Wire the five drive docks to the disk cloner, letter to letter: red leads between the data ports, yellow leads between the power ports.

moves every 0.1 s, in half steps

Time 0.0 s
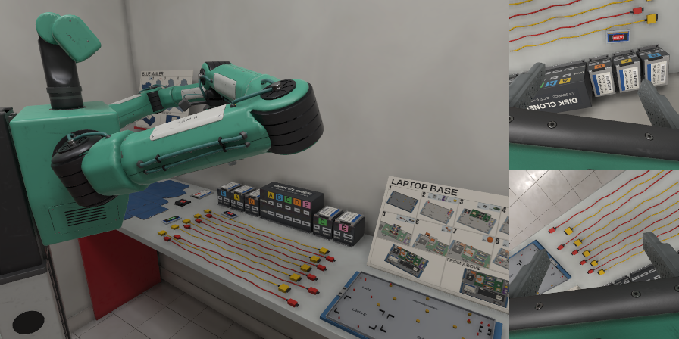C518 R477560468499600500452500588110e512518383 L476574565500600500451500587110e394531607

R499498499 L499498499
B500496505
B501486517
B502471533
B504458548
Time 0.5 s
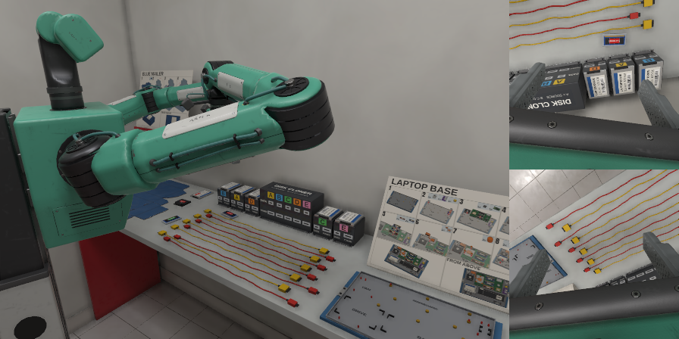C518 R479560469499600499446500584110e518518385 L472574566500600499446501584110e390531603

B505448559
B506441567
R499500499 B506438570
B506439570
B506445564
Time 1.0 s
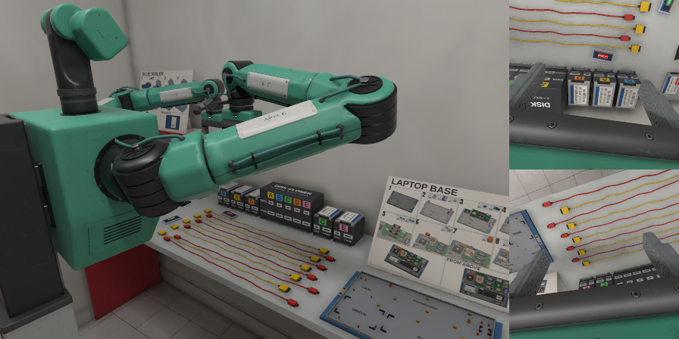C518 R492560469499600499427500569110e548518397 L462574561500600500427500568110e372531578

B505453555
B503465541
B501478526
hold
hold
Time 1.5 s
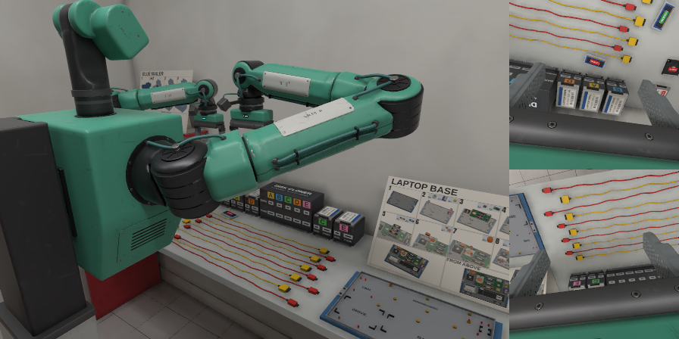C518 R497560470499600499420500561110e563518408 L457574559500600500420500560110e364531564

hold
hold
L502498496
hold
hold
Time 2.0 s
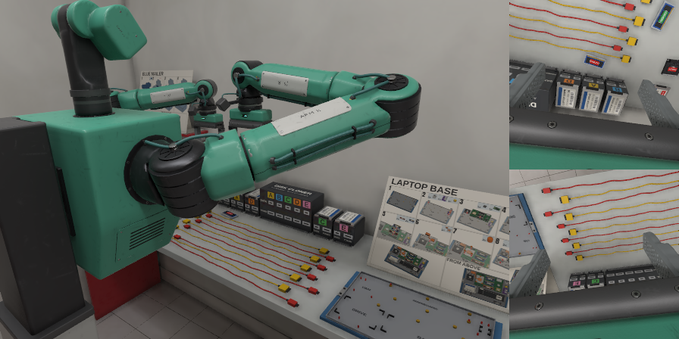C518 R496560471499600499421500561110e563518407 L457574559500600500420500560110e364531564

hold
R507512505500506497460 L496510504503494500460
R518526511502514496460 L495522510503486500460
R532544517500526494460 L494538517506476500460
R541558525502532493460 L492548524508468500460
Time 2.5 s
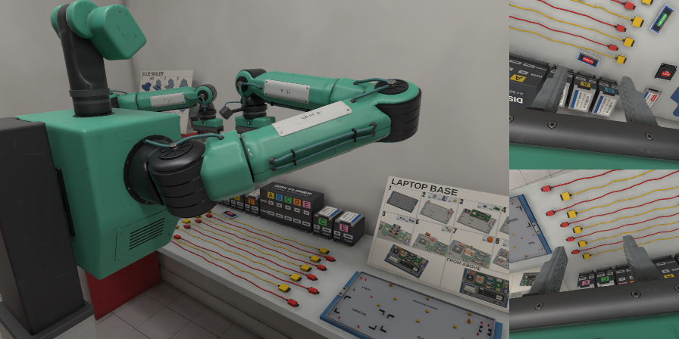C518 R501567474502600499429502571055e563521407 L456580562499600503413498550051e363533564

R545566526502534490466 L490554525508466500470
R545566526502536490500e506524503 L490552525508466500500
R545564526502536490500 L489552524508466500500
R545562526502536490500 L489554524510464502500
R545564526502536490500 L489554526510464502500
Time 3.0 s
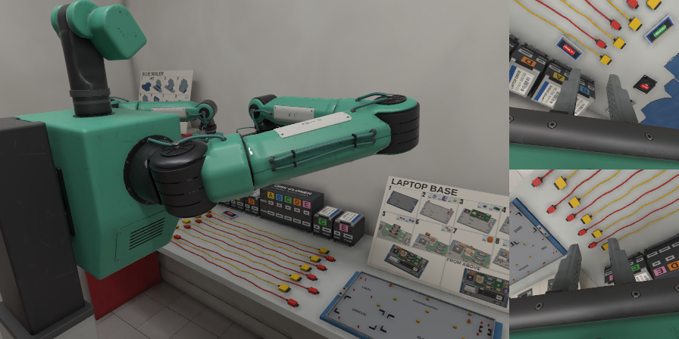C518 R513585482511599498456506590032e565528409 L453595569496599510402494519031e362538565

R545564526502536490500 L490554525508466500500
R544564525502534490500 L490552525510466499500
R544564525502534490500 L489552524510466499500
R545564526502536490500e498524521 L489552524508466500500e510516505
R545564526503536492500 L487554525510466502500
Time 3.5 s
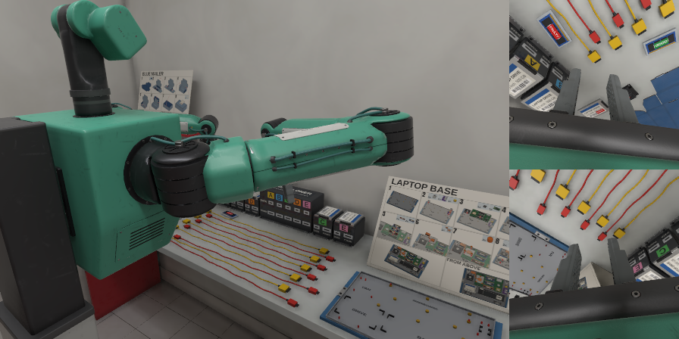C518 R526603489518598494488508599032e565535413 L450610576491598516401493487031e362544565

R545562526503534492500 L489552526510466502500
R544564525502534490500 L490552525508466500500
R544564525502536490500 L490552525508464500500
R544564525502536490500 L489554524510464502500
R544564525502536490500 L489554524510466502500
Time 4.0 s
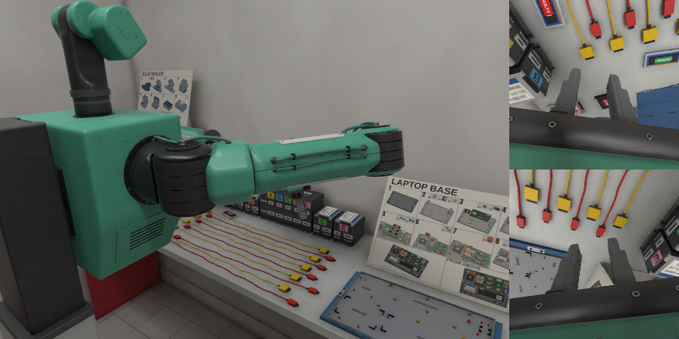C518 R538620496523597488521507598032e563543419 L448624583483597520410494456031e365550565

R544564525502534490500 L489552524510466499500
R544564525502534490500 L489552524510466499500
R544562525502534490500 L489552524508466500500
R544562525502536490500 L489554524508466500500
R541562525503534492500 L489550521508466500500
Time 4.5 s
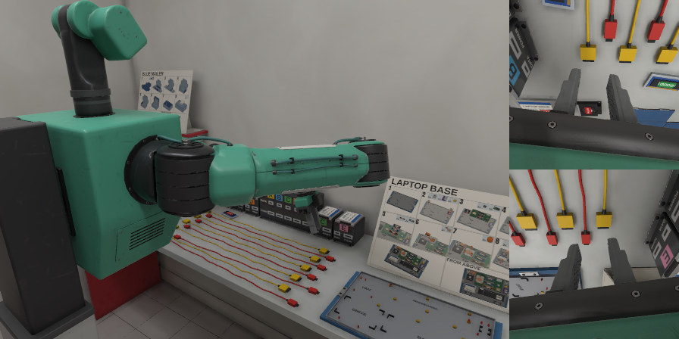C518 R550638503526595481552503586032e560553428 L445639590476595521429498430031e369557565

R533550519503528492500 L491540517507474502500
R524534511502518493500e486516526 L494528511506482500500
R510514505502510496500 L496512504504490499500
R503502500 L497502500
hold
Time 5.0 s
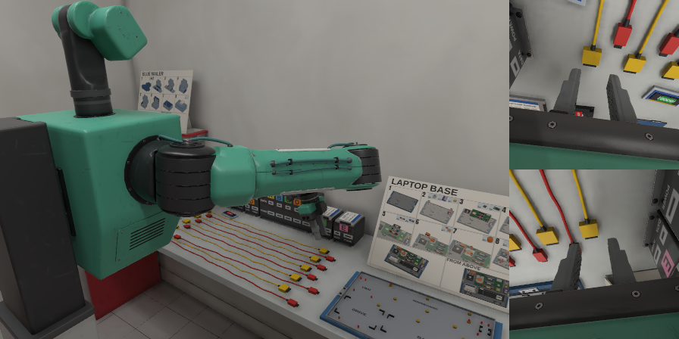C518 R554644506527594479562500579032e557557433 L443644592474594522437500422031e371561564

hold
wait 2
L500496497
R497496497
hold
hold
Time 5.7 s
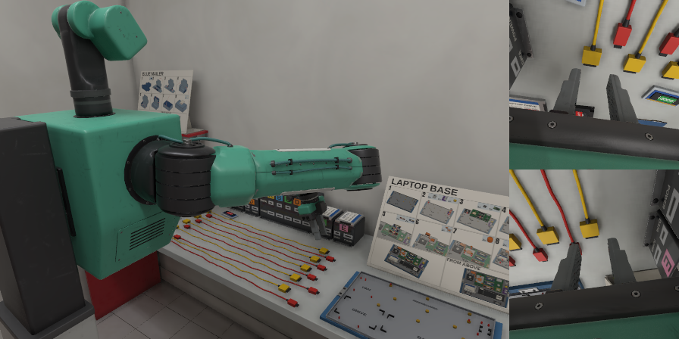C518 R554644506527594479562500579032e558557432 L444644592474594522437500422031e371561564

hold
R503528489 L498528504
R507556480500502503500 L498554510500498503500
R506558483 L500556508
R505538493 L501536504
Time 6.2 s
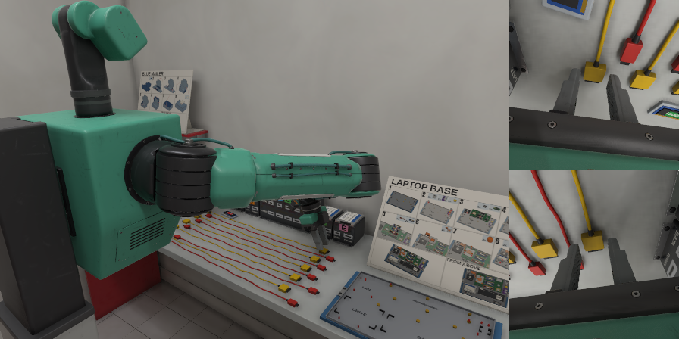C518 R555654504526594478562501578032e557562432 L444654594472594521438499422031e374565563

R500524494 L499522499
R499514496 L497512497
R499506499 L499506499
R499502499
hold
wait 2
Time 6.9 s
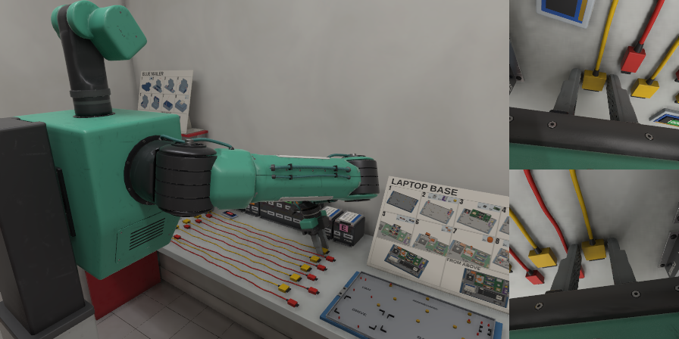C518 R555657503526594479562501578032e557564432 L444656594472594521438499422031e375567563

R499500499500500500468 L499500499500500500469
hold
L499500499
hold
R499498499 L499498499
R497490500 L500490497
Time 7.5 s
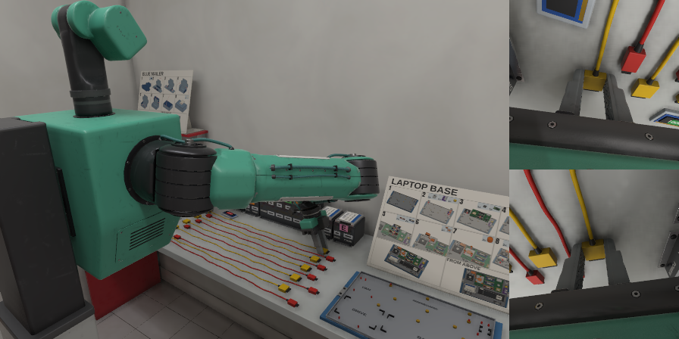C518 R555657503526594479562501578024e557564432 L444656594472594521438499422023e375567563

R493476498500498500500 L499478493500502500500
R481456482501488499500 L487458474500512500500
R466442466501476499500 L472442455500524500500
R458436454500468500500 L459434443501530499500e436458507
R456434451499466501500 L456436437500532500500e436458504
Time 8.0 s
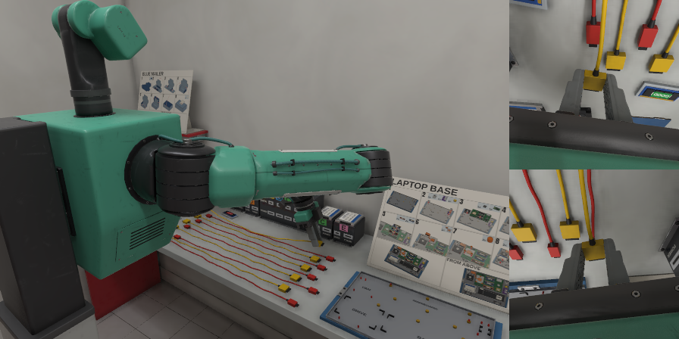C518 R549646498529594484550500587024e561556425 L439645586476594526427500431023e365560564

R458440460497464500500 L463442439499534501500e445462502
R460448474499464499500 L474448445499536501500
R468458494500464500500 L495456459499536501500
R474466510499464501500 L516464470500536500500
R480478523499464501500 L534476480500534500500
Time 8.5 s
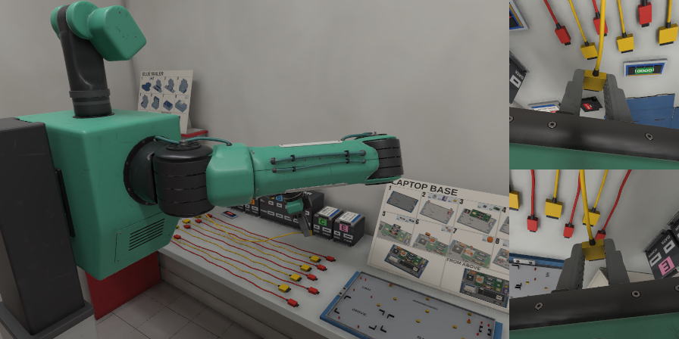C518 R539633494533594494515501599024e563549420 L436632573486594532408500461023e355552564

R486484535500464500500 L546482488500534500500
R487488545500466500500 L557488494500536500500
R488490552500466500500 L565490497500536500500
R489492556500464500500 L568492498500536500500
R489492559501462499500 L569492499500536500500
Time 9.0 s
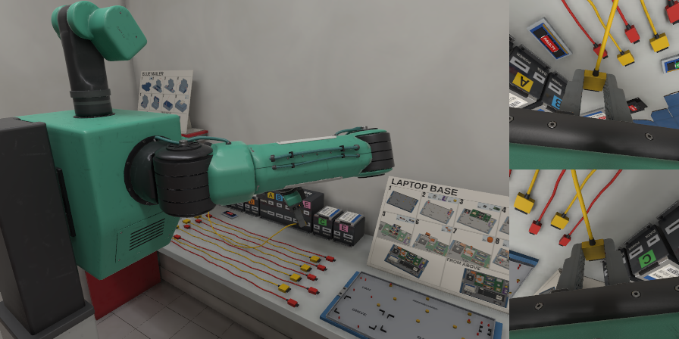C518 R536630507533594505483501599024e561547426 L453630573497594534400499493023e365551565

R487490557501464499500 L569492499501534499500
R487490557500464500500e486492535 L571492498500534497500
R489492556500464500500e486492532 L569492499500536500500
R489492559501464501500 L569492499500536500500
R489494556501464501500 L570492496501536499500
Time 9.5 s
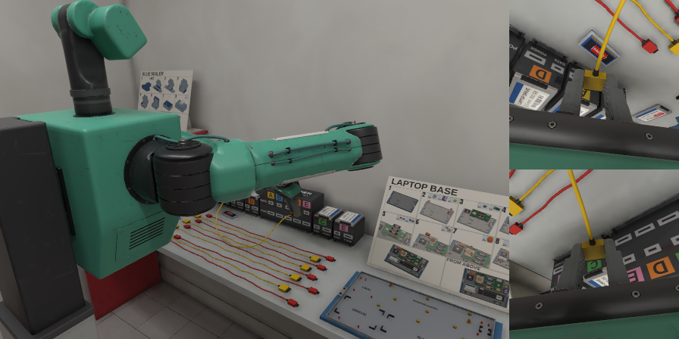C518 R533629523529594516452500587024e557545435 L471629573508594534403499525023e377550565

R487494555501464499500 L568492498501534499500
R489500550501464499500 L564498499500534500500
R491508546500466500500 L558506499499534499500
R495528542500470500500 L550526501499530499500
R498548540500476500500 L542546505501526499500
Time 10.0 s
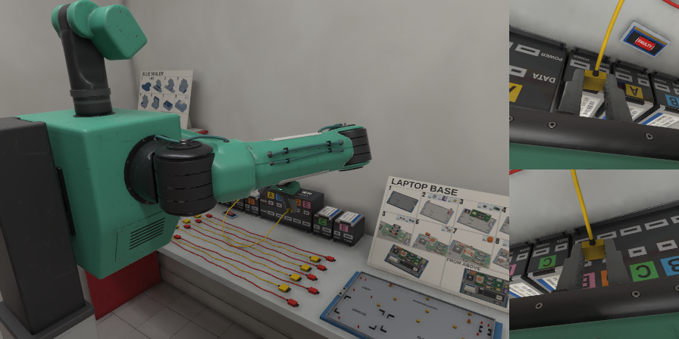C518 R531633536524594524428501569024e553547441 L487632574517594529415500552023e387552563

R503568527500482500500 L529566508501520499500
R505574517501486499500 L518572508500514500500
R507564507501490499500 L508562506500510500500
R504544504500494500500 L506542503
R501520501 L501518501501502499500
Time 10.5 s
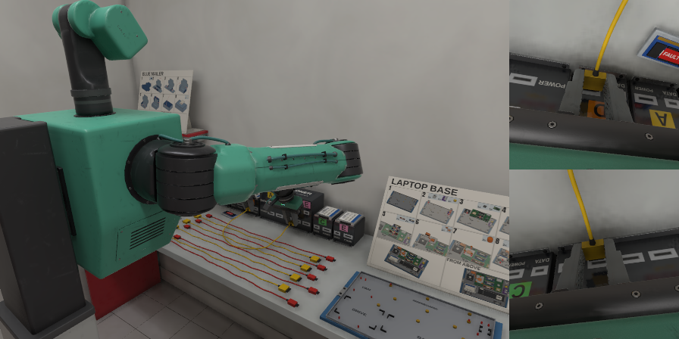C518 R532649540521594526421501562024e550557445 L491647576521594528420499561023e392561561

R499506499
L499498499
hold
L499498499500502500500
R499498499501500501500 L503502500499504501500
R499500501 L507504502499504501500
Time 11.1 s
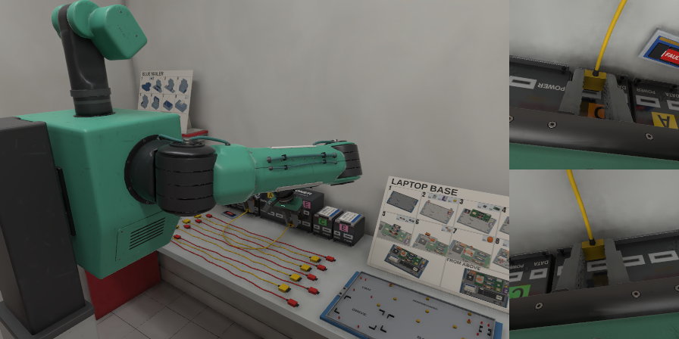C518 R532649540521594526421500562024e550558445 L492648576521594527422500562023e393562561

R507500510 L510504505
R515498519 L510500508501502501500
R515498519 L509498510
R511498515 L509496513
R511496512503500497500 L511498515503500497500
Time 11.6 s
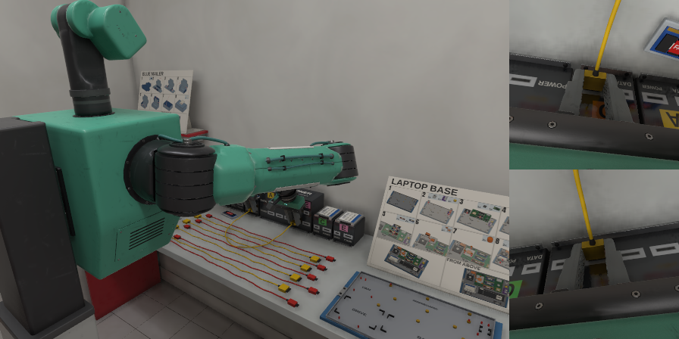C518 R534649543520595526421500562024e548559447 L494649578520594526422499563023e396562560

R516496518506500495500 L516498521
R522496524 L520498525506500495500
R523496528509500495500 L524498529507498493500
R523496525 L521498527
L519496524506500492500
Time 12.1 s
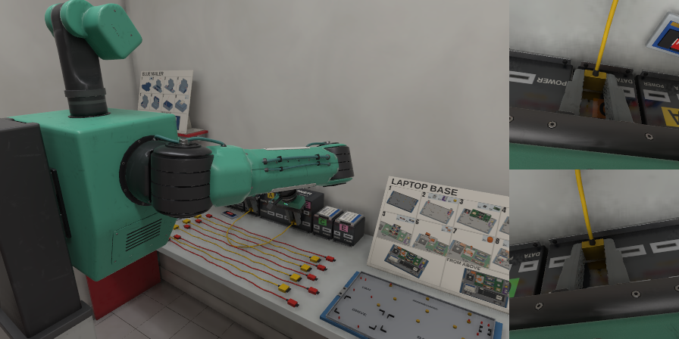C518 R535649545521594527421500562024e547560449 L494649579520594528422498563023e398563559

hold
hold
R508496509503500497500 L507498510503500497500
R499496496500500500500 L497498497500500500500
R497496494 L496498496
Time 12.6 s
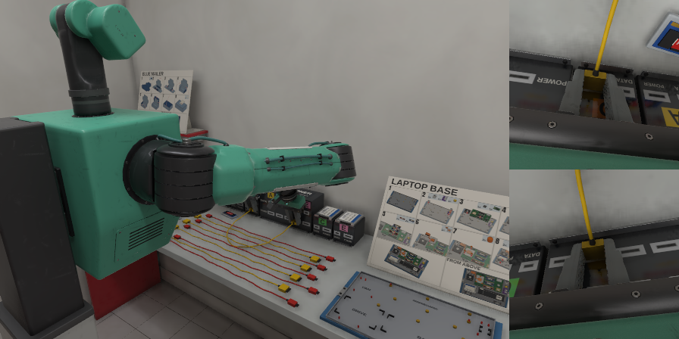C518 R535649545520594526421500562024e548559448 L494649579520594527422499563023e396563560

L496498496500500500500
hold
hold
hold
R499496496500500500510 L497498497500500500510
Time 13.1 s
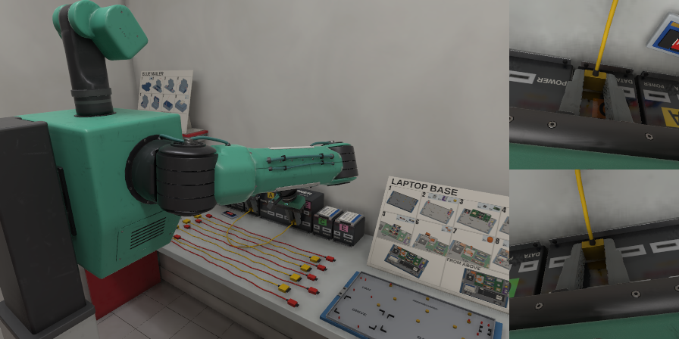C518 R535649545521594527421500562024e548559448 L494649579521594527422499563023e396562560

R499496496500500500508 L497498497499500501508
hold
hold
R497494497 L499492499
R497486497 L497482497
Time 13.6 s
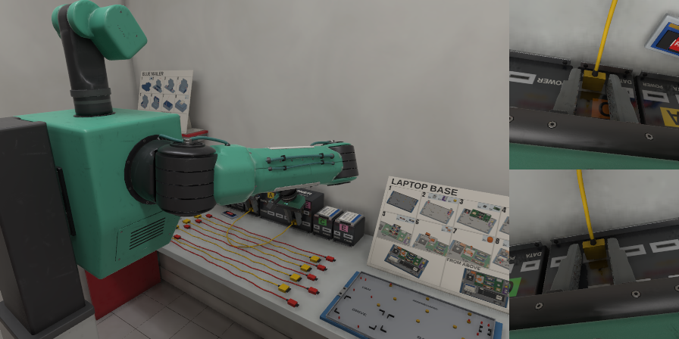C518 R535648544521594526421500562032e548559447 L494648579520594527422499563031e396562560

R495462491500504500500 L492460491501496499500
R487434482500512500500 L485434484501488499500
R486418472500520500500 L476422479500480500500
R491420460500526500500 L463424480500472500500e477456510
R501438456500530500491e514462482 L458446487500468500491
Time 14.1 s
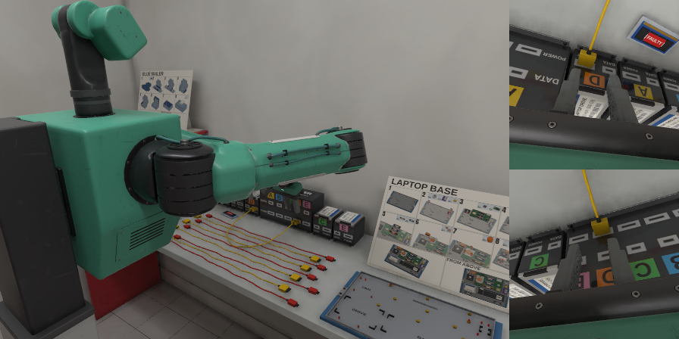C518 R533632538524594523432500573032e552550443 L488631575516594530413499549031e390553563

R506466462500534500500 L466470496500466500500
R511488468500536500500 L472490501499464501500
R514502465500536500500 L473500503499464501500
R517502463500536500500 L470502503500464500500
R519504461500536500500 L467502503500464500500
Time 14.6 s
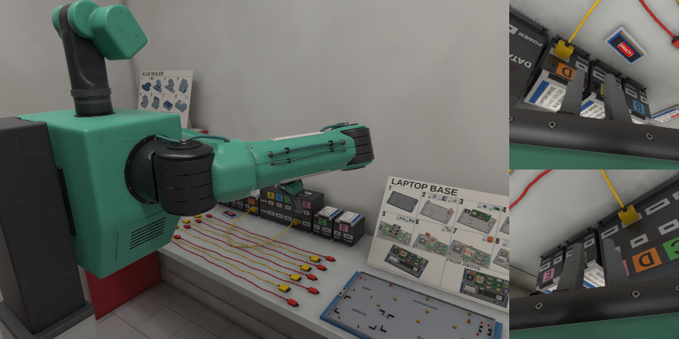C518 R537630529531594514459500591023e554546440 L480630576506594533402499519022e388551563

R519506461500536500500 L466504504500464500500
R520508460500536500500 L466506507500464500500
R520508460500536500500 L466508507500464500500
R520508460500536500500 L464508505500464500500
R519506461501534499500 L466508504500464500500
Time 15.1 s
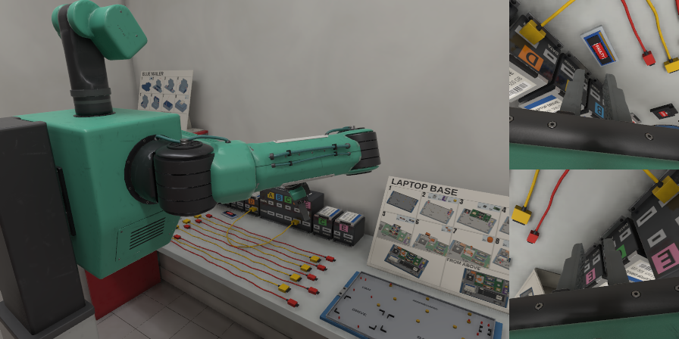C518 R543632519533594503491500600023e557548435 L471632578495594533401500486022e385553564

R519506461500534497500 L466508504501464501500
R518508460499536499500 L467508505500464500500
R519510461500536500500 L467508505500464500500
R519510461500536500500 L469510504500464500500
R516512461500536500500 L470510503500464500500
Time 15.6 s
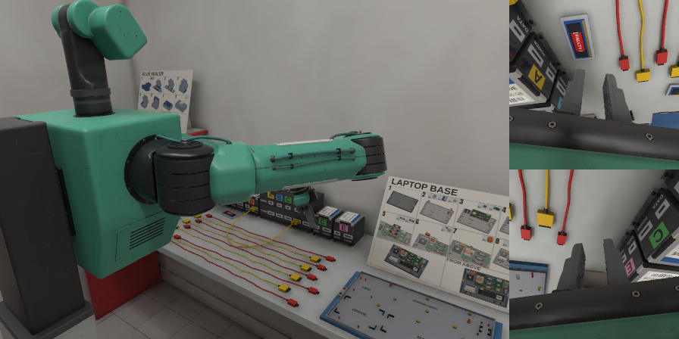C518 R548635509534594492524500597023e559550431 L463635579484594530411500454022e383555564

R519516458500536500500 L463514504500464500500
R525520450500536500500 L456520505500464500500
R530526441500536500500e511510471 L447526507500464500500
R530532435500534500500 L443532509500464500500
R527532443500530500500 L450530507500470500500
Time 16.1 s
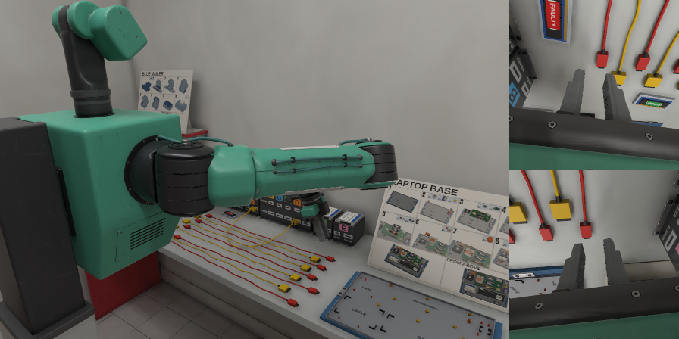C518 R554641497530594483551500586023e562553423 L452641581476594524429500430022e376559564

R522526456500524500500 L462524505500476500500
R514516474500516500500 L477516502500486500500
R505506487
L497500500501498501500
hold
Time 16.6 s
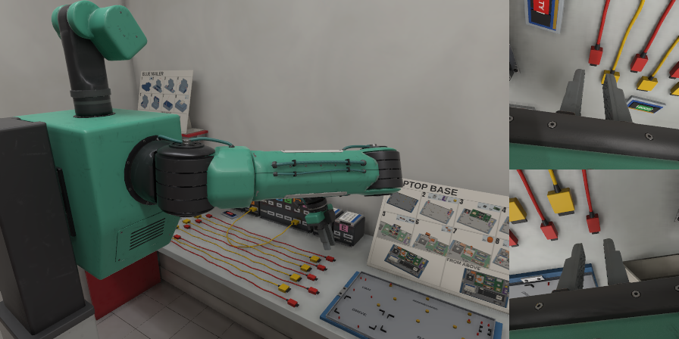C518 R558645490527594479561500579023e563555419 L447645582473594521438499422022e373561564

hold
R500528500 L497528500501500499500
R500554503500502500500 L496554501
R499554501 L496554501
R499532501 L500532500
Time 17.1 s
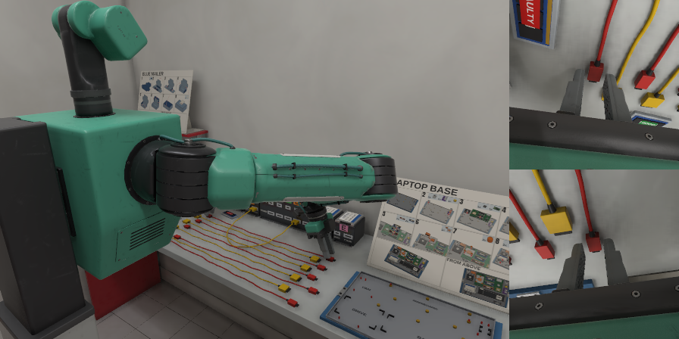C518 R558654491527594478562500579023e562560421 L446654582473594521438500422022e375565563

R499518499 L500518497
R497512497 L500512497
R499506499
L499502499
R500500500
hold
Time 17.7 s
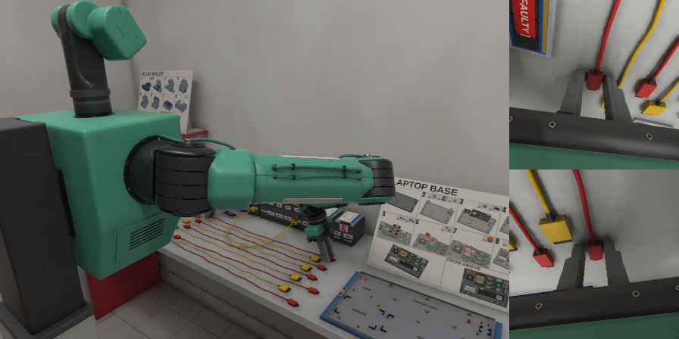C518 R558657491527594479562500579023e561561422 L446656582473594522438500422022e376567563

R499500499501500499477 L499502499500500500477
hold
R500500500
hold
R500498500 L500500500
R499490501 L500492500
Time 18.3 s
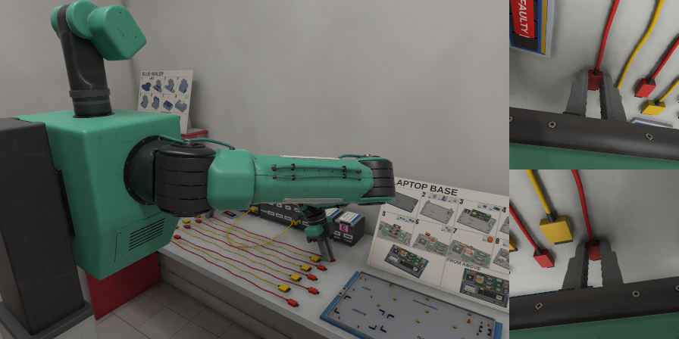C518 R557657491527594479562500579015e561561422 L446656582473594521438500422014e376567563

R494478500 L500480494500502500500
R486460491500490500500 L490456480500512500500
R477444478500480500500 L478438464501524499500
R470436470500472500500 L470430455501530499500
R467434470499468501500 L468434453500534500500e457456506
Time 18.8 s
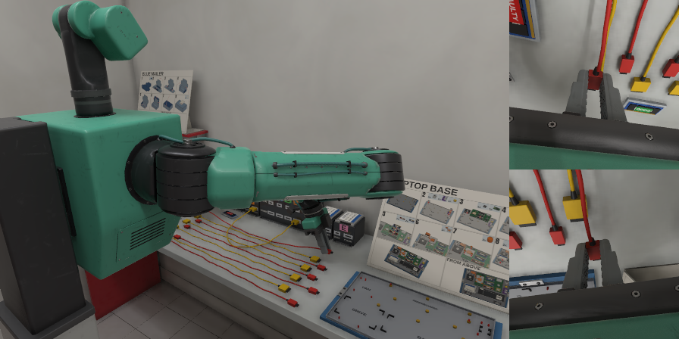C518 R553646488530594483551499586015e564555416 L443645576477594526427501432014e368561564

R470440479499468501500 L479440459499536501500e469460504
R472448490500468500500 L493446469499536501500
R474458504500468500500 L508458482499536501500
R477466516500468500500 L519470491500536500500
R479474527500466500500 L527480497500536500500
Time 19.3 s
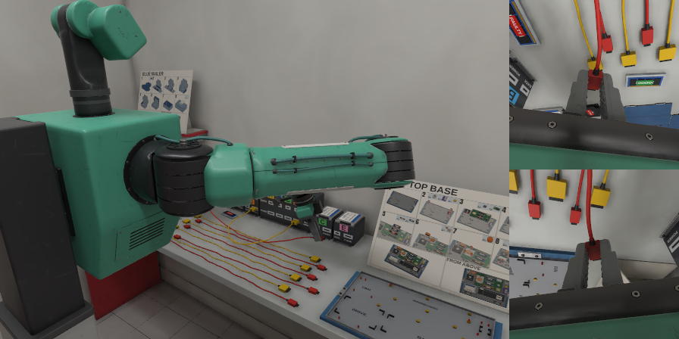C518 R547633487533594492524499597015e565548412 L443633569486594531409500459014e362553565

R480480537500466500500 L531484502500536500500
R481486547500468500500 L538488506500534500500
R482488554500468500500 L545490511501534499500
R482490557500468500500e488492543 L549492512501536499500
R480492559500466500500e485492546 L549492512500536500500
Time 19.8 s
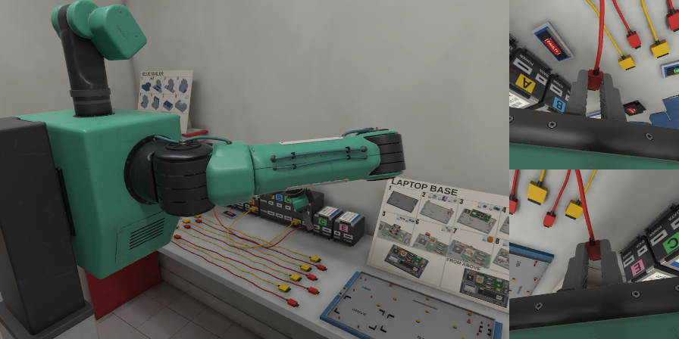C518 R542630498534594502496500600015e563546420 L452630571496594534401500487014e367551565

R480492559500466500500 L549492512500536500500
R482492560501466499500 L550492514500536500500
R483492559501468499500 L552492512501536499500
R482492557500468500500 L550492511501536499500
R480492559500468500500 L549492512500536500500
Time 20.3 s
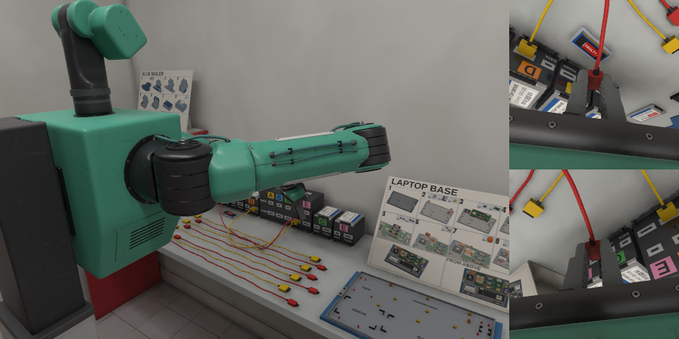C518 R537629515532594512464500593015e559544430 L467629575508594534403500523015e373550565

R480490559500466500500 L548494511500536500500
R480492559500466500500 L543500509499536499500
R482494557501468501500 L541510509499534499500
R483500553501468501500 L538528512501530499500
R488506549501466499500 L536548513501524499500
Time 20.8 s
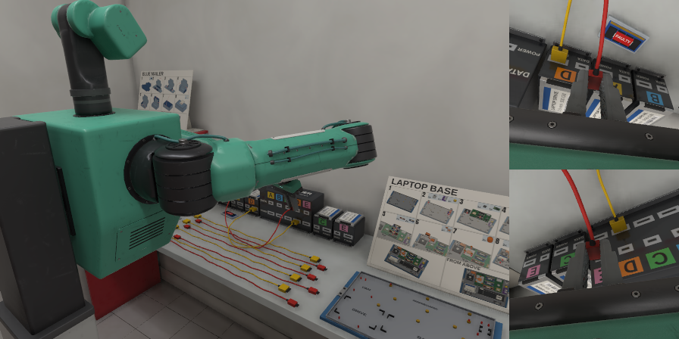C518 R532628531526594521438500578015e555545439 L479631579518594529415500552015e379551565

R495524545501468499500 L526566511500518500500
R499540541500472500500 L515572511500512500500
R501544528500480500500 L508564506501510499500
R503534516501488499500 L504544504501506499500
R503518503 L501520501500504500500
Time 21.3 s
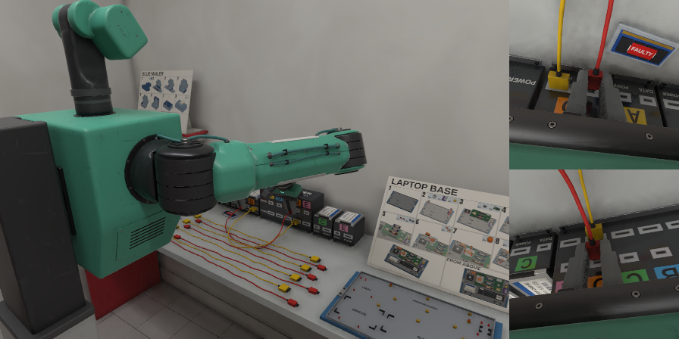C518 R532637541521594527422500563015e552551444 L483648582522594527421500562015e384560563

R501504499500498500500
hold
hold
L499498499
R500498500503498500500 L500498500499498501500
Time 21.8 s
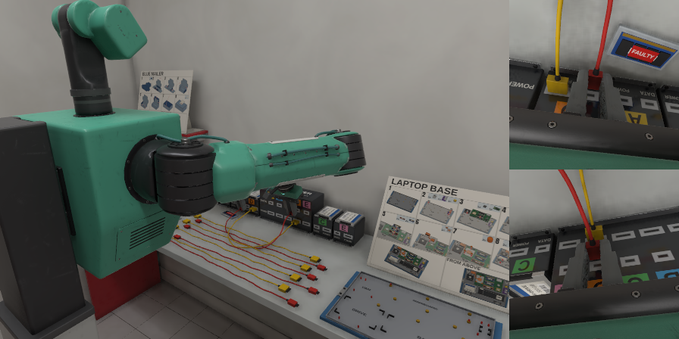C518 R532638541521594527422500562015e551551444 L483649582521594526422500562015e385561563

R505496506 L507498507
R514496512 L513498515
R513498515 L515498516
R511500515 L513498515
R511496515503500497500 L512496513503500497500
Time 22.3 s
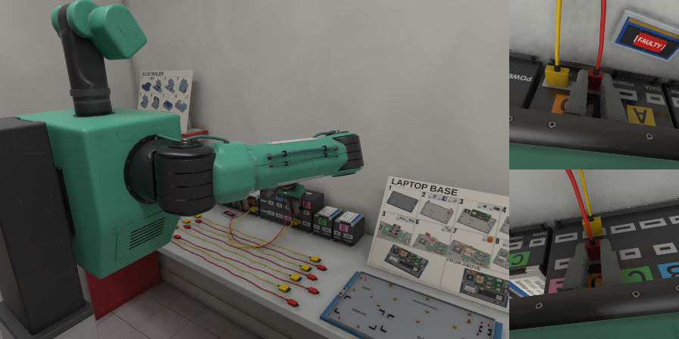C518 R535637544521594527421499561015e551552445 L486649585520595526421500562015e388561562

R515496516504500496500 L515496516504500496500
R519496521506500495500 L519496524506500495500
R520496522506500495500 L520496525507500493500
L519496524
hold
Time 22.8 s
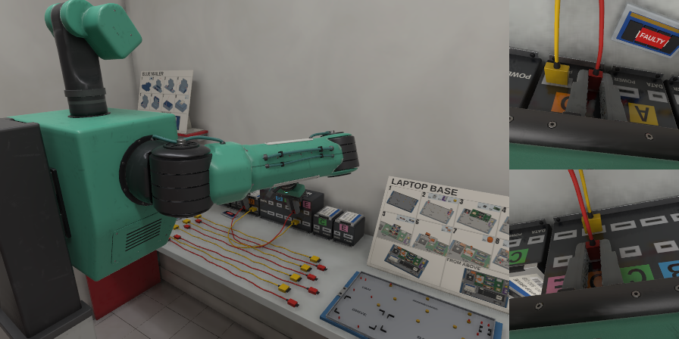C518 R535638545521594527421500562015e549553447 L486649586521594527422500562014e390562561

R519496521
hold
hold
R508496509506500497500 L508496509503498497500
R499496496503500500500 L497496497500498500500e496486504
R497498494501498501500 L496496496499500501500e497490503
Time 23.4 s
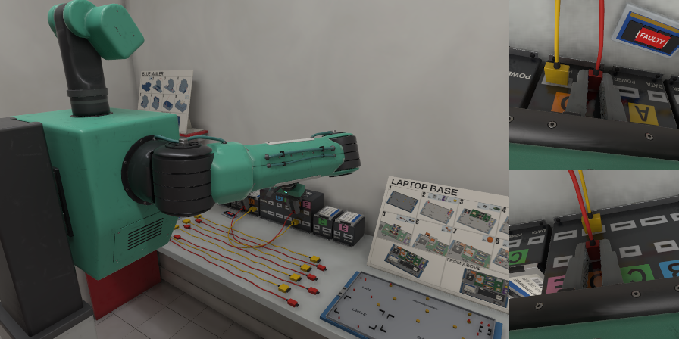C518 R535637545521594527421500562015e550553446 L486649586520594526422500562014e390561562

R497498494
hold
hold
hold
hold
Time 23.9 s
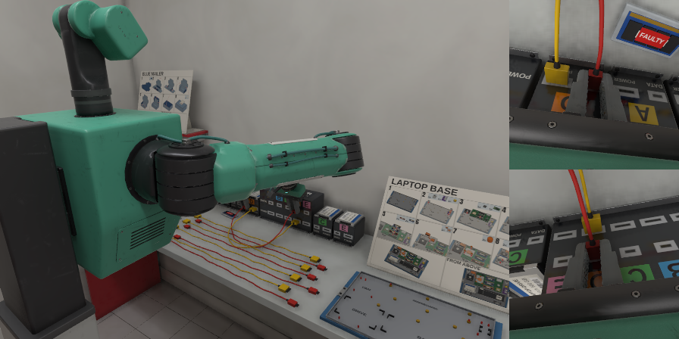C518 R535637545520594528421499561015e551552445 L486649586520594526422500562014e389561562

L496496496
L495496494
L493496493
hold
hold
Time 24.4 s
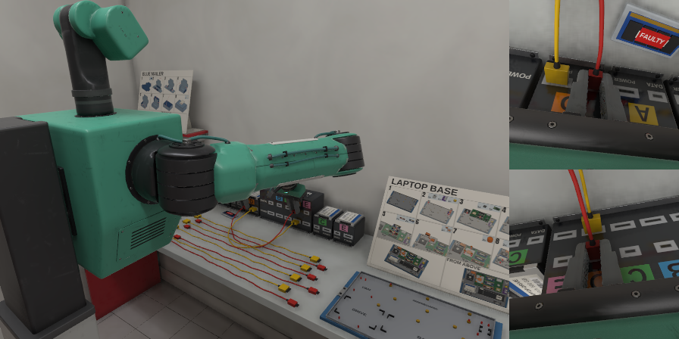C518 R535637545520594528421499561015e551552445 L486649586521594526422500562014e388560562

L497496497500500500500
hold
hold
hold
L499496499
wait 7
R497498494499502499510 L499498499500500500510
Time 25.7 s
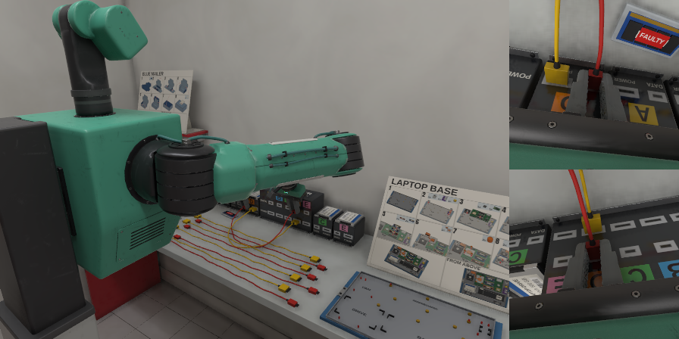C518 R535638545521594528421499561015e551552445 L486649586521594526422500562014e389561562

R497498494499502499508 L499498499500500500508
R496496496500500500500
hold
L500498497
R500490497 L497488494
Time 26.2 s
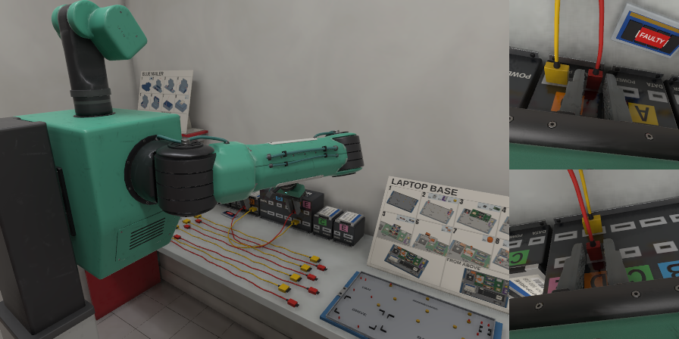C518 R535637544521594528421499561023e551552445 L486649586521594526422500562022e389561562

R499480496 L492476491500498500500
R492466485500508500500 L487450485500492500500
R484458471500520500500 L481428479500486500500
R486464461500528500500 L471420477501478501500
R492478456500534500509 L459428478501470501509
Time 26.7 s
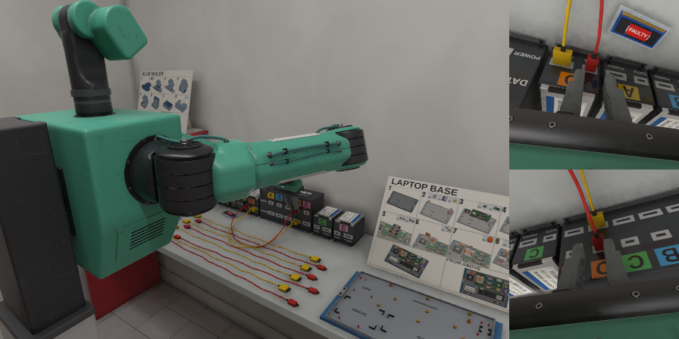C518 R533631540523594526427499568023e552547443 L483637583519594527417500556022e384553564

R499490460500536500500 L460452485500466500500
R503496465500536500500 L465478494500466500500
R504500466500534500500 L469494498500464500500
R506502465500534500500 L469498498500464500500
R509506462500536500500 L466502498500464500500
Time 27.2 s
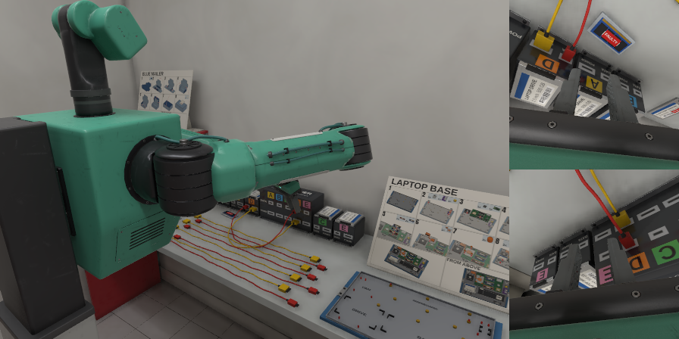C518 R534629530531594516455499589032e554547440 L473629581509594532403500525031e379550565

R510506461500536500500 L463504498501464501500
R510508461500536500500 L462506500501464501500
R510508464500534500500 L463506501500464500500
R510508464499534501500 L462508502500464500500
R509506462501536501500 L462508500500464500500
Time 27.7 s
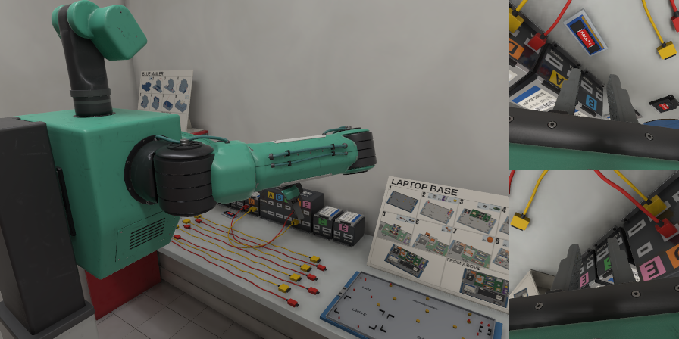C518 R537631521534594507483499598032e556549438 L465631581499594534400500496031e376552565

R509508462500536500500 L460508498500464500500
R509508462500534500500 L463508498500464500500
R509510462500534500500 L463510501501464501500
R509510462500536500500 L465510500501466501500
R507512464500536500500 L463510498500466500500e494506500
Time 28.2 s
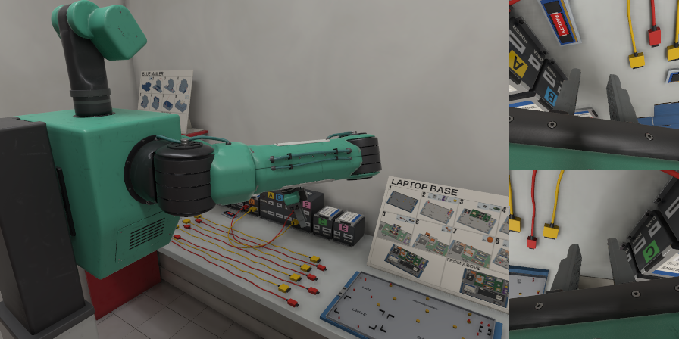C518 R539634511534594494518499598032e557551434 L454634582486594532408500460031e372554565

R507512464500536500500 L463512498500464500500e494506500
R509516457500534500500 L458516498500464500500
R512522448500534500500 L449522498500464500500
R514528441500536500500e511514471 L442526499500464500500
R514532438500536500500e511514468 L439532498500464500500
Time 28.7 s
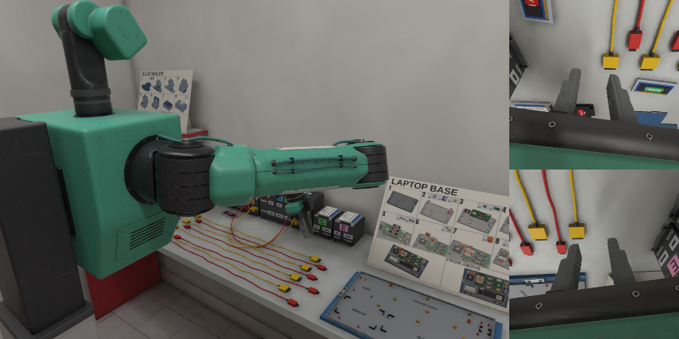C518 R543640499530594484549499587032e560554428 L442640581477594525426500433031e366556565

R512530448500528500500 L446530500500470500500
R509524462500520500500 L462522500500478500500
R505512479500512500500 L480512499
R502504490 L493504498500496500500
hold
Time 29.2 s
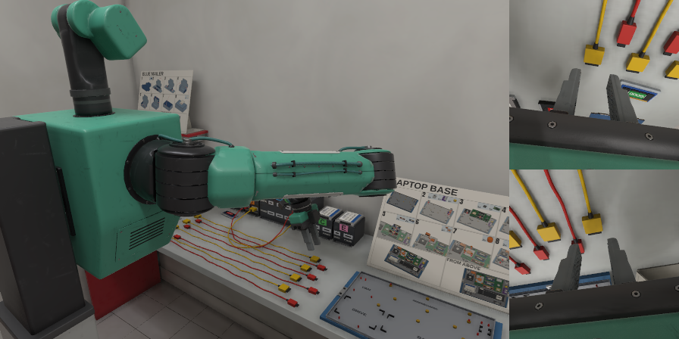C518 R545645491527594479563499578032e562557422 L433645581473594521438500421031e361559564

hold
L499498499
hold
hold
L500498500
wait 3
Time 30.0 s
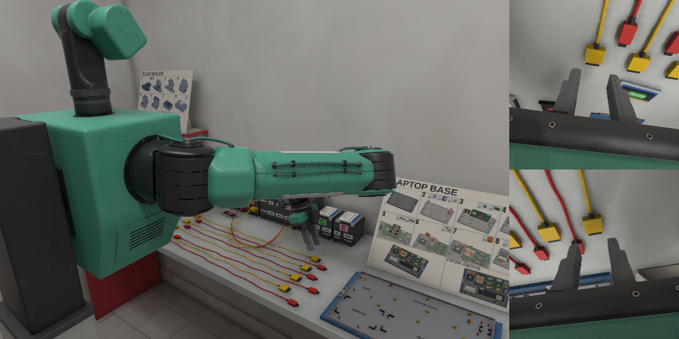C518 R545645491527594479563500578032e562557422 L433645582473594521438500421031e361559564

R500528500501500501500 L501528499
R501556499 L503554500501502501500
R501556499 L503554500
R500532500 L503532500
R499518499 L499518499
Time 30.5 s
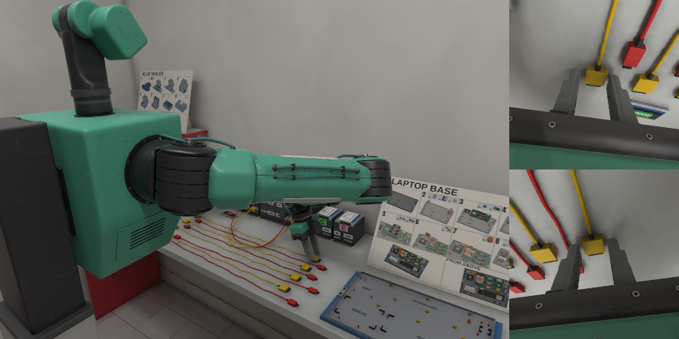C518 R545654491527594479563500578032e560562424 L434654582472594522438500422031e365564564

R497512497 L497512497
R499506499
hold
hold
R501500499500500500468 L499502499500500500468
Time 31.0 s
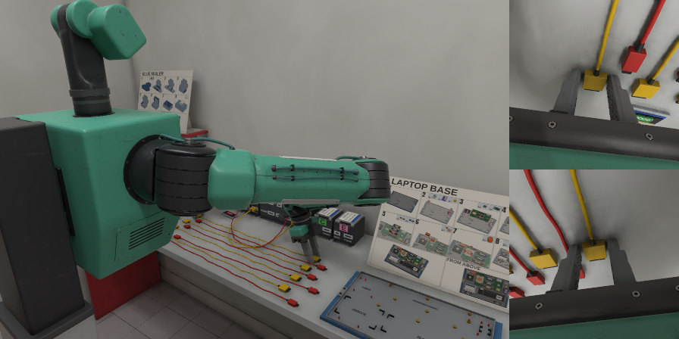C518 R545657491527594479563500578032e560563424 L434656582473594522438500422032e365564563

hold
hold
hold
R499496499 L500496497
R497486500 L502486496
R493466498500492500500 L499466490500506500500
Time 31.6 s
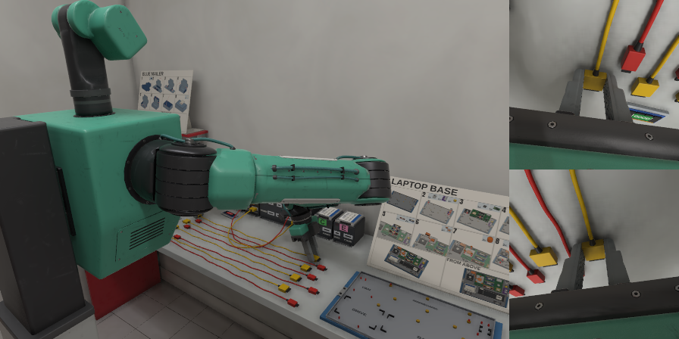C518 R545656491527594479563500578024e560563424 L434656582472594522438500422023e365564563

R485442492500480500500 L492444480500518500500
R478428488500472500500 L484432471500528500500
R475426487500468500500 L483428469500534500500
R475434499500464500500 L490434474500536500500
R475442512500464500500 L505444482500536500500e486464502
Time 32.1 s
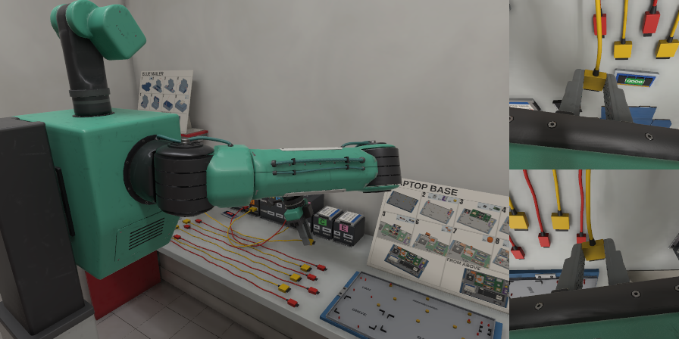C518 R539638490531594488538499593024e563553420 L432638575480594529418500442023e356556564

R472454526497464500500 L517456490500534500500
R468466540499464501500e488474538 L521468497500534500500
R468476554500464500500e484480547 L525476501500536500500
R466484566500464500500 L531482504500536500500
R464490573500464500500 L538486506500536500500
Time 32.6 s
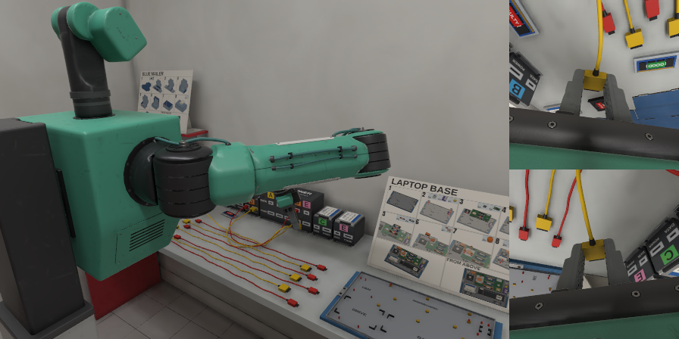C518 R531631504534594497506501600024e560548429 L439631576490594533404500471023e356550564

R464492576500464500500 L543488512500536500500
R464492576501464499500 L547492514500536500500
R462492577503464500500 L549492512501536499500
R462492577501464501500 L548492511501536499500
R464494576500464500500 L549492509500536500500
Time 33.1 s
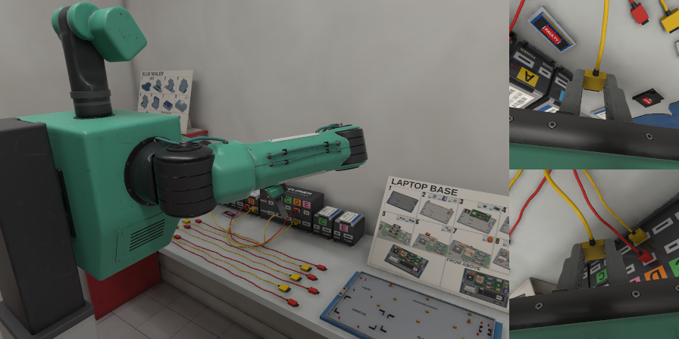C518 R521629524532594509473500596024e552548443 L452630579501594535400500504024e361549565

R462494575500464500500 L549492512500536500500
R462492575500464500500 L549492512500536500500
R462492575503464500500 L549492512501534499500
R462492575503464500500 L548494511501534499500
R464496573500464500500 L545498508500536500500e527496500
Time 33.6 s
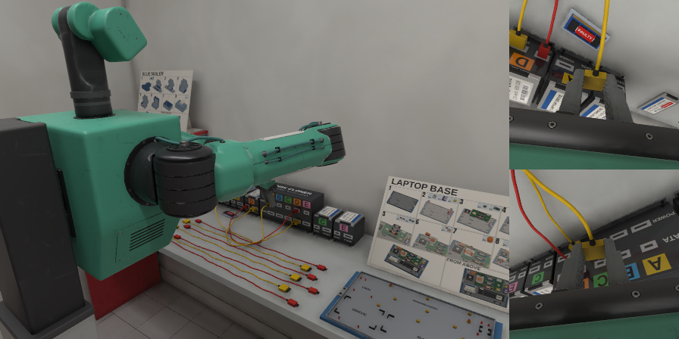C518 R512628543528594518446500584024e542548456 L463628583511594533405500533024e368549565

R468502569500464500500 L541504509500536500500
R476520560500468500500 L538518512500532500500
R485542546503474500500 L538538512500526500500
R493562534503480500500 L532556511500520500500
R503576521500486500500 L522570510501516499500
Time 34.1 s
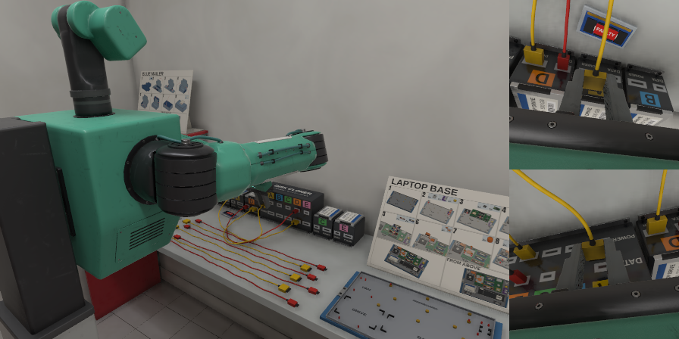C518 R506639559522594525425500566024e533555464 L474638587519594528418500558024e375552565

R507572510500490500500 L511568509501512499500
R507554505503492500500 L505554506500508497500
R504530502501494499500 L504532502500506500500
R503512497500498500500 L500512497500502500500
R500500497
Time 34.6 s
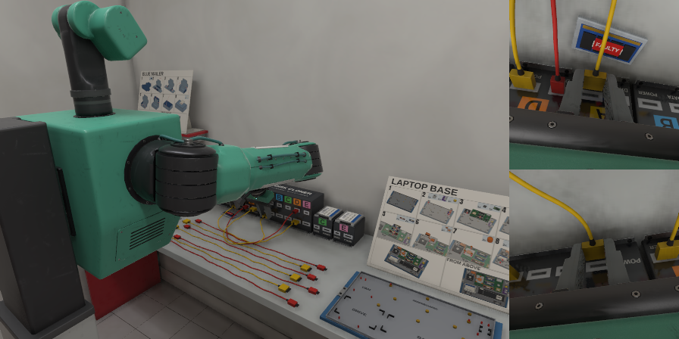C518 R508649560521594526422500562024e530562466 L475649589522594527422500562024e378559564

L500496497500500500500
hold
hold
L500498497501500501500
R501498499501500501500 L500498497500500503500
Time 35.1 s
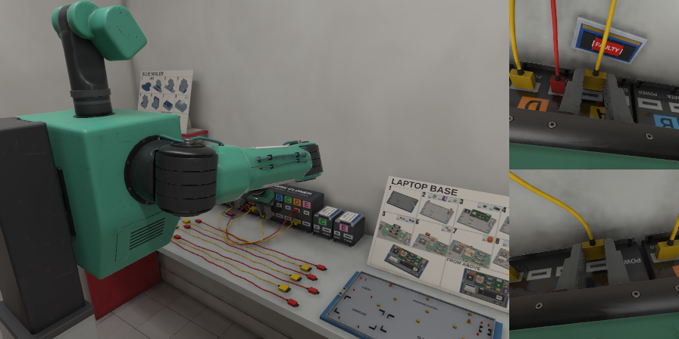C518 R508649560521594526422500562024e530562466 L475649589521594527422500563024e378559564

R507498507 L507498505
R513498515 L515496513
R515498516 L515498516
R514498512 L512498513
R512498511503500497500 L511498512504500499500
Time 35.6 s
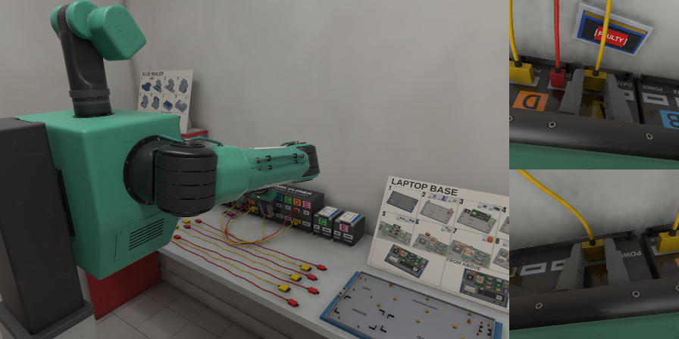C518 R510649563520594526422499562024e529563467 L477649591520594526422499563024e381560564

R516498515504500496500 L515498516506500497500
R520498519507500496500 L519496521506500495500
R522496524507500496500 L522496524507500493500
R527496530509500495500 L526496528
R530496533510500493500 L524496527507500493500
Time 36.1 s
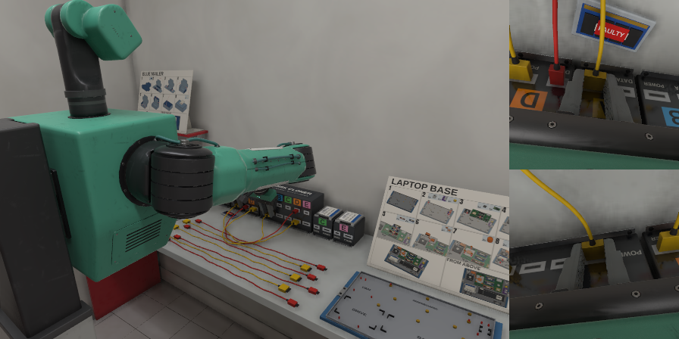C518 R511649564521594527421500562024e527564467 L478649593520594528422498563024e384560563

R530496533 L523496525
hold
hold
R509496510506500497500 L511496509502500496500
R500498497501500501500 L500496497499500499500
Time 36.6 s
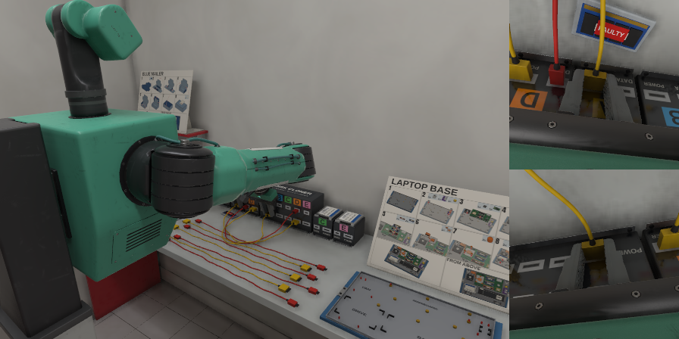C518 R511649564521594527421500562024e527564468 L478649593520594527422498563024e383560563

R497498494 L497496494
hold
hold
hold
hold
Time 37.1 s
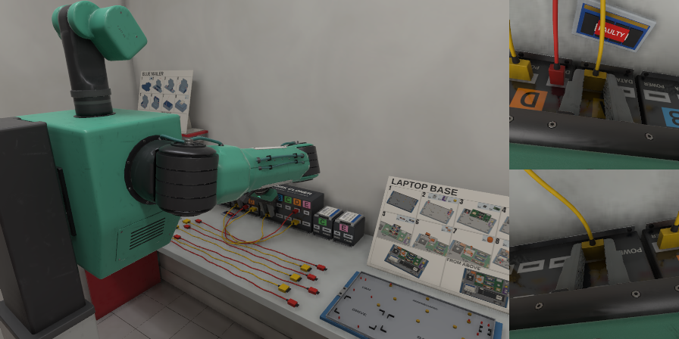C518 R511649564520594527422499562024e529563467 L478649593521594527422499563024e382560564

hold
L500496494
L499496493
L498494491
hold
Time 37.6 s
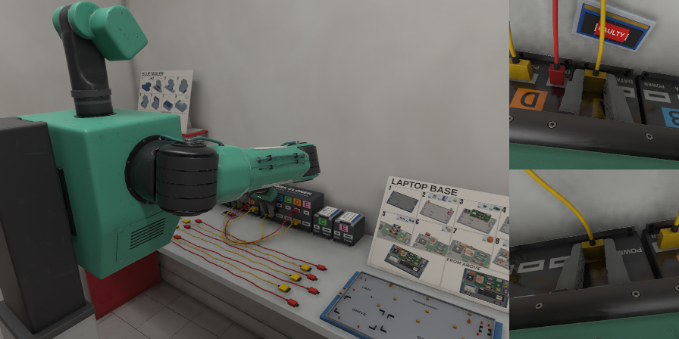C518 R511649564520594527422499562024e529563467 L478649593521594528422499563024e381560564

hold
L499496496500500500500
hold
hold
hold
L500496497
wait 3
R497498494499500501510 L500496497501500499510
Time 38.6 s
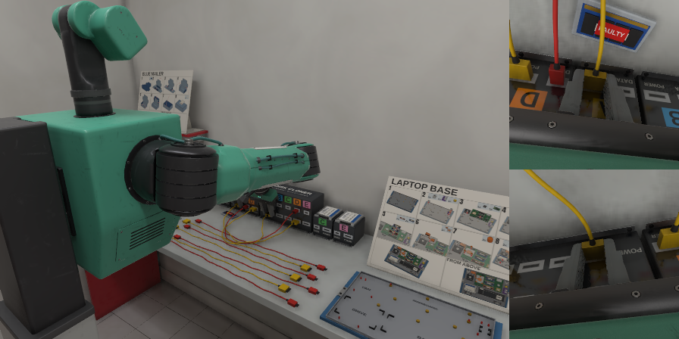C518 R511649564520594527421499562024e529563467 L478649593521594527422499563024e381560563

R497498494499500501508 L500496497501500499508
L499498496500500500500
hold
R501494499 L500496497
R500486497 L497486494
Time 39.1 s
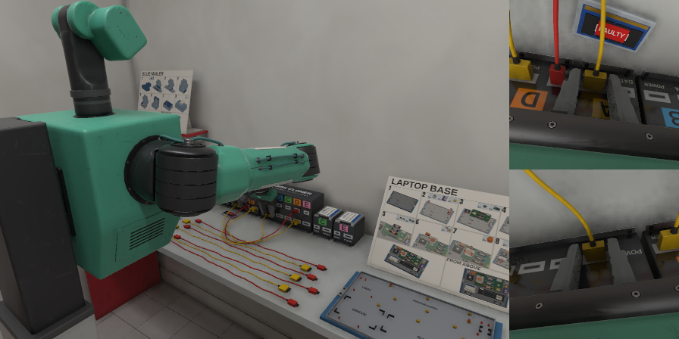C518 R510649564520594527421499562032e529563467 L478649592521594528422499563032e381560564

R496470493501502499500 L495470488499498501500
R491444484501508499500 L488442481499492501500
R487422474500516500500 L480422478501484501500
R491414460500524500500 L469420472501476501500
R498426448500530500491 L463436468500470500491
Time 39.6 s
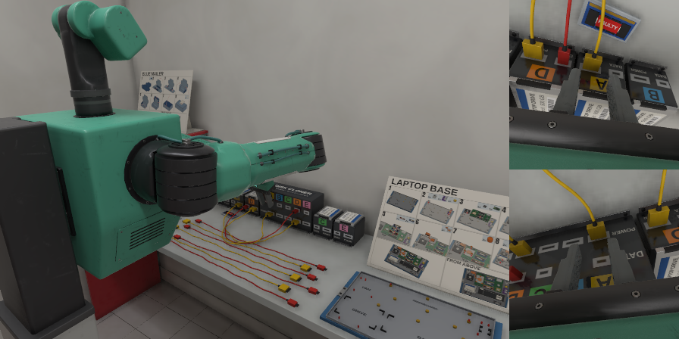C518 R508634559523594525429499570032e533554465 L474634588518594530416499554032e376552565

R513454440500534500500 L467462476500466500500
R524482437500536500500 L474484486500464500500
R534502434500538500500 L478496488500464500500
R539508430499538501500 L478498488499464501500
R538508425499536501500 L474500486499464501500
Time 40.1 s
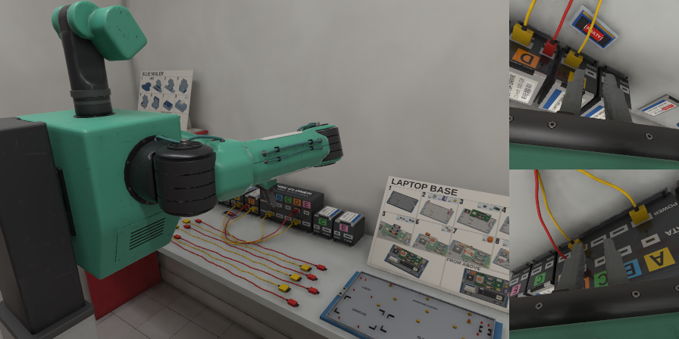C518 R515630543530594516455499589023e542549456 L467629584508594533403499524023e373550565

R536508427500536500500 L472502485500464500500
R536508427500536500500 L472506485501464501500
R536508427500536500500 L471506486501464501500
R536510427500536500500 L471508486500464500500
R536510427500536500500 L471508486500464500500
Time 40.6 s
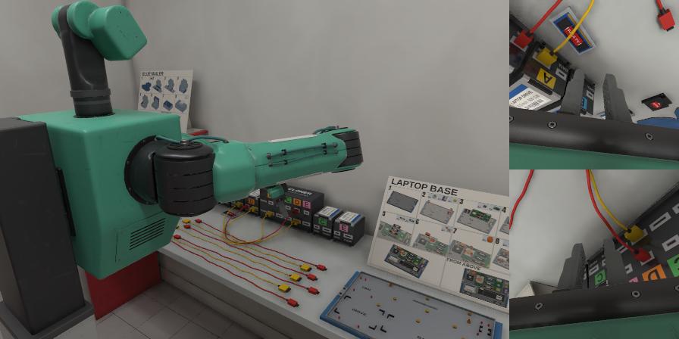C518 R525632524533594506486499599023e551550445 L459631580496594534400499491023e372551565

R536508427500536500500 L471508486500464500500
R536508427500536500500 L472508485500464500500e500504500
R536510427499536499500 L472510485500464500500
R535510428499536499500 L474510486500464500500
R535512428500538500500 L471510486500464500500
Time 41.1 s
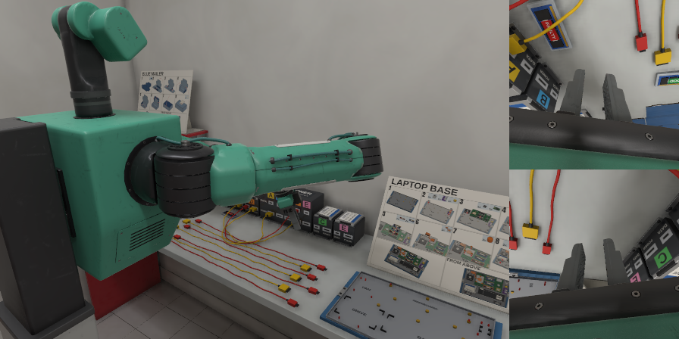C518 R534635506534594494519499598023e558551432 L452634577486594531409499459023e371553565

R533514429500538500500 L471512486500464500500
R535518428499536501500e518508451 L466516480500464500500
R533524427499536501500e517510450 L460524477500464500500
R533530427500536500500e515512448 L453530475500464500500
R532530431500534500500 L453534475500466500500
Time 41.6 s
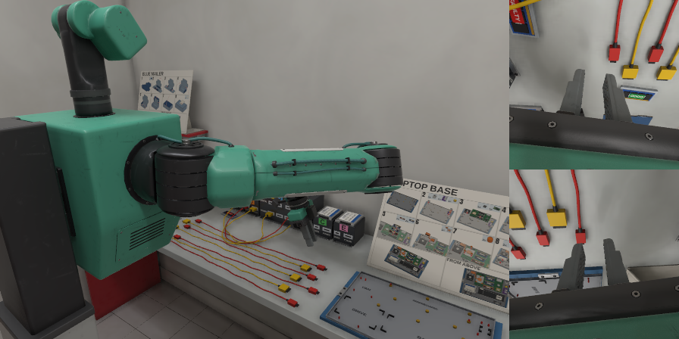C518 R544641487529594483551500586023e564554417 L443640572477594525427500432023e368557565

R527524446500528500500 L463528480500472500500
R516518461500518500500 L474520486500482500500
R508508479499510499500 L486510494500490500500
hold
R499498499500500500500
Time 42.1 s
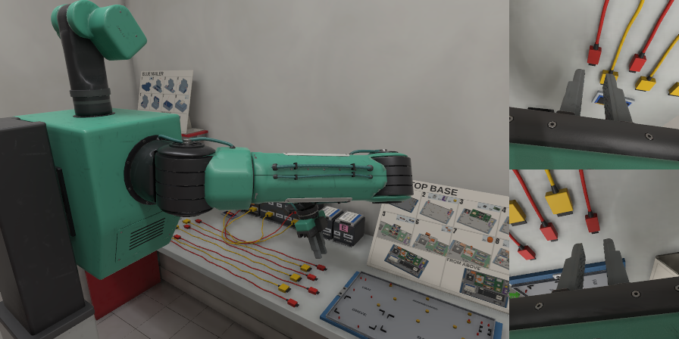C518 R548645478527594478563500577023e565556411 L437645569473594521438500421023e364560564

hold
hold
hold
L500498500
hold
L500498500
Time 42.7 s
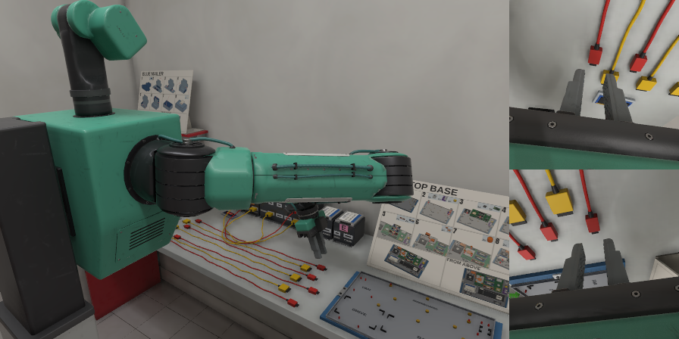C518 R548645478527594478563500577023e565556410 L437645569473594521438500421023e365560564

hold
hold
R499504499 L499504499
R499528501500498500500 L497530500
R497552503 L497554503501502501500
R499552501 L499552501
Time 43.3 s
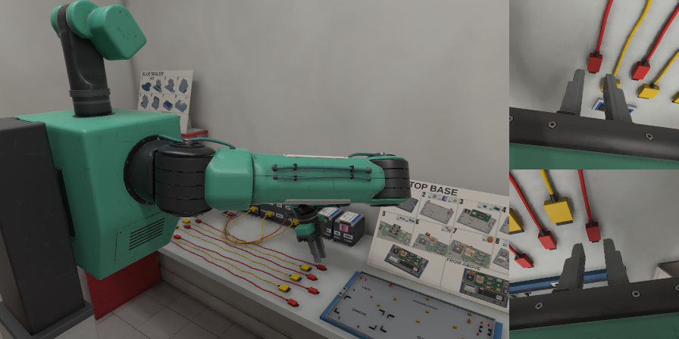C518 R548651479527594478563500578023e565559412 L437651570473594521438499422023e366563564

R499534501 L500534500
R499520499 L497520497
R497512497 L497512497
L499506499
hold
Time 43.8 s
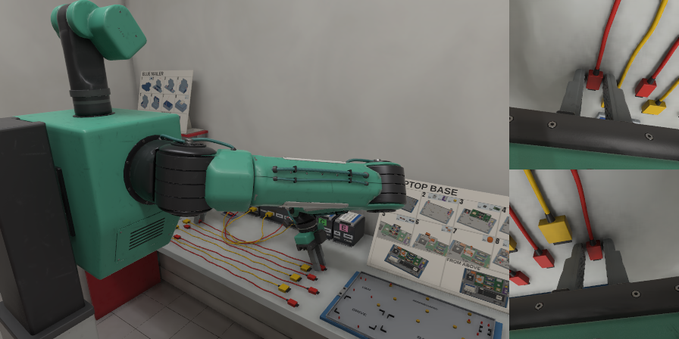C518 R548656479527594479563500578022e564562413 L437656570473594522437500422022e367566563

hold
hold
R500500500500500500477 L499502499499500499478
hold
hold
hold
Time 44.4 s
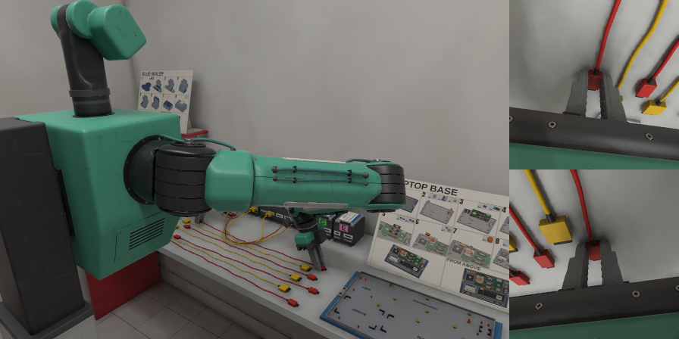C518 R548657479527594478562500578015e564562413 L437656570473594521437500422015e367566563

hold
R499492501 L500492497500500500500
R496480501500498500500 L502480496500502500500
R493456504500490500500 L502454490500512500500
R490434507500480500500 L501432486500524500500
R488426511500472500500 L504422486500532500500
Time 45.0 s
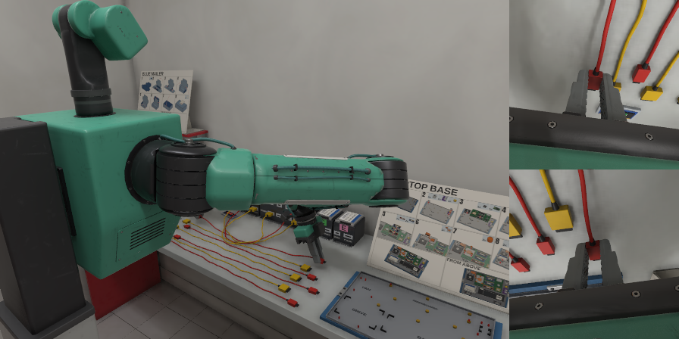C518 R547649480528594481557500582015e565558412 L438648568475594524431500428014e365561564

R485428513500468500500 L506426492500534500500
R483438523500466500500e501462510 L513438502500534500500
R480448532500466500500 L518452508500536500500
R475458544500468500500 L521466514501536501500
R470468554500468500500 L519476515500536500500
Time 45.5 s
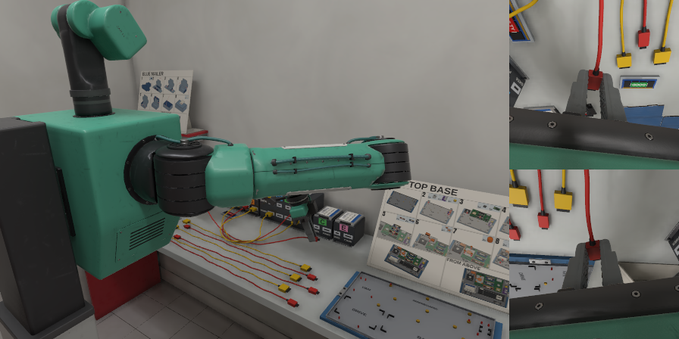C518 R542634488532594490529500596015e565549415 L441634569484594531411500453014e362553565

R466478563500468500500 L519482518500536500500e501482501
R463486569500466500500 L520486519500536500500
R461490573500466500500 L523488522500536500500
R461492573501468499500 L526490525500536500500
R460492575501468499500 L528490528501534499500
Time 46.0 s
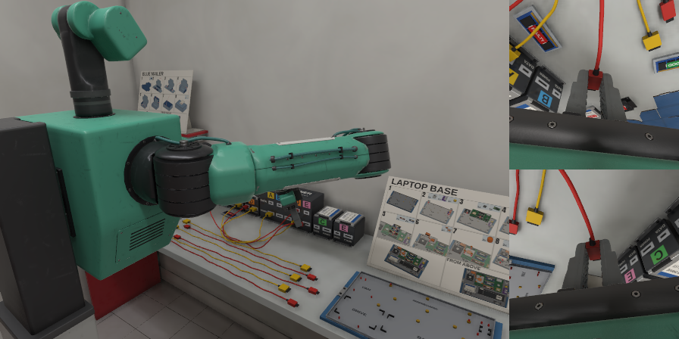C518 R533630506534594500500500600015e559548430 L447630575494594534401499485015e362550565

R460492575500466500500 L528492528501534499500
R461492573500466500500 L527492527501536499500
R461492573501468501500e468494556 L527492527500536500500
R460492572501468501500 L530492527500536500500
R460492572501466499500 L530494527500536500500
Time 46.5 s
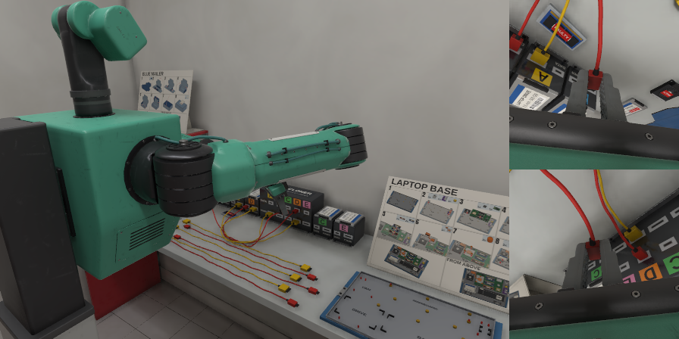C518 R522629526532594510470500595015e551547445 L455629583505594534402499517015e363548565

R460494572501466499500 L527496524500536500500
R461492573500468500500 L527496521501536499500
R461490573500468500500 L524500521501536499500
R460492572501466501500 L523508520500534500500
R464498568501466501500 L524528521499530499500
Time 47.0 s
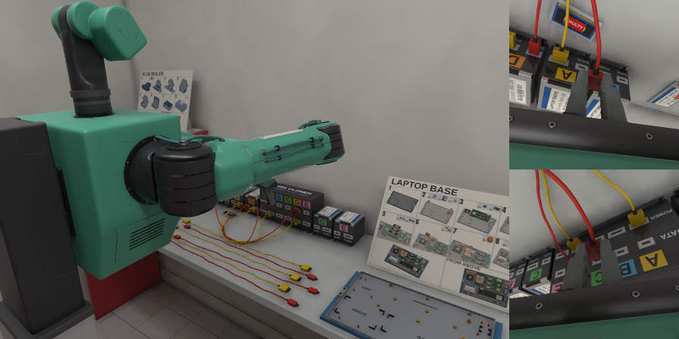C518 R512627544529594518445500584015e541548458 L461629590515594531411499545015e364549565

R470508562501468499500 L526546522500524500500
R480526556501470499500 L520566519500518500500
R491542546500472500500 L515572511500514500500e533534497
R501544528501478501500 L508562506501510499500
R505534514503486500500 L506542503501506499500
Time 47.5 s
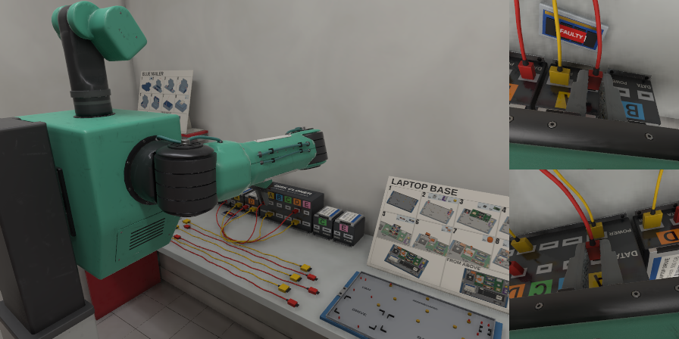C518 R507635560522594526423500564015e533554465 L466646595521594527421500562015e370556565

R506518503 L503520500
hold
R500498497500500500500
hold
hold
R502496496 L500496497499500501500
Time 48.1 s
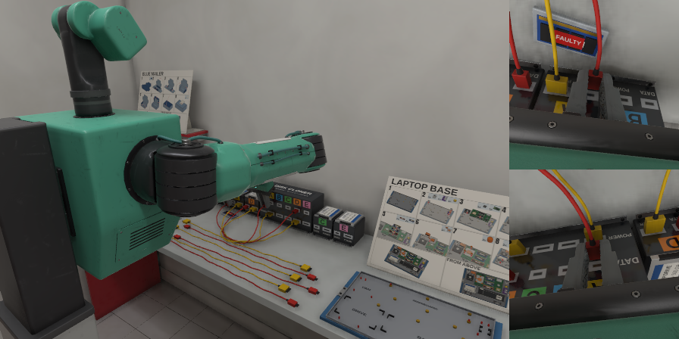C518 R507638561521594527422500562015e533556465 L467649596522594527422500562015e371558565

L502496496498500504500
R508496503500498500500 L507496505
R514498512 L514498512
R515498513 L515498516
R511498512 L512498513
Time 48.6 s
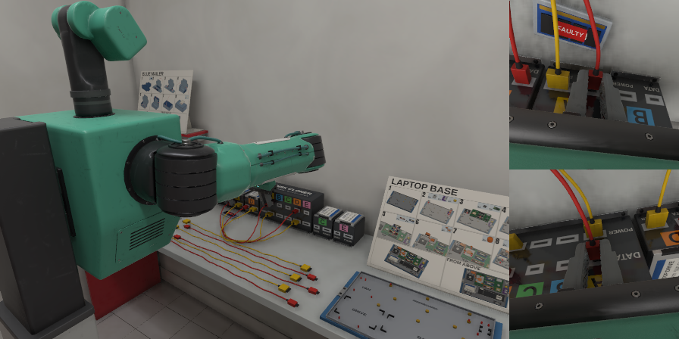C518 R509637562521594527421500562015e532556466 L469649597520594526422499563015e374558564

R511496512503500500500 L511496512503500497500
R515496513506500497500 L512496513504500496500
R519496518 L516496518506500495500
R522496524507502493500 L519496521506500495500
R523496525 L520496522506500495500
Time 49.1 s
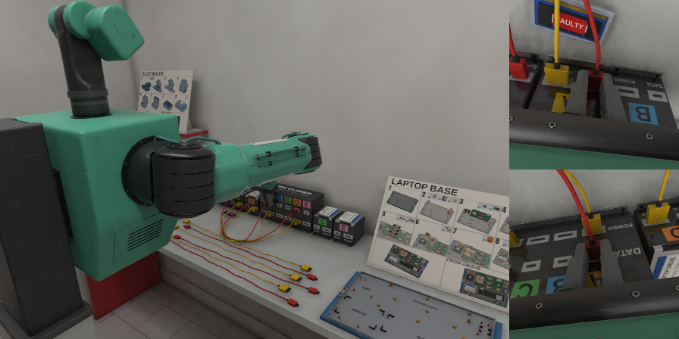C518 R511637564521594527421500562015e530557467 L470649599520594527422499563015e376559564

R523496525509500495500 L522494524
R524496527 L523494525507500493500
hold
hold
R511496509506500497500 L508496509503500497500
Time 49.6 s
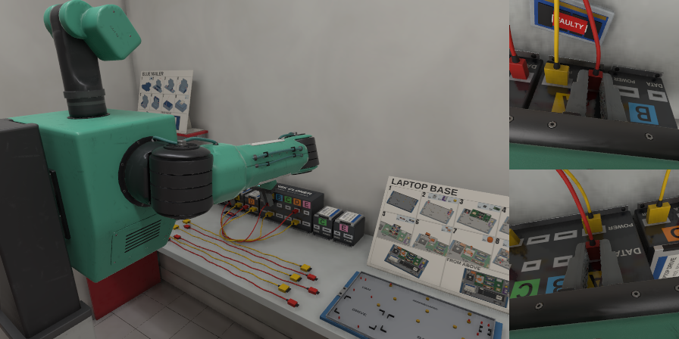C518 R511637564521594526421501562015e529558467 L470649599520594527422499563015e377560564

R499496496503500500500 L499496496500500500500
R496496493501500501500 L496496493499500501500
hold
hold
hold
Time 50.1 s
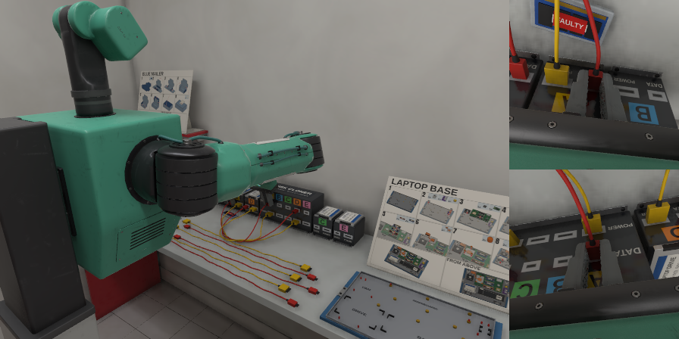C518 R511637564521594527421500562015e531556466 L470649599520595526422499563015e376559565

hold
hold
R499496493500500500510 L499496496500500500510
R499496493500500500508 L497496494500500500508
hold
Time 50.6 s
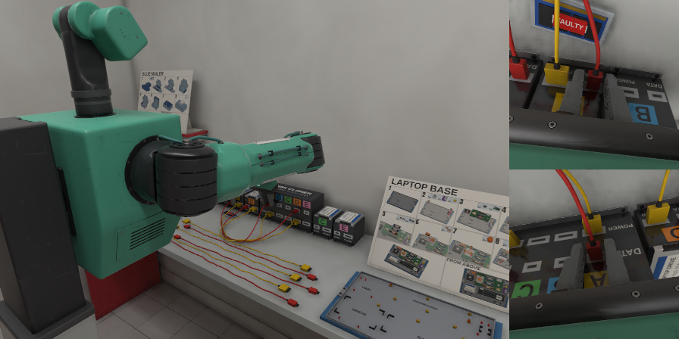C518 R510637564521594527421500562024e532556466 L470649599520594526422499563023e375559564

R500498497
R500498497 L501496499
R500490497 L500488497
R497478494500502500500 L497474494500498500500
R491464481500510500500 L491446487500492500500
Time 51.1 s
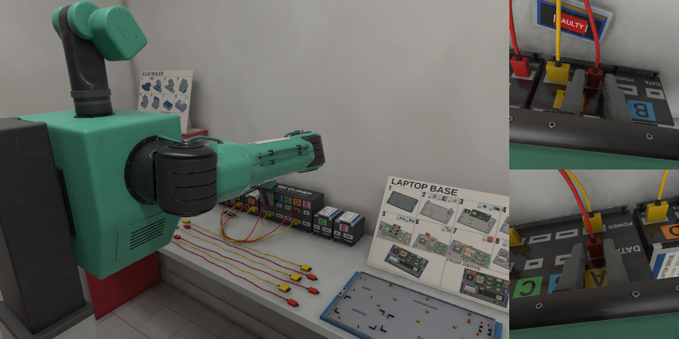C518 R510636564521594527422500562023e532555466 L469647599520594526422499563023e374558564

R486458467500520500500 L483424478500484500500
R490462453500528500500 L470420470501476499500
R498474445501534501509 L462434467500470500509
R510488440500536500500 L465458473500466500500
R516500437500536500500 L473480482500466500500e496484501
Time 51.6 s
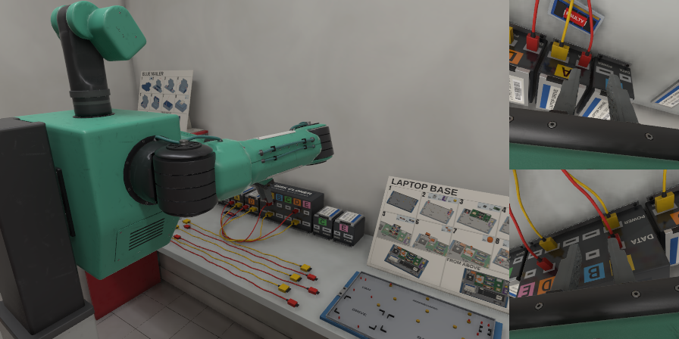C518 R509628552527594521440500580032e537549461 L462630592514594530410500543032e366549565

R522506434500536500500 L474496483501464501500e501492499
R526508430500536500500 L474498483501464501500
R526506430500534500500 L470502479500464500500
R523512428500534500500 L467508479499464501500
R525508432500536500500 L467506481500464500500
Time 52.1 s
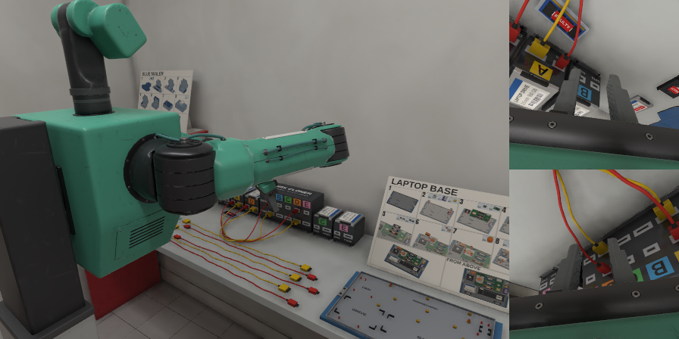C518 R515630534532594511468499595032e545548453 L455630588503594533401499512032e364548565

R525508432500536500500 L470506482500464500500
R523508430499536501500 L468506480500464500500
R525508429499534501500 L468506480500464500500
R525510429500534500500 L467508481501464501500
R523510430500536500500 L468508480500464500500
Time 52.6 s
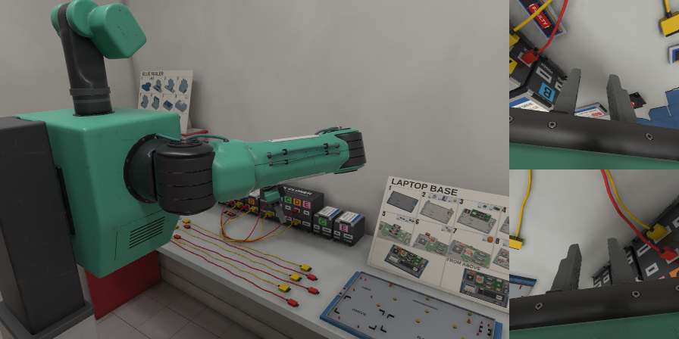C518 R522633517534594500500500600032e552550443 L446632583492594533402499479032e362550565

R523510430500536500500 L470510479500466500500
R523510430500536500500 L468510480500464500500
R522512432500534500500 L468510480500464500500
R522514432500534500500 L467512479500464500500
R523520430500536500500 L462518475501464501500e494506500
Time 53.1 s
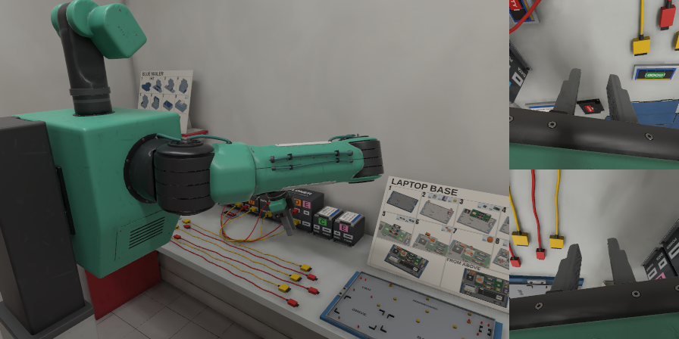C518 R528636499532594490532499595032e559553431 L438636578482594529414500448032e359553565

R523524428499536501500 L456524472500464500500e490512498
R523528425499536501500 L449528468500464500500
R523528428500534500500 L448532466500466500500
R518526440499526499500 L458528471500472500500
R513518458499518499500 L470520479499480501500
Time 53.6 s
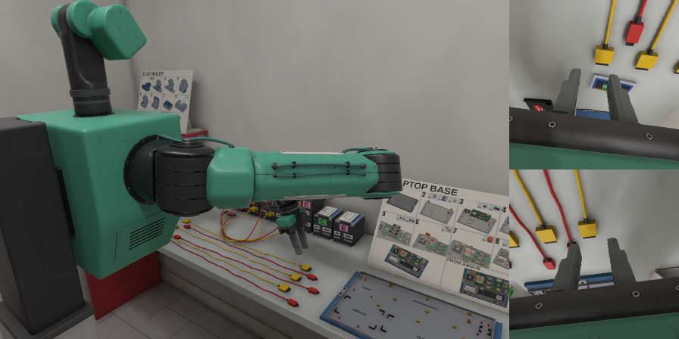C518 R534643481527594480559500581032e563557417 L426643571474594522434500425032e354557563

R507510478500510500500 L485510489
L494504497500498500500
hold
hold
R499528501 L499526499500498500500
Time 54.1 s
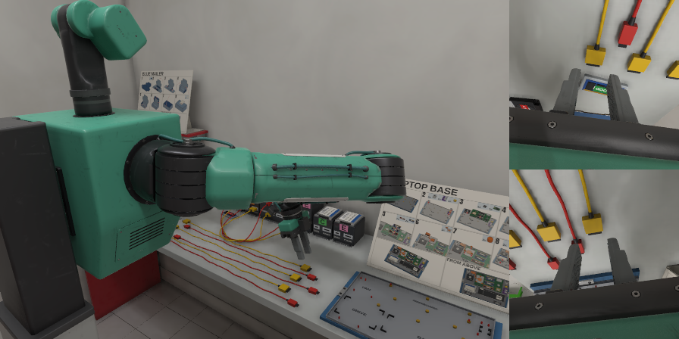C518 R535645479526594479562500578032e564558415 L424645570473594521437500422032e353558563

R499554501e492524518 L500554500
R499554501 L501554501
R500534500 L501532501
R499520499500500500500 L499516499
R499512496 L499512496
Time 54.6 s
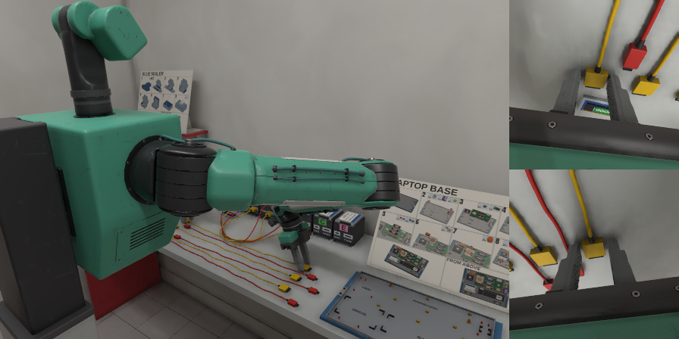C518 R535656479526594479563500578032e562563418 L424656570473594521438499421032e355563563

R499506499
hold
L499500499
hold
R499500499501500499468 L499500499500500500468
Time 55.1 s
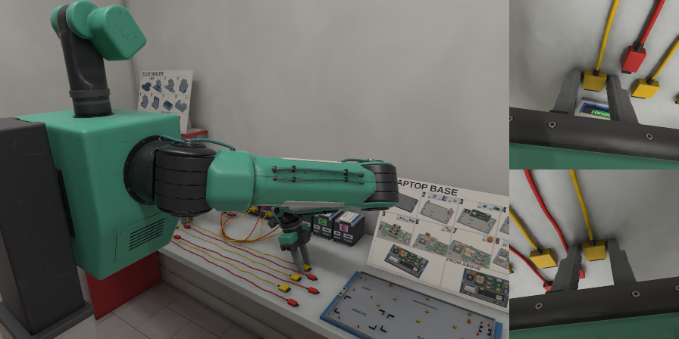C518 R535656479526594478562501578032e562563418 L424656570473594521438500421029e355563563

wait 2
L499500499
R500498500
R499490501 L500490497
R497476503500498500500 L502476496500502500500
R493452504500488500500 L506450495501512501500
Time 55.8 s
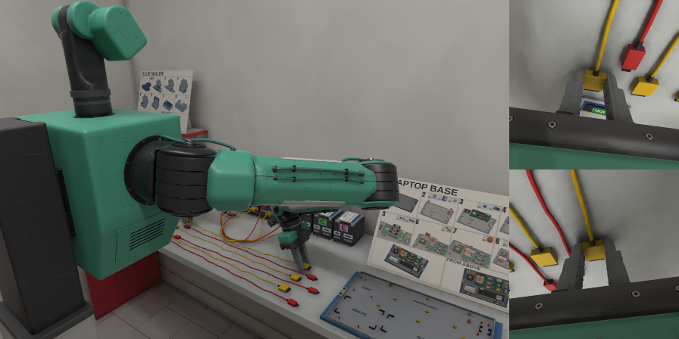C518 R535655479527594479562500578024e562562418 L425654570473594521438500422023e355563563

R491430508500476500500 L510430491501524501500e497460506
R488422514500468500500 L514422495500532500500
R486426521500466500500 L517426501500534500500
R484438530500466500500 L522440510500536500500
R485450540499464501500 L525454515500536500500
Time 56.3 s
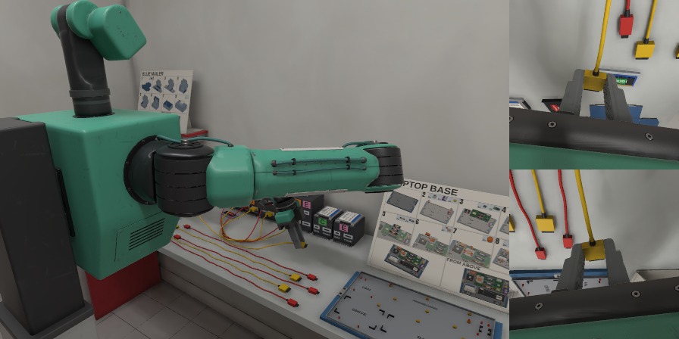C518 R532637484532594487539500592024e563552419 L429637570480594528419500442023e353553564

R485464549499464501500 L523468520500536500500
R484474557500464500500 L523476522500536500500
R481482563501464499500 L523482522500536500500
R481488568501464499500 L526486525501534499500
R479492573500464500500 L527488527501534499500
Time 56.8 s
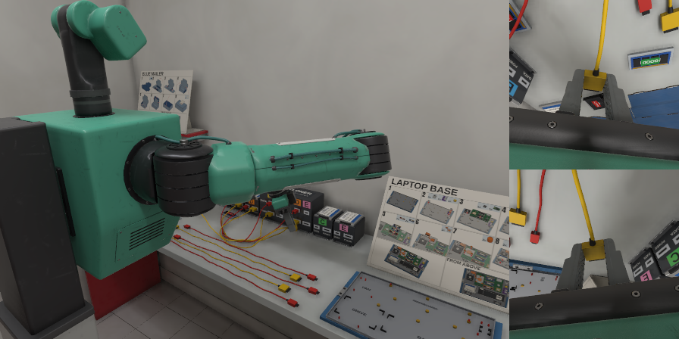C518 R528631498534594496510500600024e560548429 L435631576489594532405499468023e353549564

R481494574500464500500e476494551 L528490528500536500500
R479494573501464499500e475492550 L530492530500536500500
R481492571501464499500 L530494533501536499500
R479492573500464500500 L531492531501536499500
R479492573501464501500 L530492530500536500500
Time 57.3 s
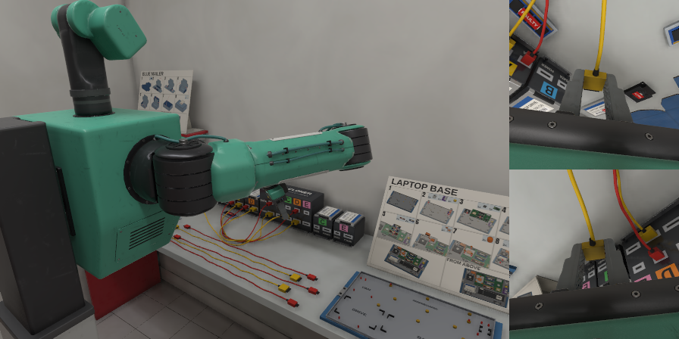C518 R522629520533594508474501596024e553547442 L443629585501594535400500503023e354548564

R480494570501464501500 L530492530500536500500
R480494570500464500500 L530492530500536500500
R478492571500464500500 L528494528501536499500
R478492571501464499500 L528496528501536499500e515496502
R481500566503464500500 L526502525500536500500
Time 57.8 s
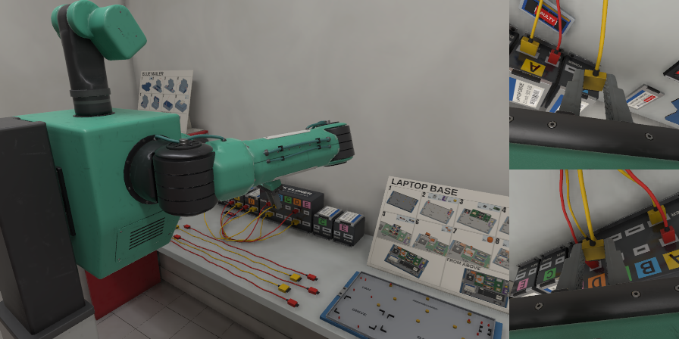C518 R517628540528594519444501583024e546547452 L451629594512594532407500536024e356547564

R486510559501466501500 L524508521500534500500
R493530549500472500500 L524526521500530500500
R497552541501478499500 L526546522500524500500
R503572527501482499500 L520564519500518500500
R506576516501486501500 L515572513501514499500
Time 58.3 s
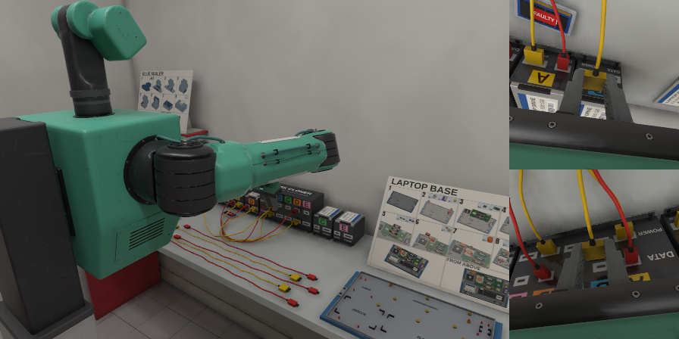C518 R514639553523594525425500567024e539555459 L457638600519594528418500558024e361552565

R507562507501490501500 L510562508501510499500
R504544502500494500500 L506542503501506499500
R501520499 L504520499
R500506497
L500496497500500500500
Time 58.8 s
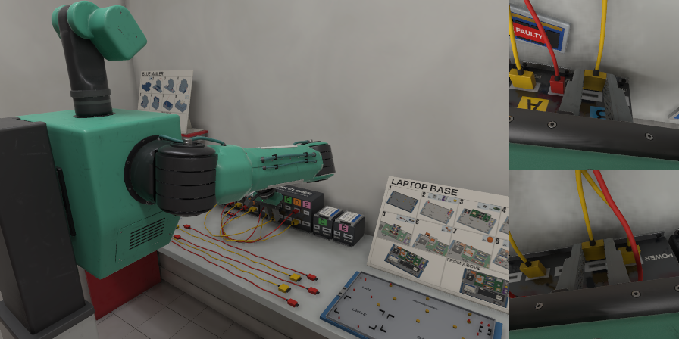C518 R515649554521594526422500563024e537561460 L458649602522594527422500562024e364557565

hold
hold
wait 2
R502496496
hold
hold
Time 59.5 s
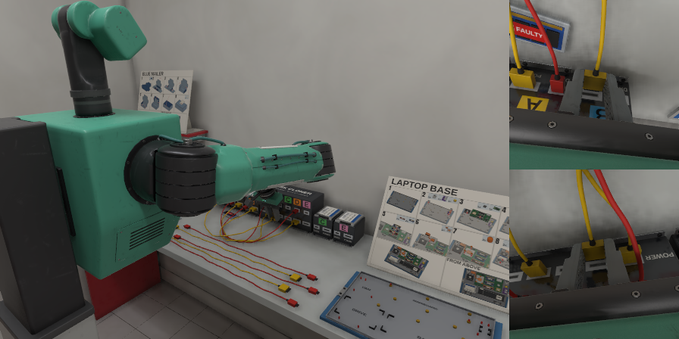C518 R516649554521594526422500563024e538561460 L458648602522594527422500562024e364557565

hold
R502498496503498500500 L499498496500500503500
R503498497 L500500497498500504500
R510498505503498500500 L508500506
R514498512 L515498513
R513498515 L515498513
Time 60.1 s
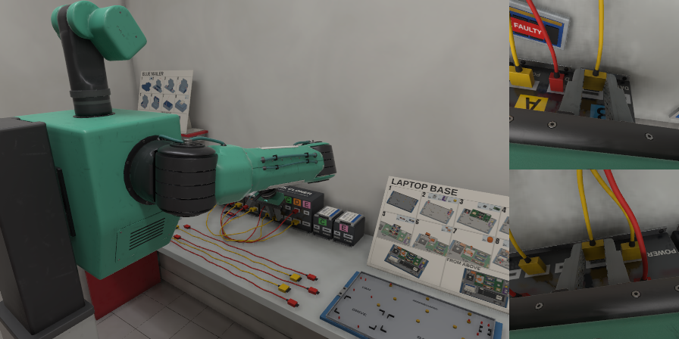C518 R517649555521594528421499562024e538561459 L460649603520594526422499562024e367558565

R512498513 L511496512
R511496512503500497500 L511498512503500500500
R515496516504500496500 L513498518506500497500
R519496521506500495500 L516498521
R523496525 L520496525506500495500
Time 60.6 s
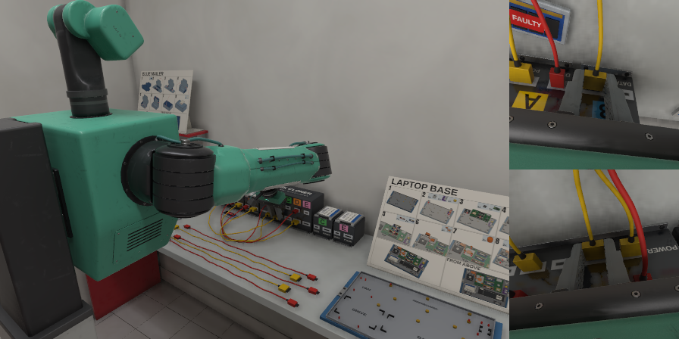C518 R518649557521594527421500562024e536562461 L461649605519595526422498562024e370558564

R526496528509500495500 L524496529507500493500
R527496527510500493500 L527496532509500492500
R527496527
L523496525
hold
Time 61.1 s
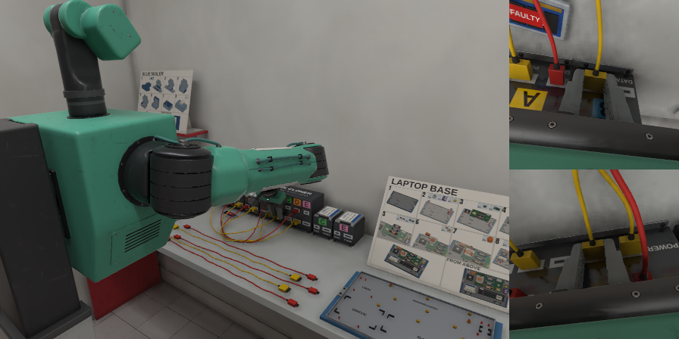C518 R519649558522594527421500562024e535563462 L461649606520594527422499562023e371559564

hold
R512496511506500497500 L509496510504500496500
R502496496503500500500 L499498496501500499500
R499498493 L496498493500500500500
R500498494501500499500
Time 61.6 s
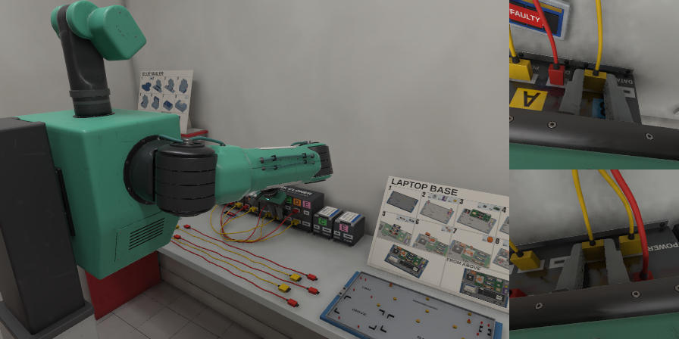C518 R519649558521594528421499562024e537562461 L461649606520594526422499562023e369558565

hold
hold
hold
hold
hold
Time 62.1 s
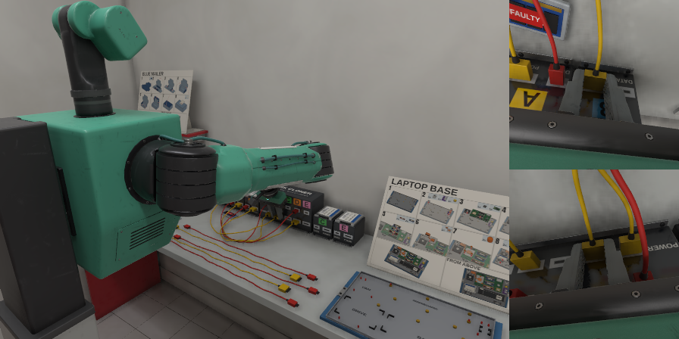C518 R519649558521594528421499562024e537562460 L461649606520594527422499562023e369558565

L499496496500500500500
L499496496
hold
hold
R499496493500500500510 L499496496500500500510
R499496493500500500508 L499496496500500500508
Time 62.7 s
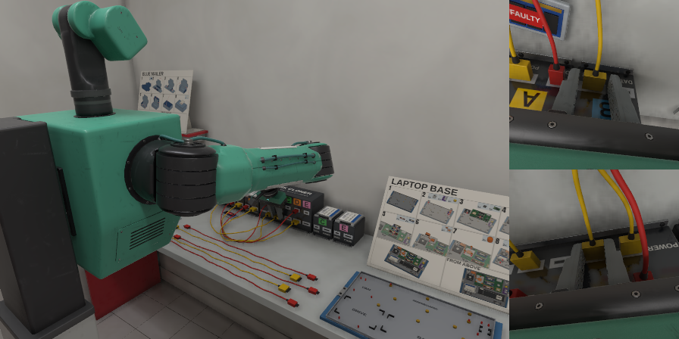C518 R519649557521594528421499562033e537562460 L461649606520594527422499562033e369558565

hold
hold
hold
R500492497 L499490496
R497480494 L496478493
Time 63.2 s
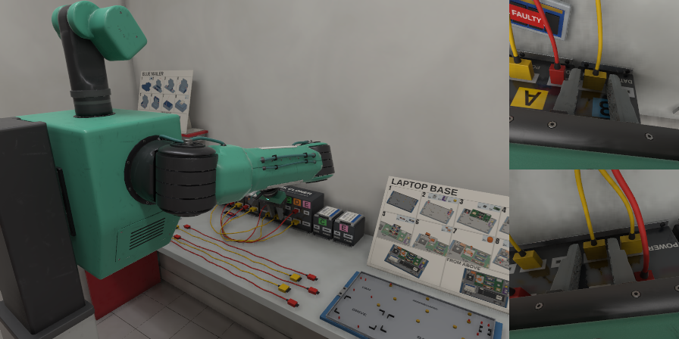C518 R519648557521594528421499562032e537561460 L461648605520594527422499563031e368558564

R491452487500506500500 L489452485501494501500
R487426477500514500500 L481428479500486503500
R488416463500522500500 L475420469500476500500
R491422449500528500491 L469428460500470500491
R500446441500534500500 L472450460500468500500
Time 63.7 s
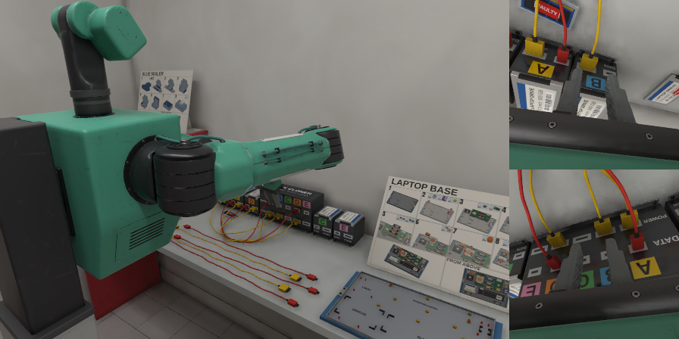C518 R516632550525594525431499572027e542551457 L456632599516594530413499550027e361550565

R510472437500536500500 L477474469500466500500
R516496431500536500500 L480494472500464500500
R521506427500536500500 L480500472500464500500
R522508423499538501500 L477502469500464500500
R522508420499538501500 L476504468500464500500
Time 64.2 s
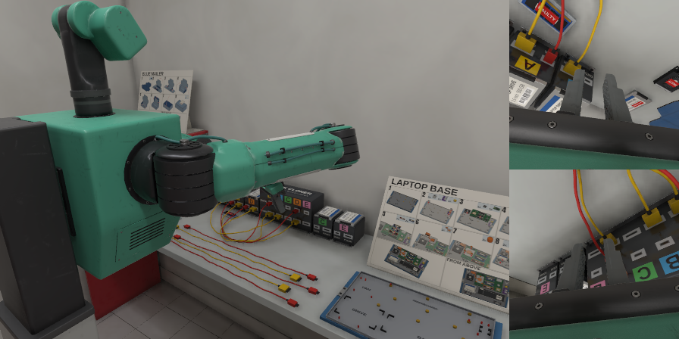C518 R521630530532594514462499592023e549548448 L450630591505594533401499516022e359549565

R521508422500536500500 L476506465500464500500
R521510425500536500500 L476508465500464500500e508504500
R521510425500536500500 L476508465501464501500e511504501
R521510422500536500500 L476508465501464501500e508506500
R519510420500536500500 L476508465500464500500e508508500
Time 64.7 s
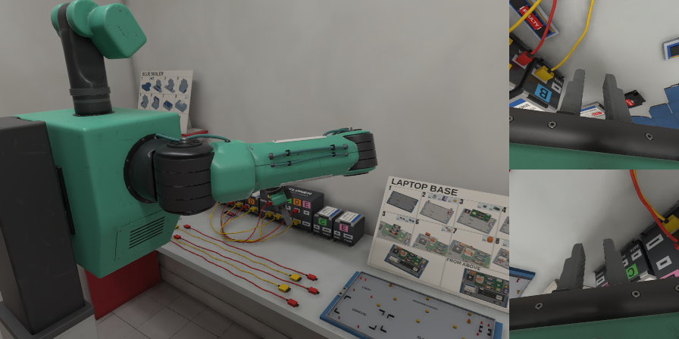C518 R527633510535594503494499600023e556549437 L444632582494594533401499483022e359550565

R521508422500536500500 L478506466500464500500
R519510423499536501500 L478508466500464500500
R519510423499536501500 L478508466500464500500
R518512424500536500500 L475510466500464500500
R519512426500538500500 L476512465500464500500
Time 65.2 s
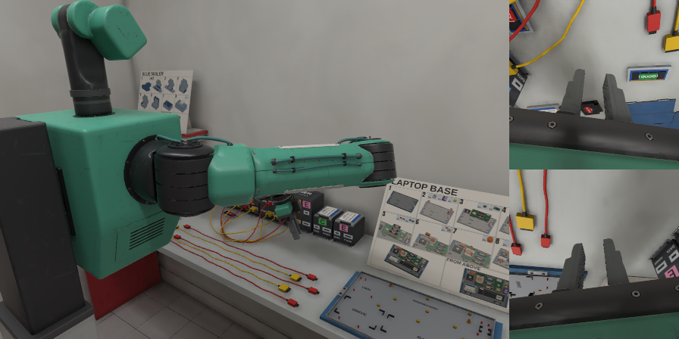C518 R531635493534594492524499597023e562552424 L438635575484594530411499455022e359552565

R518518424500538500500 L474516459500464500500
R518522422500536500500 L468522453500464500500
R519528420500536500500 L464530446500466500500
R518530422500536500500e510514448 L462532443500466500500
R514528436500530500500e508508458 L467530452500470500500
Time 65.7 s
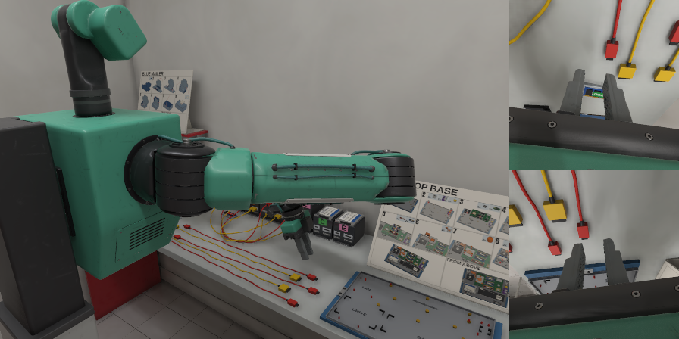C518 R537643471529594481557499582023e566556408 L429642561475594523432500427022e357558564

R511520452500522500500 L476522465500478500500
R506512473 L487514480500488500500
R502504490500504500500 L495504491
hold
hold
hold
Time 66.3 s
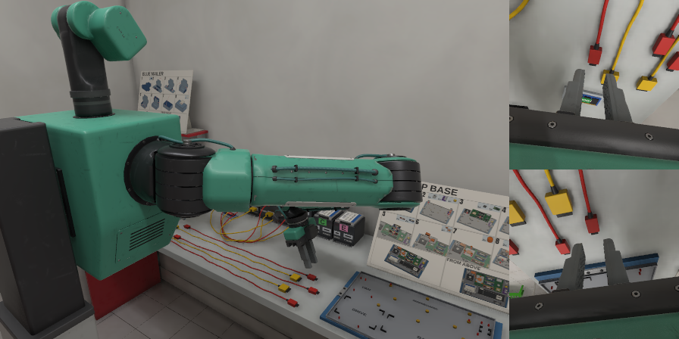C518 R538645466527594479563499578023e567557404 L427645557473594521438500422022e356560563

hold
hold
R497498500 L500498500
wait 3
R500528500 L500528500e513510499
R500556500499498501500 L499556501e517522498
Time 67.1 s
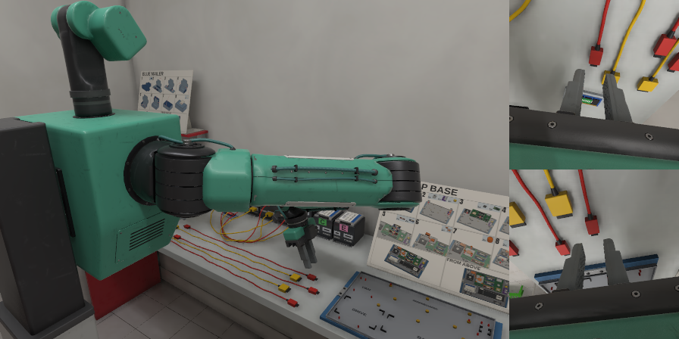C518 R538647467527594479563499578023e566557404 L427647557473594521438500422022e357561563

R500554500 L499556501
R500532500 L500534500
R497516500 L499518499
R497512497 L497512497
R499506499
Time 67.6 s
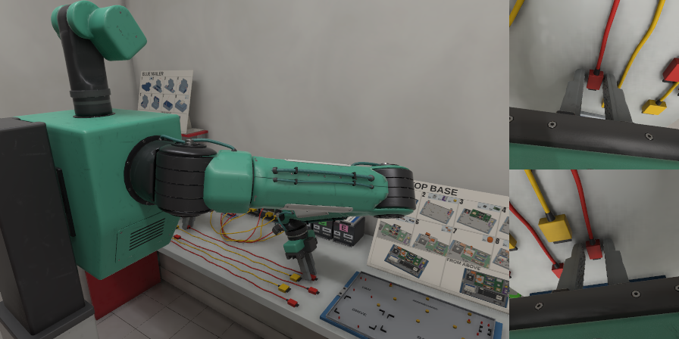C518 R538656467527594478562500578023e565562407 L427656558473594521438500422022e359565563

hold
hold
R500500500501500501477 L499504499500498500477
hold
hold
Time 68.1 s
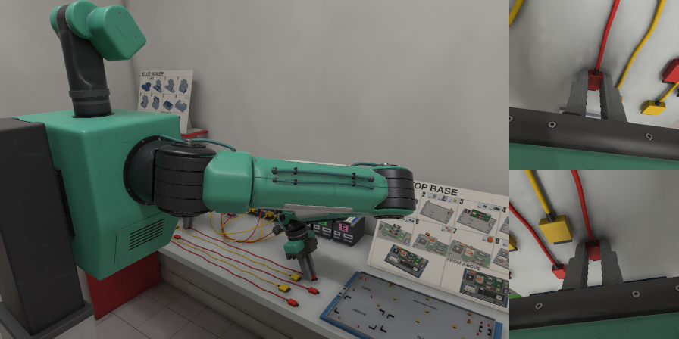C518 R538656467526594478562501578015e565562406 L427656558473594521438500421015e359565563

hold
R500496500 L500498497
R499488501 L502488496
R496468504501494499500 L504466496500508500500
R491444505501484499500 L507438493500518500500
R488430508499476499500 L510422493500528500500
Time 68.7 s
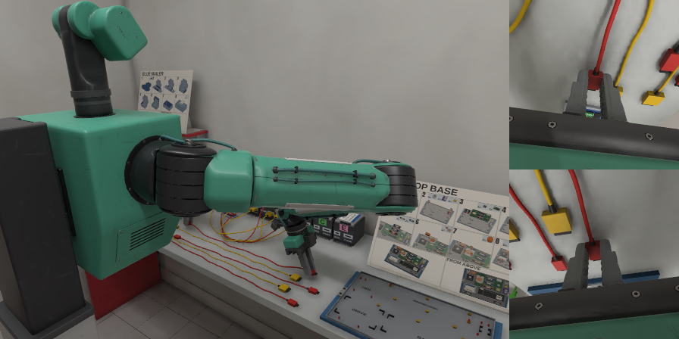C518 R538651468528594481558500581015e566559406 L429650557474594523433500425014e359562563

R487426512499470499500 L511422498500534500500
R486432521500468500500 L514432509500536500500
R487442531500468500500 L516444521500536500500
R487454542499468501500 L516458529500536500500
R483464553500466500500 L515470535501536501500e496474501
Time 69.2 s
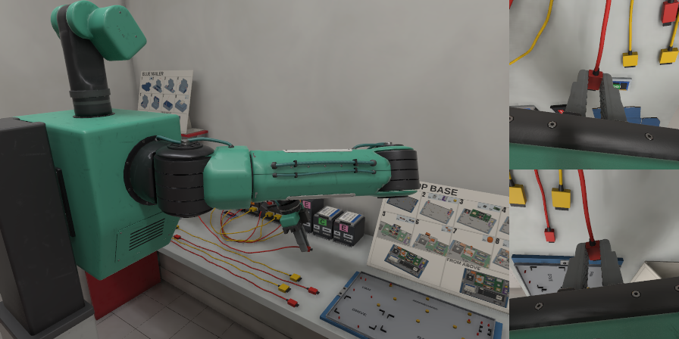C518 R534634475532594489533500594015e566551408 L433634561483594529413500450014e355553564

R481474563500466500500 L514480539501534501500e493478501
R481482571500466500500 L516486545500534500500e494484500
R479490575500468500500 L516492548500536500500
R478490580501468499500 L517492552501536499500
R478492580501466499500 L517492552501536499500
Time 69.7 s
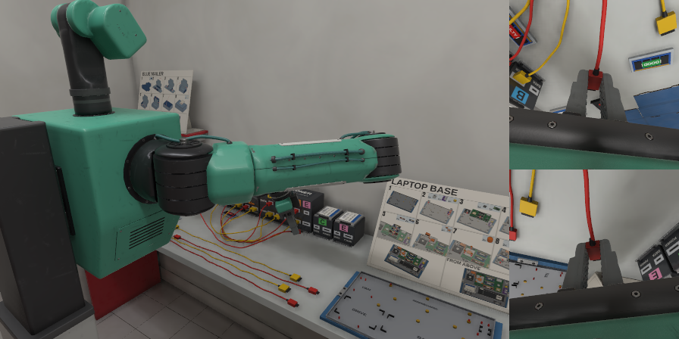C518 R530631491534594497506501600015e562548423 L436631572492594533403499478014e353549564

R479492578500466500500 L517492552500536500500
R479492578500468500500 L517492552500536500500
R479492578500468500500 L517492552500536500500
R478492580503466500500 L519492550501536499500
R476492578503466500500 L519492550501536499500
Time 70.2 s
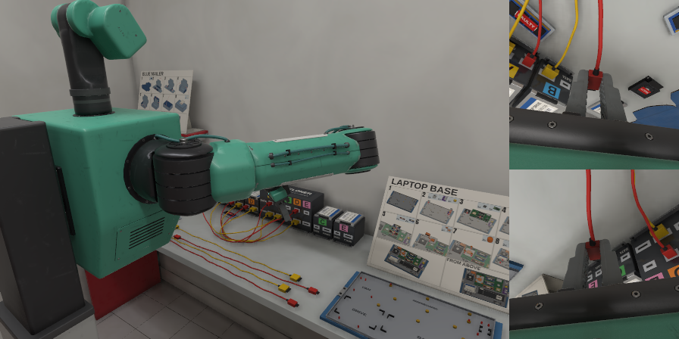C518 R524629515533594509473501596015e556547437 L441629587504594534401499514014e351547564

R478492577500466500500 L519492550500536500500
R479490578500468500500 L519492550500536500500
R479490578500468500500 L518498546500536500500
R478492577503466500500 L516504542501536499500
R481496574503466500500 L517518536501532499500
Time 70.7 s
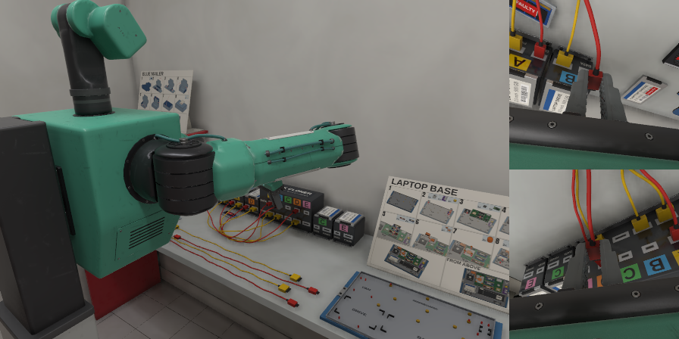C518 R518627534529594517448501585015e548548449 L445629600514594531409500542014e351547564

R482502570500466500500 L518536535500526500500
R489516562500468500500 L517558528500520500500e537524505
R496536555501472499500e470524533 L513572520500516500500
R502544538501476499500 L509568510501512499500
R506538522501482501500 L507552505501508499500
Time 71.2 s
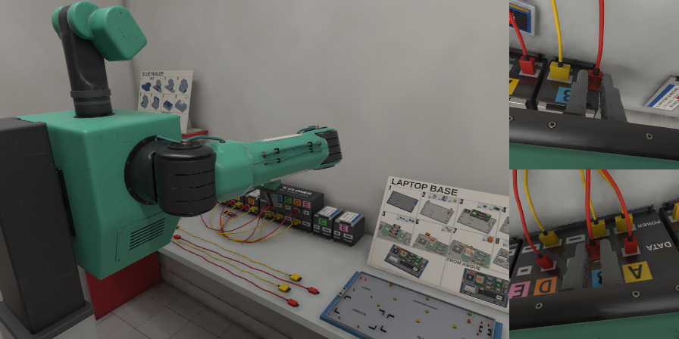C518 R515634553523594525425501566015e540552458 L450644608520594527420500560015e358554564

R507526507501490501500 L504530499
R503512500 L501510499500502500500
L500500497
hold
R500496497
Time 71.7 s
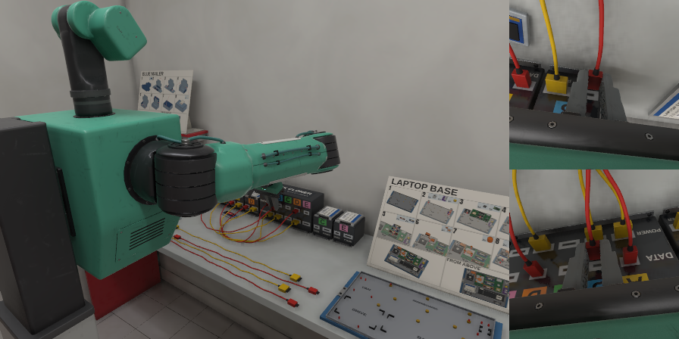C518 R516638554521594527422500562015e540554458 L450649609522594527422500562015e359556564

hold
hold
R503496494 L500496494
hold
L502496496
hold
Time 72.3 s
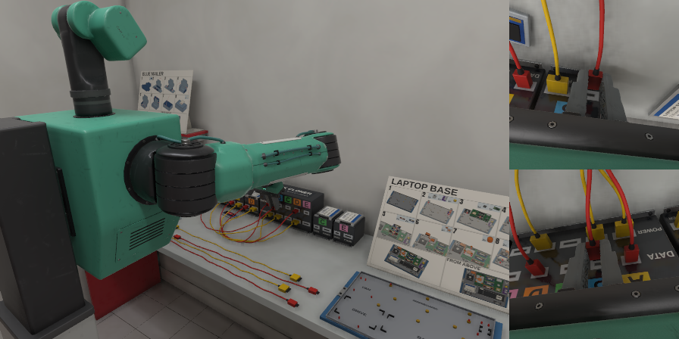C518 R516637554521594527422500562015e540554458 L450648608521594527422500562015e359556564

hold
R499500499 L500498497500500503500
R500500500 L500498497498500504500
R505500506500498500500 L508498506
R512498513 L513498515
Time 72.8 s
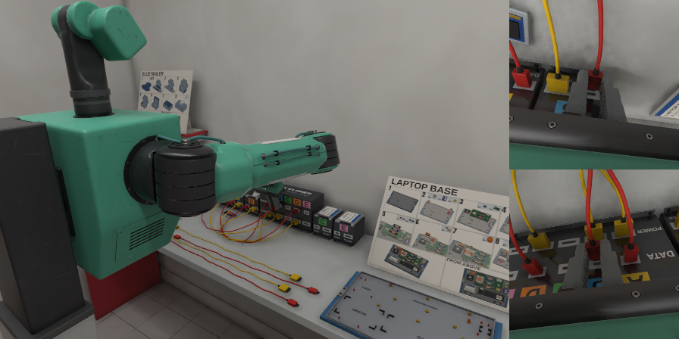C518 R517638555521594527421500562015e540554458 L451649610520595526422499562015e361556564

R513498515 L515498516
R511498512 L512498513
R512498511501500499500 L512496511501500499500
R516498515504500496500 L515496516504500496500
R517498519 L517496519
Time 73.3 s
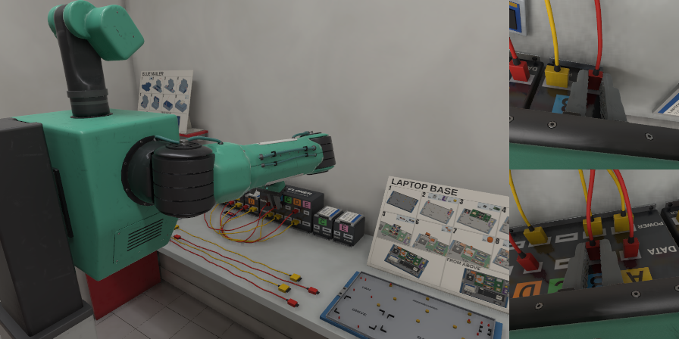C518 R518637557521594526421501562015e538555460 L453649612520595526422499562015e364557564

R523498525509500495500 L522496524506500495500
R524496527509500495500 L524496527509500495500
R524496527509500495500 L524496527
L524496527507500493500
hold
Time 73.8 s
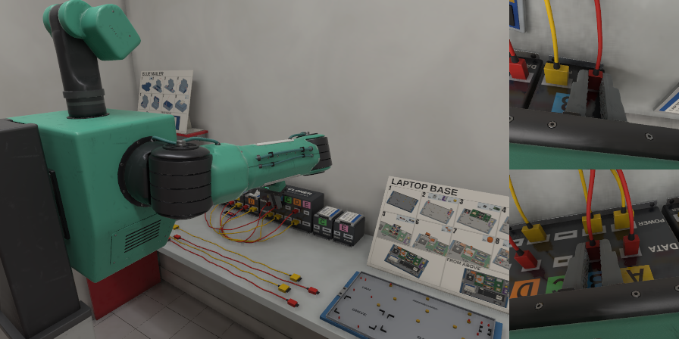C518 R519638558522594526421501562015e536556461 L453649612520594527422499562014e367558564

hold
R511498512506500497500 L511496509503500497500
R500498497503500500500 L499496496499500499500
R497498494501500501500 L497496494
L499496493500500500500
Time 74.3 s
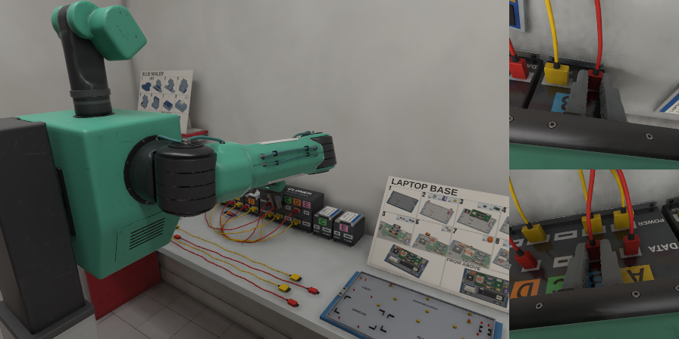C518 R519638558521594526421501562015e538555460 L453649612520595526422499562014e364557565

hold
R502498496
hold
hold
hold
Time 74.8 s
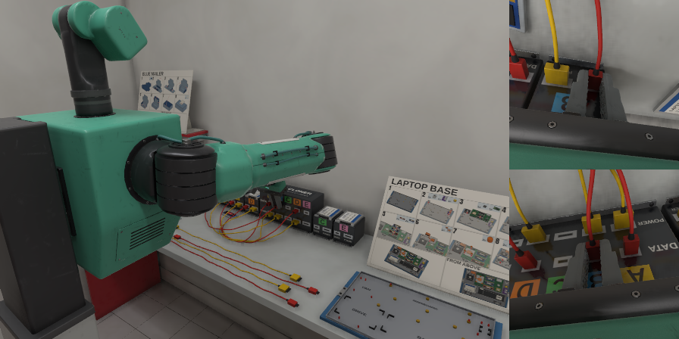C518 R519638558521594527421500562015e539555460 L453649612519595526422499562014e364557565

R499498496500500500510 L500496494500500500510
R499498496500500500508 L499496493500500500508
L499496496
R500498497 L499498499
R500492497 L499494499
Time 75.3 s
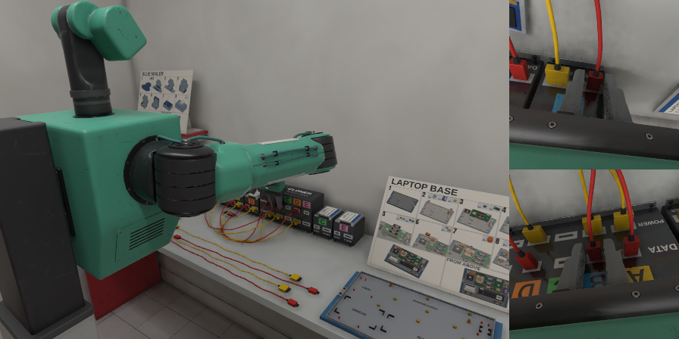C518 R519638557521594526421500562023e538555460 L453649612519595526422499562022e364557564

R499484496 L499482496
R494470487500506500500 L495460491500496500500
R486460472500516500500 L487434482500488500500
R482458457500526500500 L477420472500480500500
R484468444500532500500 L468420459500474500500
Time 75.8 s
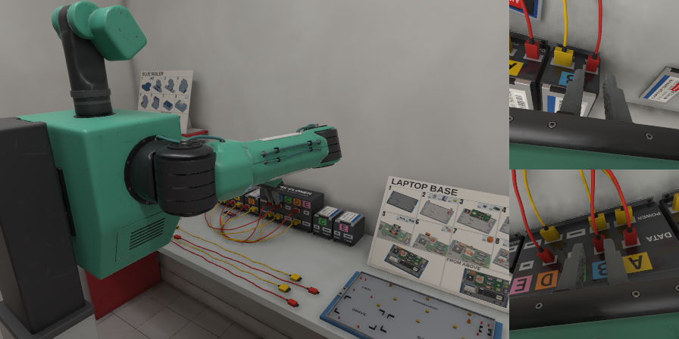C518 R516629551525594523430500572023e541550458 L450635608517595528416499554022e358551565

R491482433500534500509 L465440453501470501509
R495496423500534500500 L467466455501466501500e480476499
R501504418500536500500 L468490456500464500500
R503508414500536500500 L465502453500464500500
R501508412500536500500 L461506449500464500500
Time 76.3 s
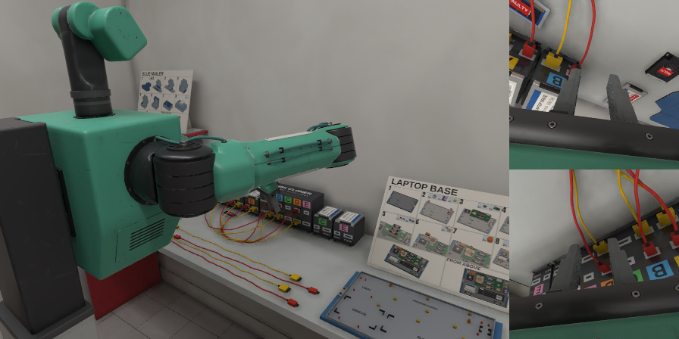C518 R515629531531594515457500590032e547548450 L441629596507594532403499525031e350546564

R501508412500536500500 L460508447500464500500
R501508412500534500500 L460508447500464500500
R501510412500534500500 L463508447499464501500
R501510412499536501500 L463508447499464501500
R501510412499536501500 L463508447501464501500
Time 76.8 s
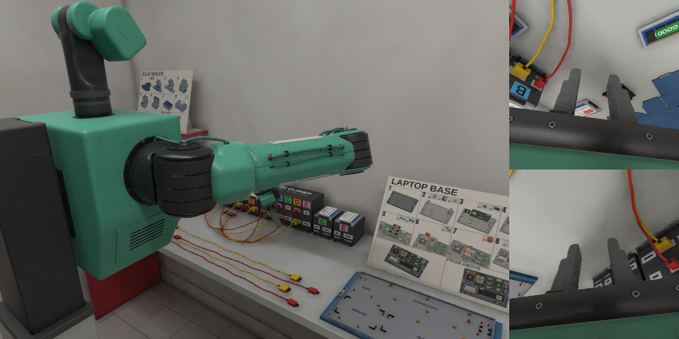C518 R516632508534594504488500599032e554549440 L431632583496594533400499492031e345548562

R500510414500536500500 L462508446501464501500
R499510412500534500500 L462508446500464500500
R499508412500534500500 L463508447500464500500e496506498
R501508412500536500500 L463510447500464500500e499506499
R501512415500536500500 L463510447500464500500
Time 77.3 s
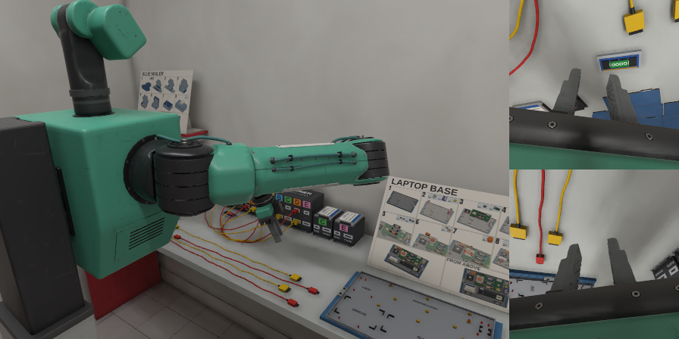C518 R516634486534594494520500598032e560552428 L421635569486594531408499460031e342550562

R500516414500536500500 L463512447500464500500
R498518415500534500500 L462514446500464500500
R500522416500534500500e514516453 L459520440500464500500
R498526418499536501500e511516455 L455526436500464500500
R498530421500536500500 L454530434499464501500
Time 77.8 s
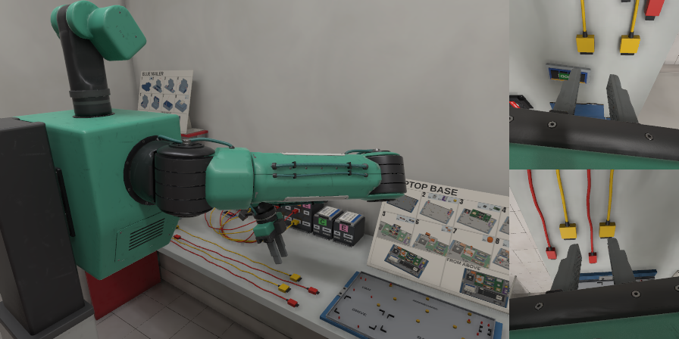C518 R516640466530594484547500588032e564557415 L411640555478594525424500435031e339554560

R498528429500530500500 L459530440499468501500
R498524445500524500500 L470524455501476501500
R499514466500516500500 L482514471501484501500e501506501
R499506484 L492506488
L499500496
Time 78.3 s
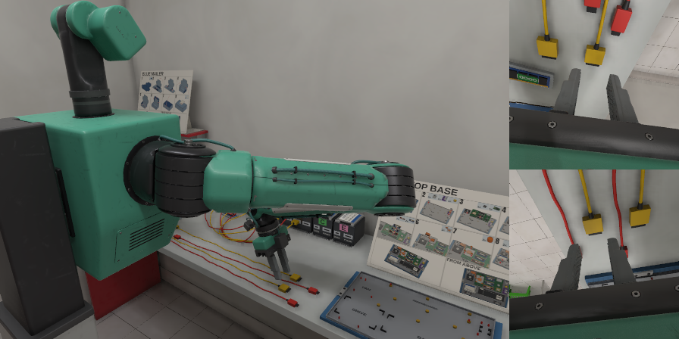C518 R516645454527594479563500578032e565561407 L405645545472594521438499422031e338558560

hold
hold
L499498499
hold
R497500500 L497500500
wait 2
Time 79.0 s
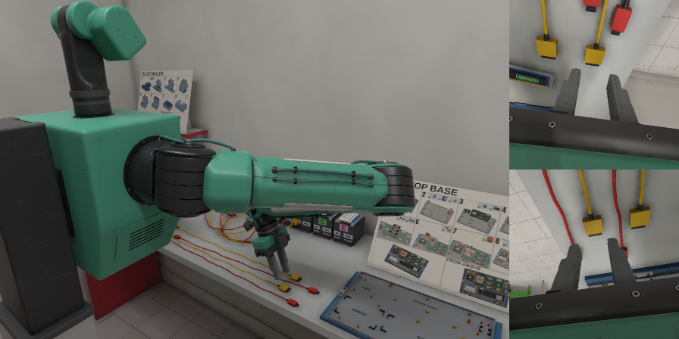C518 R516645454527594479563500578032e565561407 L404645546472594521438499422031e338558560

hold
R501528499 L500528500501500499500
R501556499 L501554501
R500554500 L503552500
R500532500 L503530500
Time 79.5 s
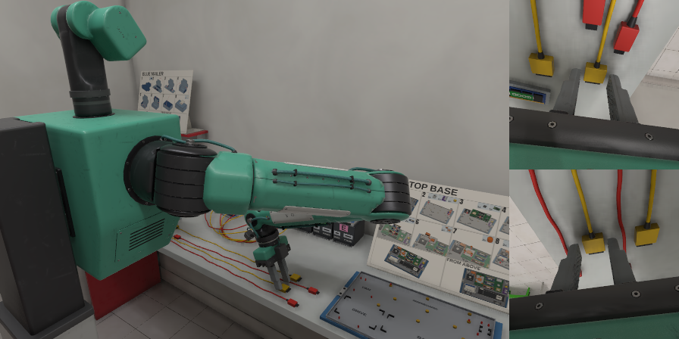C518 R516653455527594479563500578032e564566408 L405654546473594521438500422031e340562560

R499518499 L500516497
R499512499 L497512497
R499506499 L499506499
hold
hold
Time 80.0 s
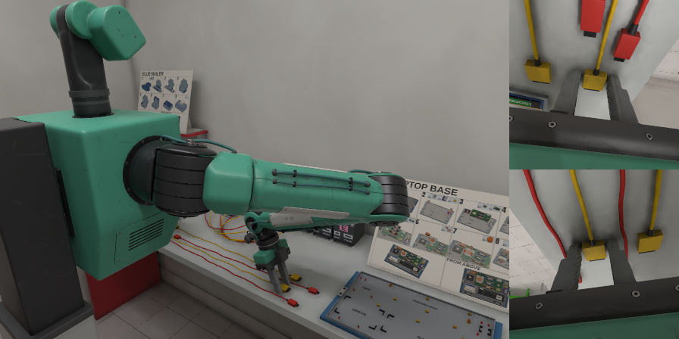C518 R516656455527594479562500578031e564567409 L405656546473594521438500422031e340563560

R500502497499500501468 L500502500500500500468
hold
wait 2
R501498501 L500496497
R500488503 L502486496
R496468504501494499500 L504464496500506500500
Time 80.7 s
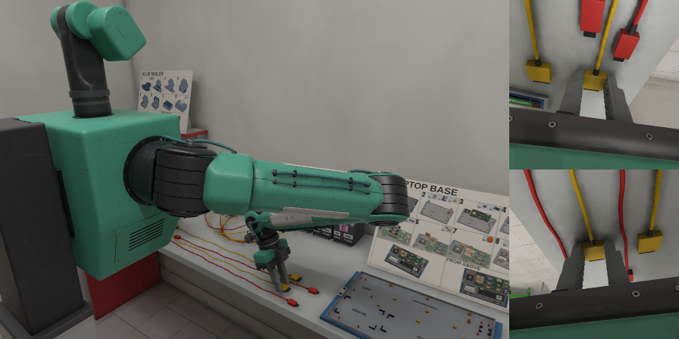C518 R516656455526594478562501578024e564567409 L405656546473594521438500422023e340563560

R491444505501484499500 L507438493501518499500
R491430508500474500500 L513424491501528499500e496462504
R494426511499468501500 L519422491500534500500e504462504
R501434518500468500500 L531430493499536501500e515466508
R507444526500468500500 L547440495500536500500e533472510
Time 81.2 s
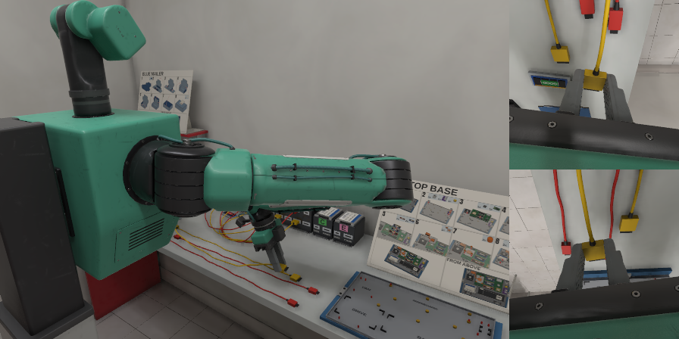C518 R514641458530594484546500589024e565557410 L409640544479594527423500437023e340554561

R517456533500466500500 L568454498500536500500
R525466539500466500500 L588470499500534500500
R530476545500466500500e501470504 L602484499500532500500
R537484553500466500500e501472504 L608490500500532500500
R541490554500466500500e498476507 L606494501500532500500
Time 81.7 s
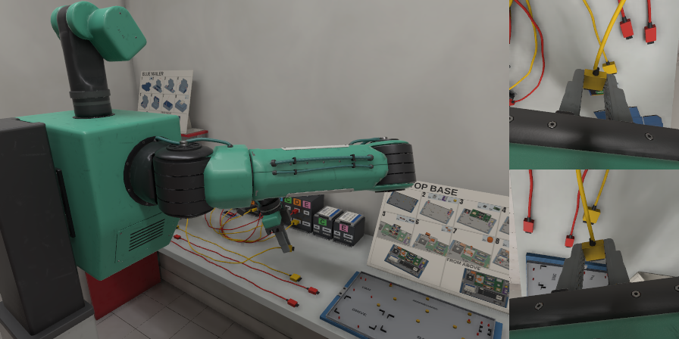C518 R520632468533594494516500599024e566549411 L430631544487594531407500464023e359551565

R544492557501468499500 L605494499501532499500
R544492557501468499500 L605494499501532499500
R542492559500466500500 L608492500501532499500
R542492559500466500500 L608494500499532499500
R542492559501466499500 L605494499499532499500e578494488
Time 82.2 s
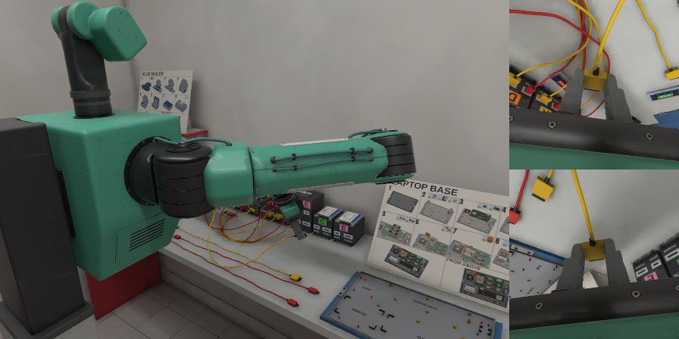C518 R533630486533594505483501599024e565545412 L462630545498594534400499495023e382551564

R542492559501466499500 L605494499500530497500e580494484
R541492557500466500500 L605494499501530499500
R541492557500466500500 L605494499500532500500
R541492560501466499500 L605492499500532500500
R540494559501466499500 L605494499500532497500
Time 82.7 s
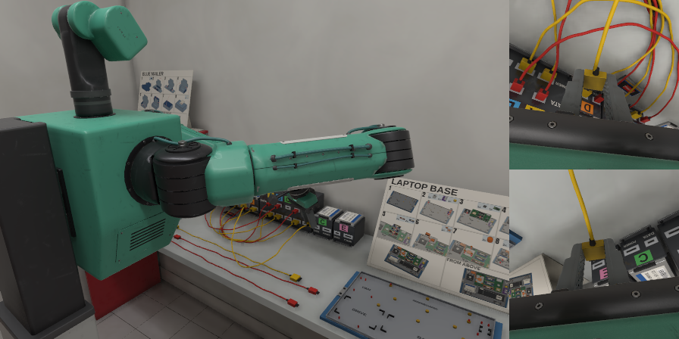C518 R543629500531594514456500590024e565543414 L487629546506594533402499521024e403549559

R538494557500468500500 L605494499500532497500
R537498553500468500500 L605496499501532499500
R533506548500466500500 L602500499501532499500
R529524541501470499500 L591518502499530499500
R524546535501478499500 L568542506499526499500
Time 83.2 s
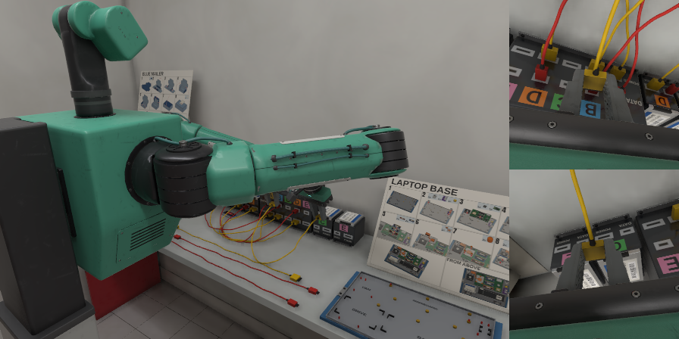C518 R554631515524594524430500571024e564545418 L518629546517594529413500550024e421552551

R516564526500484500500e490534531 L543564509501520499500
R509572519500488500500e489536532 L522576512501516499500
R505564512500490500500 L508572512500512500500
R504548507501492499500 L502554509499508499500
R501530501 L500534503
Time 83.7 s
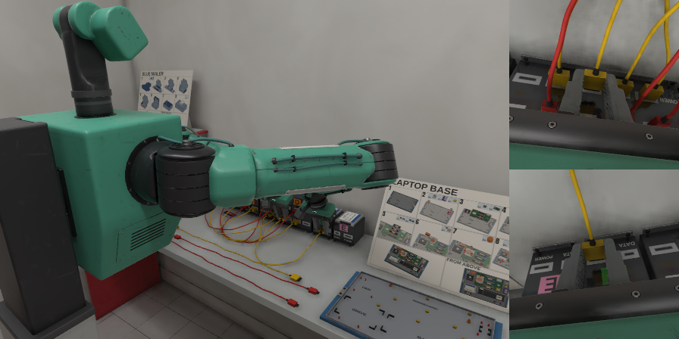C518 R557647520521594526423500563024e562553424 L525645549520594527421500561024e426563546

R499512499500498500500 L497514500501502499500
R497500500
hold
hold
hold
hold
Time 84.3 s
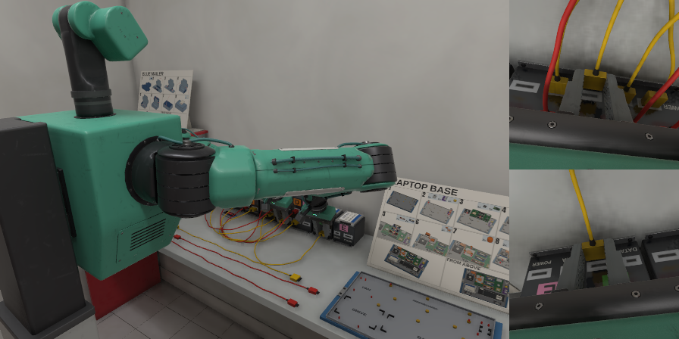C518 R558649520521594527422500562024e561554424 L525649549521594527422500563024e426564545

R496496501 L496496501
hold
hold
hold
L499498499499500501500
R497496500501498499500 L501498499
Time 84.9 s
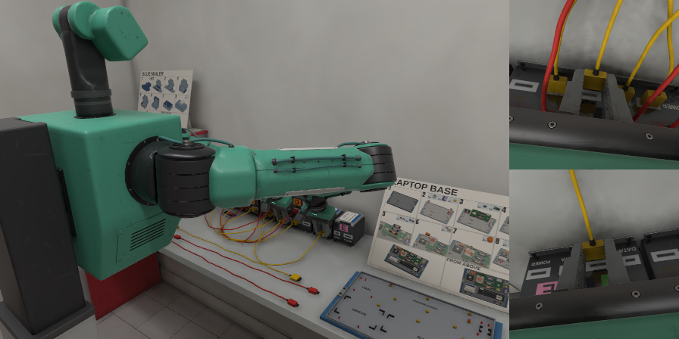C518 R558649521521594527422500562024e561554424 L525648549521594527422500562024e426564545

R503496506 L508498506
R509496513 L511498515
R509498516 L510498517
R508498515 L511500515
R509496513501500499500 L509498513
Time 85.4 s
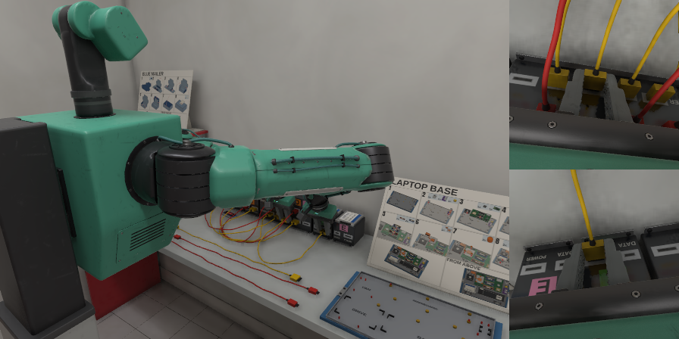C518 R559649523521594527421500562024e561555426 L527649552520595526422500562024e428565543

R513496518504500496500 L513498518504500496500
R516496521506500495500 L516498523506500495500
R520496525509500495500 L520498528507500493500
R524496529509502495500 L524498532
R525496534509502495500 L528496537508500490500
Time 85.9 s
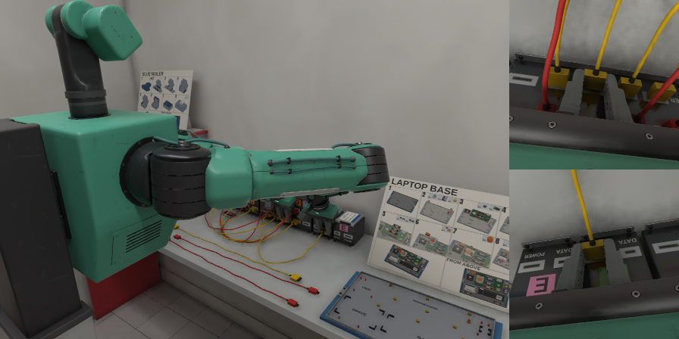C518 R560649524522594528422500562024e560556428 L528649552519595526422499563024e430566542

R521494529507500493500
R503504503500500500500 L503504503496500504500 B500500500
hold
hold
hold
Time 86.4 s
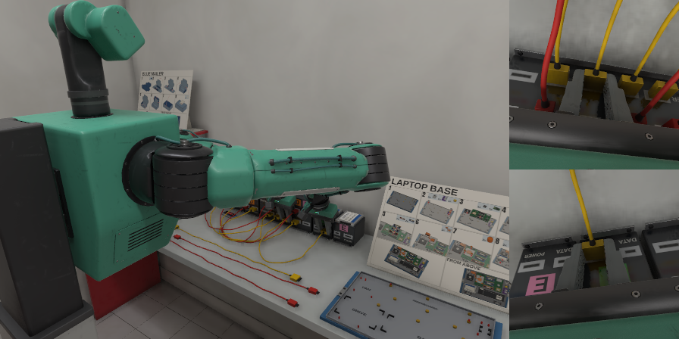C518 R560649524521594526422500562024e560556427 L528649553521594527421500562023e429566542

hold
L500504503498502504500
R503504503 L500502500
R501504501503498500500 L500502500
hold
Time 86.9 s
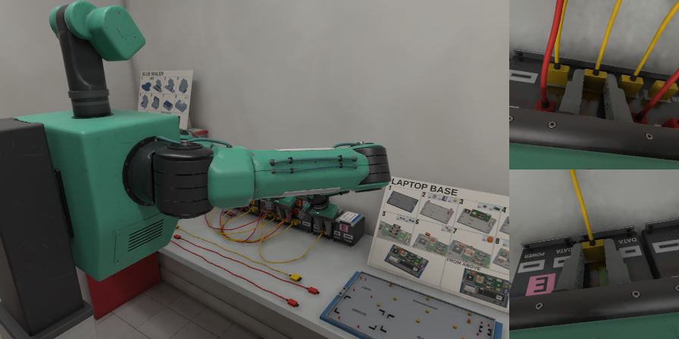C518 R560649524521594527422500562024e560556427 L528649553520594527422499562023e429565542

hold
hold
hold
R499504499 L499502499
R499504496 L497502497
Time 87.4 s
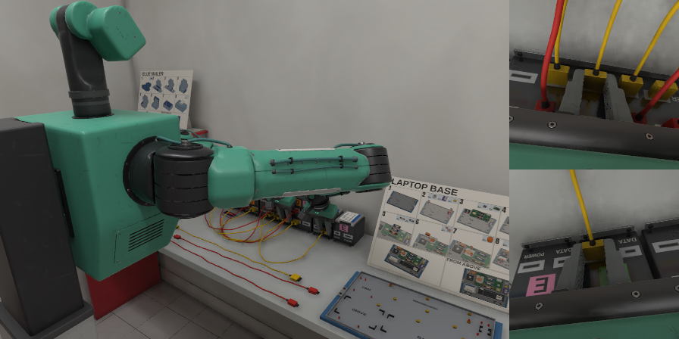C518 R560649524521594528422499562024e560556426 L528649553520594527422499562023e429565542

hold
hold
hold
R496504496 L496502496
R495504494 L495502494
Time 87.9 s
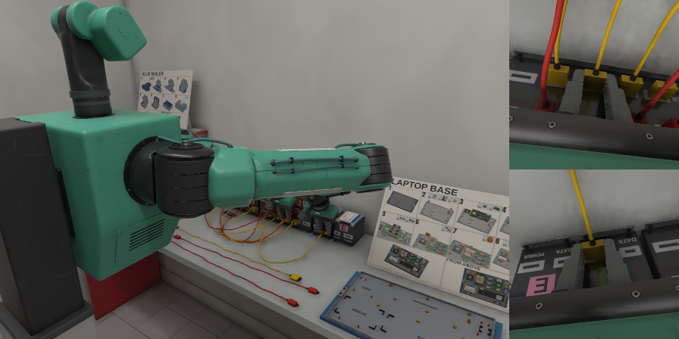C518 R560649524521594528421499562024e560555426 L528649553520594527422499563023e429565543

L493502493
hold
hold
R497496500500500500500 L496496498500500500500
hold
hold
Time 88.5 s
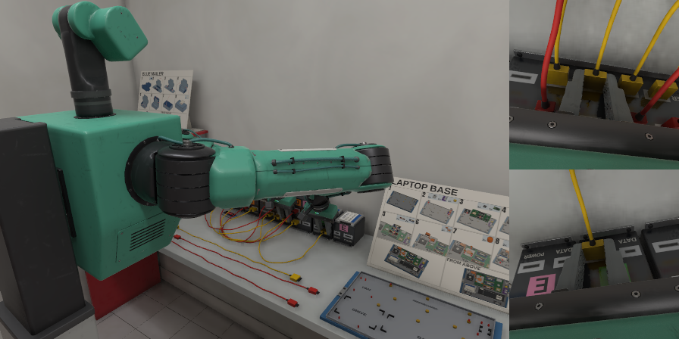C518 R560649524521594528421499562024e560555426 L528649553520594527422498563023e429565543

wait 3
L496496498
hold
hold
R497496500500500500510 L496498498500500500510
R497496500500500500508 L496498498500500500508
R496498498
hold
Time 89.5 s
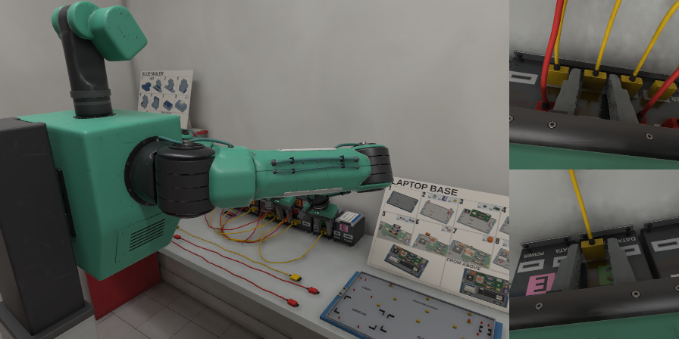C518 R560649524521594528421499562032e560555426 L528649552520594527422498563031e429565543

R497498497 L497496500
R497490494 L496488496499500501500
R493474490497502500500 L491472490499498501500
R488446484497508500500 L482444484499490501500
R480422475500516500500 L473422479500482500500
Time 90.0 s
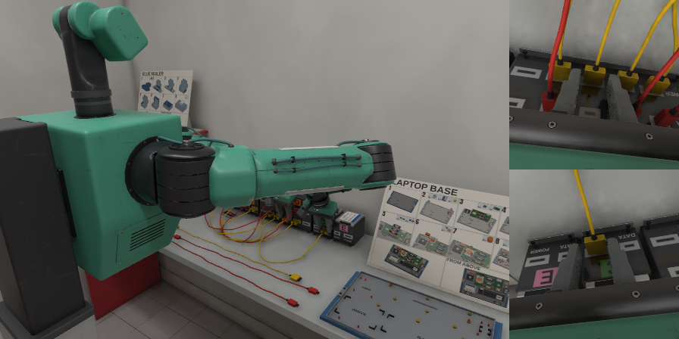C518 R559644522522594527423499564032e561552424 L527643551518595526420498560031e428561544

R476418462500524500500 L459418475500474500500
R475430455500528500491 L443432476500470500491
R480456454500532500500 L429460484500466500500
R482482454500534500500 L417486492500464500500
R484498452500536500500 L411504494500462500500
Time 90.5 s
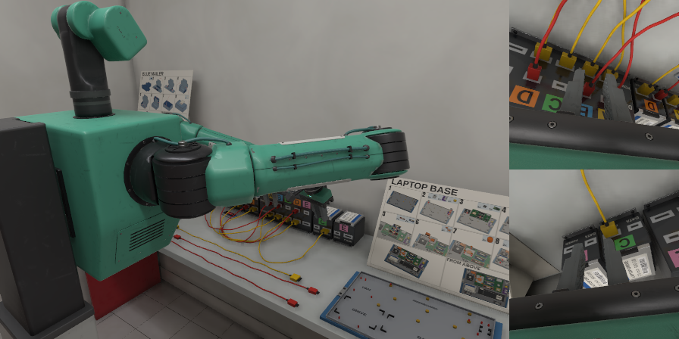C518 R554630511528594521442499581023e564545416 L512629546511595531407499536022e418552552

R484504450500536500500 L408508494500462500500
R483506445500536500500 L405508494499464501500
R483508443500536500500e502500487 L404508493499464501500
R481508444499536501500 L404508493500462500500
R483508445497534500500 L406510491500462500500
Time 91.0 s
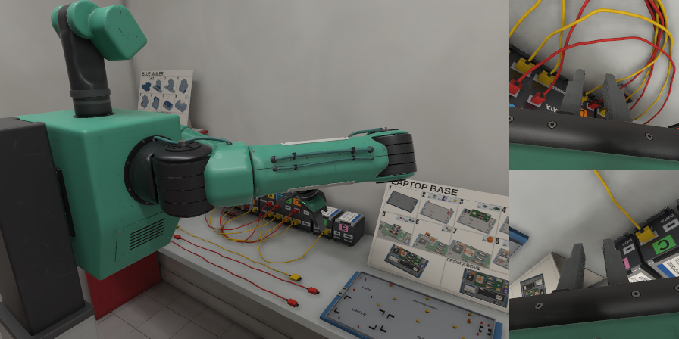C518 R551631497533594511472499596023e565545411 L488631544500595532400499503022e404552558

R483508445499534499500 L407510493500464500500
R481508444500536500500 L407510493500464503500
R481508444500536500500 L406510491500464503500
R483508445500536500500 L406510491500464500500
R483508445500536500500 L407508493500464500500
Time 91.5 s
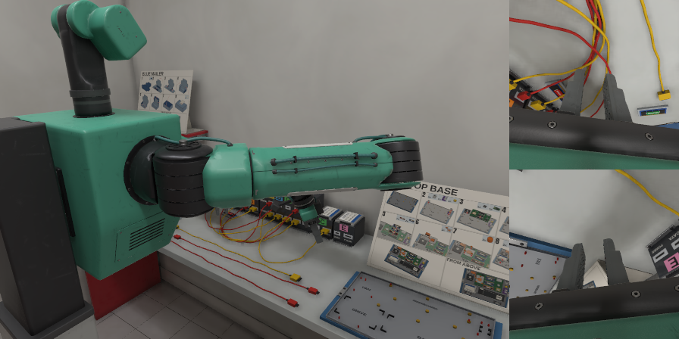C518 R547634483535594499504500600023e566547406 L463634541489595531405499470022e389554563

R481510444500536500500 L408508491500462500500
R481512444500536500500 L409512488500462500500
R481514444500534500500 L410516490500464500500
R479520438500534500500 L411520491500464503500
R478526431499536501500e501516475 L416524490499464501500
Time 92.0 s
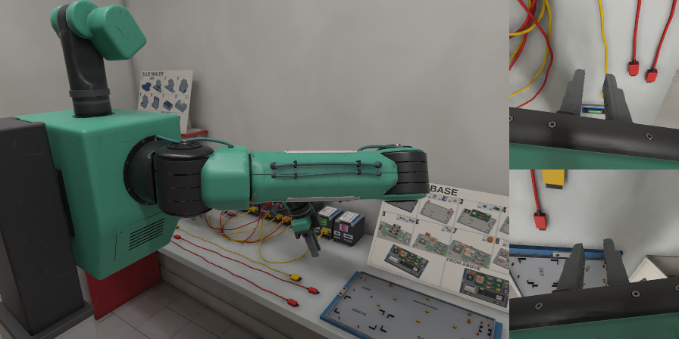C518 R543637469533594489532499595023e567551399 L442638539481595526418499443022e371558564

R475530425499536501500e502516469 L418528490500464500500
R477530427500534500500e500518467 L424530491500466500500
R479526441500526500500 L439526493500472500500
R486520461500518500500 L461518495500482500500
R494510481 L482508498501492501500
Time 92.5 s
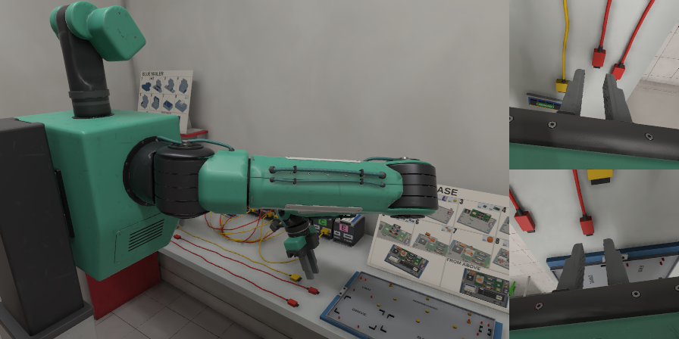C518 R537645452528594480559500581023e567555391 L423645537474595519439499421022e357562563

hold
L499498499500500500500
hold
hold
hold
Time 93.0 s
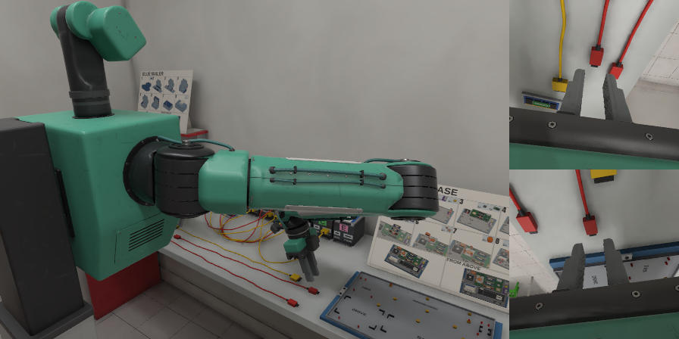C518 R537646451528594479559500580023e568555391 L422646537473594519439499420022e357562563

hold
L500500497
R500500497
L500498497
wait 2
R496526498 L497528500501498501500
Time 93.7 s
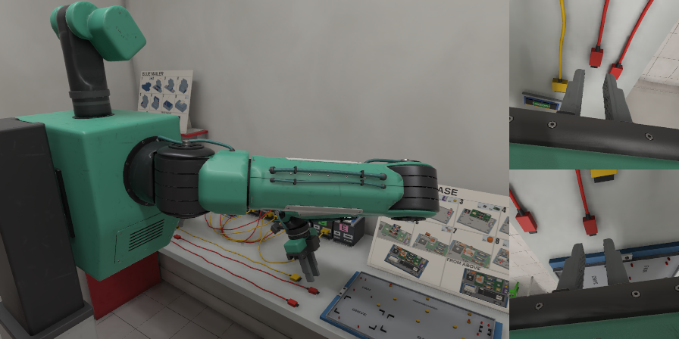C518 R537646451528594480559500580023e567555391 L422646537473594519439499420022e357562563

R493550498500498500500 L496554498504496502500
R494548497 L496552498
R496530498 L499530499500498500500e510510499
R499516499 L499516499
R499512499 L499512499
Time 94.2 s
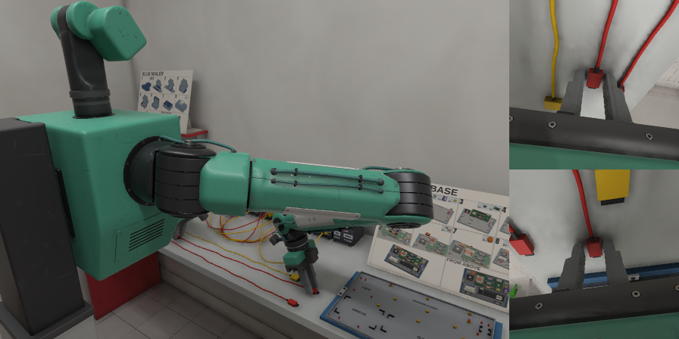C518 R536655451528594480559500581023e567560393 L422656537472594520441499419022e360567563

hold
hold
hold
R497500500500500500477 L497502500500500500477
hold
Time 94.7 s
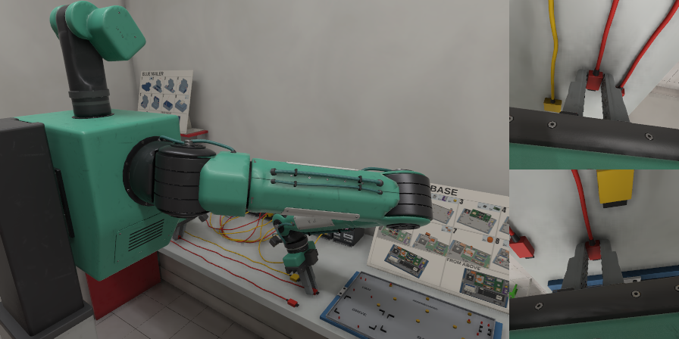C518 R536656450528594479559500581015e567561393 L422656537472594520441500419018e360567562

hold
hold
R499494501 L499498499
R497484503 L500488497
R496462504501494501500 L503466494500506500500
R490434507500480500500 L507438493500518500500
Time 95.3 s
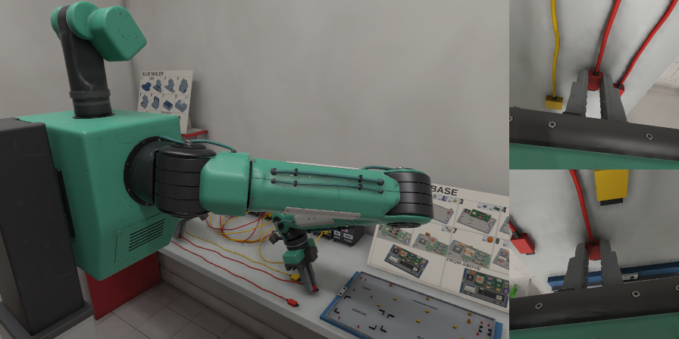C518 R536653452528594480557500582015e567559393 L422654537472594520440500420014e360566563

R488420511500470500500e504456499 L513424494500530500500
R489420521500464500500 L519422494500534500500
R497430532499462499500 L529432496500536500500
R501444543499462499500 L543442499501536501500
R506460554500462500500 L559454503501536501500
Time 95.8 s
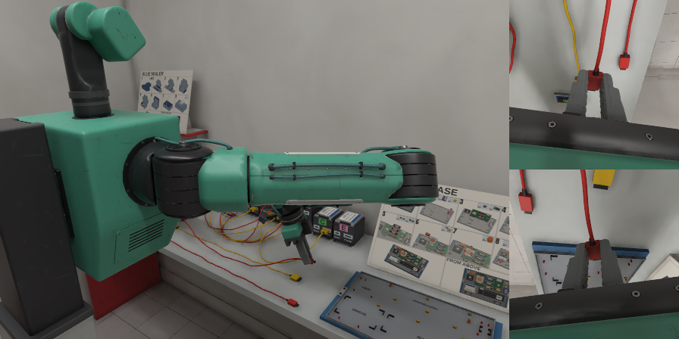C518 R534634458533594490529500596015e568549394 L429636536480594528419500441014e363556564

R510474564500462500500 L578468505500536500500e564476502
R514484571500462500500 L589480509500536500500e572478499
R516490577500462500500 L597488509500538500500
R517492582500462500500 L600490509500538497500
R514492581501462499500 L601490511500536497500
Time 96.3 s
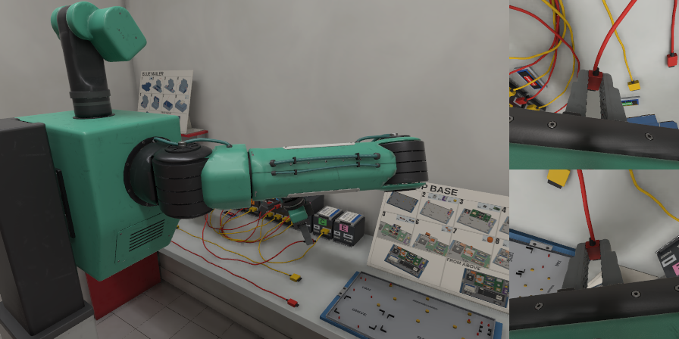C518 R538631478534594501494501600015e567546404 L453630538489594533404499472014e381551564

R514490581501462499500e492488545 L601492511500536497500
R514490581500462500500 L603492509500536500500
R514492581500462500500 L603492509500536500500
R514492581501462501500 L603490509500538497500
R514492581503462500500 L603490509500538497500
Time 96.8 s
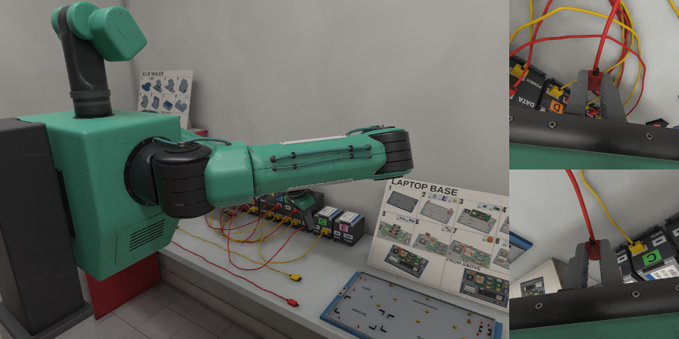C518 R543629500531594513461501592015e565544415 L481628541501594534400499505015e399550560

R513490580501462499500 L600492509501536499500
R512494578501462499500 L602492508500536500500
R513500574500464500500 L602492508499536499500
R512516564500466500500 L600492509500536497500
R512538554500472500500 L596498510500538497500
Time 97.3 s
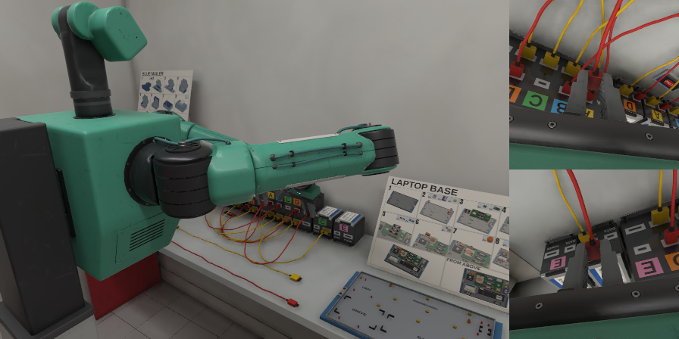C518 R546630520525594523433500574015e561545425 L508627544512594532407500537015e415550553

R509560540501478499500e486534535 L586512511501536499500
R509576524501484499500e486540532 L570534515501534499500
R506574513500488500500 L547546516500528497500
R504558507500492500500 L523546514499518499500
R500532506501494499500 L508530509500510500500
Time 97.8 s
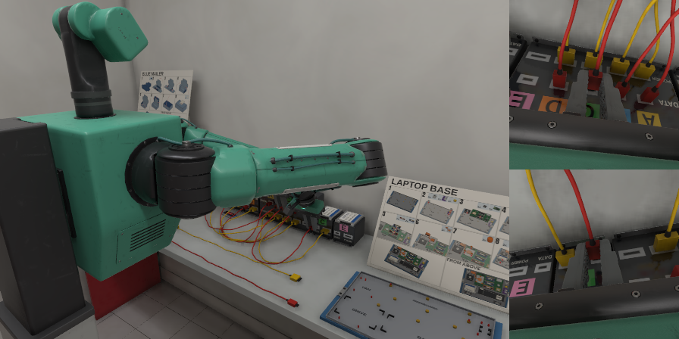C518 R549646527521594526423500564015e558554431 L524634548520594528420500560015e424556547

R497512500 L500514503
hold
hold
hold
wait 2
L494496500
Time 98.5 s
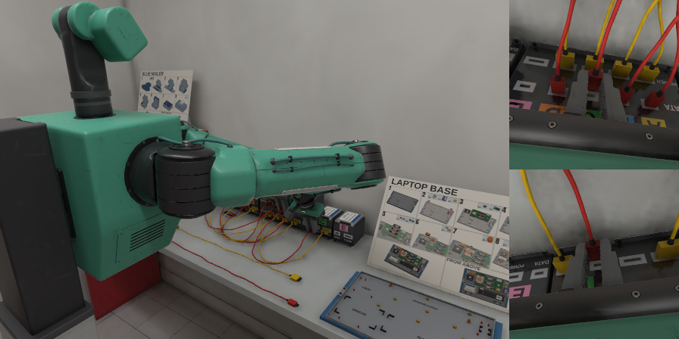C518 R549649527521594527422500562015e558555431 L525637549521594527422500562015e425558547

hold
hold
hold
hold
R499500501 L499498499499502501500
R505500509 L505498506
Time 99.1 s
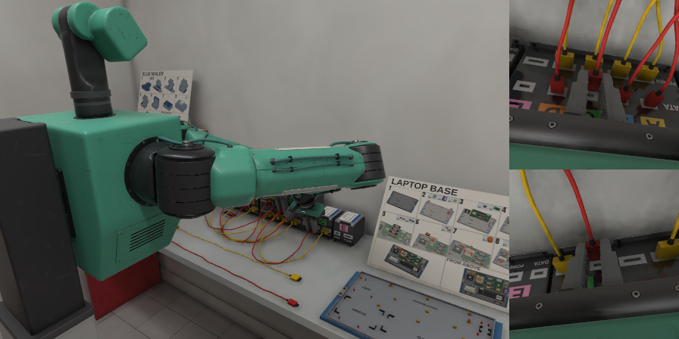C518 R549649527521594527422500562015e558555431 L525637549521594527422500562015e425557547

R512498516 L512498516
R513496518 L512498519
R509498513 L511498515
R508498512501500499500 L509498513503500497500
R512498516504500496500 L510498517
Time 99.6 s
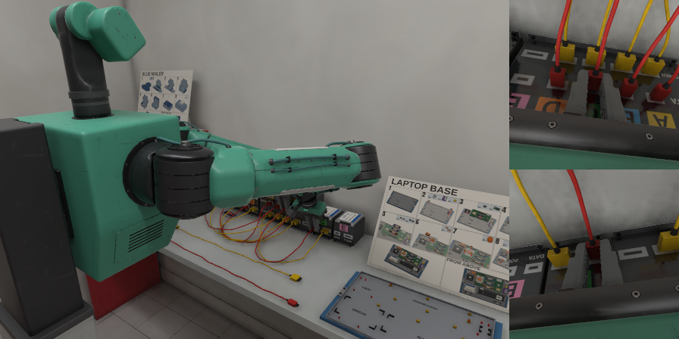C518 R552649530521594527422500562015e557556433 L527637552520594526422499563015e427558545

R516498521 L513496520506500495500
R517498522507500496500 L516496523
R519496524507500496500 L519496526507500493500
R521496527509500495500 L519496526
R523496528 L520496528
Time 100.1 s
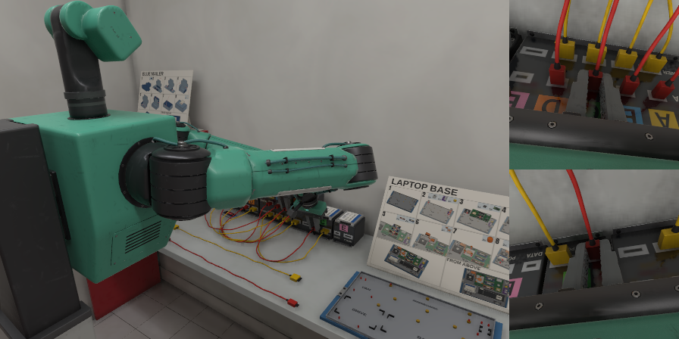C518 R552649531522594527422500562015e556557435 L528637553520594527422499563015e428559544

hold
L520496528506500492500
hold
L520496528
hold
R521496527 L519496526505500493500
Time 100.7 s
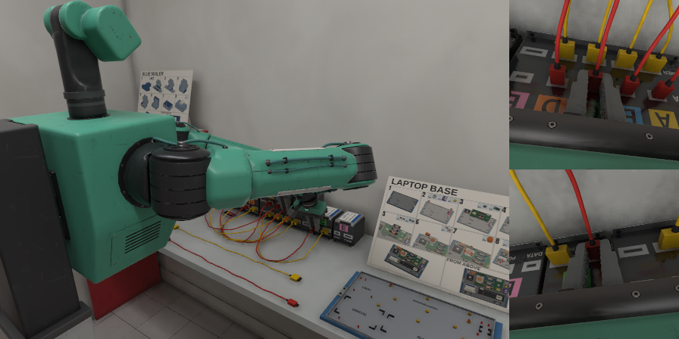C518 R552649531522594527422500562015e556557435 L528637553520594527422499563015e429560544

R509496513504500499500 L506496513502500496500
R497498500500500500500 L497496500499500499500
R497498497 L494496497
R496498498
hold
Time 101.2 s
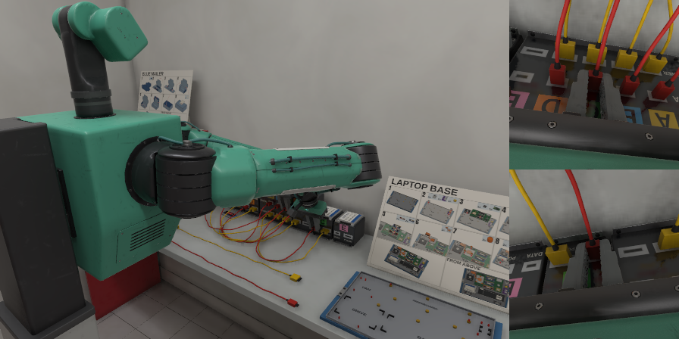C518 R552649531521594527422500562015e557556434 L528637553521594526422500563015e427558546

R497498500
L496496498
hold
hold
R496498498500500500510 L494496497499500501516
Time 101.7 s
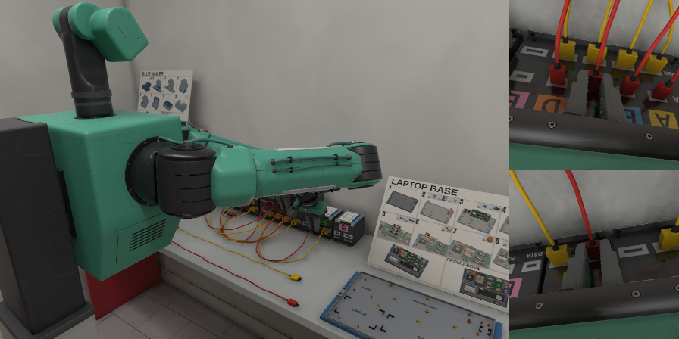C518 R552649531522594527422500562015e557556433 L528637553521594526422500563015e427558546

R496498498499500501508
hold
R499496499500500500500
R499492499
R497484497 L497500500
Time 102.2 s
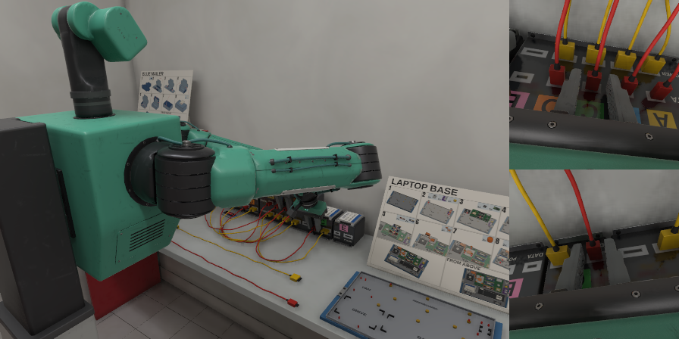C518 R552649531521594527422500562025e557556433 L528637552520594526422500563031e427558546

R493462493500504500500 L496504498
R485434484500512500500 L496514498501500499500
R480416472500520500500 L496522496
R474418459500526500500 L496528496501498499500
R475440455500530500509 L494526497
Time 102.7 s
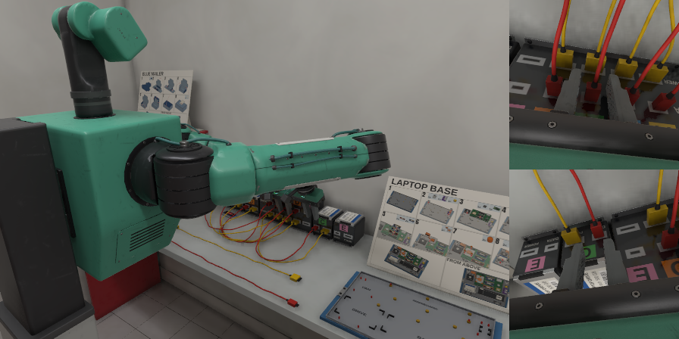C518 R549633525524594524430500572023e560547428 L527641552521594527422500562031e427561545

R479466459500534500500 L496522498500500497500
R482488462500536500500 L499518501
R482498459500536500500 L499520501
R481504455500536500500e502498496 L499518499
R481506452500536500500 L497514497
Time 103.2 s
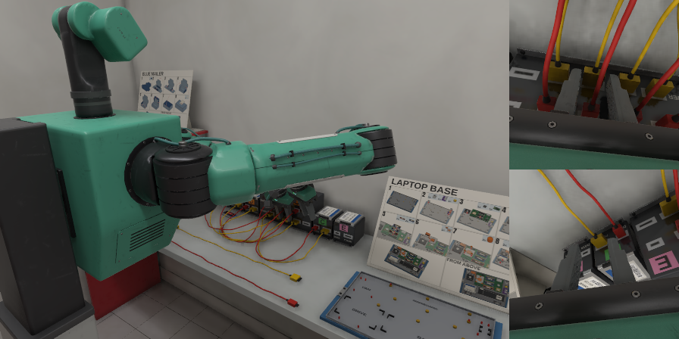C518 R545629515530594517454499589032e561544425 L527647552522594527422500562031e427564544

R480506454500536500500 L497506497
R480508454499536501500 L497502500
R480508454499536501500
R481508452500536500500
R480508454500536500500
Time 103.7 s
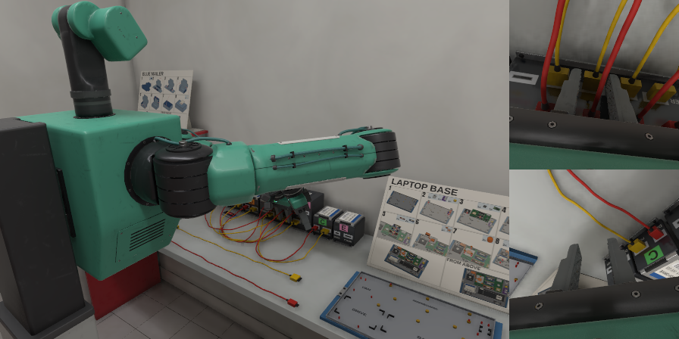C518 R540632502534594505488499599032e562546422 L527649552522594527422500562031e427565544

R480506454500536500500
R480508454500536500500
R480510454500536500500
R480510454500536500500
R478510455500536500500
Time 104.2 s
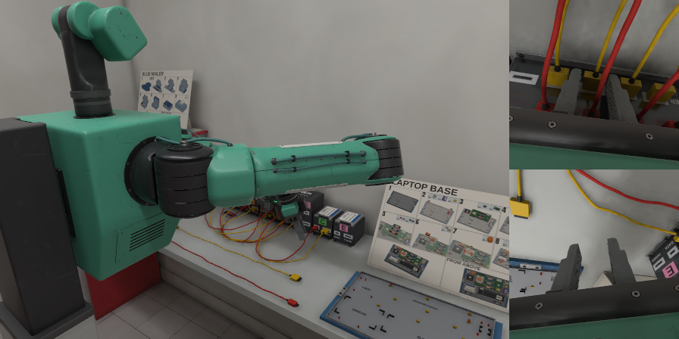C518 R535635490533594494521499598032e563549419 L527649552522594527422500562031e427565544

R477514451500536500500e500514494
R472520442499536501500e502512490
R469526433499536501500e504524480
R468532429500534500500e506528473
R471532435500530500500
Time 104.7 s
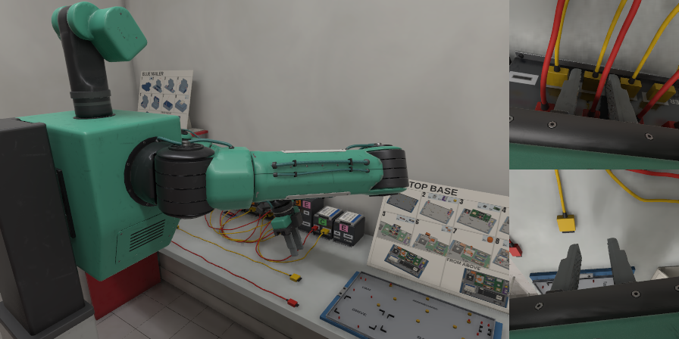C518 R529640476529594484549500587032e564554414 L527649552522594527422500562031e427565544

R477526451500524500500
R483516469500516500500
R491506487
hold
hold
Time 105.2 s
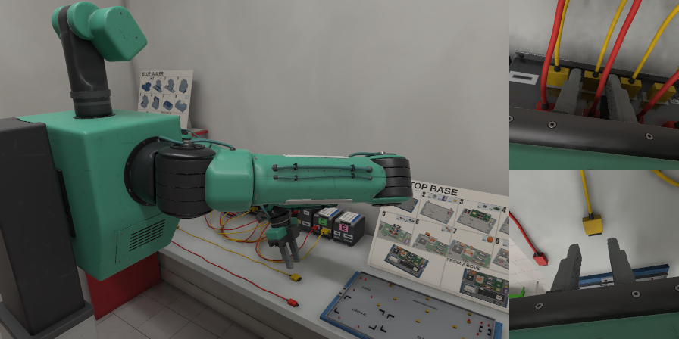C518 R525645467527594480562500579032e565557411 L527649552522594527422500562031e427565544

hold
L496498498500500500469
hold
L497498500
hold
L499498501
L504498507503500497500
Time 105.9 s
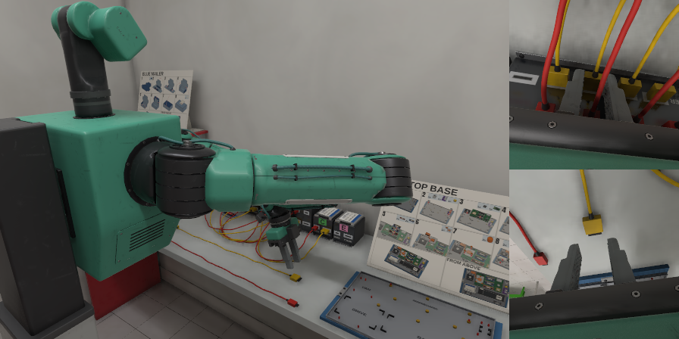C518 R525645467527594480562500579032e565557411 L527649552522594527422500562024e428565544

L508498512
L510496517504500496500
L515496522506500495500
L519496526
L520496528507500493500
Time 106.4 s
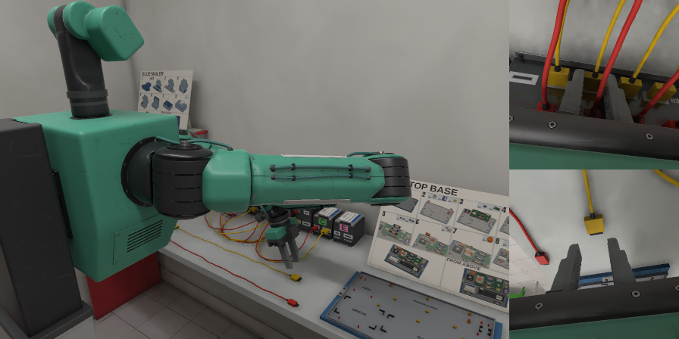C518 R525644466527594480562499579032e565557411 L527649552521594527422499562024e429565543

hold
hold
hold
L505498512503500494500
L494498497500500497500
L493498495
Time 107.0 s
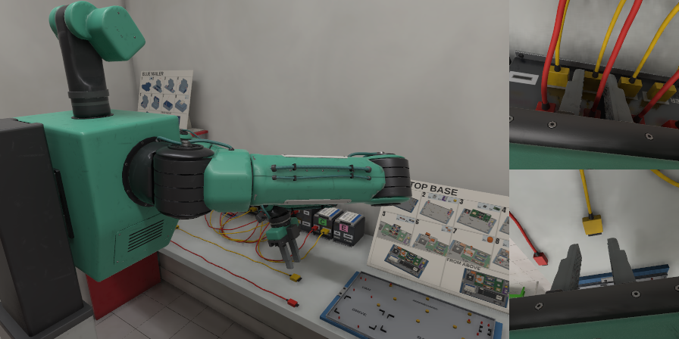C518 R525645467527594480562500579032e565557411 L528649552521594527422500562024e428565543

L493498495500500500500
hold
hold
hold
hold
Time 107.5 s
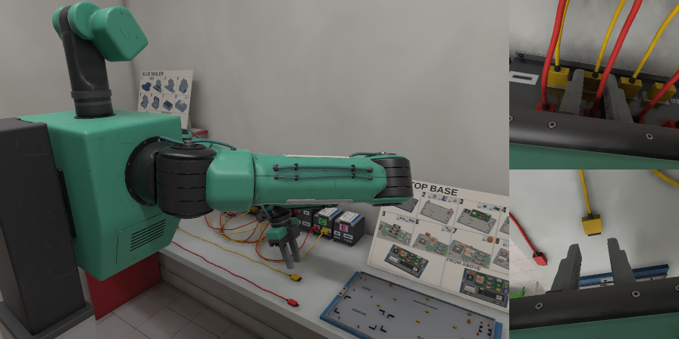C518 R526645467527594480562500579032e565557411 L528649552522594527422500562024e428565544

L496498498500500500500
hold
hold
hold
L496496498500500500510
L494496500500500500508
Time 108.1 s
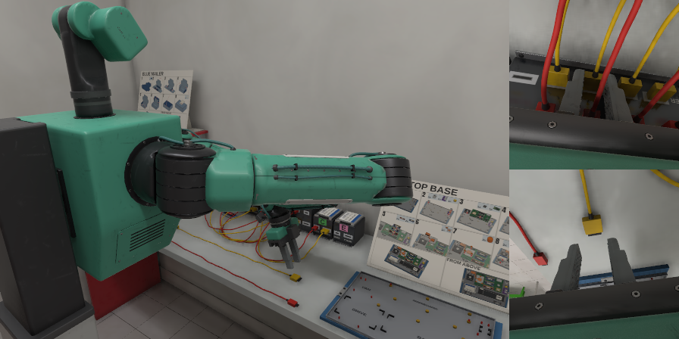C518 R525645467527594480562500579032e565557411 L528649552522594527422500562024e428565544

hold
L497498500
L497496497
L495486494
L491466490500496500500
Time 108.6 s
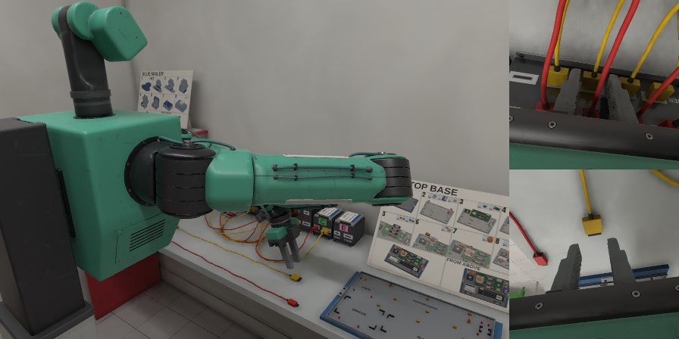C518 R525645467527594480562500579032e565557411 L527648552522594527422500562032e427564544

L485440484500490500500
L474422480500482500500
L456418481500474500500
L438434486500470500500
L422462498500466500500
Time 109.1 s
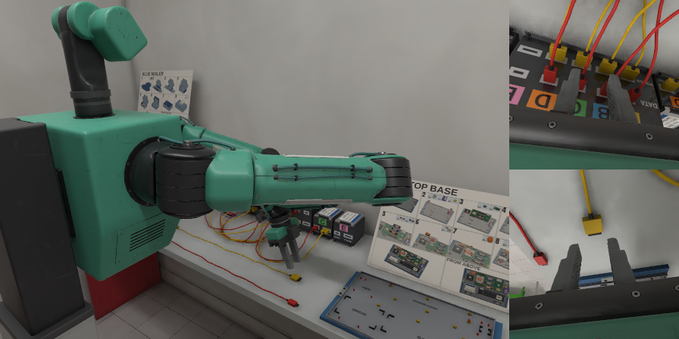C518 R525645467527594480562500579032e565557411 L519630547517594531412500548032e422553550

L411488506499464501500
L402504511499464501500
L399508514500464500500
L399508514500464500500
L397508512499464501500
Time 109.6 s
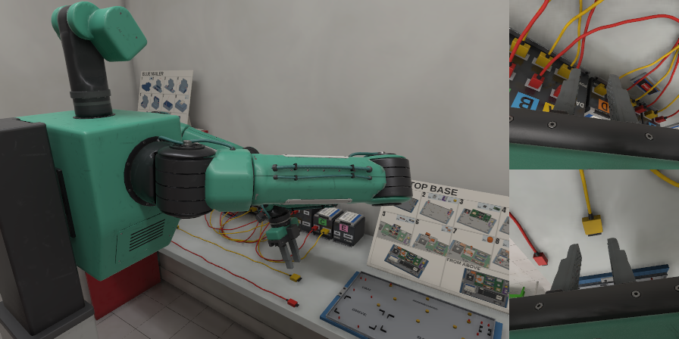C518 R525645467527594480562500579032e565557411 L494630549506594534401501517032e406551558

L397510512499464501500
L397510512500464500500
L399510511500464500500
L399508511500464500500
L399508511500464503500
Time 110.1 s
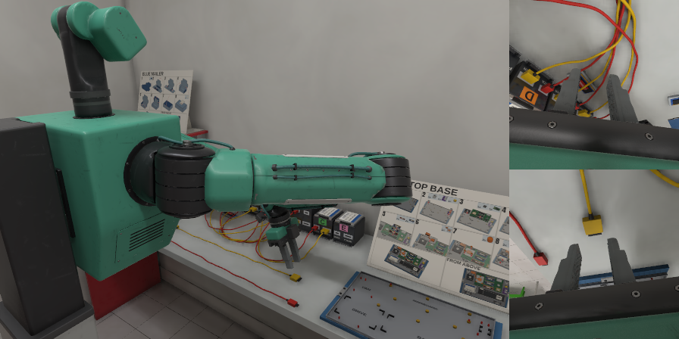C518 R525645467527594480562500579032e565557411 L471633552496594534401501487032e387552563

L399510511499464501500
L400510509500464500500
L400510509500464500500
L403512509501464501500
L403516509499464501500
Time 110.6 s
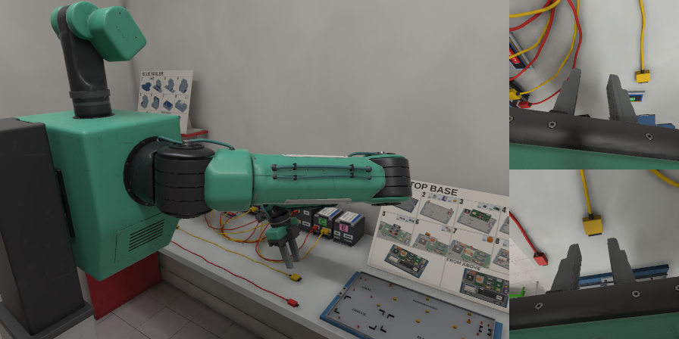C518 R525645467527594480562500579032e565557411 L442636555484594531412501453032e366554565

L408520508499464501500
L412524507500464500500e437506493
L418528507501464501500
L426528505500468500500
L443524503500474500500
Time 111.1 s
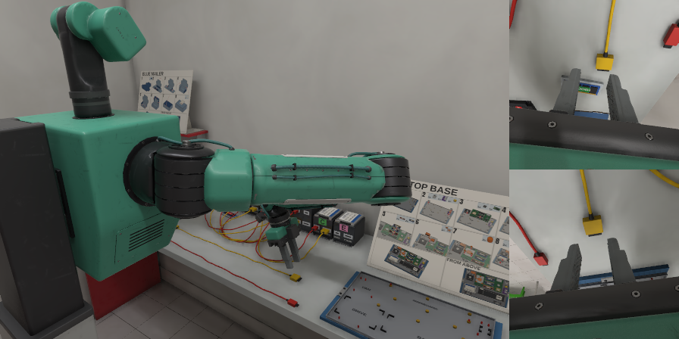C518 R525645467527594479562500579032e565557411 L419643557475594524431500427032e348556562

L463516501500482500500
L484508501
hold
hold
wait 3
L501498499
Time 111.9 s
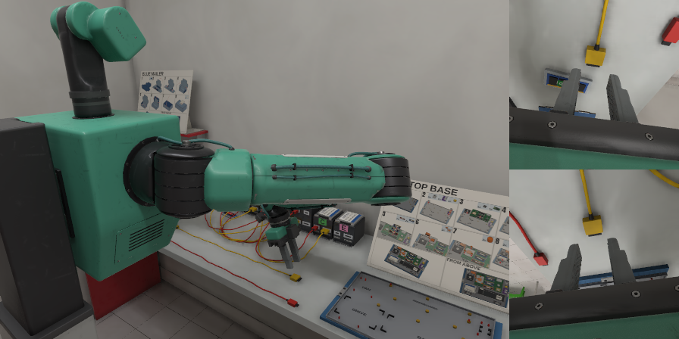C518 R525645467527594479562500579032e565557411 L415645558473594522437500422032e345557562

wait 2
L500498497
hold
R499500499
R500524497 L499522499
R502552496497502500500 L500550497500498500500
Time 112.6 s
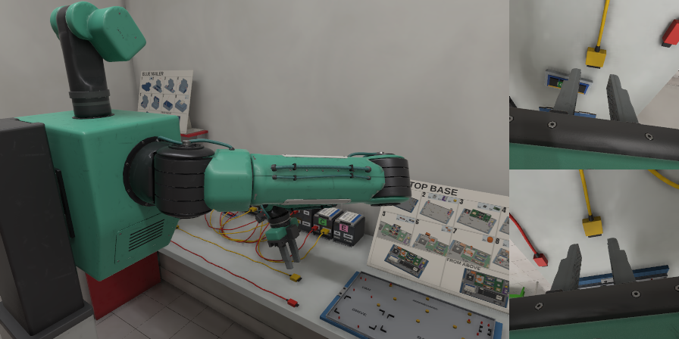C518 R525645467527594480562500579032e565558411 L415646558474594522437500422032e345558562

R503554497 L501552499
R501536499 L501534499
R500522497 L499518499
R499516496 L497512497
R499508499 L500506497
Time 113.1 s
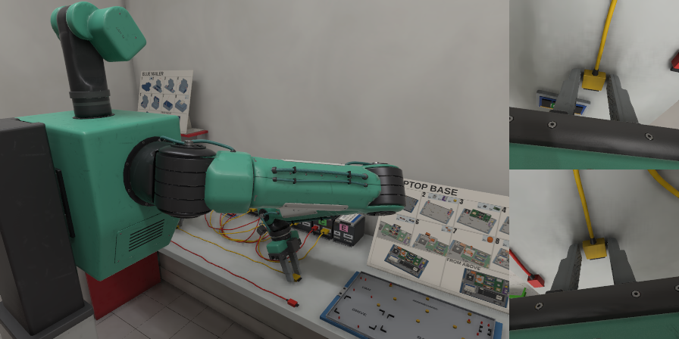C518 R526656466527594478562501578032e563564413 L415656557473594521438500422032e348563561

L501502499
hold
hold
R500502500501500499468 L500500500500500500468
hold
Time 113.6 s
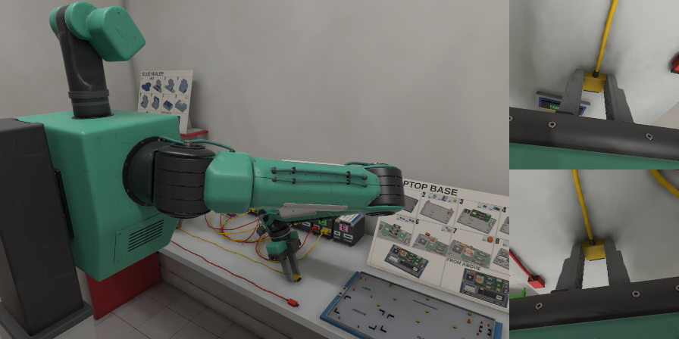C518 R525656466527594478562500578024e563564413 L415656557473594521438500422024e348563562

hold
R500502500501500501500
R500498500 L500496497
R499490501 L502486496
R496472504500496500500 L504468496500504500500
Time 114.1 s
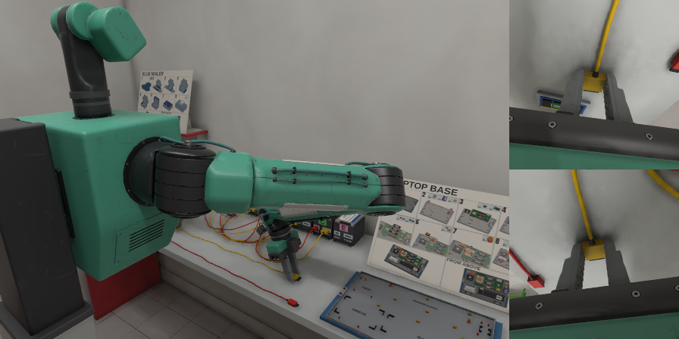C518 R525656467527594478562500578024e563564413 L415656557473594521438500422023e348563562

R493448504500486500500 L507440493500516500500
R493432507500476500500 L512422489500528500500e496460504
R494426511500470500500 L520420490500536500500e503454506
R501430516500468500500 L533428489501538501500
R512442519500468500500 L554438486501538501500
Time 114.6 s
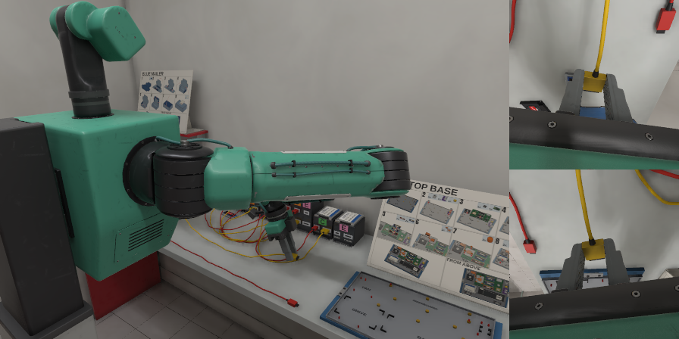C518 R525638470531594486542500591024e565554413 L422636555480594528418500442023e347553563

R522454521500468500500 L575452481500536500500
R527466521499466499500e503466494 L592470479500534500500
R533474524500466500500 L604484478500532500500
R538482527500466500500 L610492478500530500500
R544488530500468500500 L609494477500530500500
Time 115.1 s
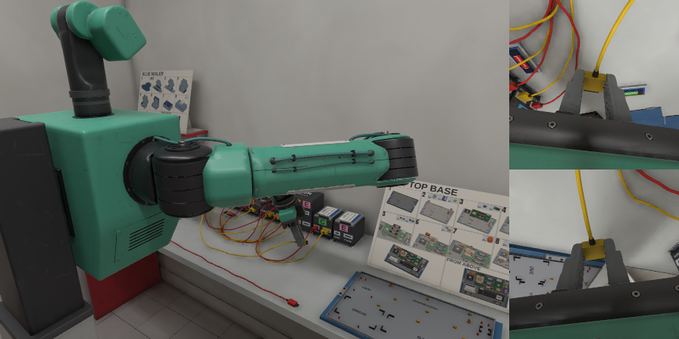C518 R533631477534594495512501599024e566546410 L448631550488594533405499469023e369551565

R548490532501468499500 L609494477501530499500
R548492532501466499500 L609494477500530497500
R549494531500466500500 L609494477500530497500
R548494532500466500500 L607494475500532500500
R549492534501466499500 L607494478500532500500
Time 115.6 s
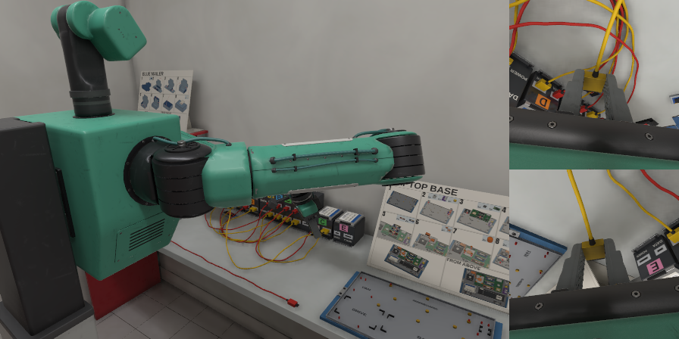C518 R546630486533594506481500598024e567544406 L477630545498594534400499497023e394552562

R549492534501466499500 L607494478500530497500e588494472
R548492532500468500500e500490497 L609494477500530497500e587496467
R545492532500468500500 L607492475501530499500e581504464
R547490533500466500500 L606492477500530500500e580508460
R547494533500466500500 L606494477499530499500
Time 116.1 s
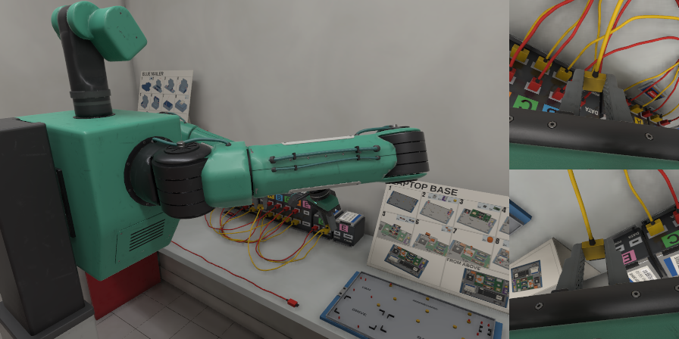C518 R560629495530594516453500588024e567542403 L506628539507594534403499524024e416551553

R547494533501466499500 L607494478500530497500
R541498530501466499500 L606496477500532497500
R537504529500466497500 L606496477501532499500
R531518526499470499500 L600506479500530500500
R527540524500478500500 L584532488499528499500
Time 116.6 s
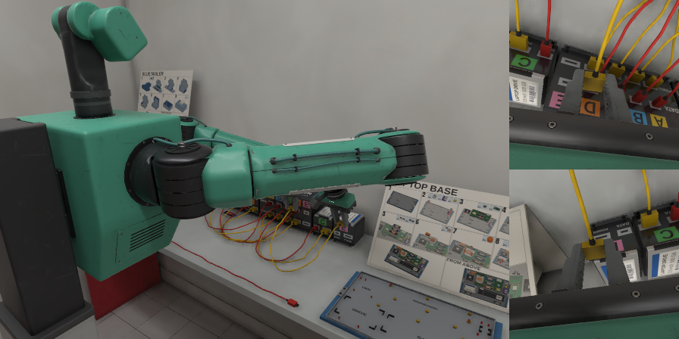C518 R570632503524594524429500571024e567543404 L534629534516594530413499550024e435554539

R523560522500484500500 L561558499500524497500
R513572518500486500500 L534576507500520497500
R506568513500488500500 L514576509500514497500
R503552506501492499500e495526524 L502564511500508500500
R500532503501496499500 L500540506500506500500
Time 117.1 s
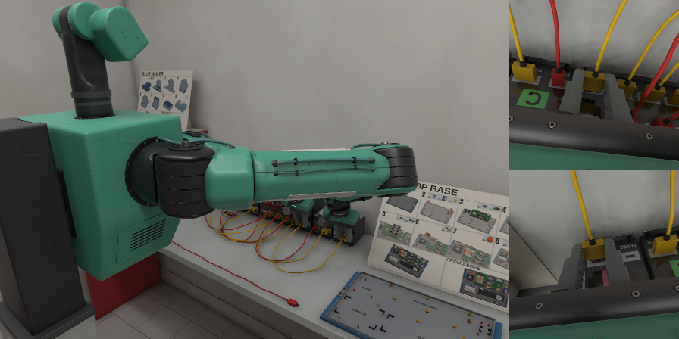C518 R574648507522594527422500563024e566551409 L542647536521594527421500561024e441565531

R499512501 L499518501
R497502500
hold
hold
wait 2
R497496500 L493496501
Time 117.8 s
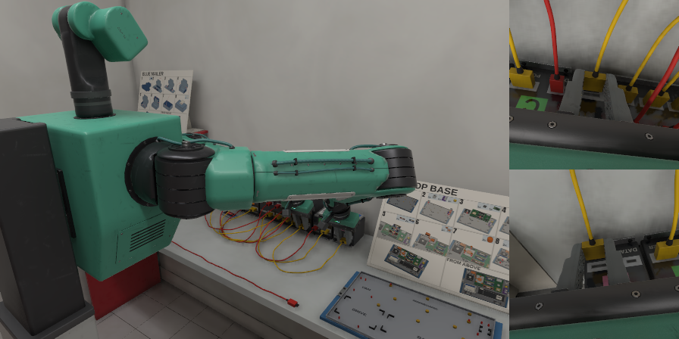C518 R574650507521594527422500563024e565552410 L542648535521594527422500562024e442567530

hold
hold
R497496500
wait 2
R497496500500498500500
R496496501 L499500499499502501500
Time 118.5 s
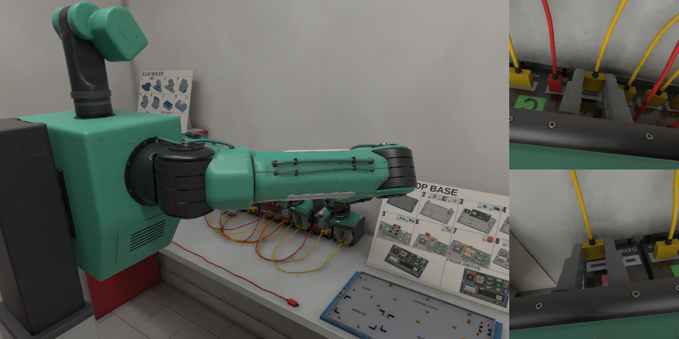C518 R574649507521594527422500562024e565552410 L541648536521594527422500562024e441567531

R502496509 L503500503
R510496517 L507498510
R515498519 L508498515
R511498515 L508498515
R508496512501500499500 L508496512501500499500
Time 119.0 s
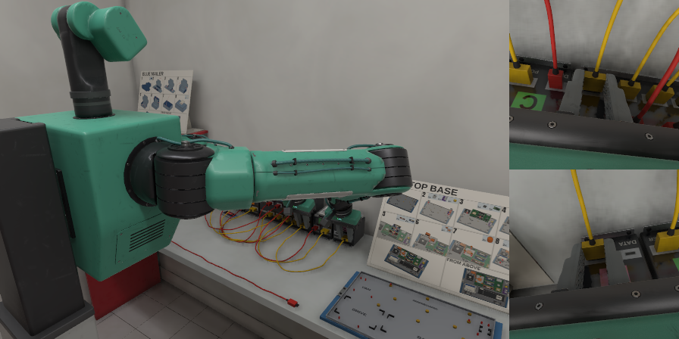C518 R576649510521594526422500562024e565553413 L543649538520595525422500563024e443568529

R512496516504500496500 L509496516504500496500
R516496521506500495500 L513496520506500495500
R517496525506500495500 L517496525507500493500
R520496528507500493500 L523496528
R521496529 L525496531508500490500
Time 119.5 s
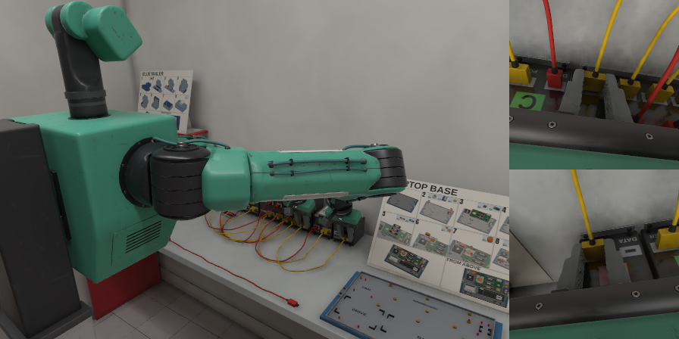C518 R577649511522594527422500562024e564554415 L543649538519594526422498563024e445569526

R520496528509500495500 L527496532
hold
hold
R508496512504498499500 L508496509502502496500
R499496499501498501500 L497496497499502499500
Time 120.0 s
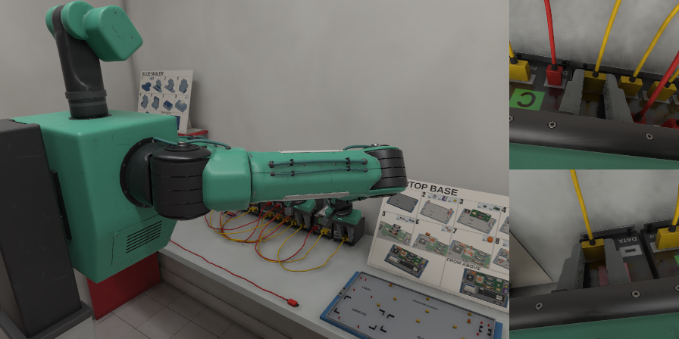C518 R577649512521594527422500563024e564554415 L544649539520594527422499562023e445569526

R496496496 L495496494
hold
hold
R497496500
hold
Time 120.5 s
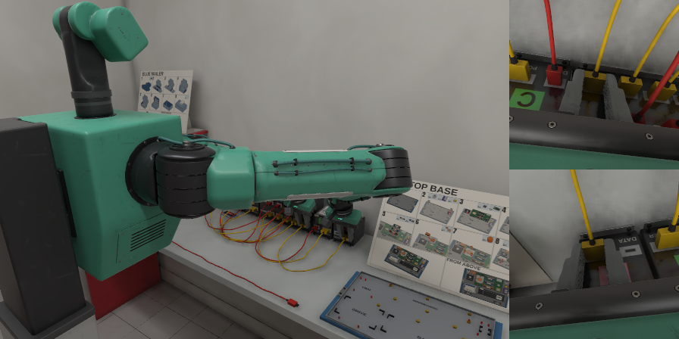C518 R577649511521594527422499562024e565553413 L544649539521594527422499563023e443568528

R496496498499500499500
hold
hold
R496496498500500500510 L496496496500500500510
R494496497500500500508 L496496496500500500508
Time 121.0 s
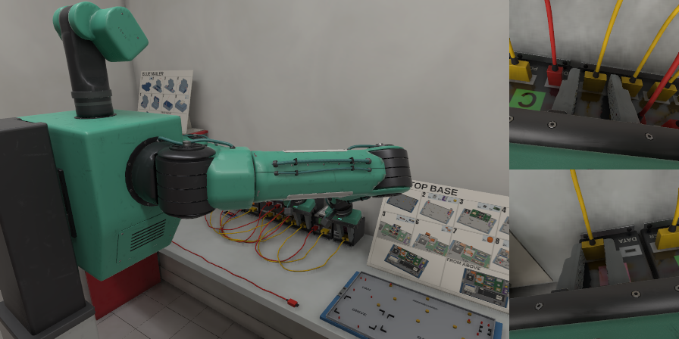C518 R577649511521594527422500562033e565553414 L544648538521594527422499563033e443567528

hold
hold
hold
R497490500 L496490498
R496474496 L493474495
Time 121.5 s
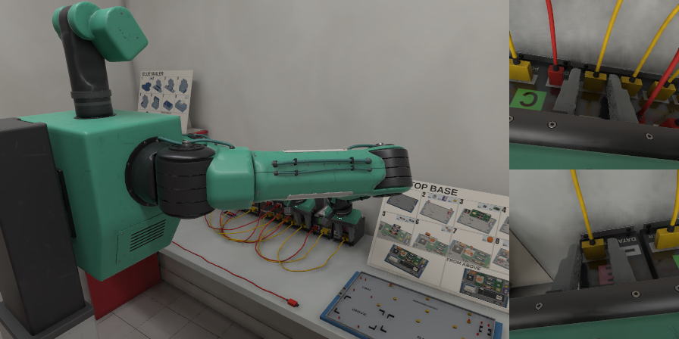C518 R577648511521594527422500562032e565553413 L544647538521594527422499563031e443567528

R489448488500506500500 L486446488500492500500
R483426481500514500500 L478424482500484500500
R475416469500522500500 L460416480500476500500
R468422459500528500491e504458469 L441424480500472500491
R465448456500532500500e504468472 L418452488500468500500
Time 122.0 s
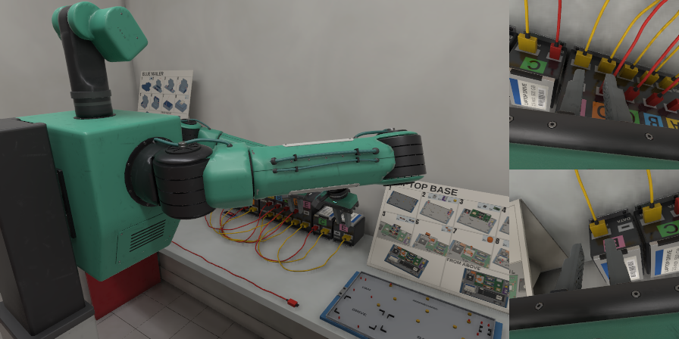C518 R571630504526594523434500575023e566544406 L535629533516594530412500548022e438556536

R465474456500534500500e502486482 L402480497500466500500
R463494453500534500500e502498485 L392500503499466501500
R458504451500534500500e502502485 L389510503499468501500
R457506447500534500500 L389508503500468500500
R456508445499534501500 L388510502500468500500
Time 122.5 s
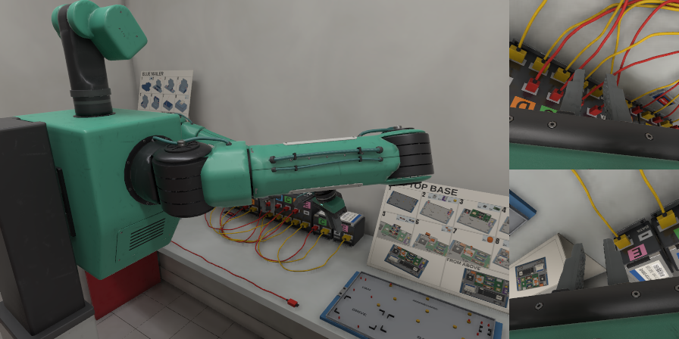C518 R562630491531594514460500592023e567542400 L507630534507594534402500520022e423552549

R456506445499534501500 L388508502499468501500
R456508445500534500500 L388510502500468503500
R456508445500534500500 L391510502500468503500
R455508444500536500500 L391510502500468500500
R454508447500536500500e499506499 L388510502500468500500
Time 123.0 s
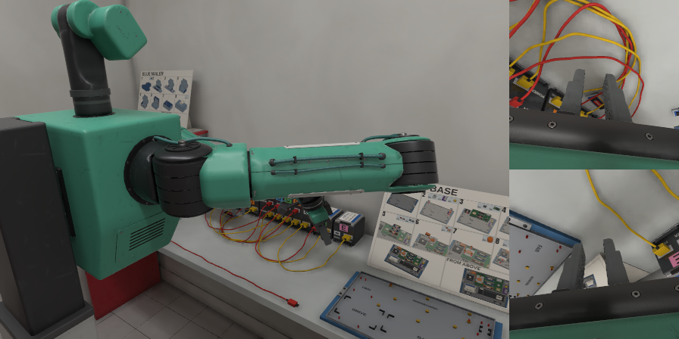C518 R552632477534594505488500599023e568544396 L482632534498594534400500494022e405552558

R454508447500534500500 L388510502499468501500
R454506447499534501500 L391508502499468501500
R456506445499534501500 L392508500501468501500
R456510445500534500500 L391510499501468501500
R456510445500534500500 L391508499500468500500
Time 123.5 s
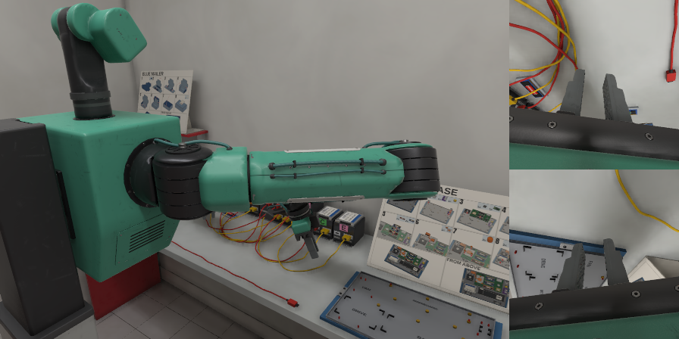C518 R541634463533594494519500598023e568547393 L454634534488594532406500466022e385555563

R454512447500534500500 L392510500500468500500
R454514447500536500500e499514501 L394514499499470501500
R455520444500536500500 L400520499499468501500
R453524443500534500500 L405522500500466500500
R452528441499534501500 L412528499501464501500
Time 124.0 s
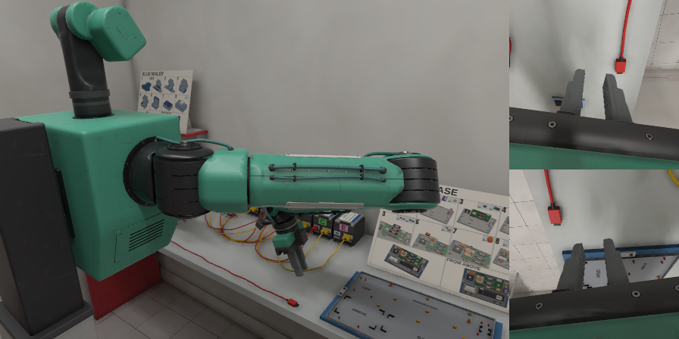C518 R529639449530594484549500587023e568552391 L427639534480594527420500440022e362558564

R452528444499532501500 L419530498501466501500
R461526454500526500500 L436526498500472500500
R472518469500520500500 L455520498500480500500
R485510484 L476510497
R495502494
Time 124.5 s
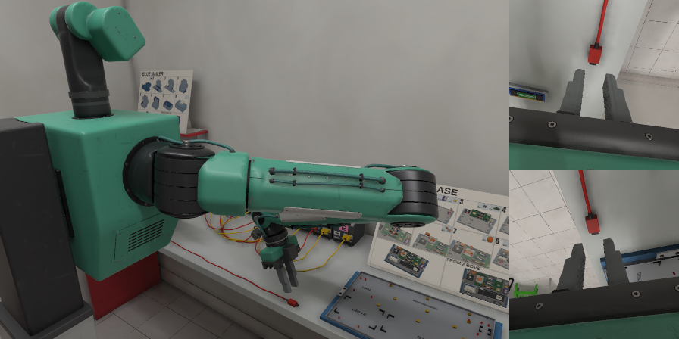C518 R520645439525594477566500575023e567558390 L412645533474594522435500424022e350561562

R499500499500500500500 L500498500500500500500
R499498499
L499498499
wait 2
L500500497
hold
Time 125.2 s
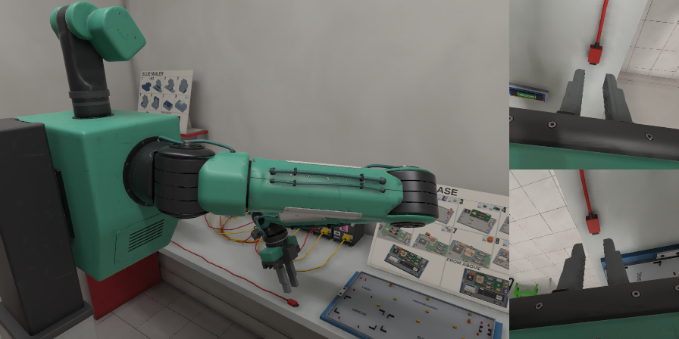C518 R520645439525594477566500575023e567558390 L412645533474594522435500424022e350561562

hold
hold
R500528500 L500528500
R500556500500498500500e498524515 L501556501
R501554499e496522517 L500554503
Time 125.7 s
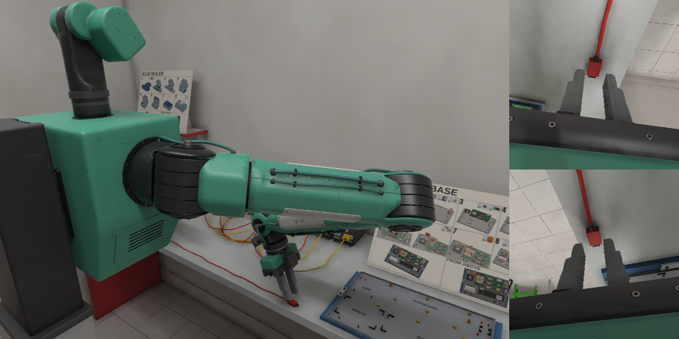C518 R520650439525594477566500575023e567561391 L413651533474594522435500424022e351564562

R501534499 L499534501
R499520499 L497520497
R497514497 L500514497
R499506499
hold
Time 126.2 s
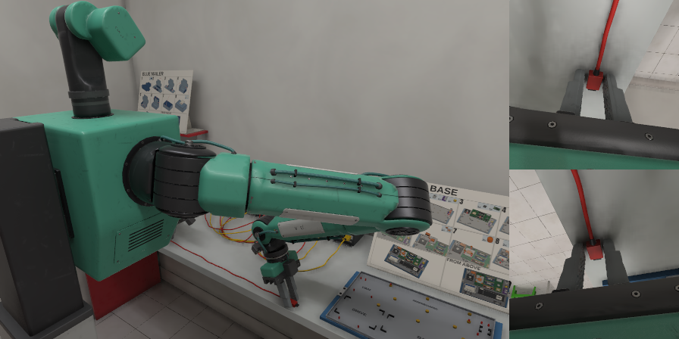C518 R520656439526594477565500576023e566563393 L413656534474594523435500424022e352567562

hold
R500502500500500500477 L499502499500498500477
hold
hold
hold
R501496501 L501498499
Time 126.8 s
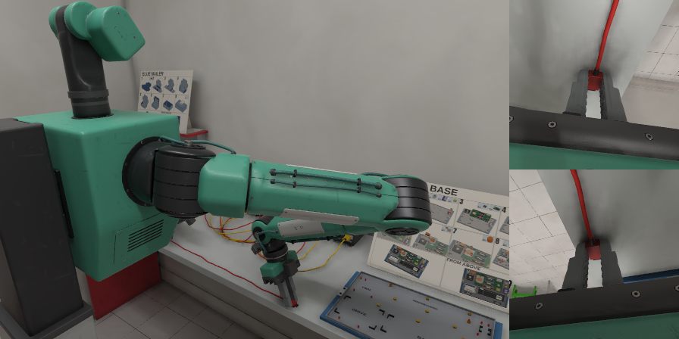C518 R520656438525594477565501576015e566564393 L413656534473594523435500424015e353567562

R500486503 L503488497
R496464504501492499500 L506464495500508500500
R490440507501480499500 L506434492500520500500
R488426511500470500500 L513418491500530500500e505454509
R494424517500466500500 L520418490500536500500e514452509
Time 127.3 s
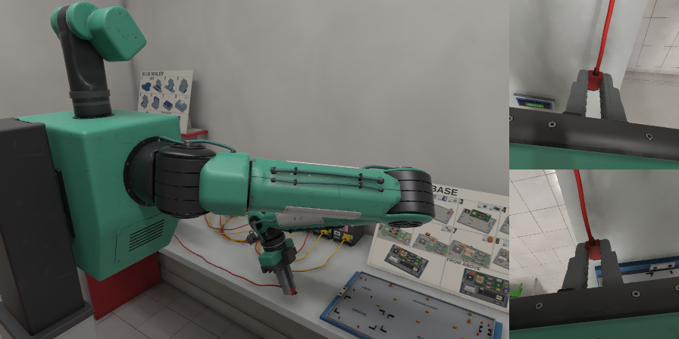C518 R519646440528594481555500583015e567558393 L415645532476594525426500432014e352561563

R503432524500464500500 L540428493500538500500e531456510
R511444533500464500500 L561440496500538500500
R523456544500464500500 L584454497500536500500
R533470554500464500500e499464514 L598474498500532500500
R541480563500464500500e499468517 L608486500500530500500
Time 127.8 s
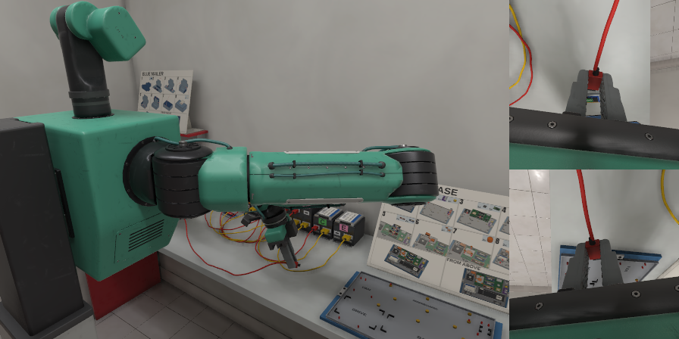C518 R524632451533594492525500597015e568548394 L433631532486594531408499460014e367553565

R546488569500464500500 L610492500500530500500
R549492572500464500500 L610494500501530499500
R549492572501462499500 L609492498500530497500
R549490572501462499500 L609492498500530497500
R549492572501464499500 L610492500500530500500
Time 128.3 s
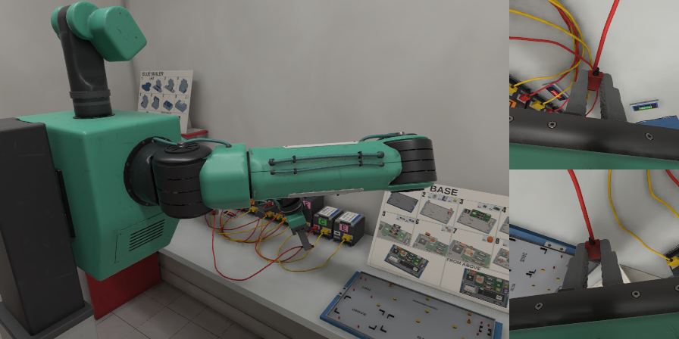C518 R536630470534594503492500600015e568544397 L462629532495594534401500486014e390552563

R549492572500464500500 L610492500500530500500
R547492573500462500500e497484524 L610492500500530497500
R547492573500462500500 L609492498500530497500
R547490573501464499500 L608492500500530497500
R547492573501464499500 L609494501501528499500
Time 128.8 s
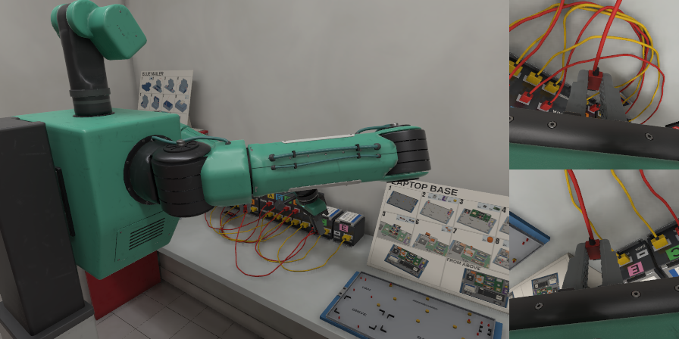C518 R550629489531594514459500591015e567541403 L492628532504594534401499513015e410551556

R547492573501462499500 L610492500501528499500
R545496570500462500500 L609492498499530499500
R542502564500464500500 L609492498499530499500
R534516558501468499500 L609494501500530497500
R529540547501474499500 L609496501501530499500
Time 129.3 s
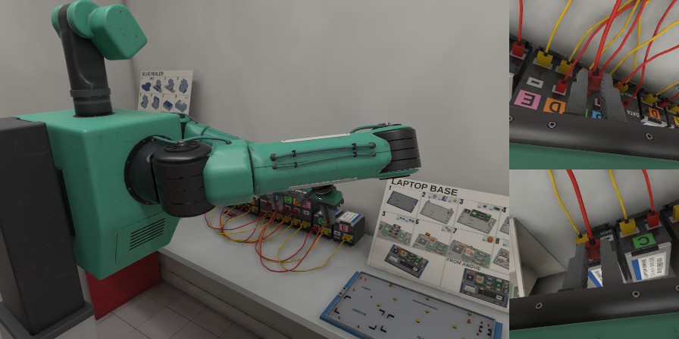C518 R562630508524594523432499574015e566542410 L522627532513594531408500539015e429551545

R521562535500478500500 L600510503501532499500
R515576522499484499500e490538539 L584534510500532497500
R506570513500488497500 L559548514500528497500
R501554507501492499500 L529546514500520497500
R498532504500494500500 L508532509500510500500
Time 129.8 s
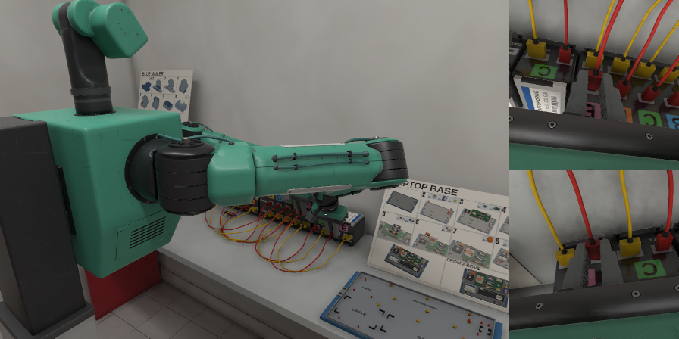C518 R566648514521594526423500563015e564551417 L542635535521594527421500561015e440558534

R499512501 L498514504500504500500
hold
hold
L496498501
hold
hold
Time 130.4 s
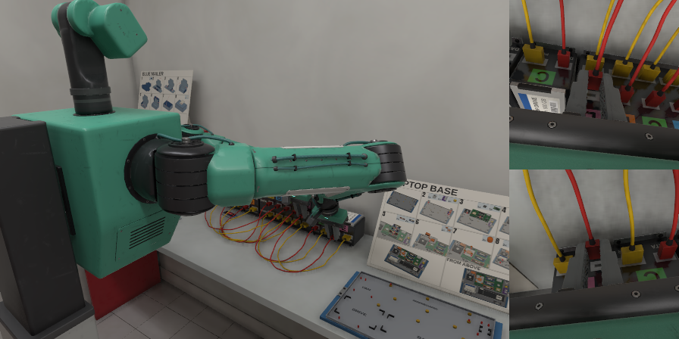C518 R566649514521594526422500562015e563552418 L542637536521594527422500562015e440560533

L494498503
hold
hold
hold
R497496500 L497496497
R497496503 L499496499
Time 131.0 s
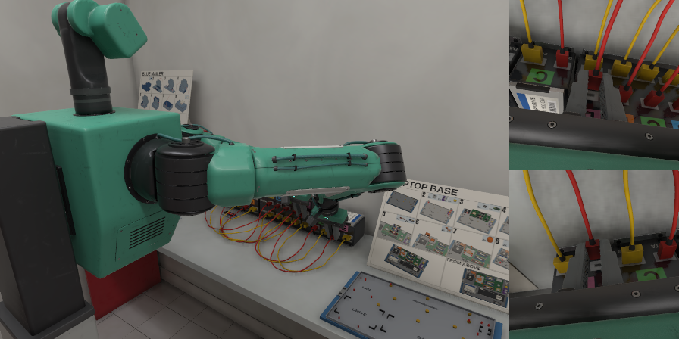C518 R566649514521594526422500562015e563552418 L541637536521594527422500562015e440560533

R502496509 L505496506
R509496516503500500500 L511498515
R510498517 L510498517
R511498515 L509498513
R508496515501500499500 L508496512
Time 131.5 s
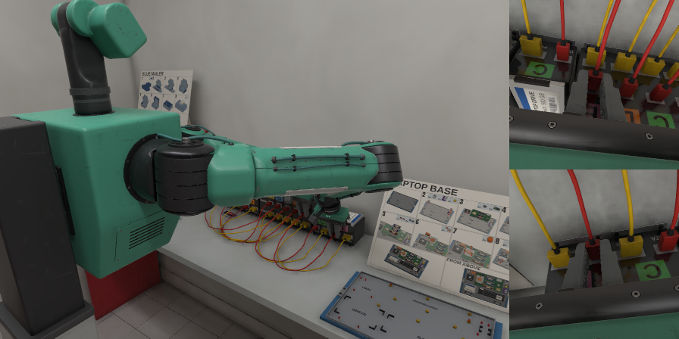C518 R568649517520594527422499562015e563553420 L544637538520594526422499562015e442560531

R512496516504500496500 L511496515503500497500
R515496519 L513496520505500493500
R517496522506502495500 L516496521
R515496522506502495500 L516496521507500493500
R519496526 L520496525
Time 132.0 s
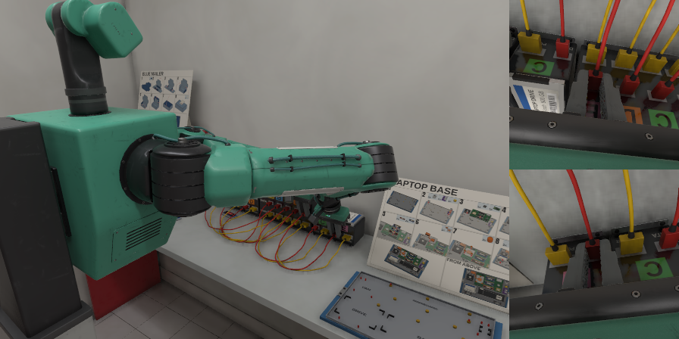C518 R569649518522594527422500563015e562554422 L544637539521594528422499562015e444561529

hold
R521496527509500495500 L520496525
hold
hold
R508496512506500497500 L507496510500500494500
R496496498501500499500 L497496497497500497500
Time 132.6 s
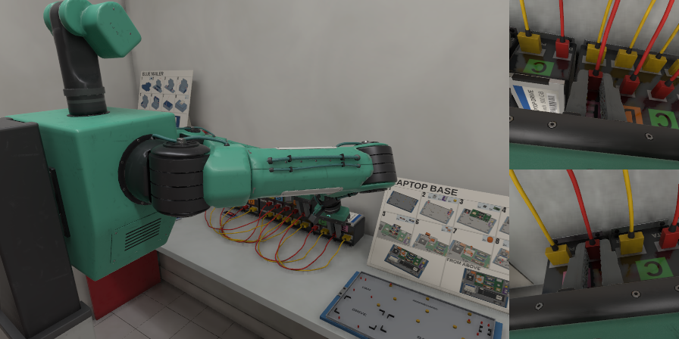C518 R569649518521594527422500563015e562554422 L544637539521594527422499562014e444562529

R494496497500500500500 L493496495
L494496497
R496496498
hold
hold
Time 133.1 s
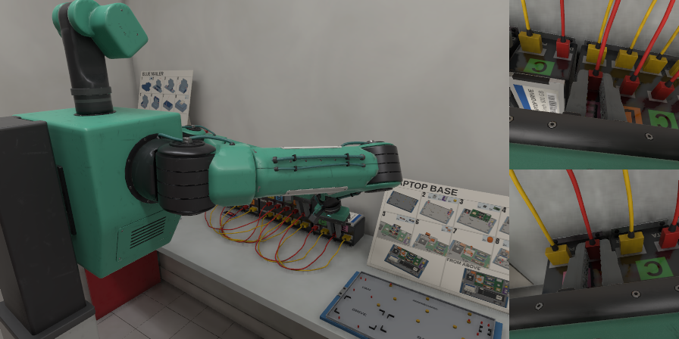C518 R569649518521594527422499563015e563553421 L544637539521594526422500562014e442560531

hold
R496496498500500500510 L494496497500500500510
R496496498500500500508 L494496497500500500508
hold
hold
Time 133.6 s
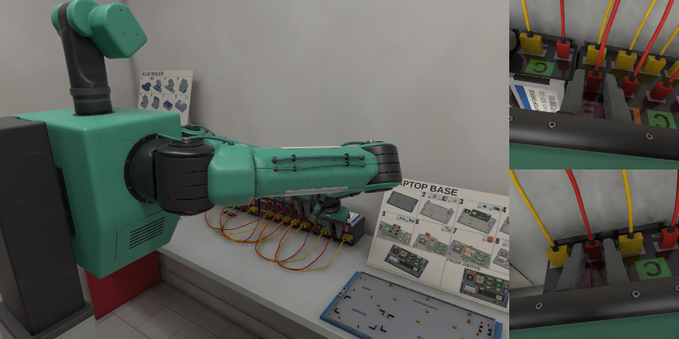C518 R568649518521594527422499563023e563553420 L544637539521594527422500562022e442560531

L497498500
R496490498 L497490497
R493476495 L493478495
R491454490 L484460485
R487436482 L471446475
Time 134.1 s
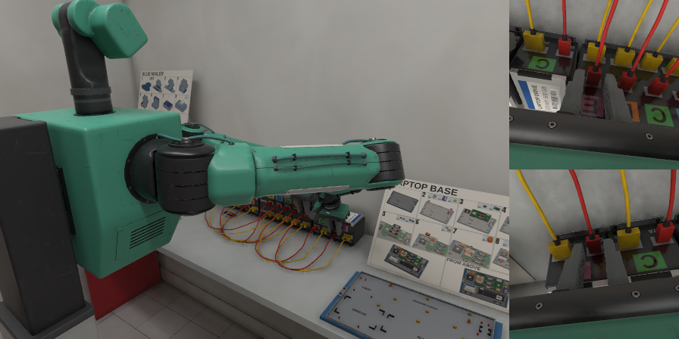C518 R568646517521594527422499563023e563550418 L544634538521594526422500562022e441558533

R481420479 L460436468
R480416472500500500540 L451430469500500500540
R481416464500500500540e507454464 L445428472499500501540
R484418455500500500540 L443430476499500501540
R487422450500500500525 L439432477500498500529
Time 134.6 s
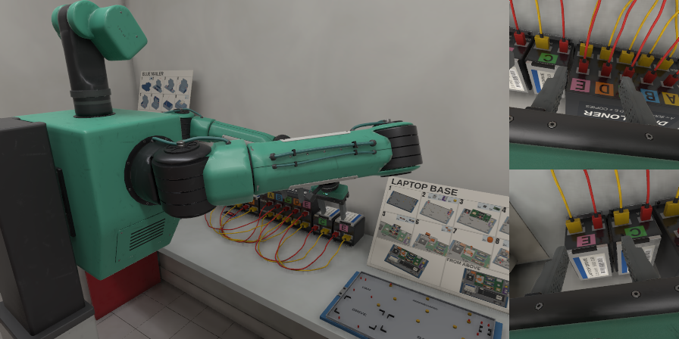C518 R564626510521594527422499563062e566539407 L533617531522594526422500562061e432546543

R488424446 L436438477
R490430441 L429460472
R489438437 L425486471
R486460429 L436508477
R487484423e499496431 L457520485
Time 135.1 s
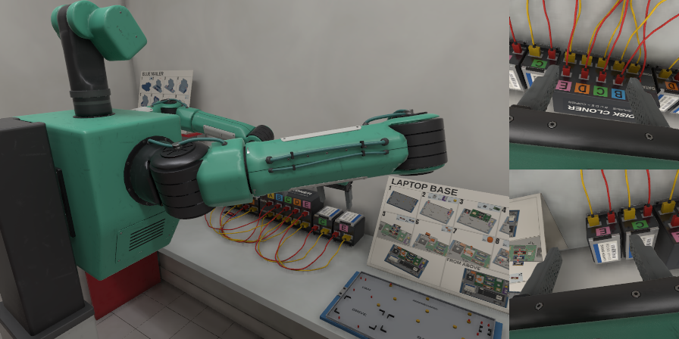C518 R562607493521594528422499563080e567533388 L515608523522594527421501562079e421540550

R490506436 L479516492
R494518457
R495518480
hold
hold
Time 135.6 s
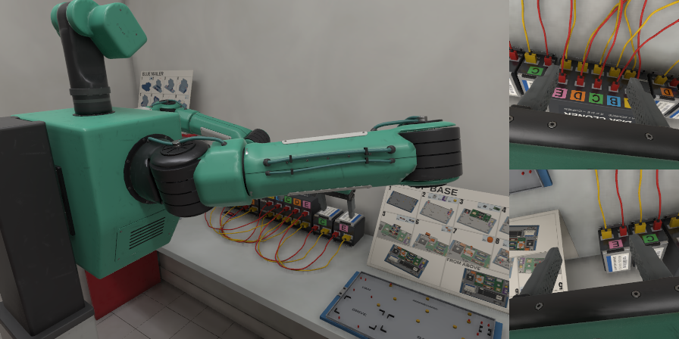C518 R561610483521594527422499563080e567534379 L512610522521594526421500562079e420540551

hold
hold
hold
hold
L499498499
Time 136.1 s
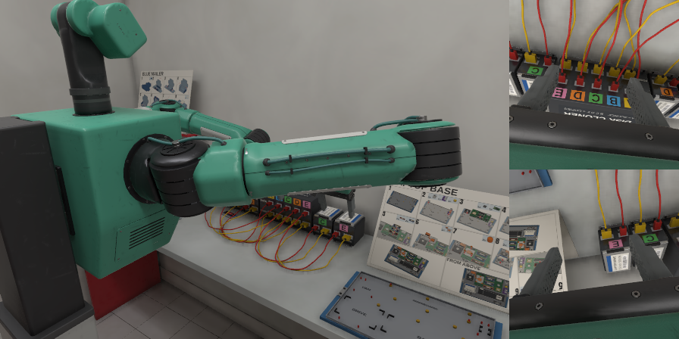C518 R561610483521594527422499563080e567534379 L512610522521594527421500562079e420540551

hold
hold
hold
hold
hold
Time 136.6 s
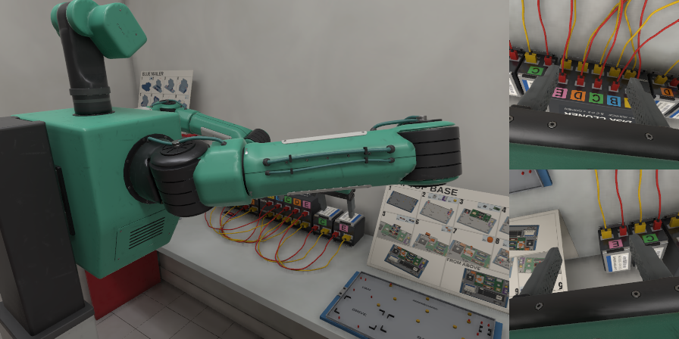C518 R561610483521594527422499563080e567534379 L513610522521594527421500562079e420540551

done
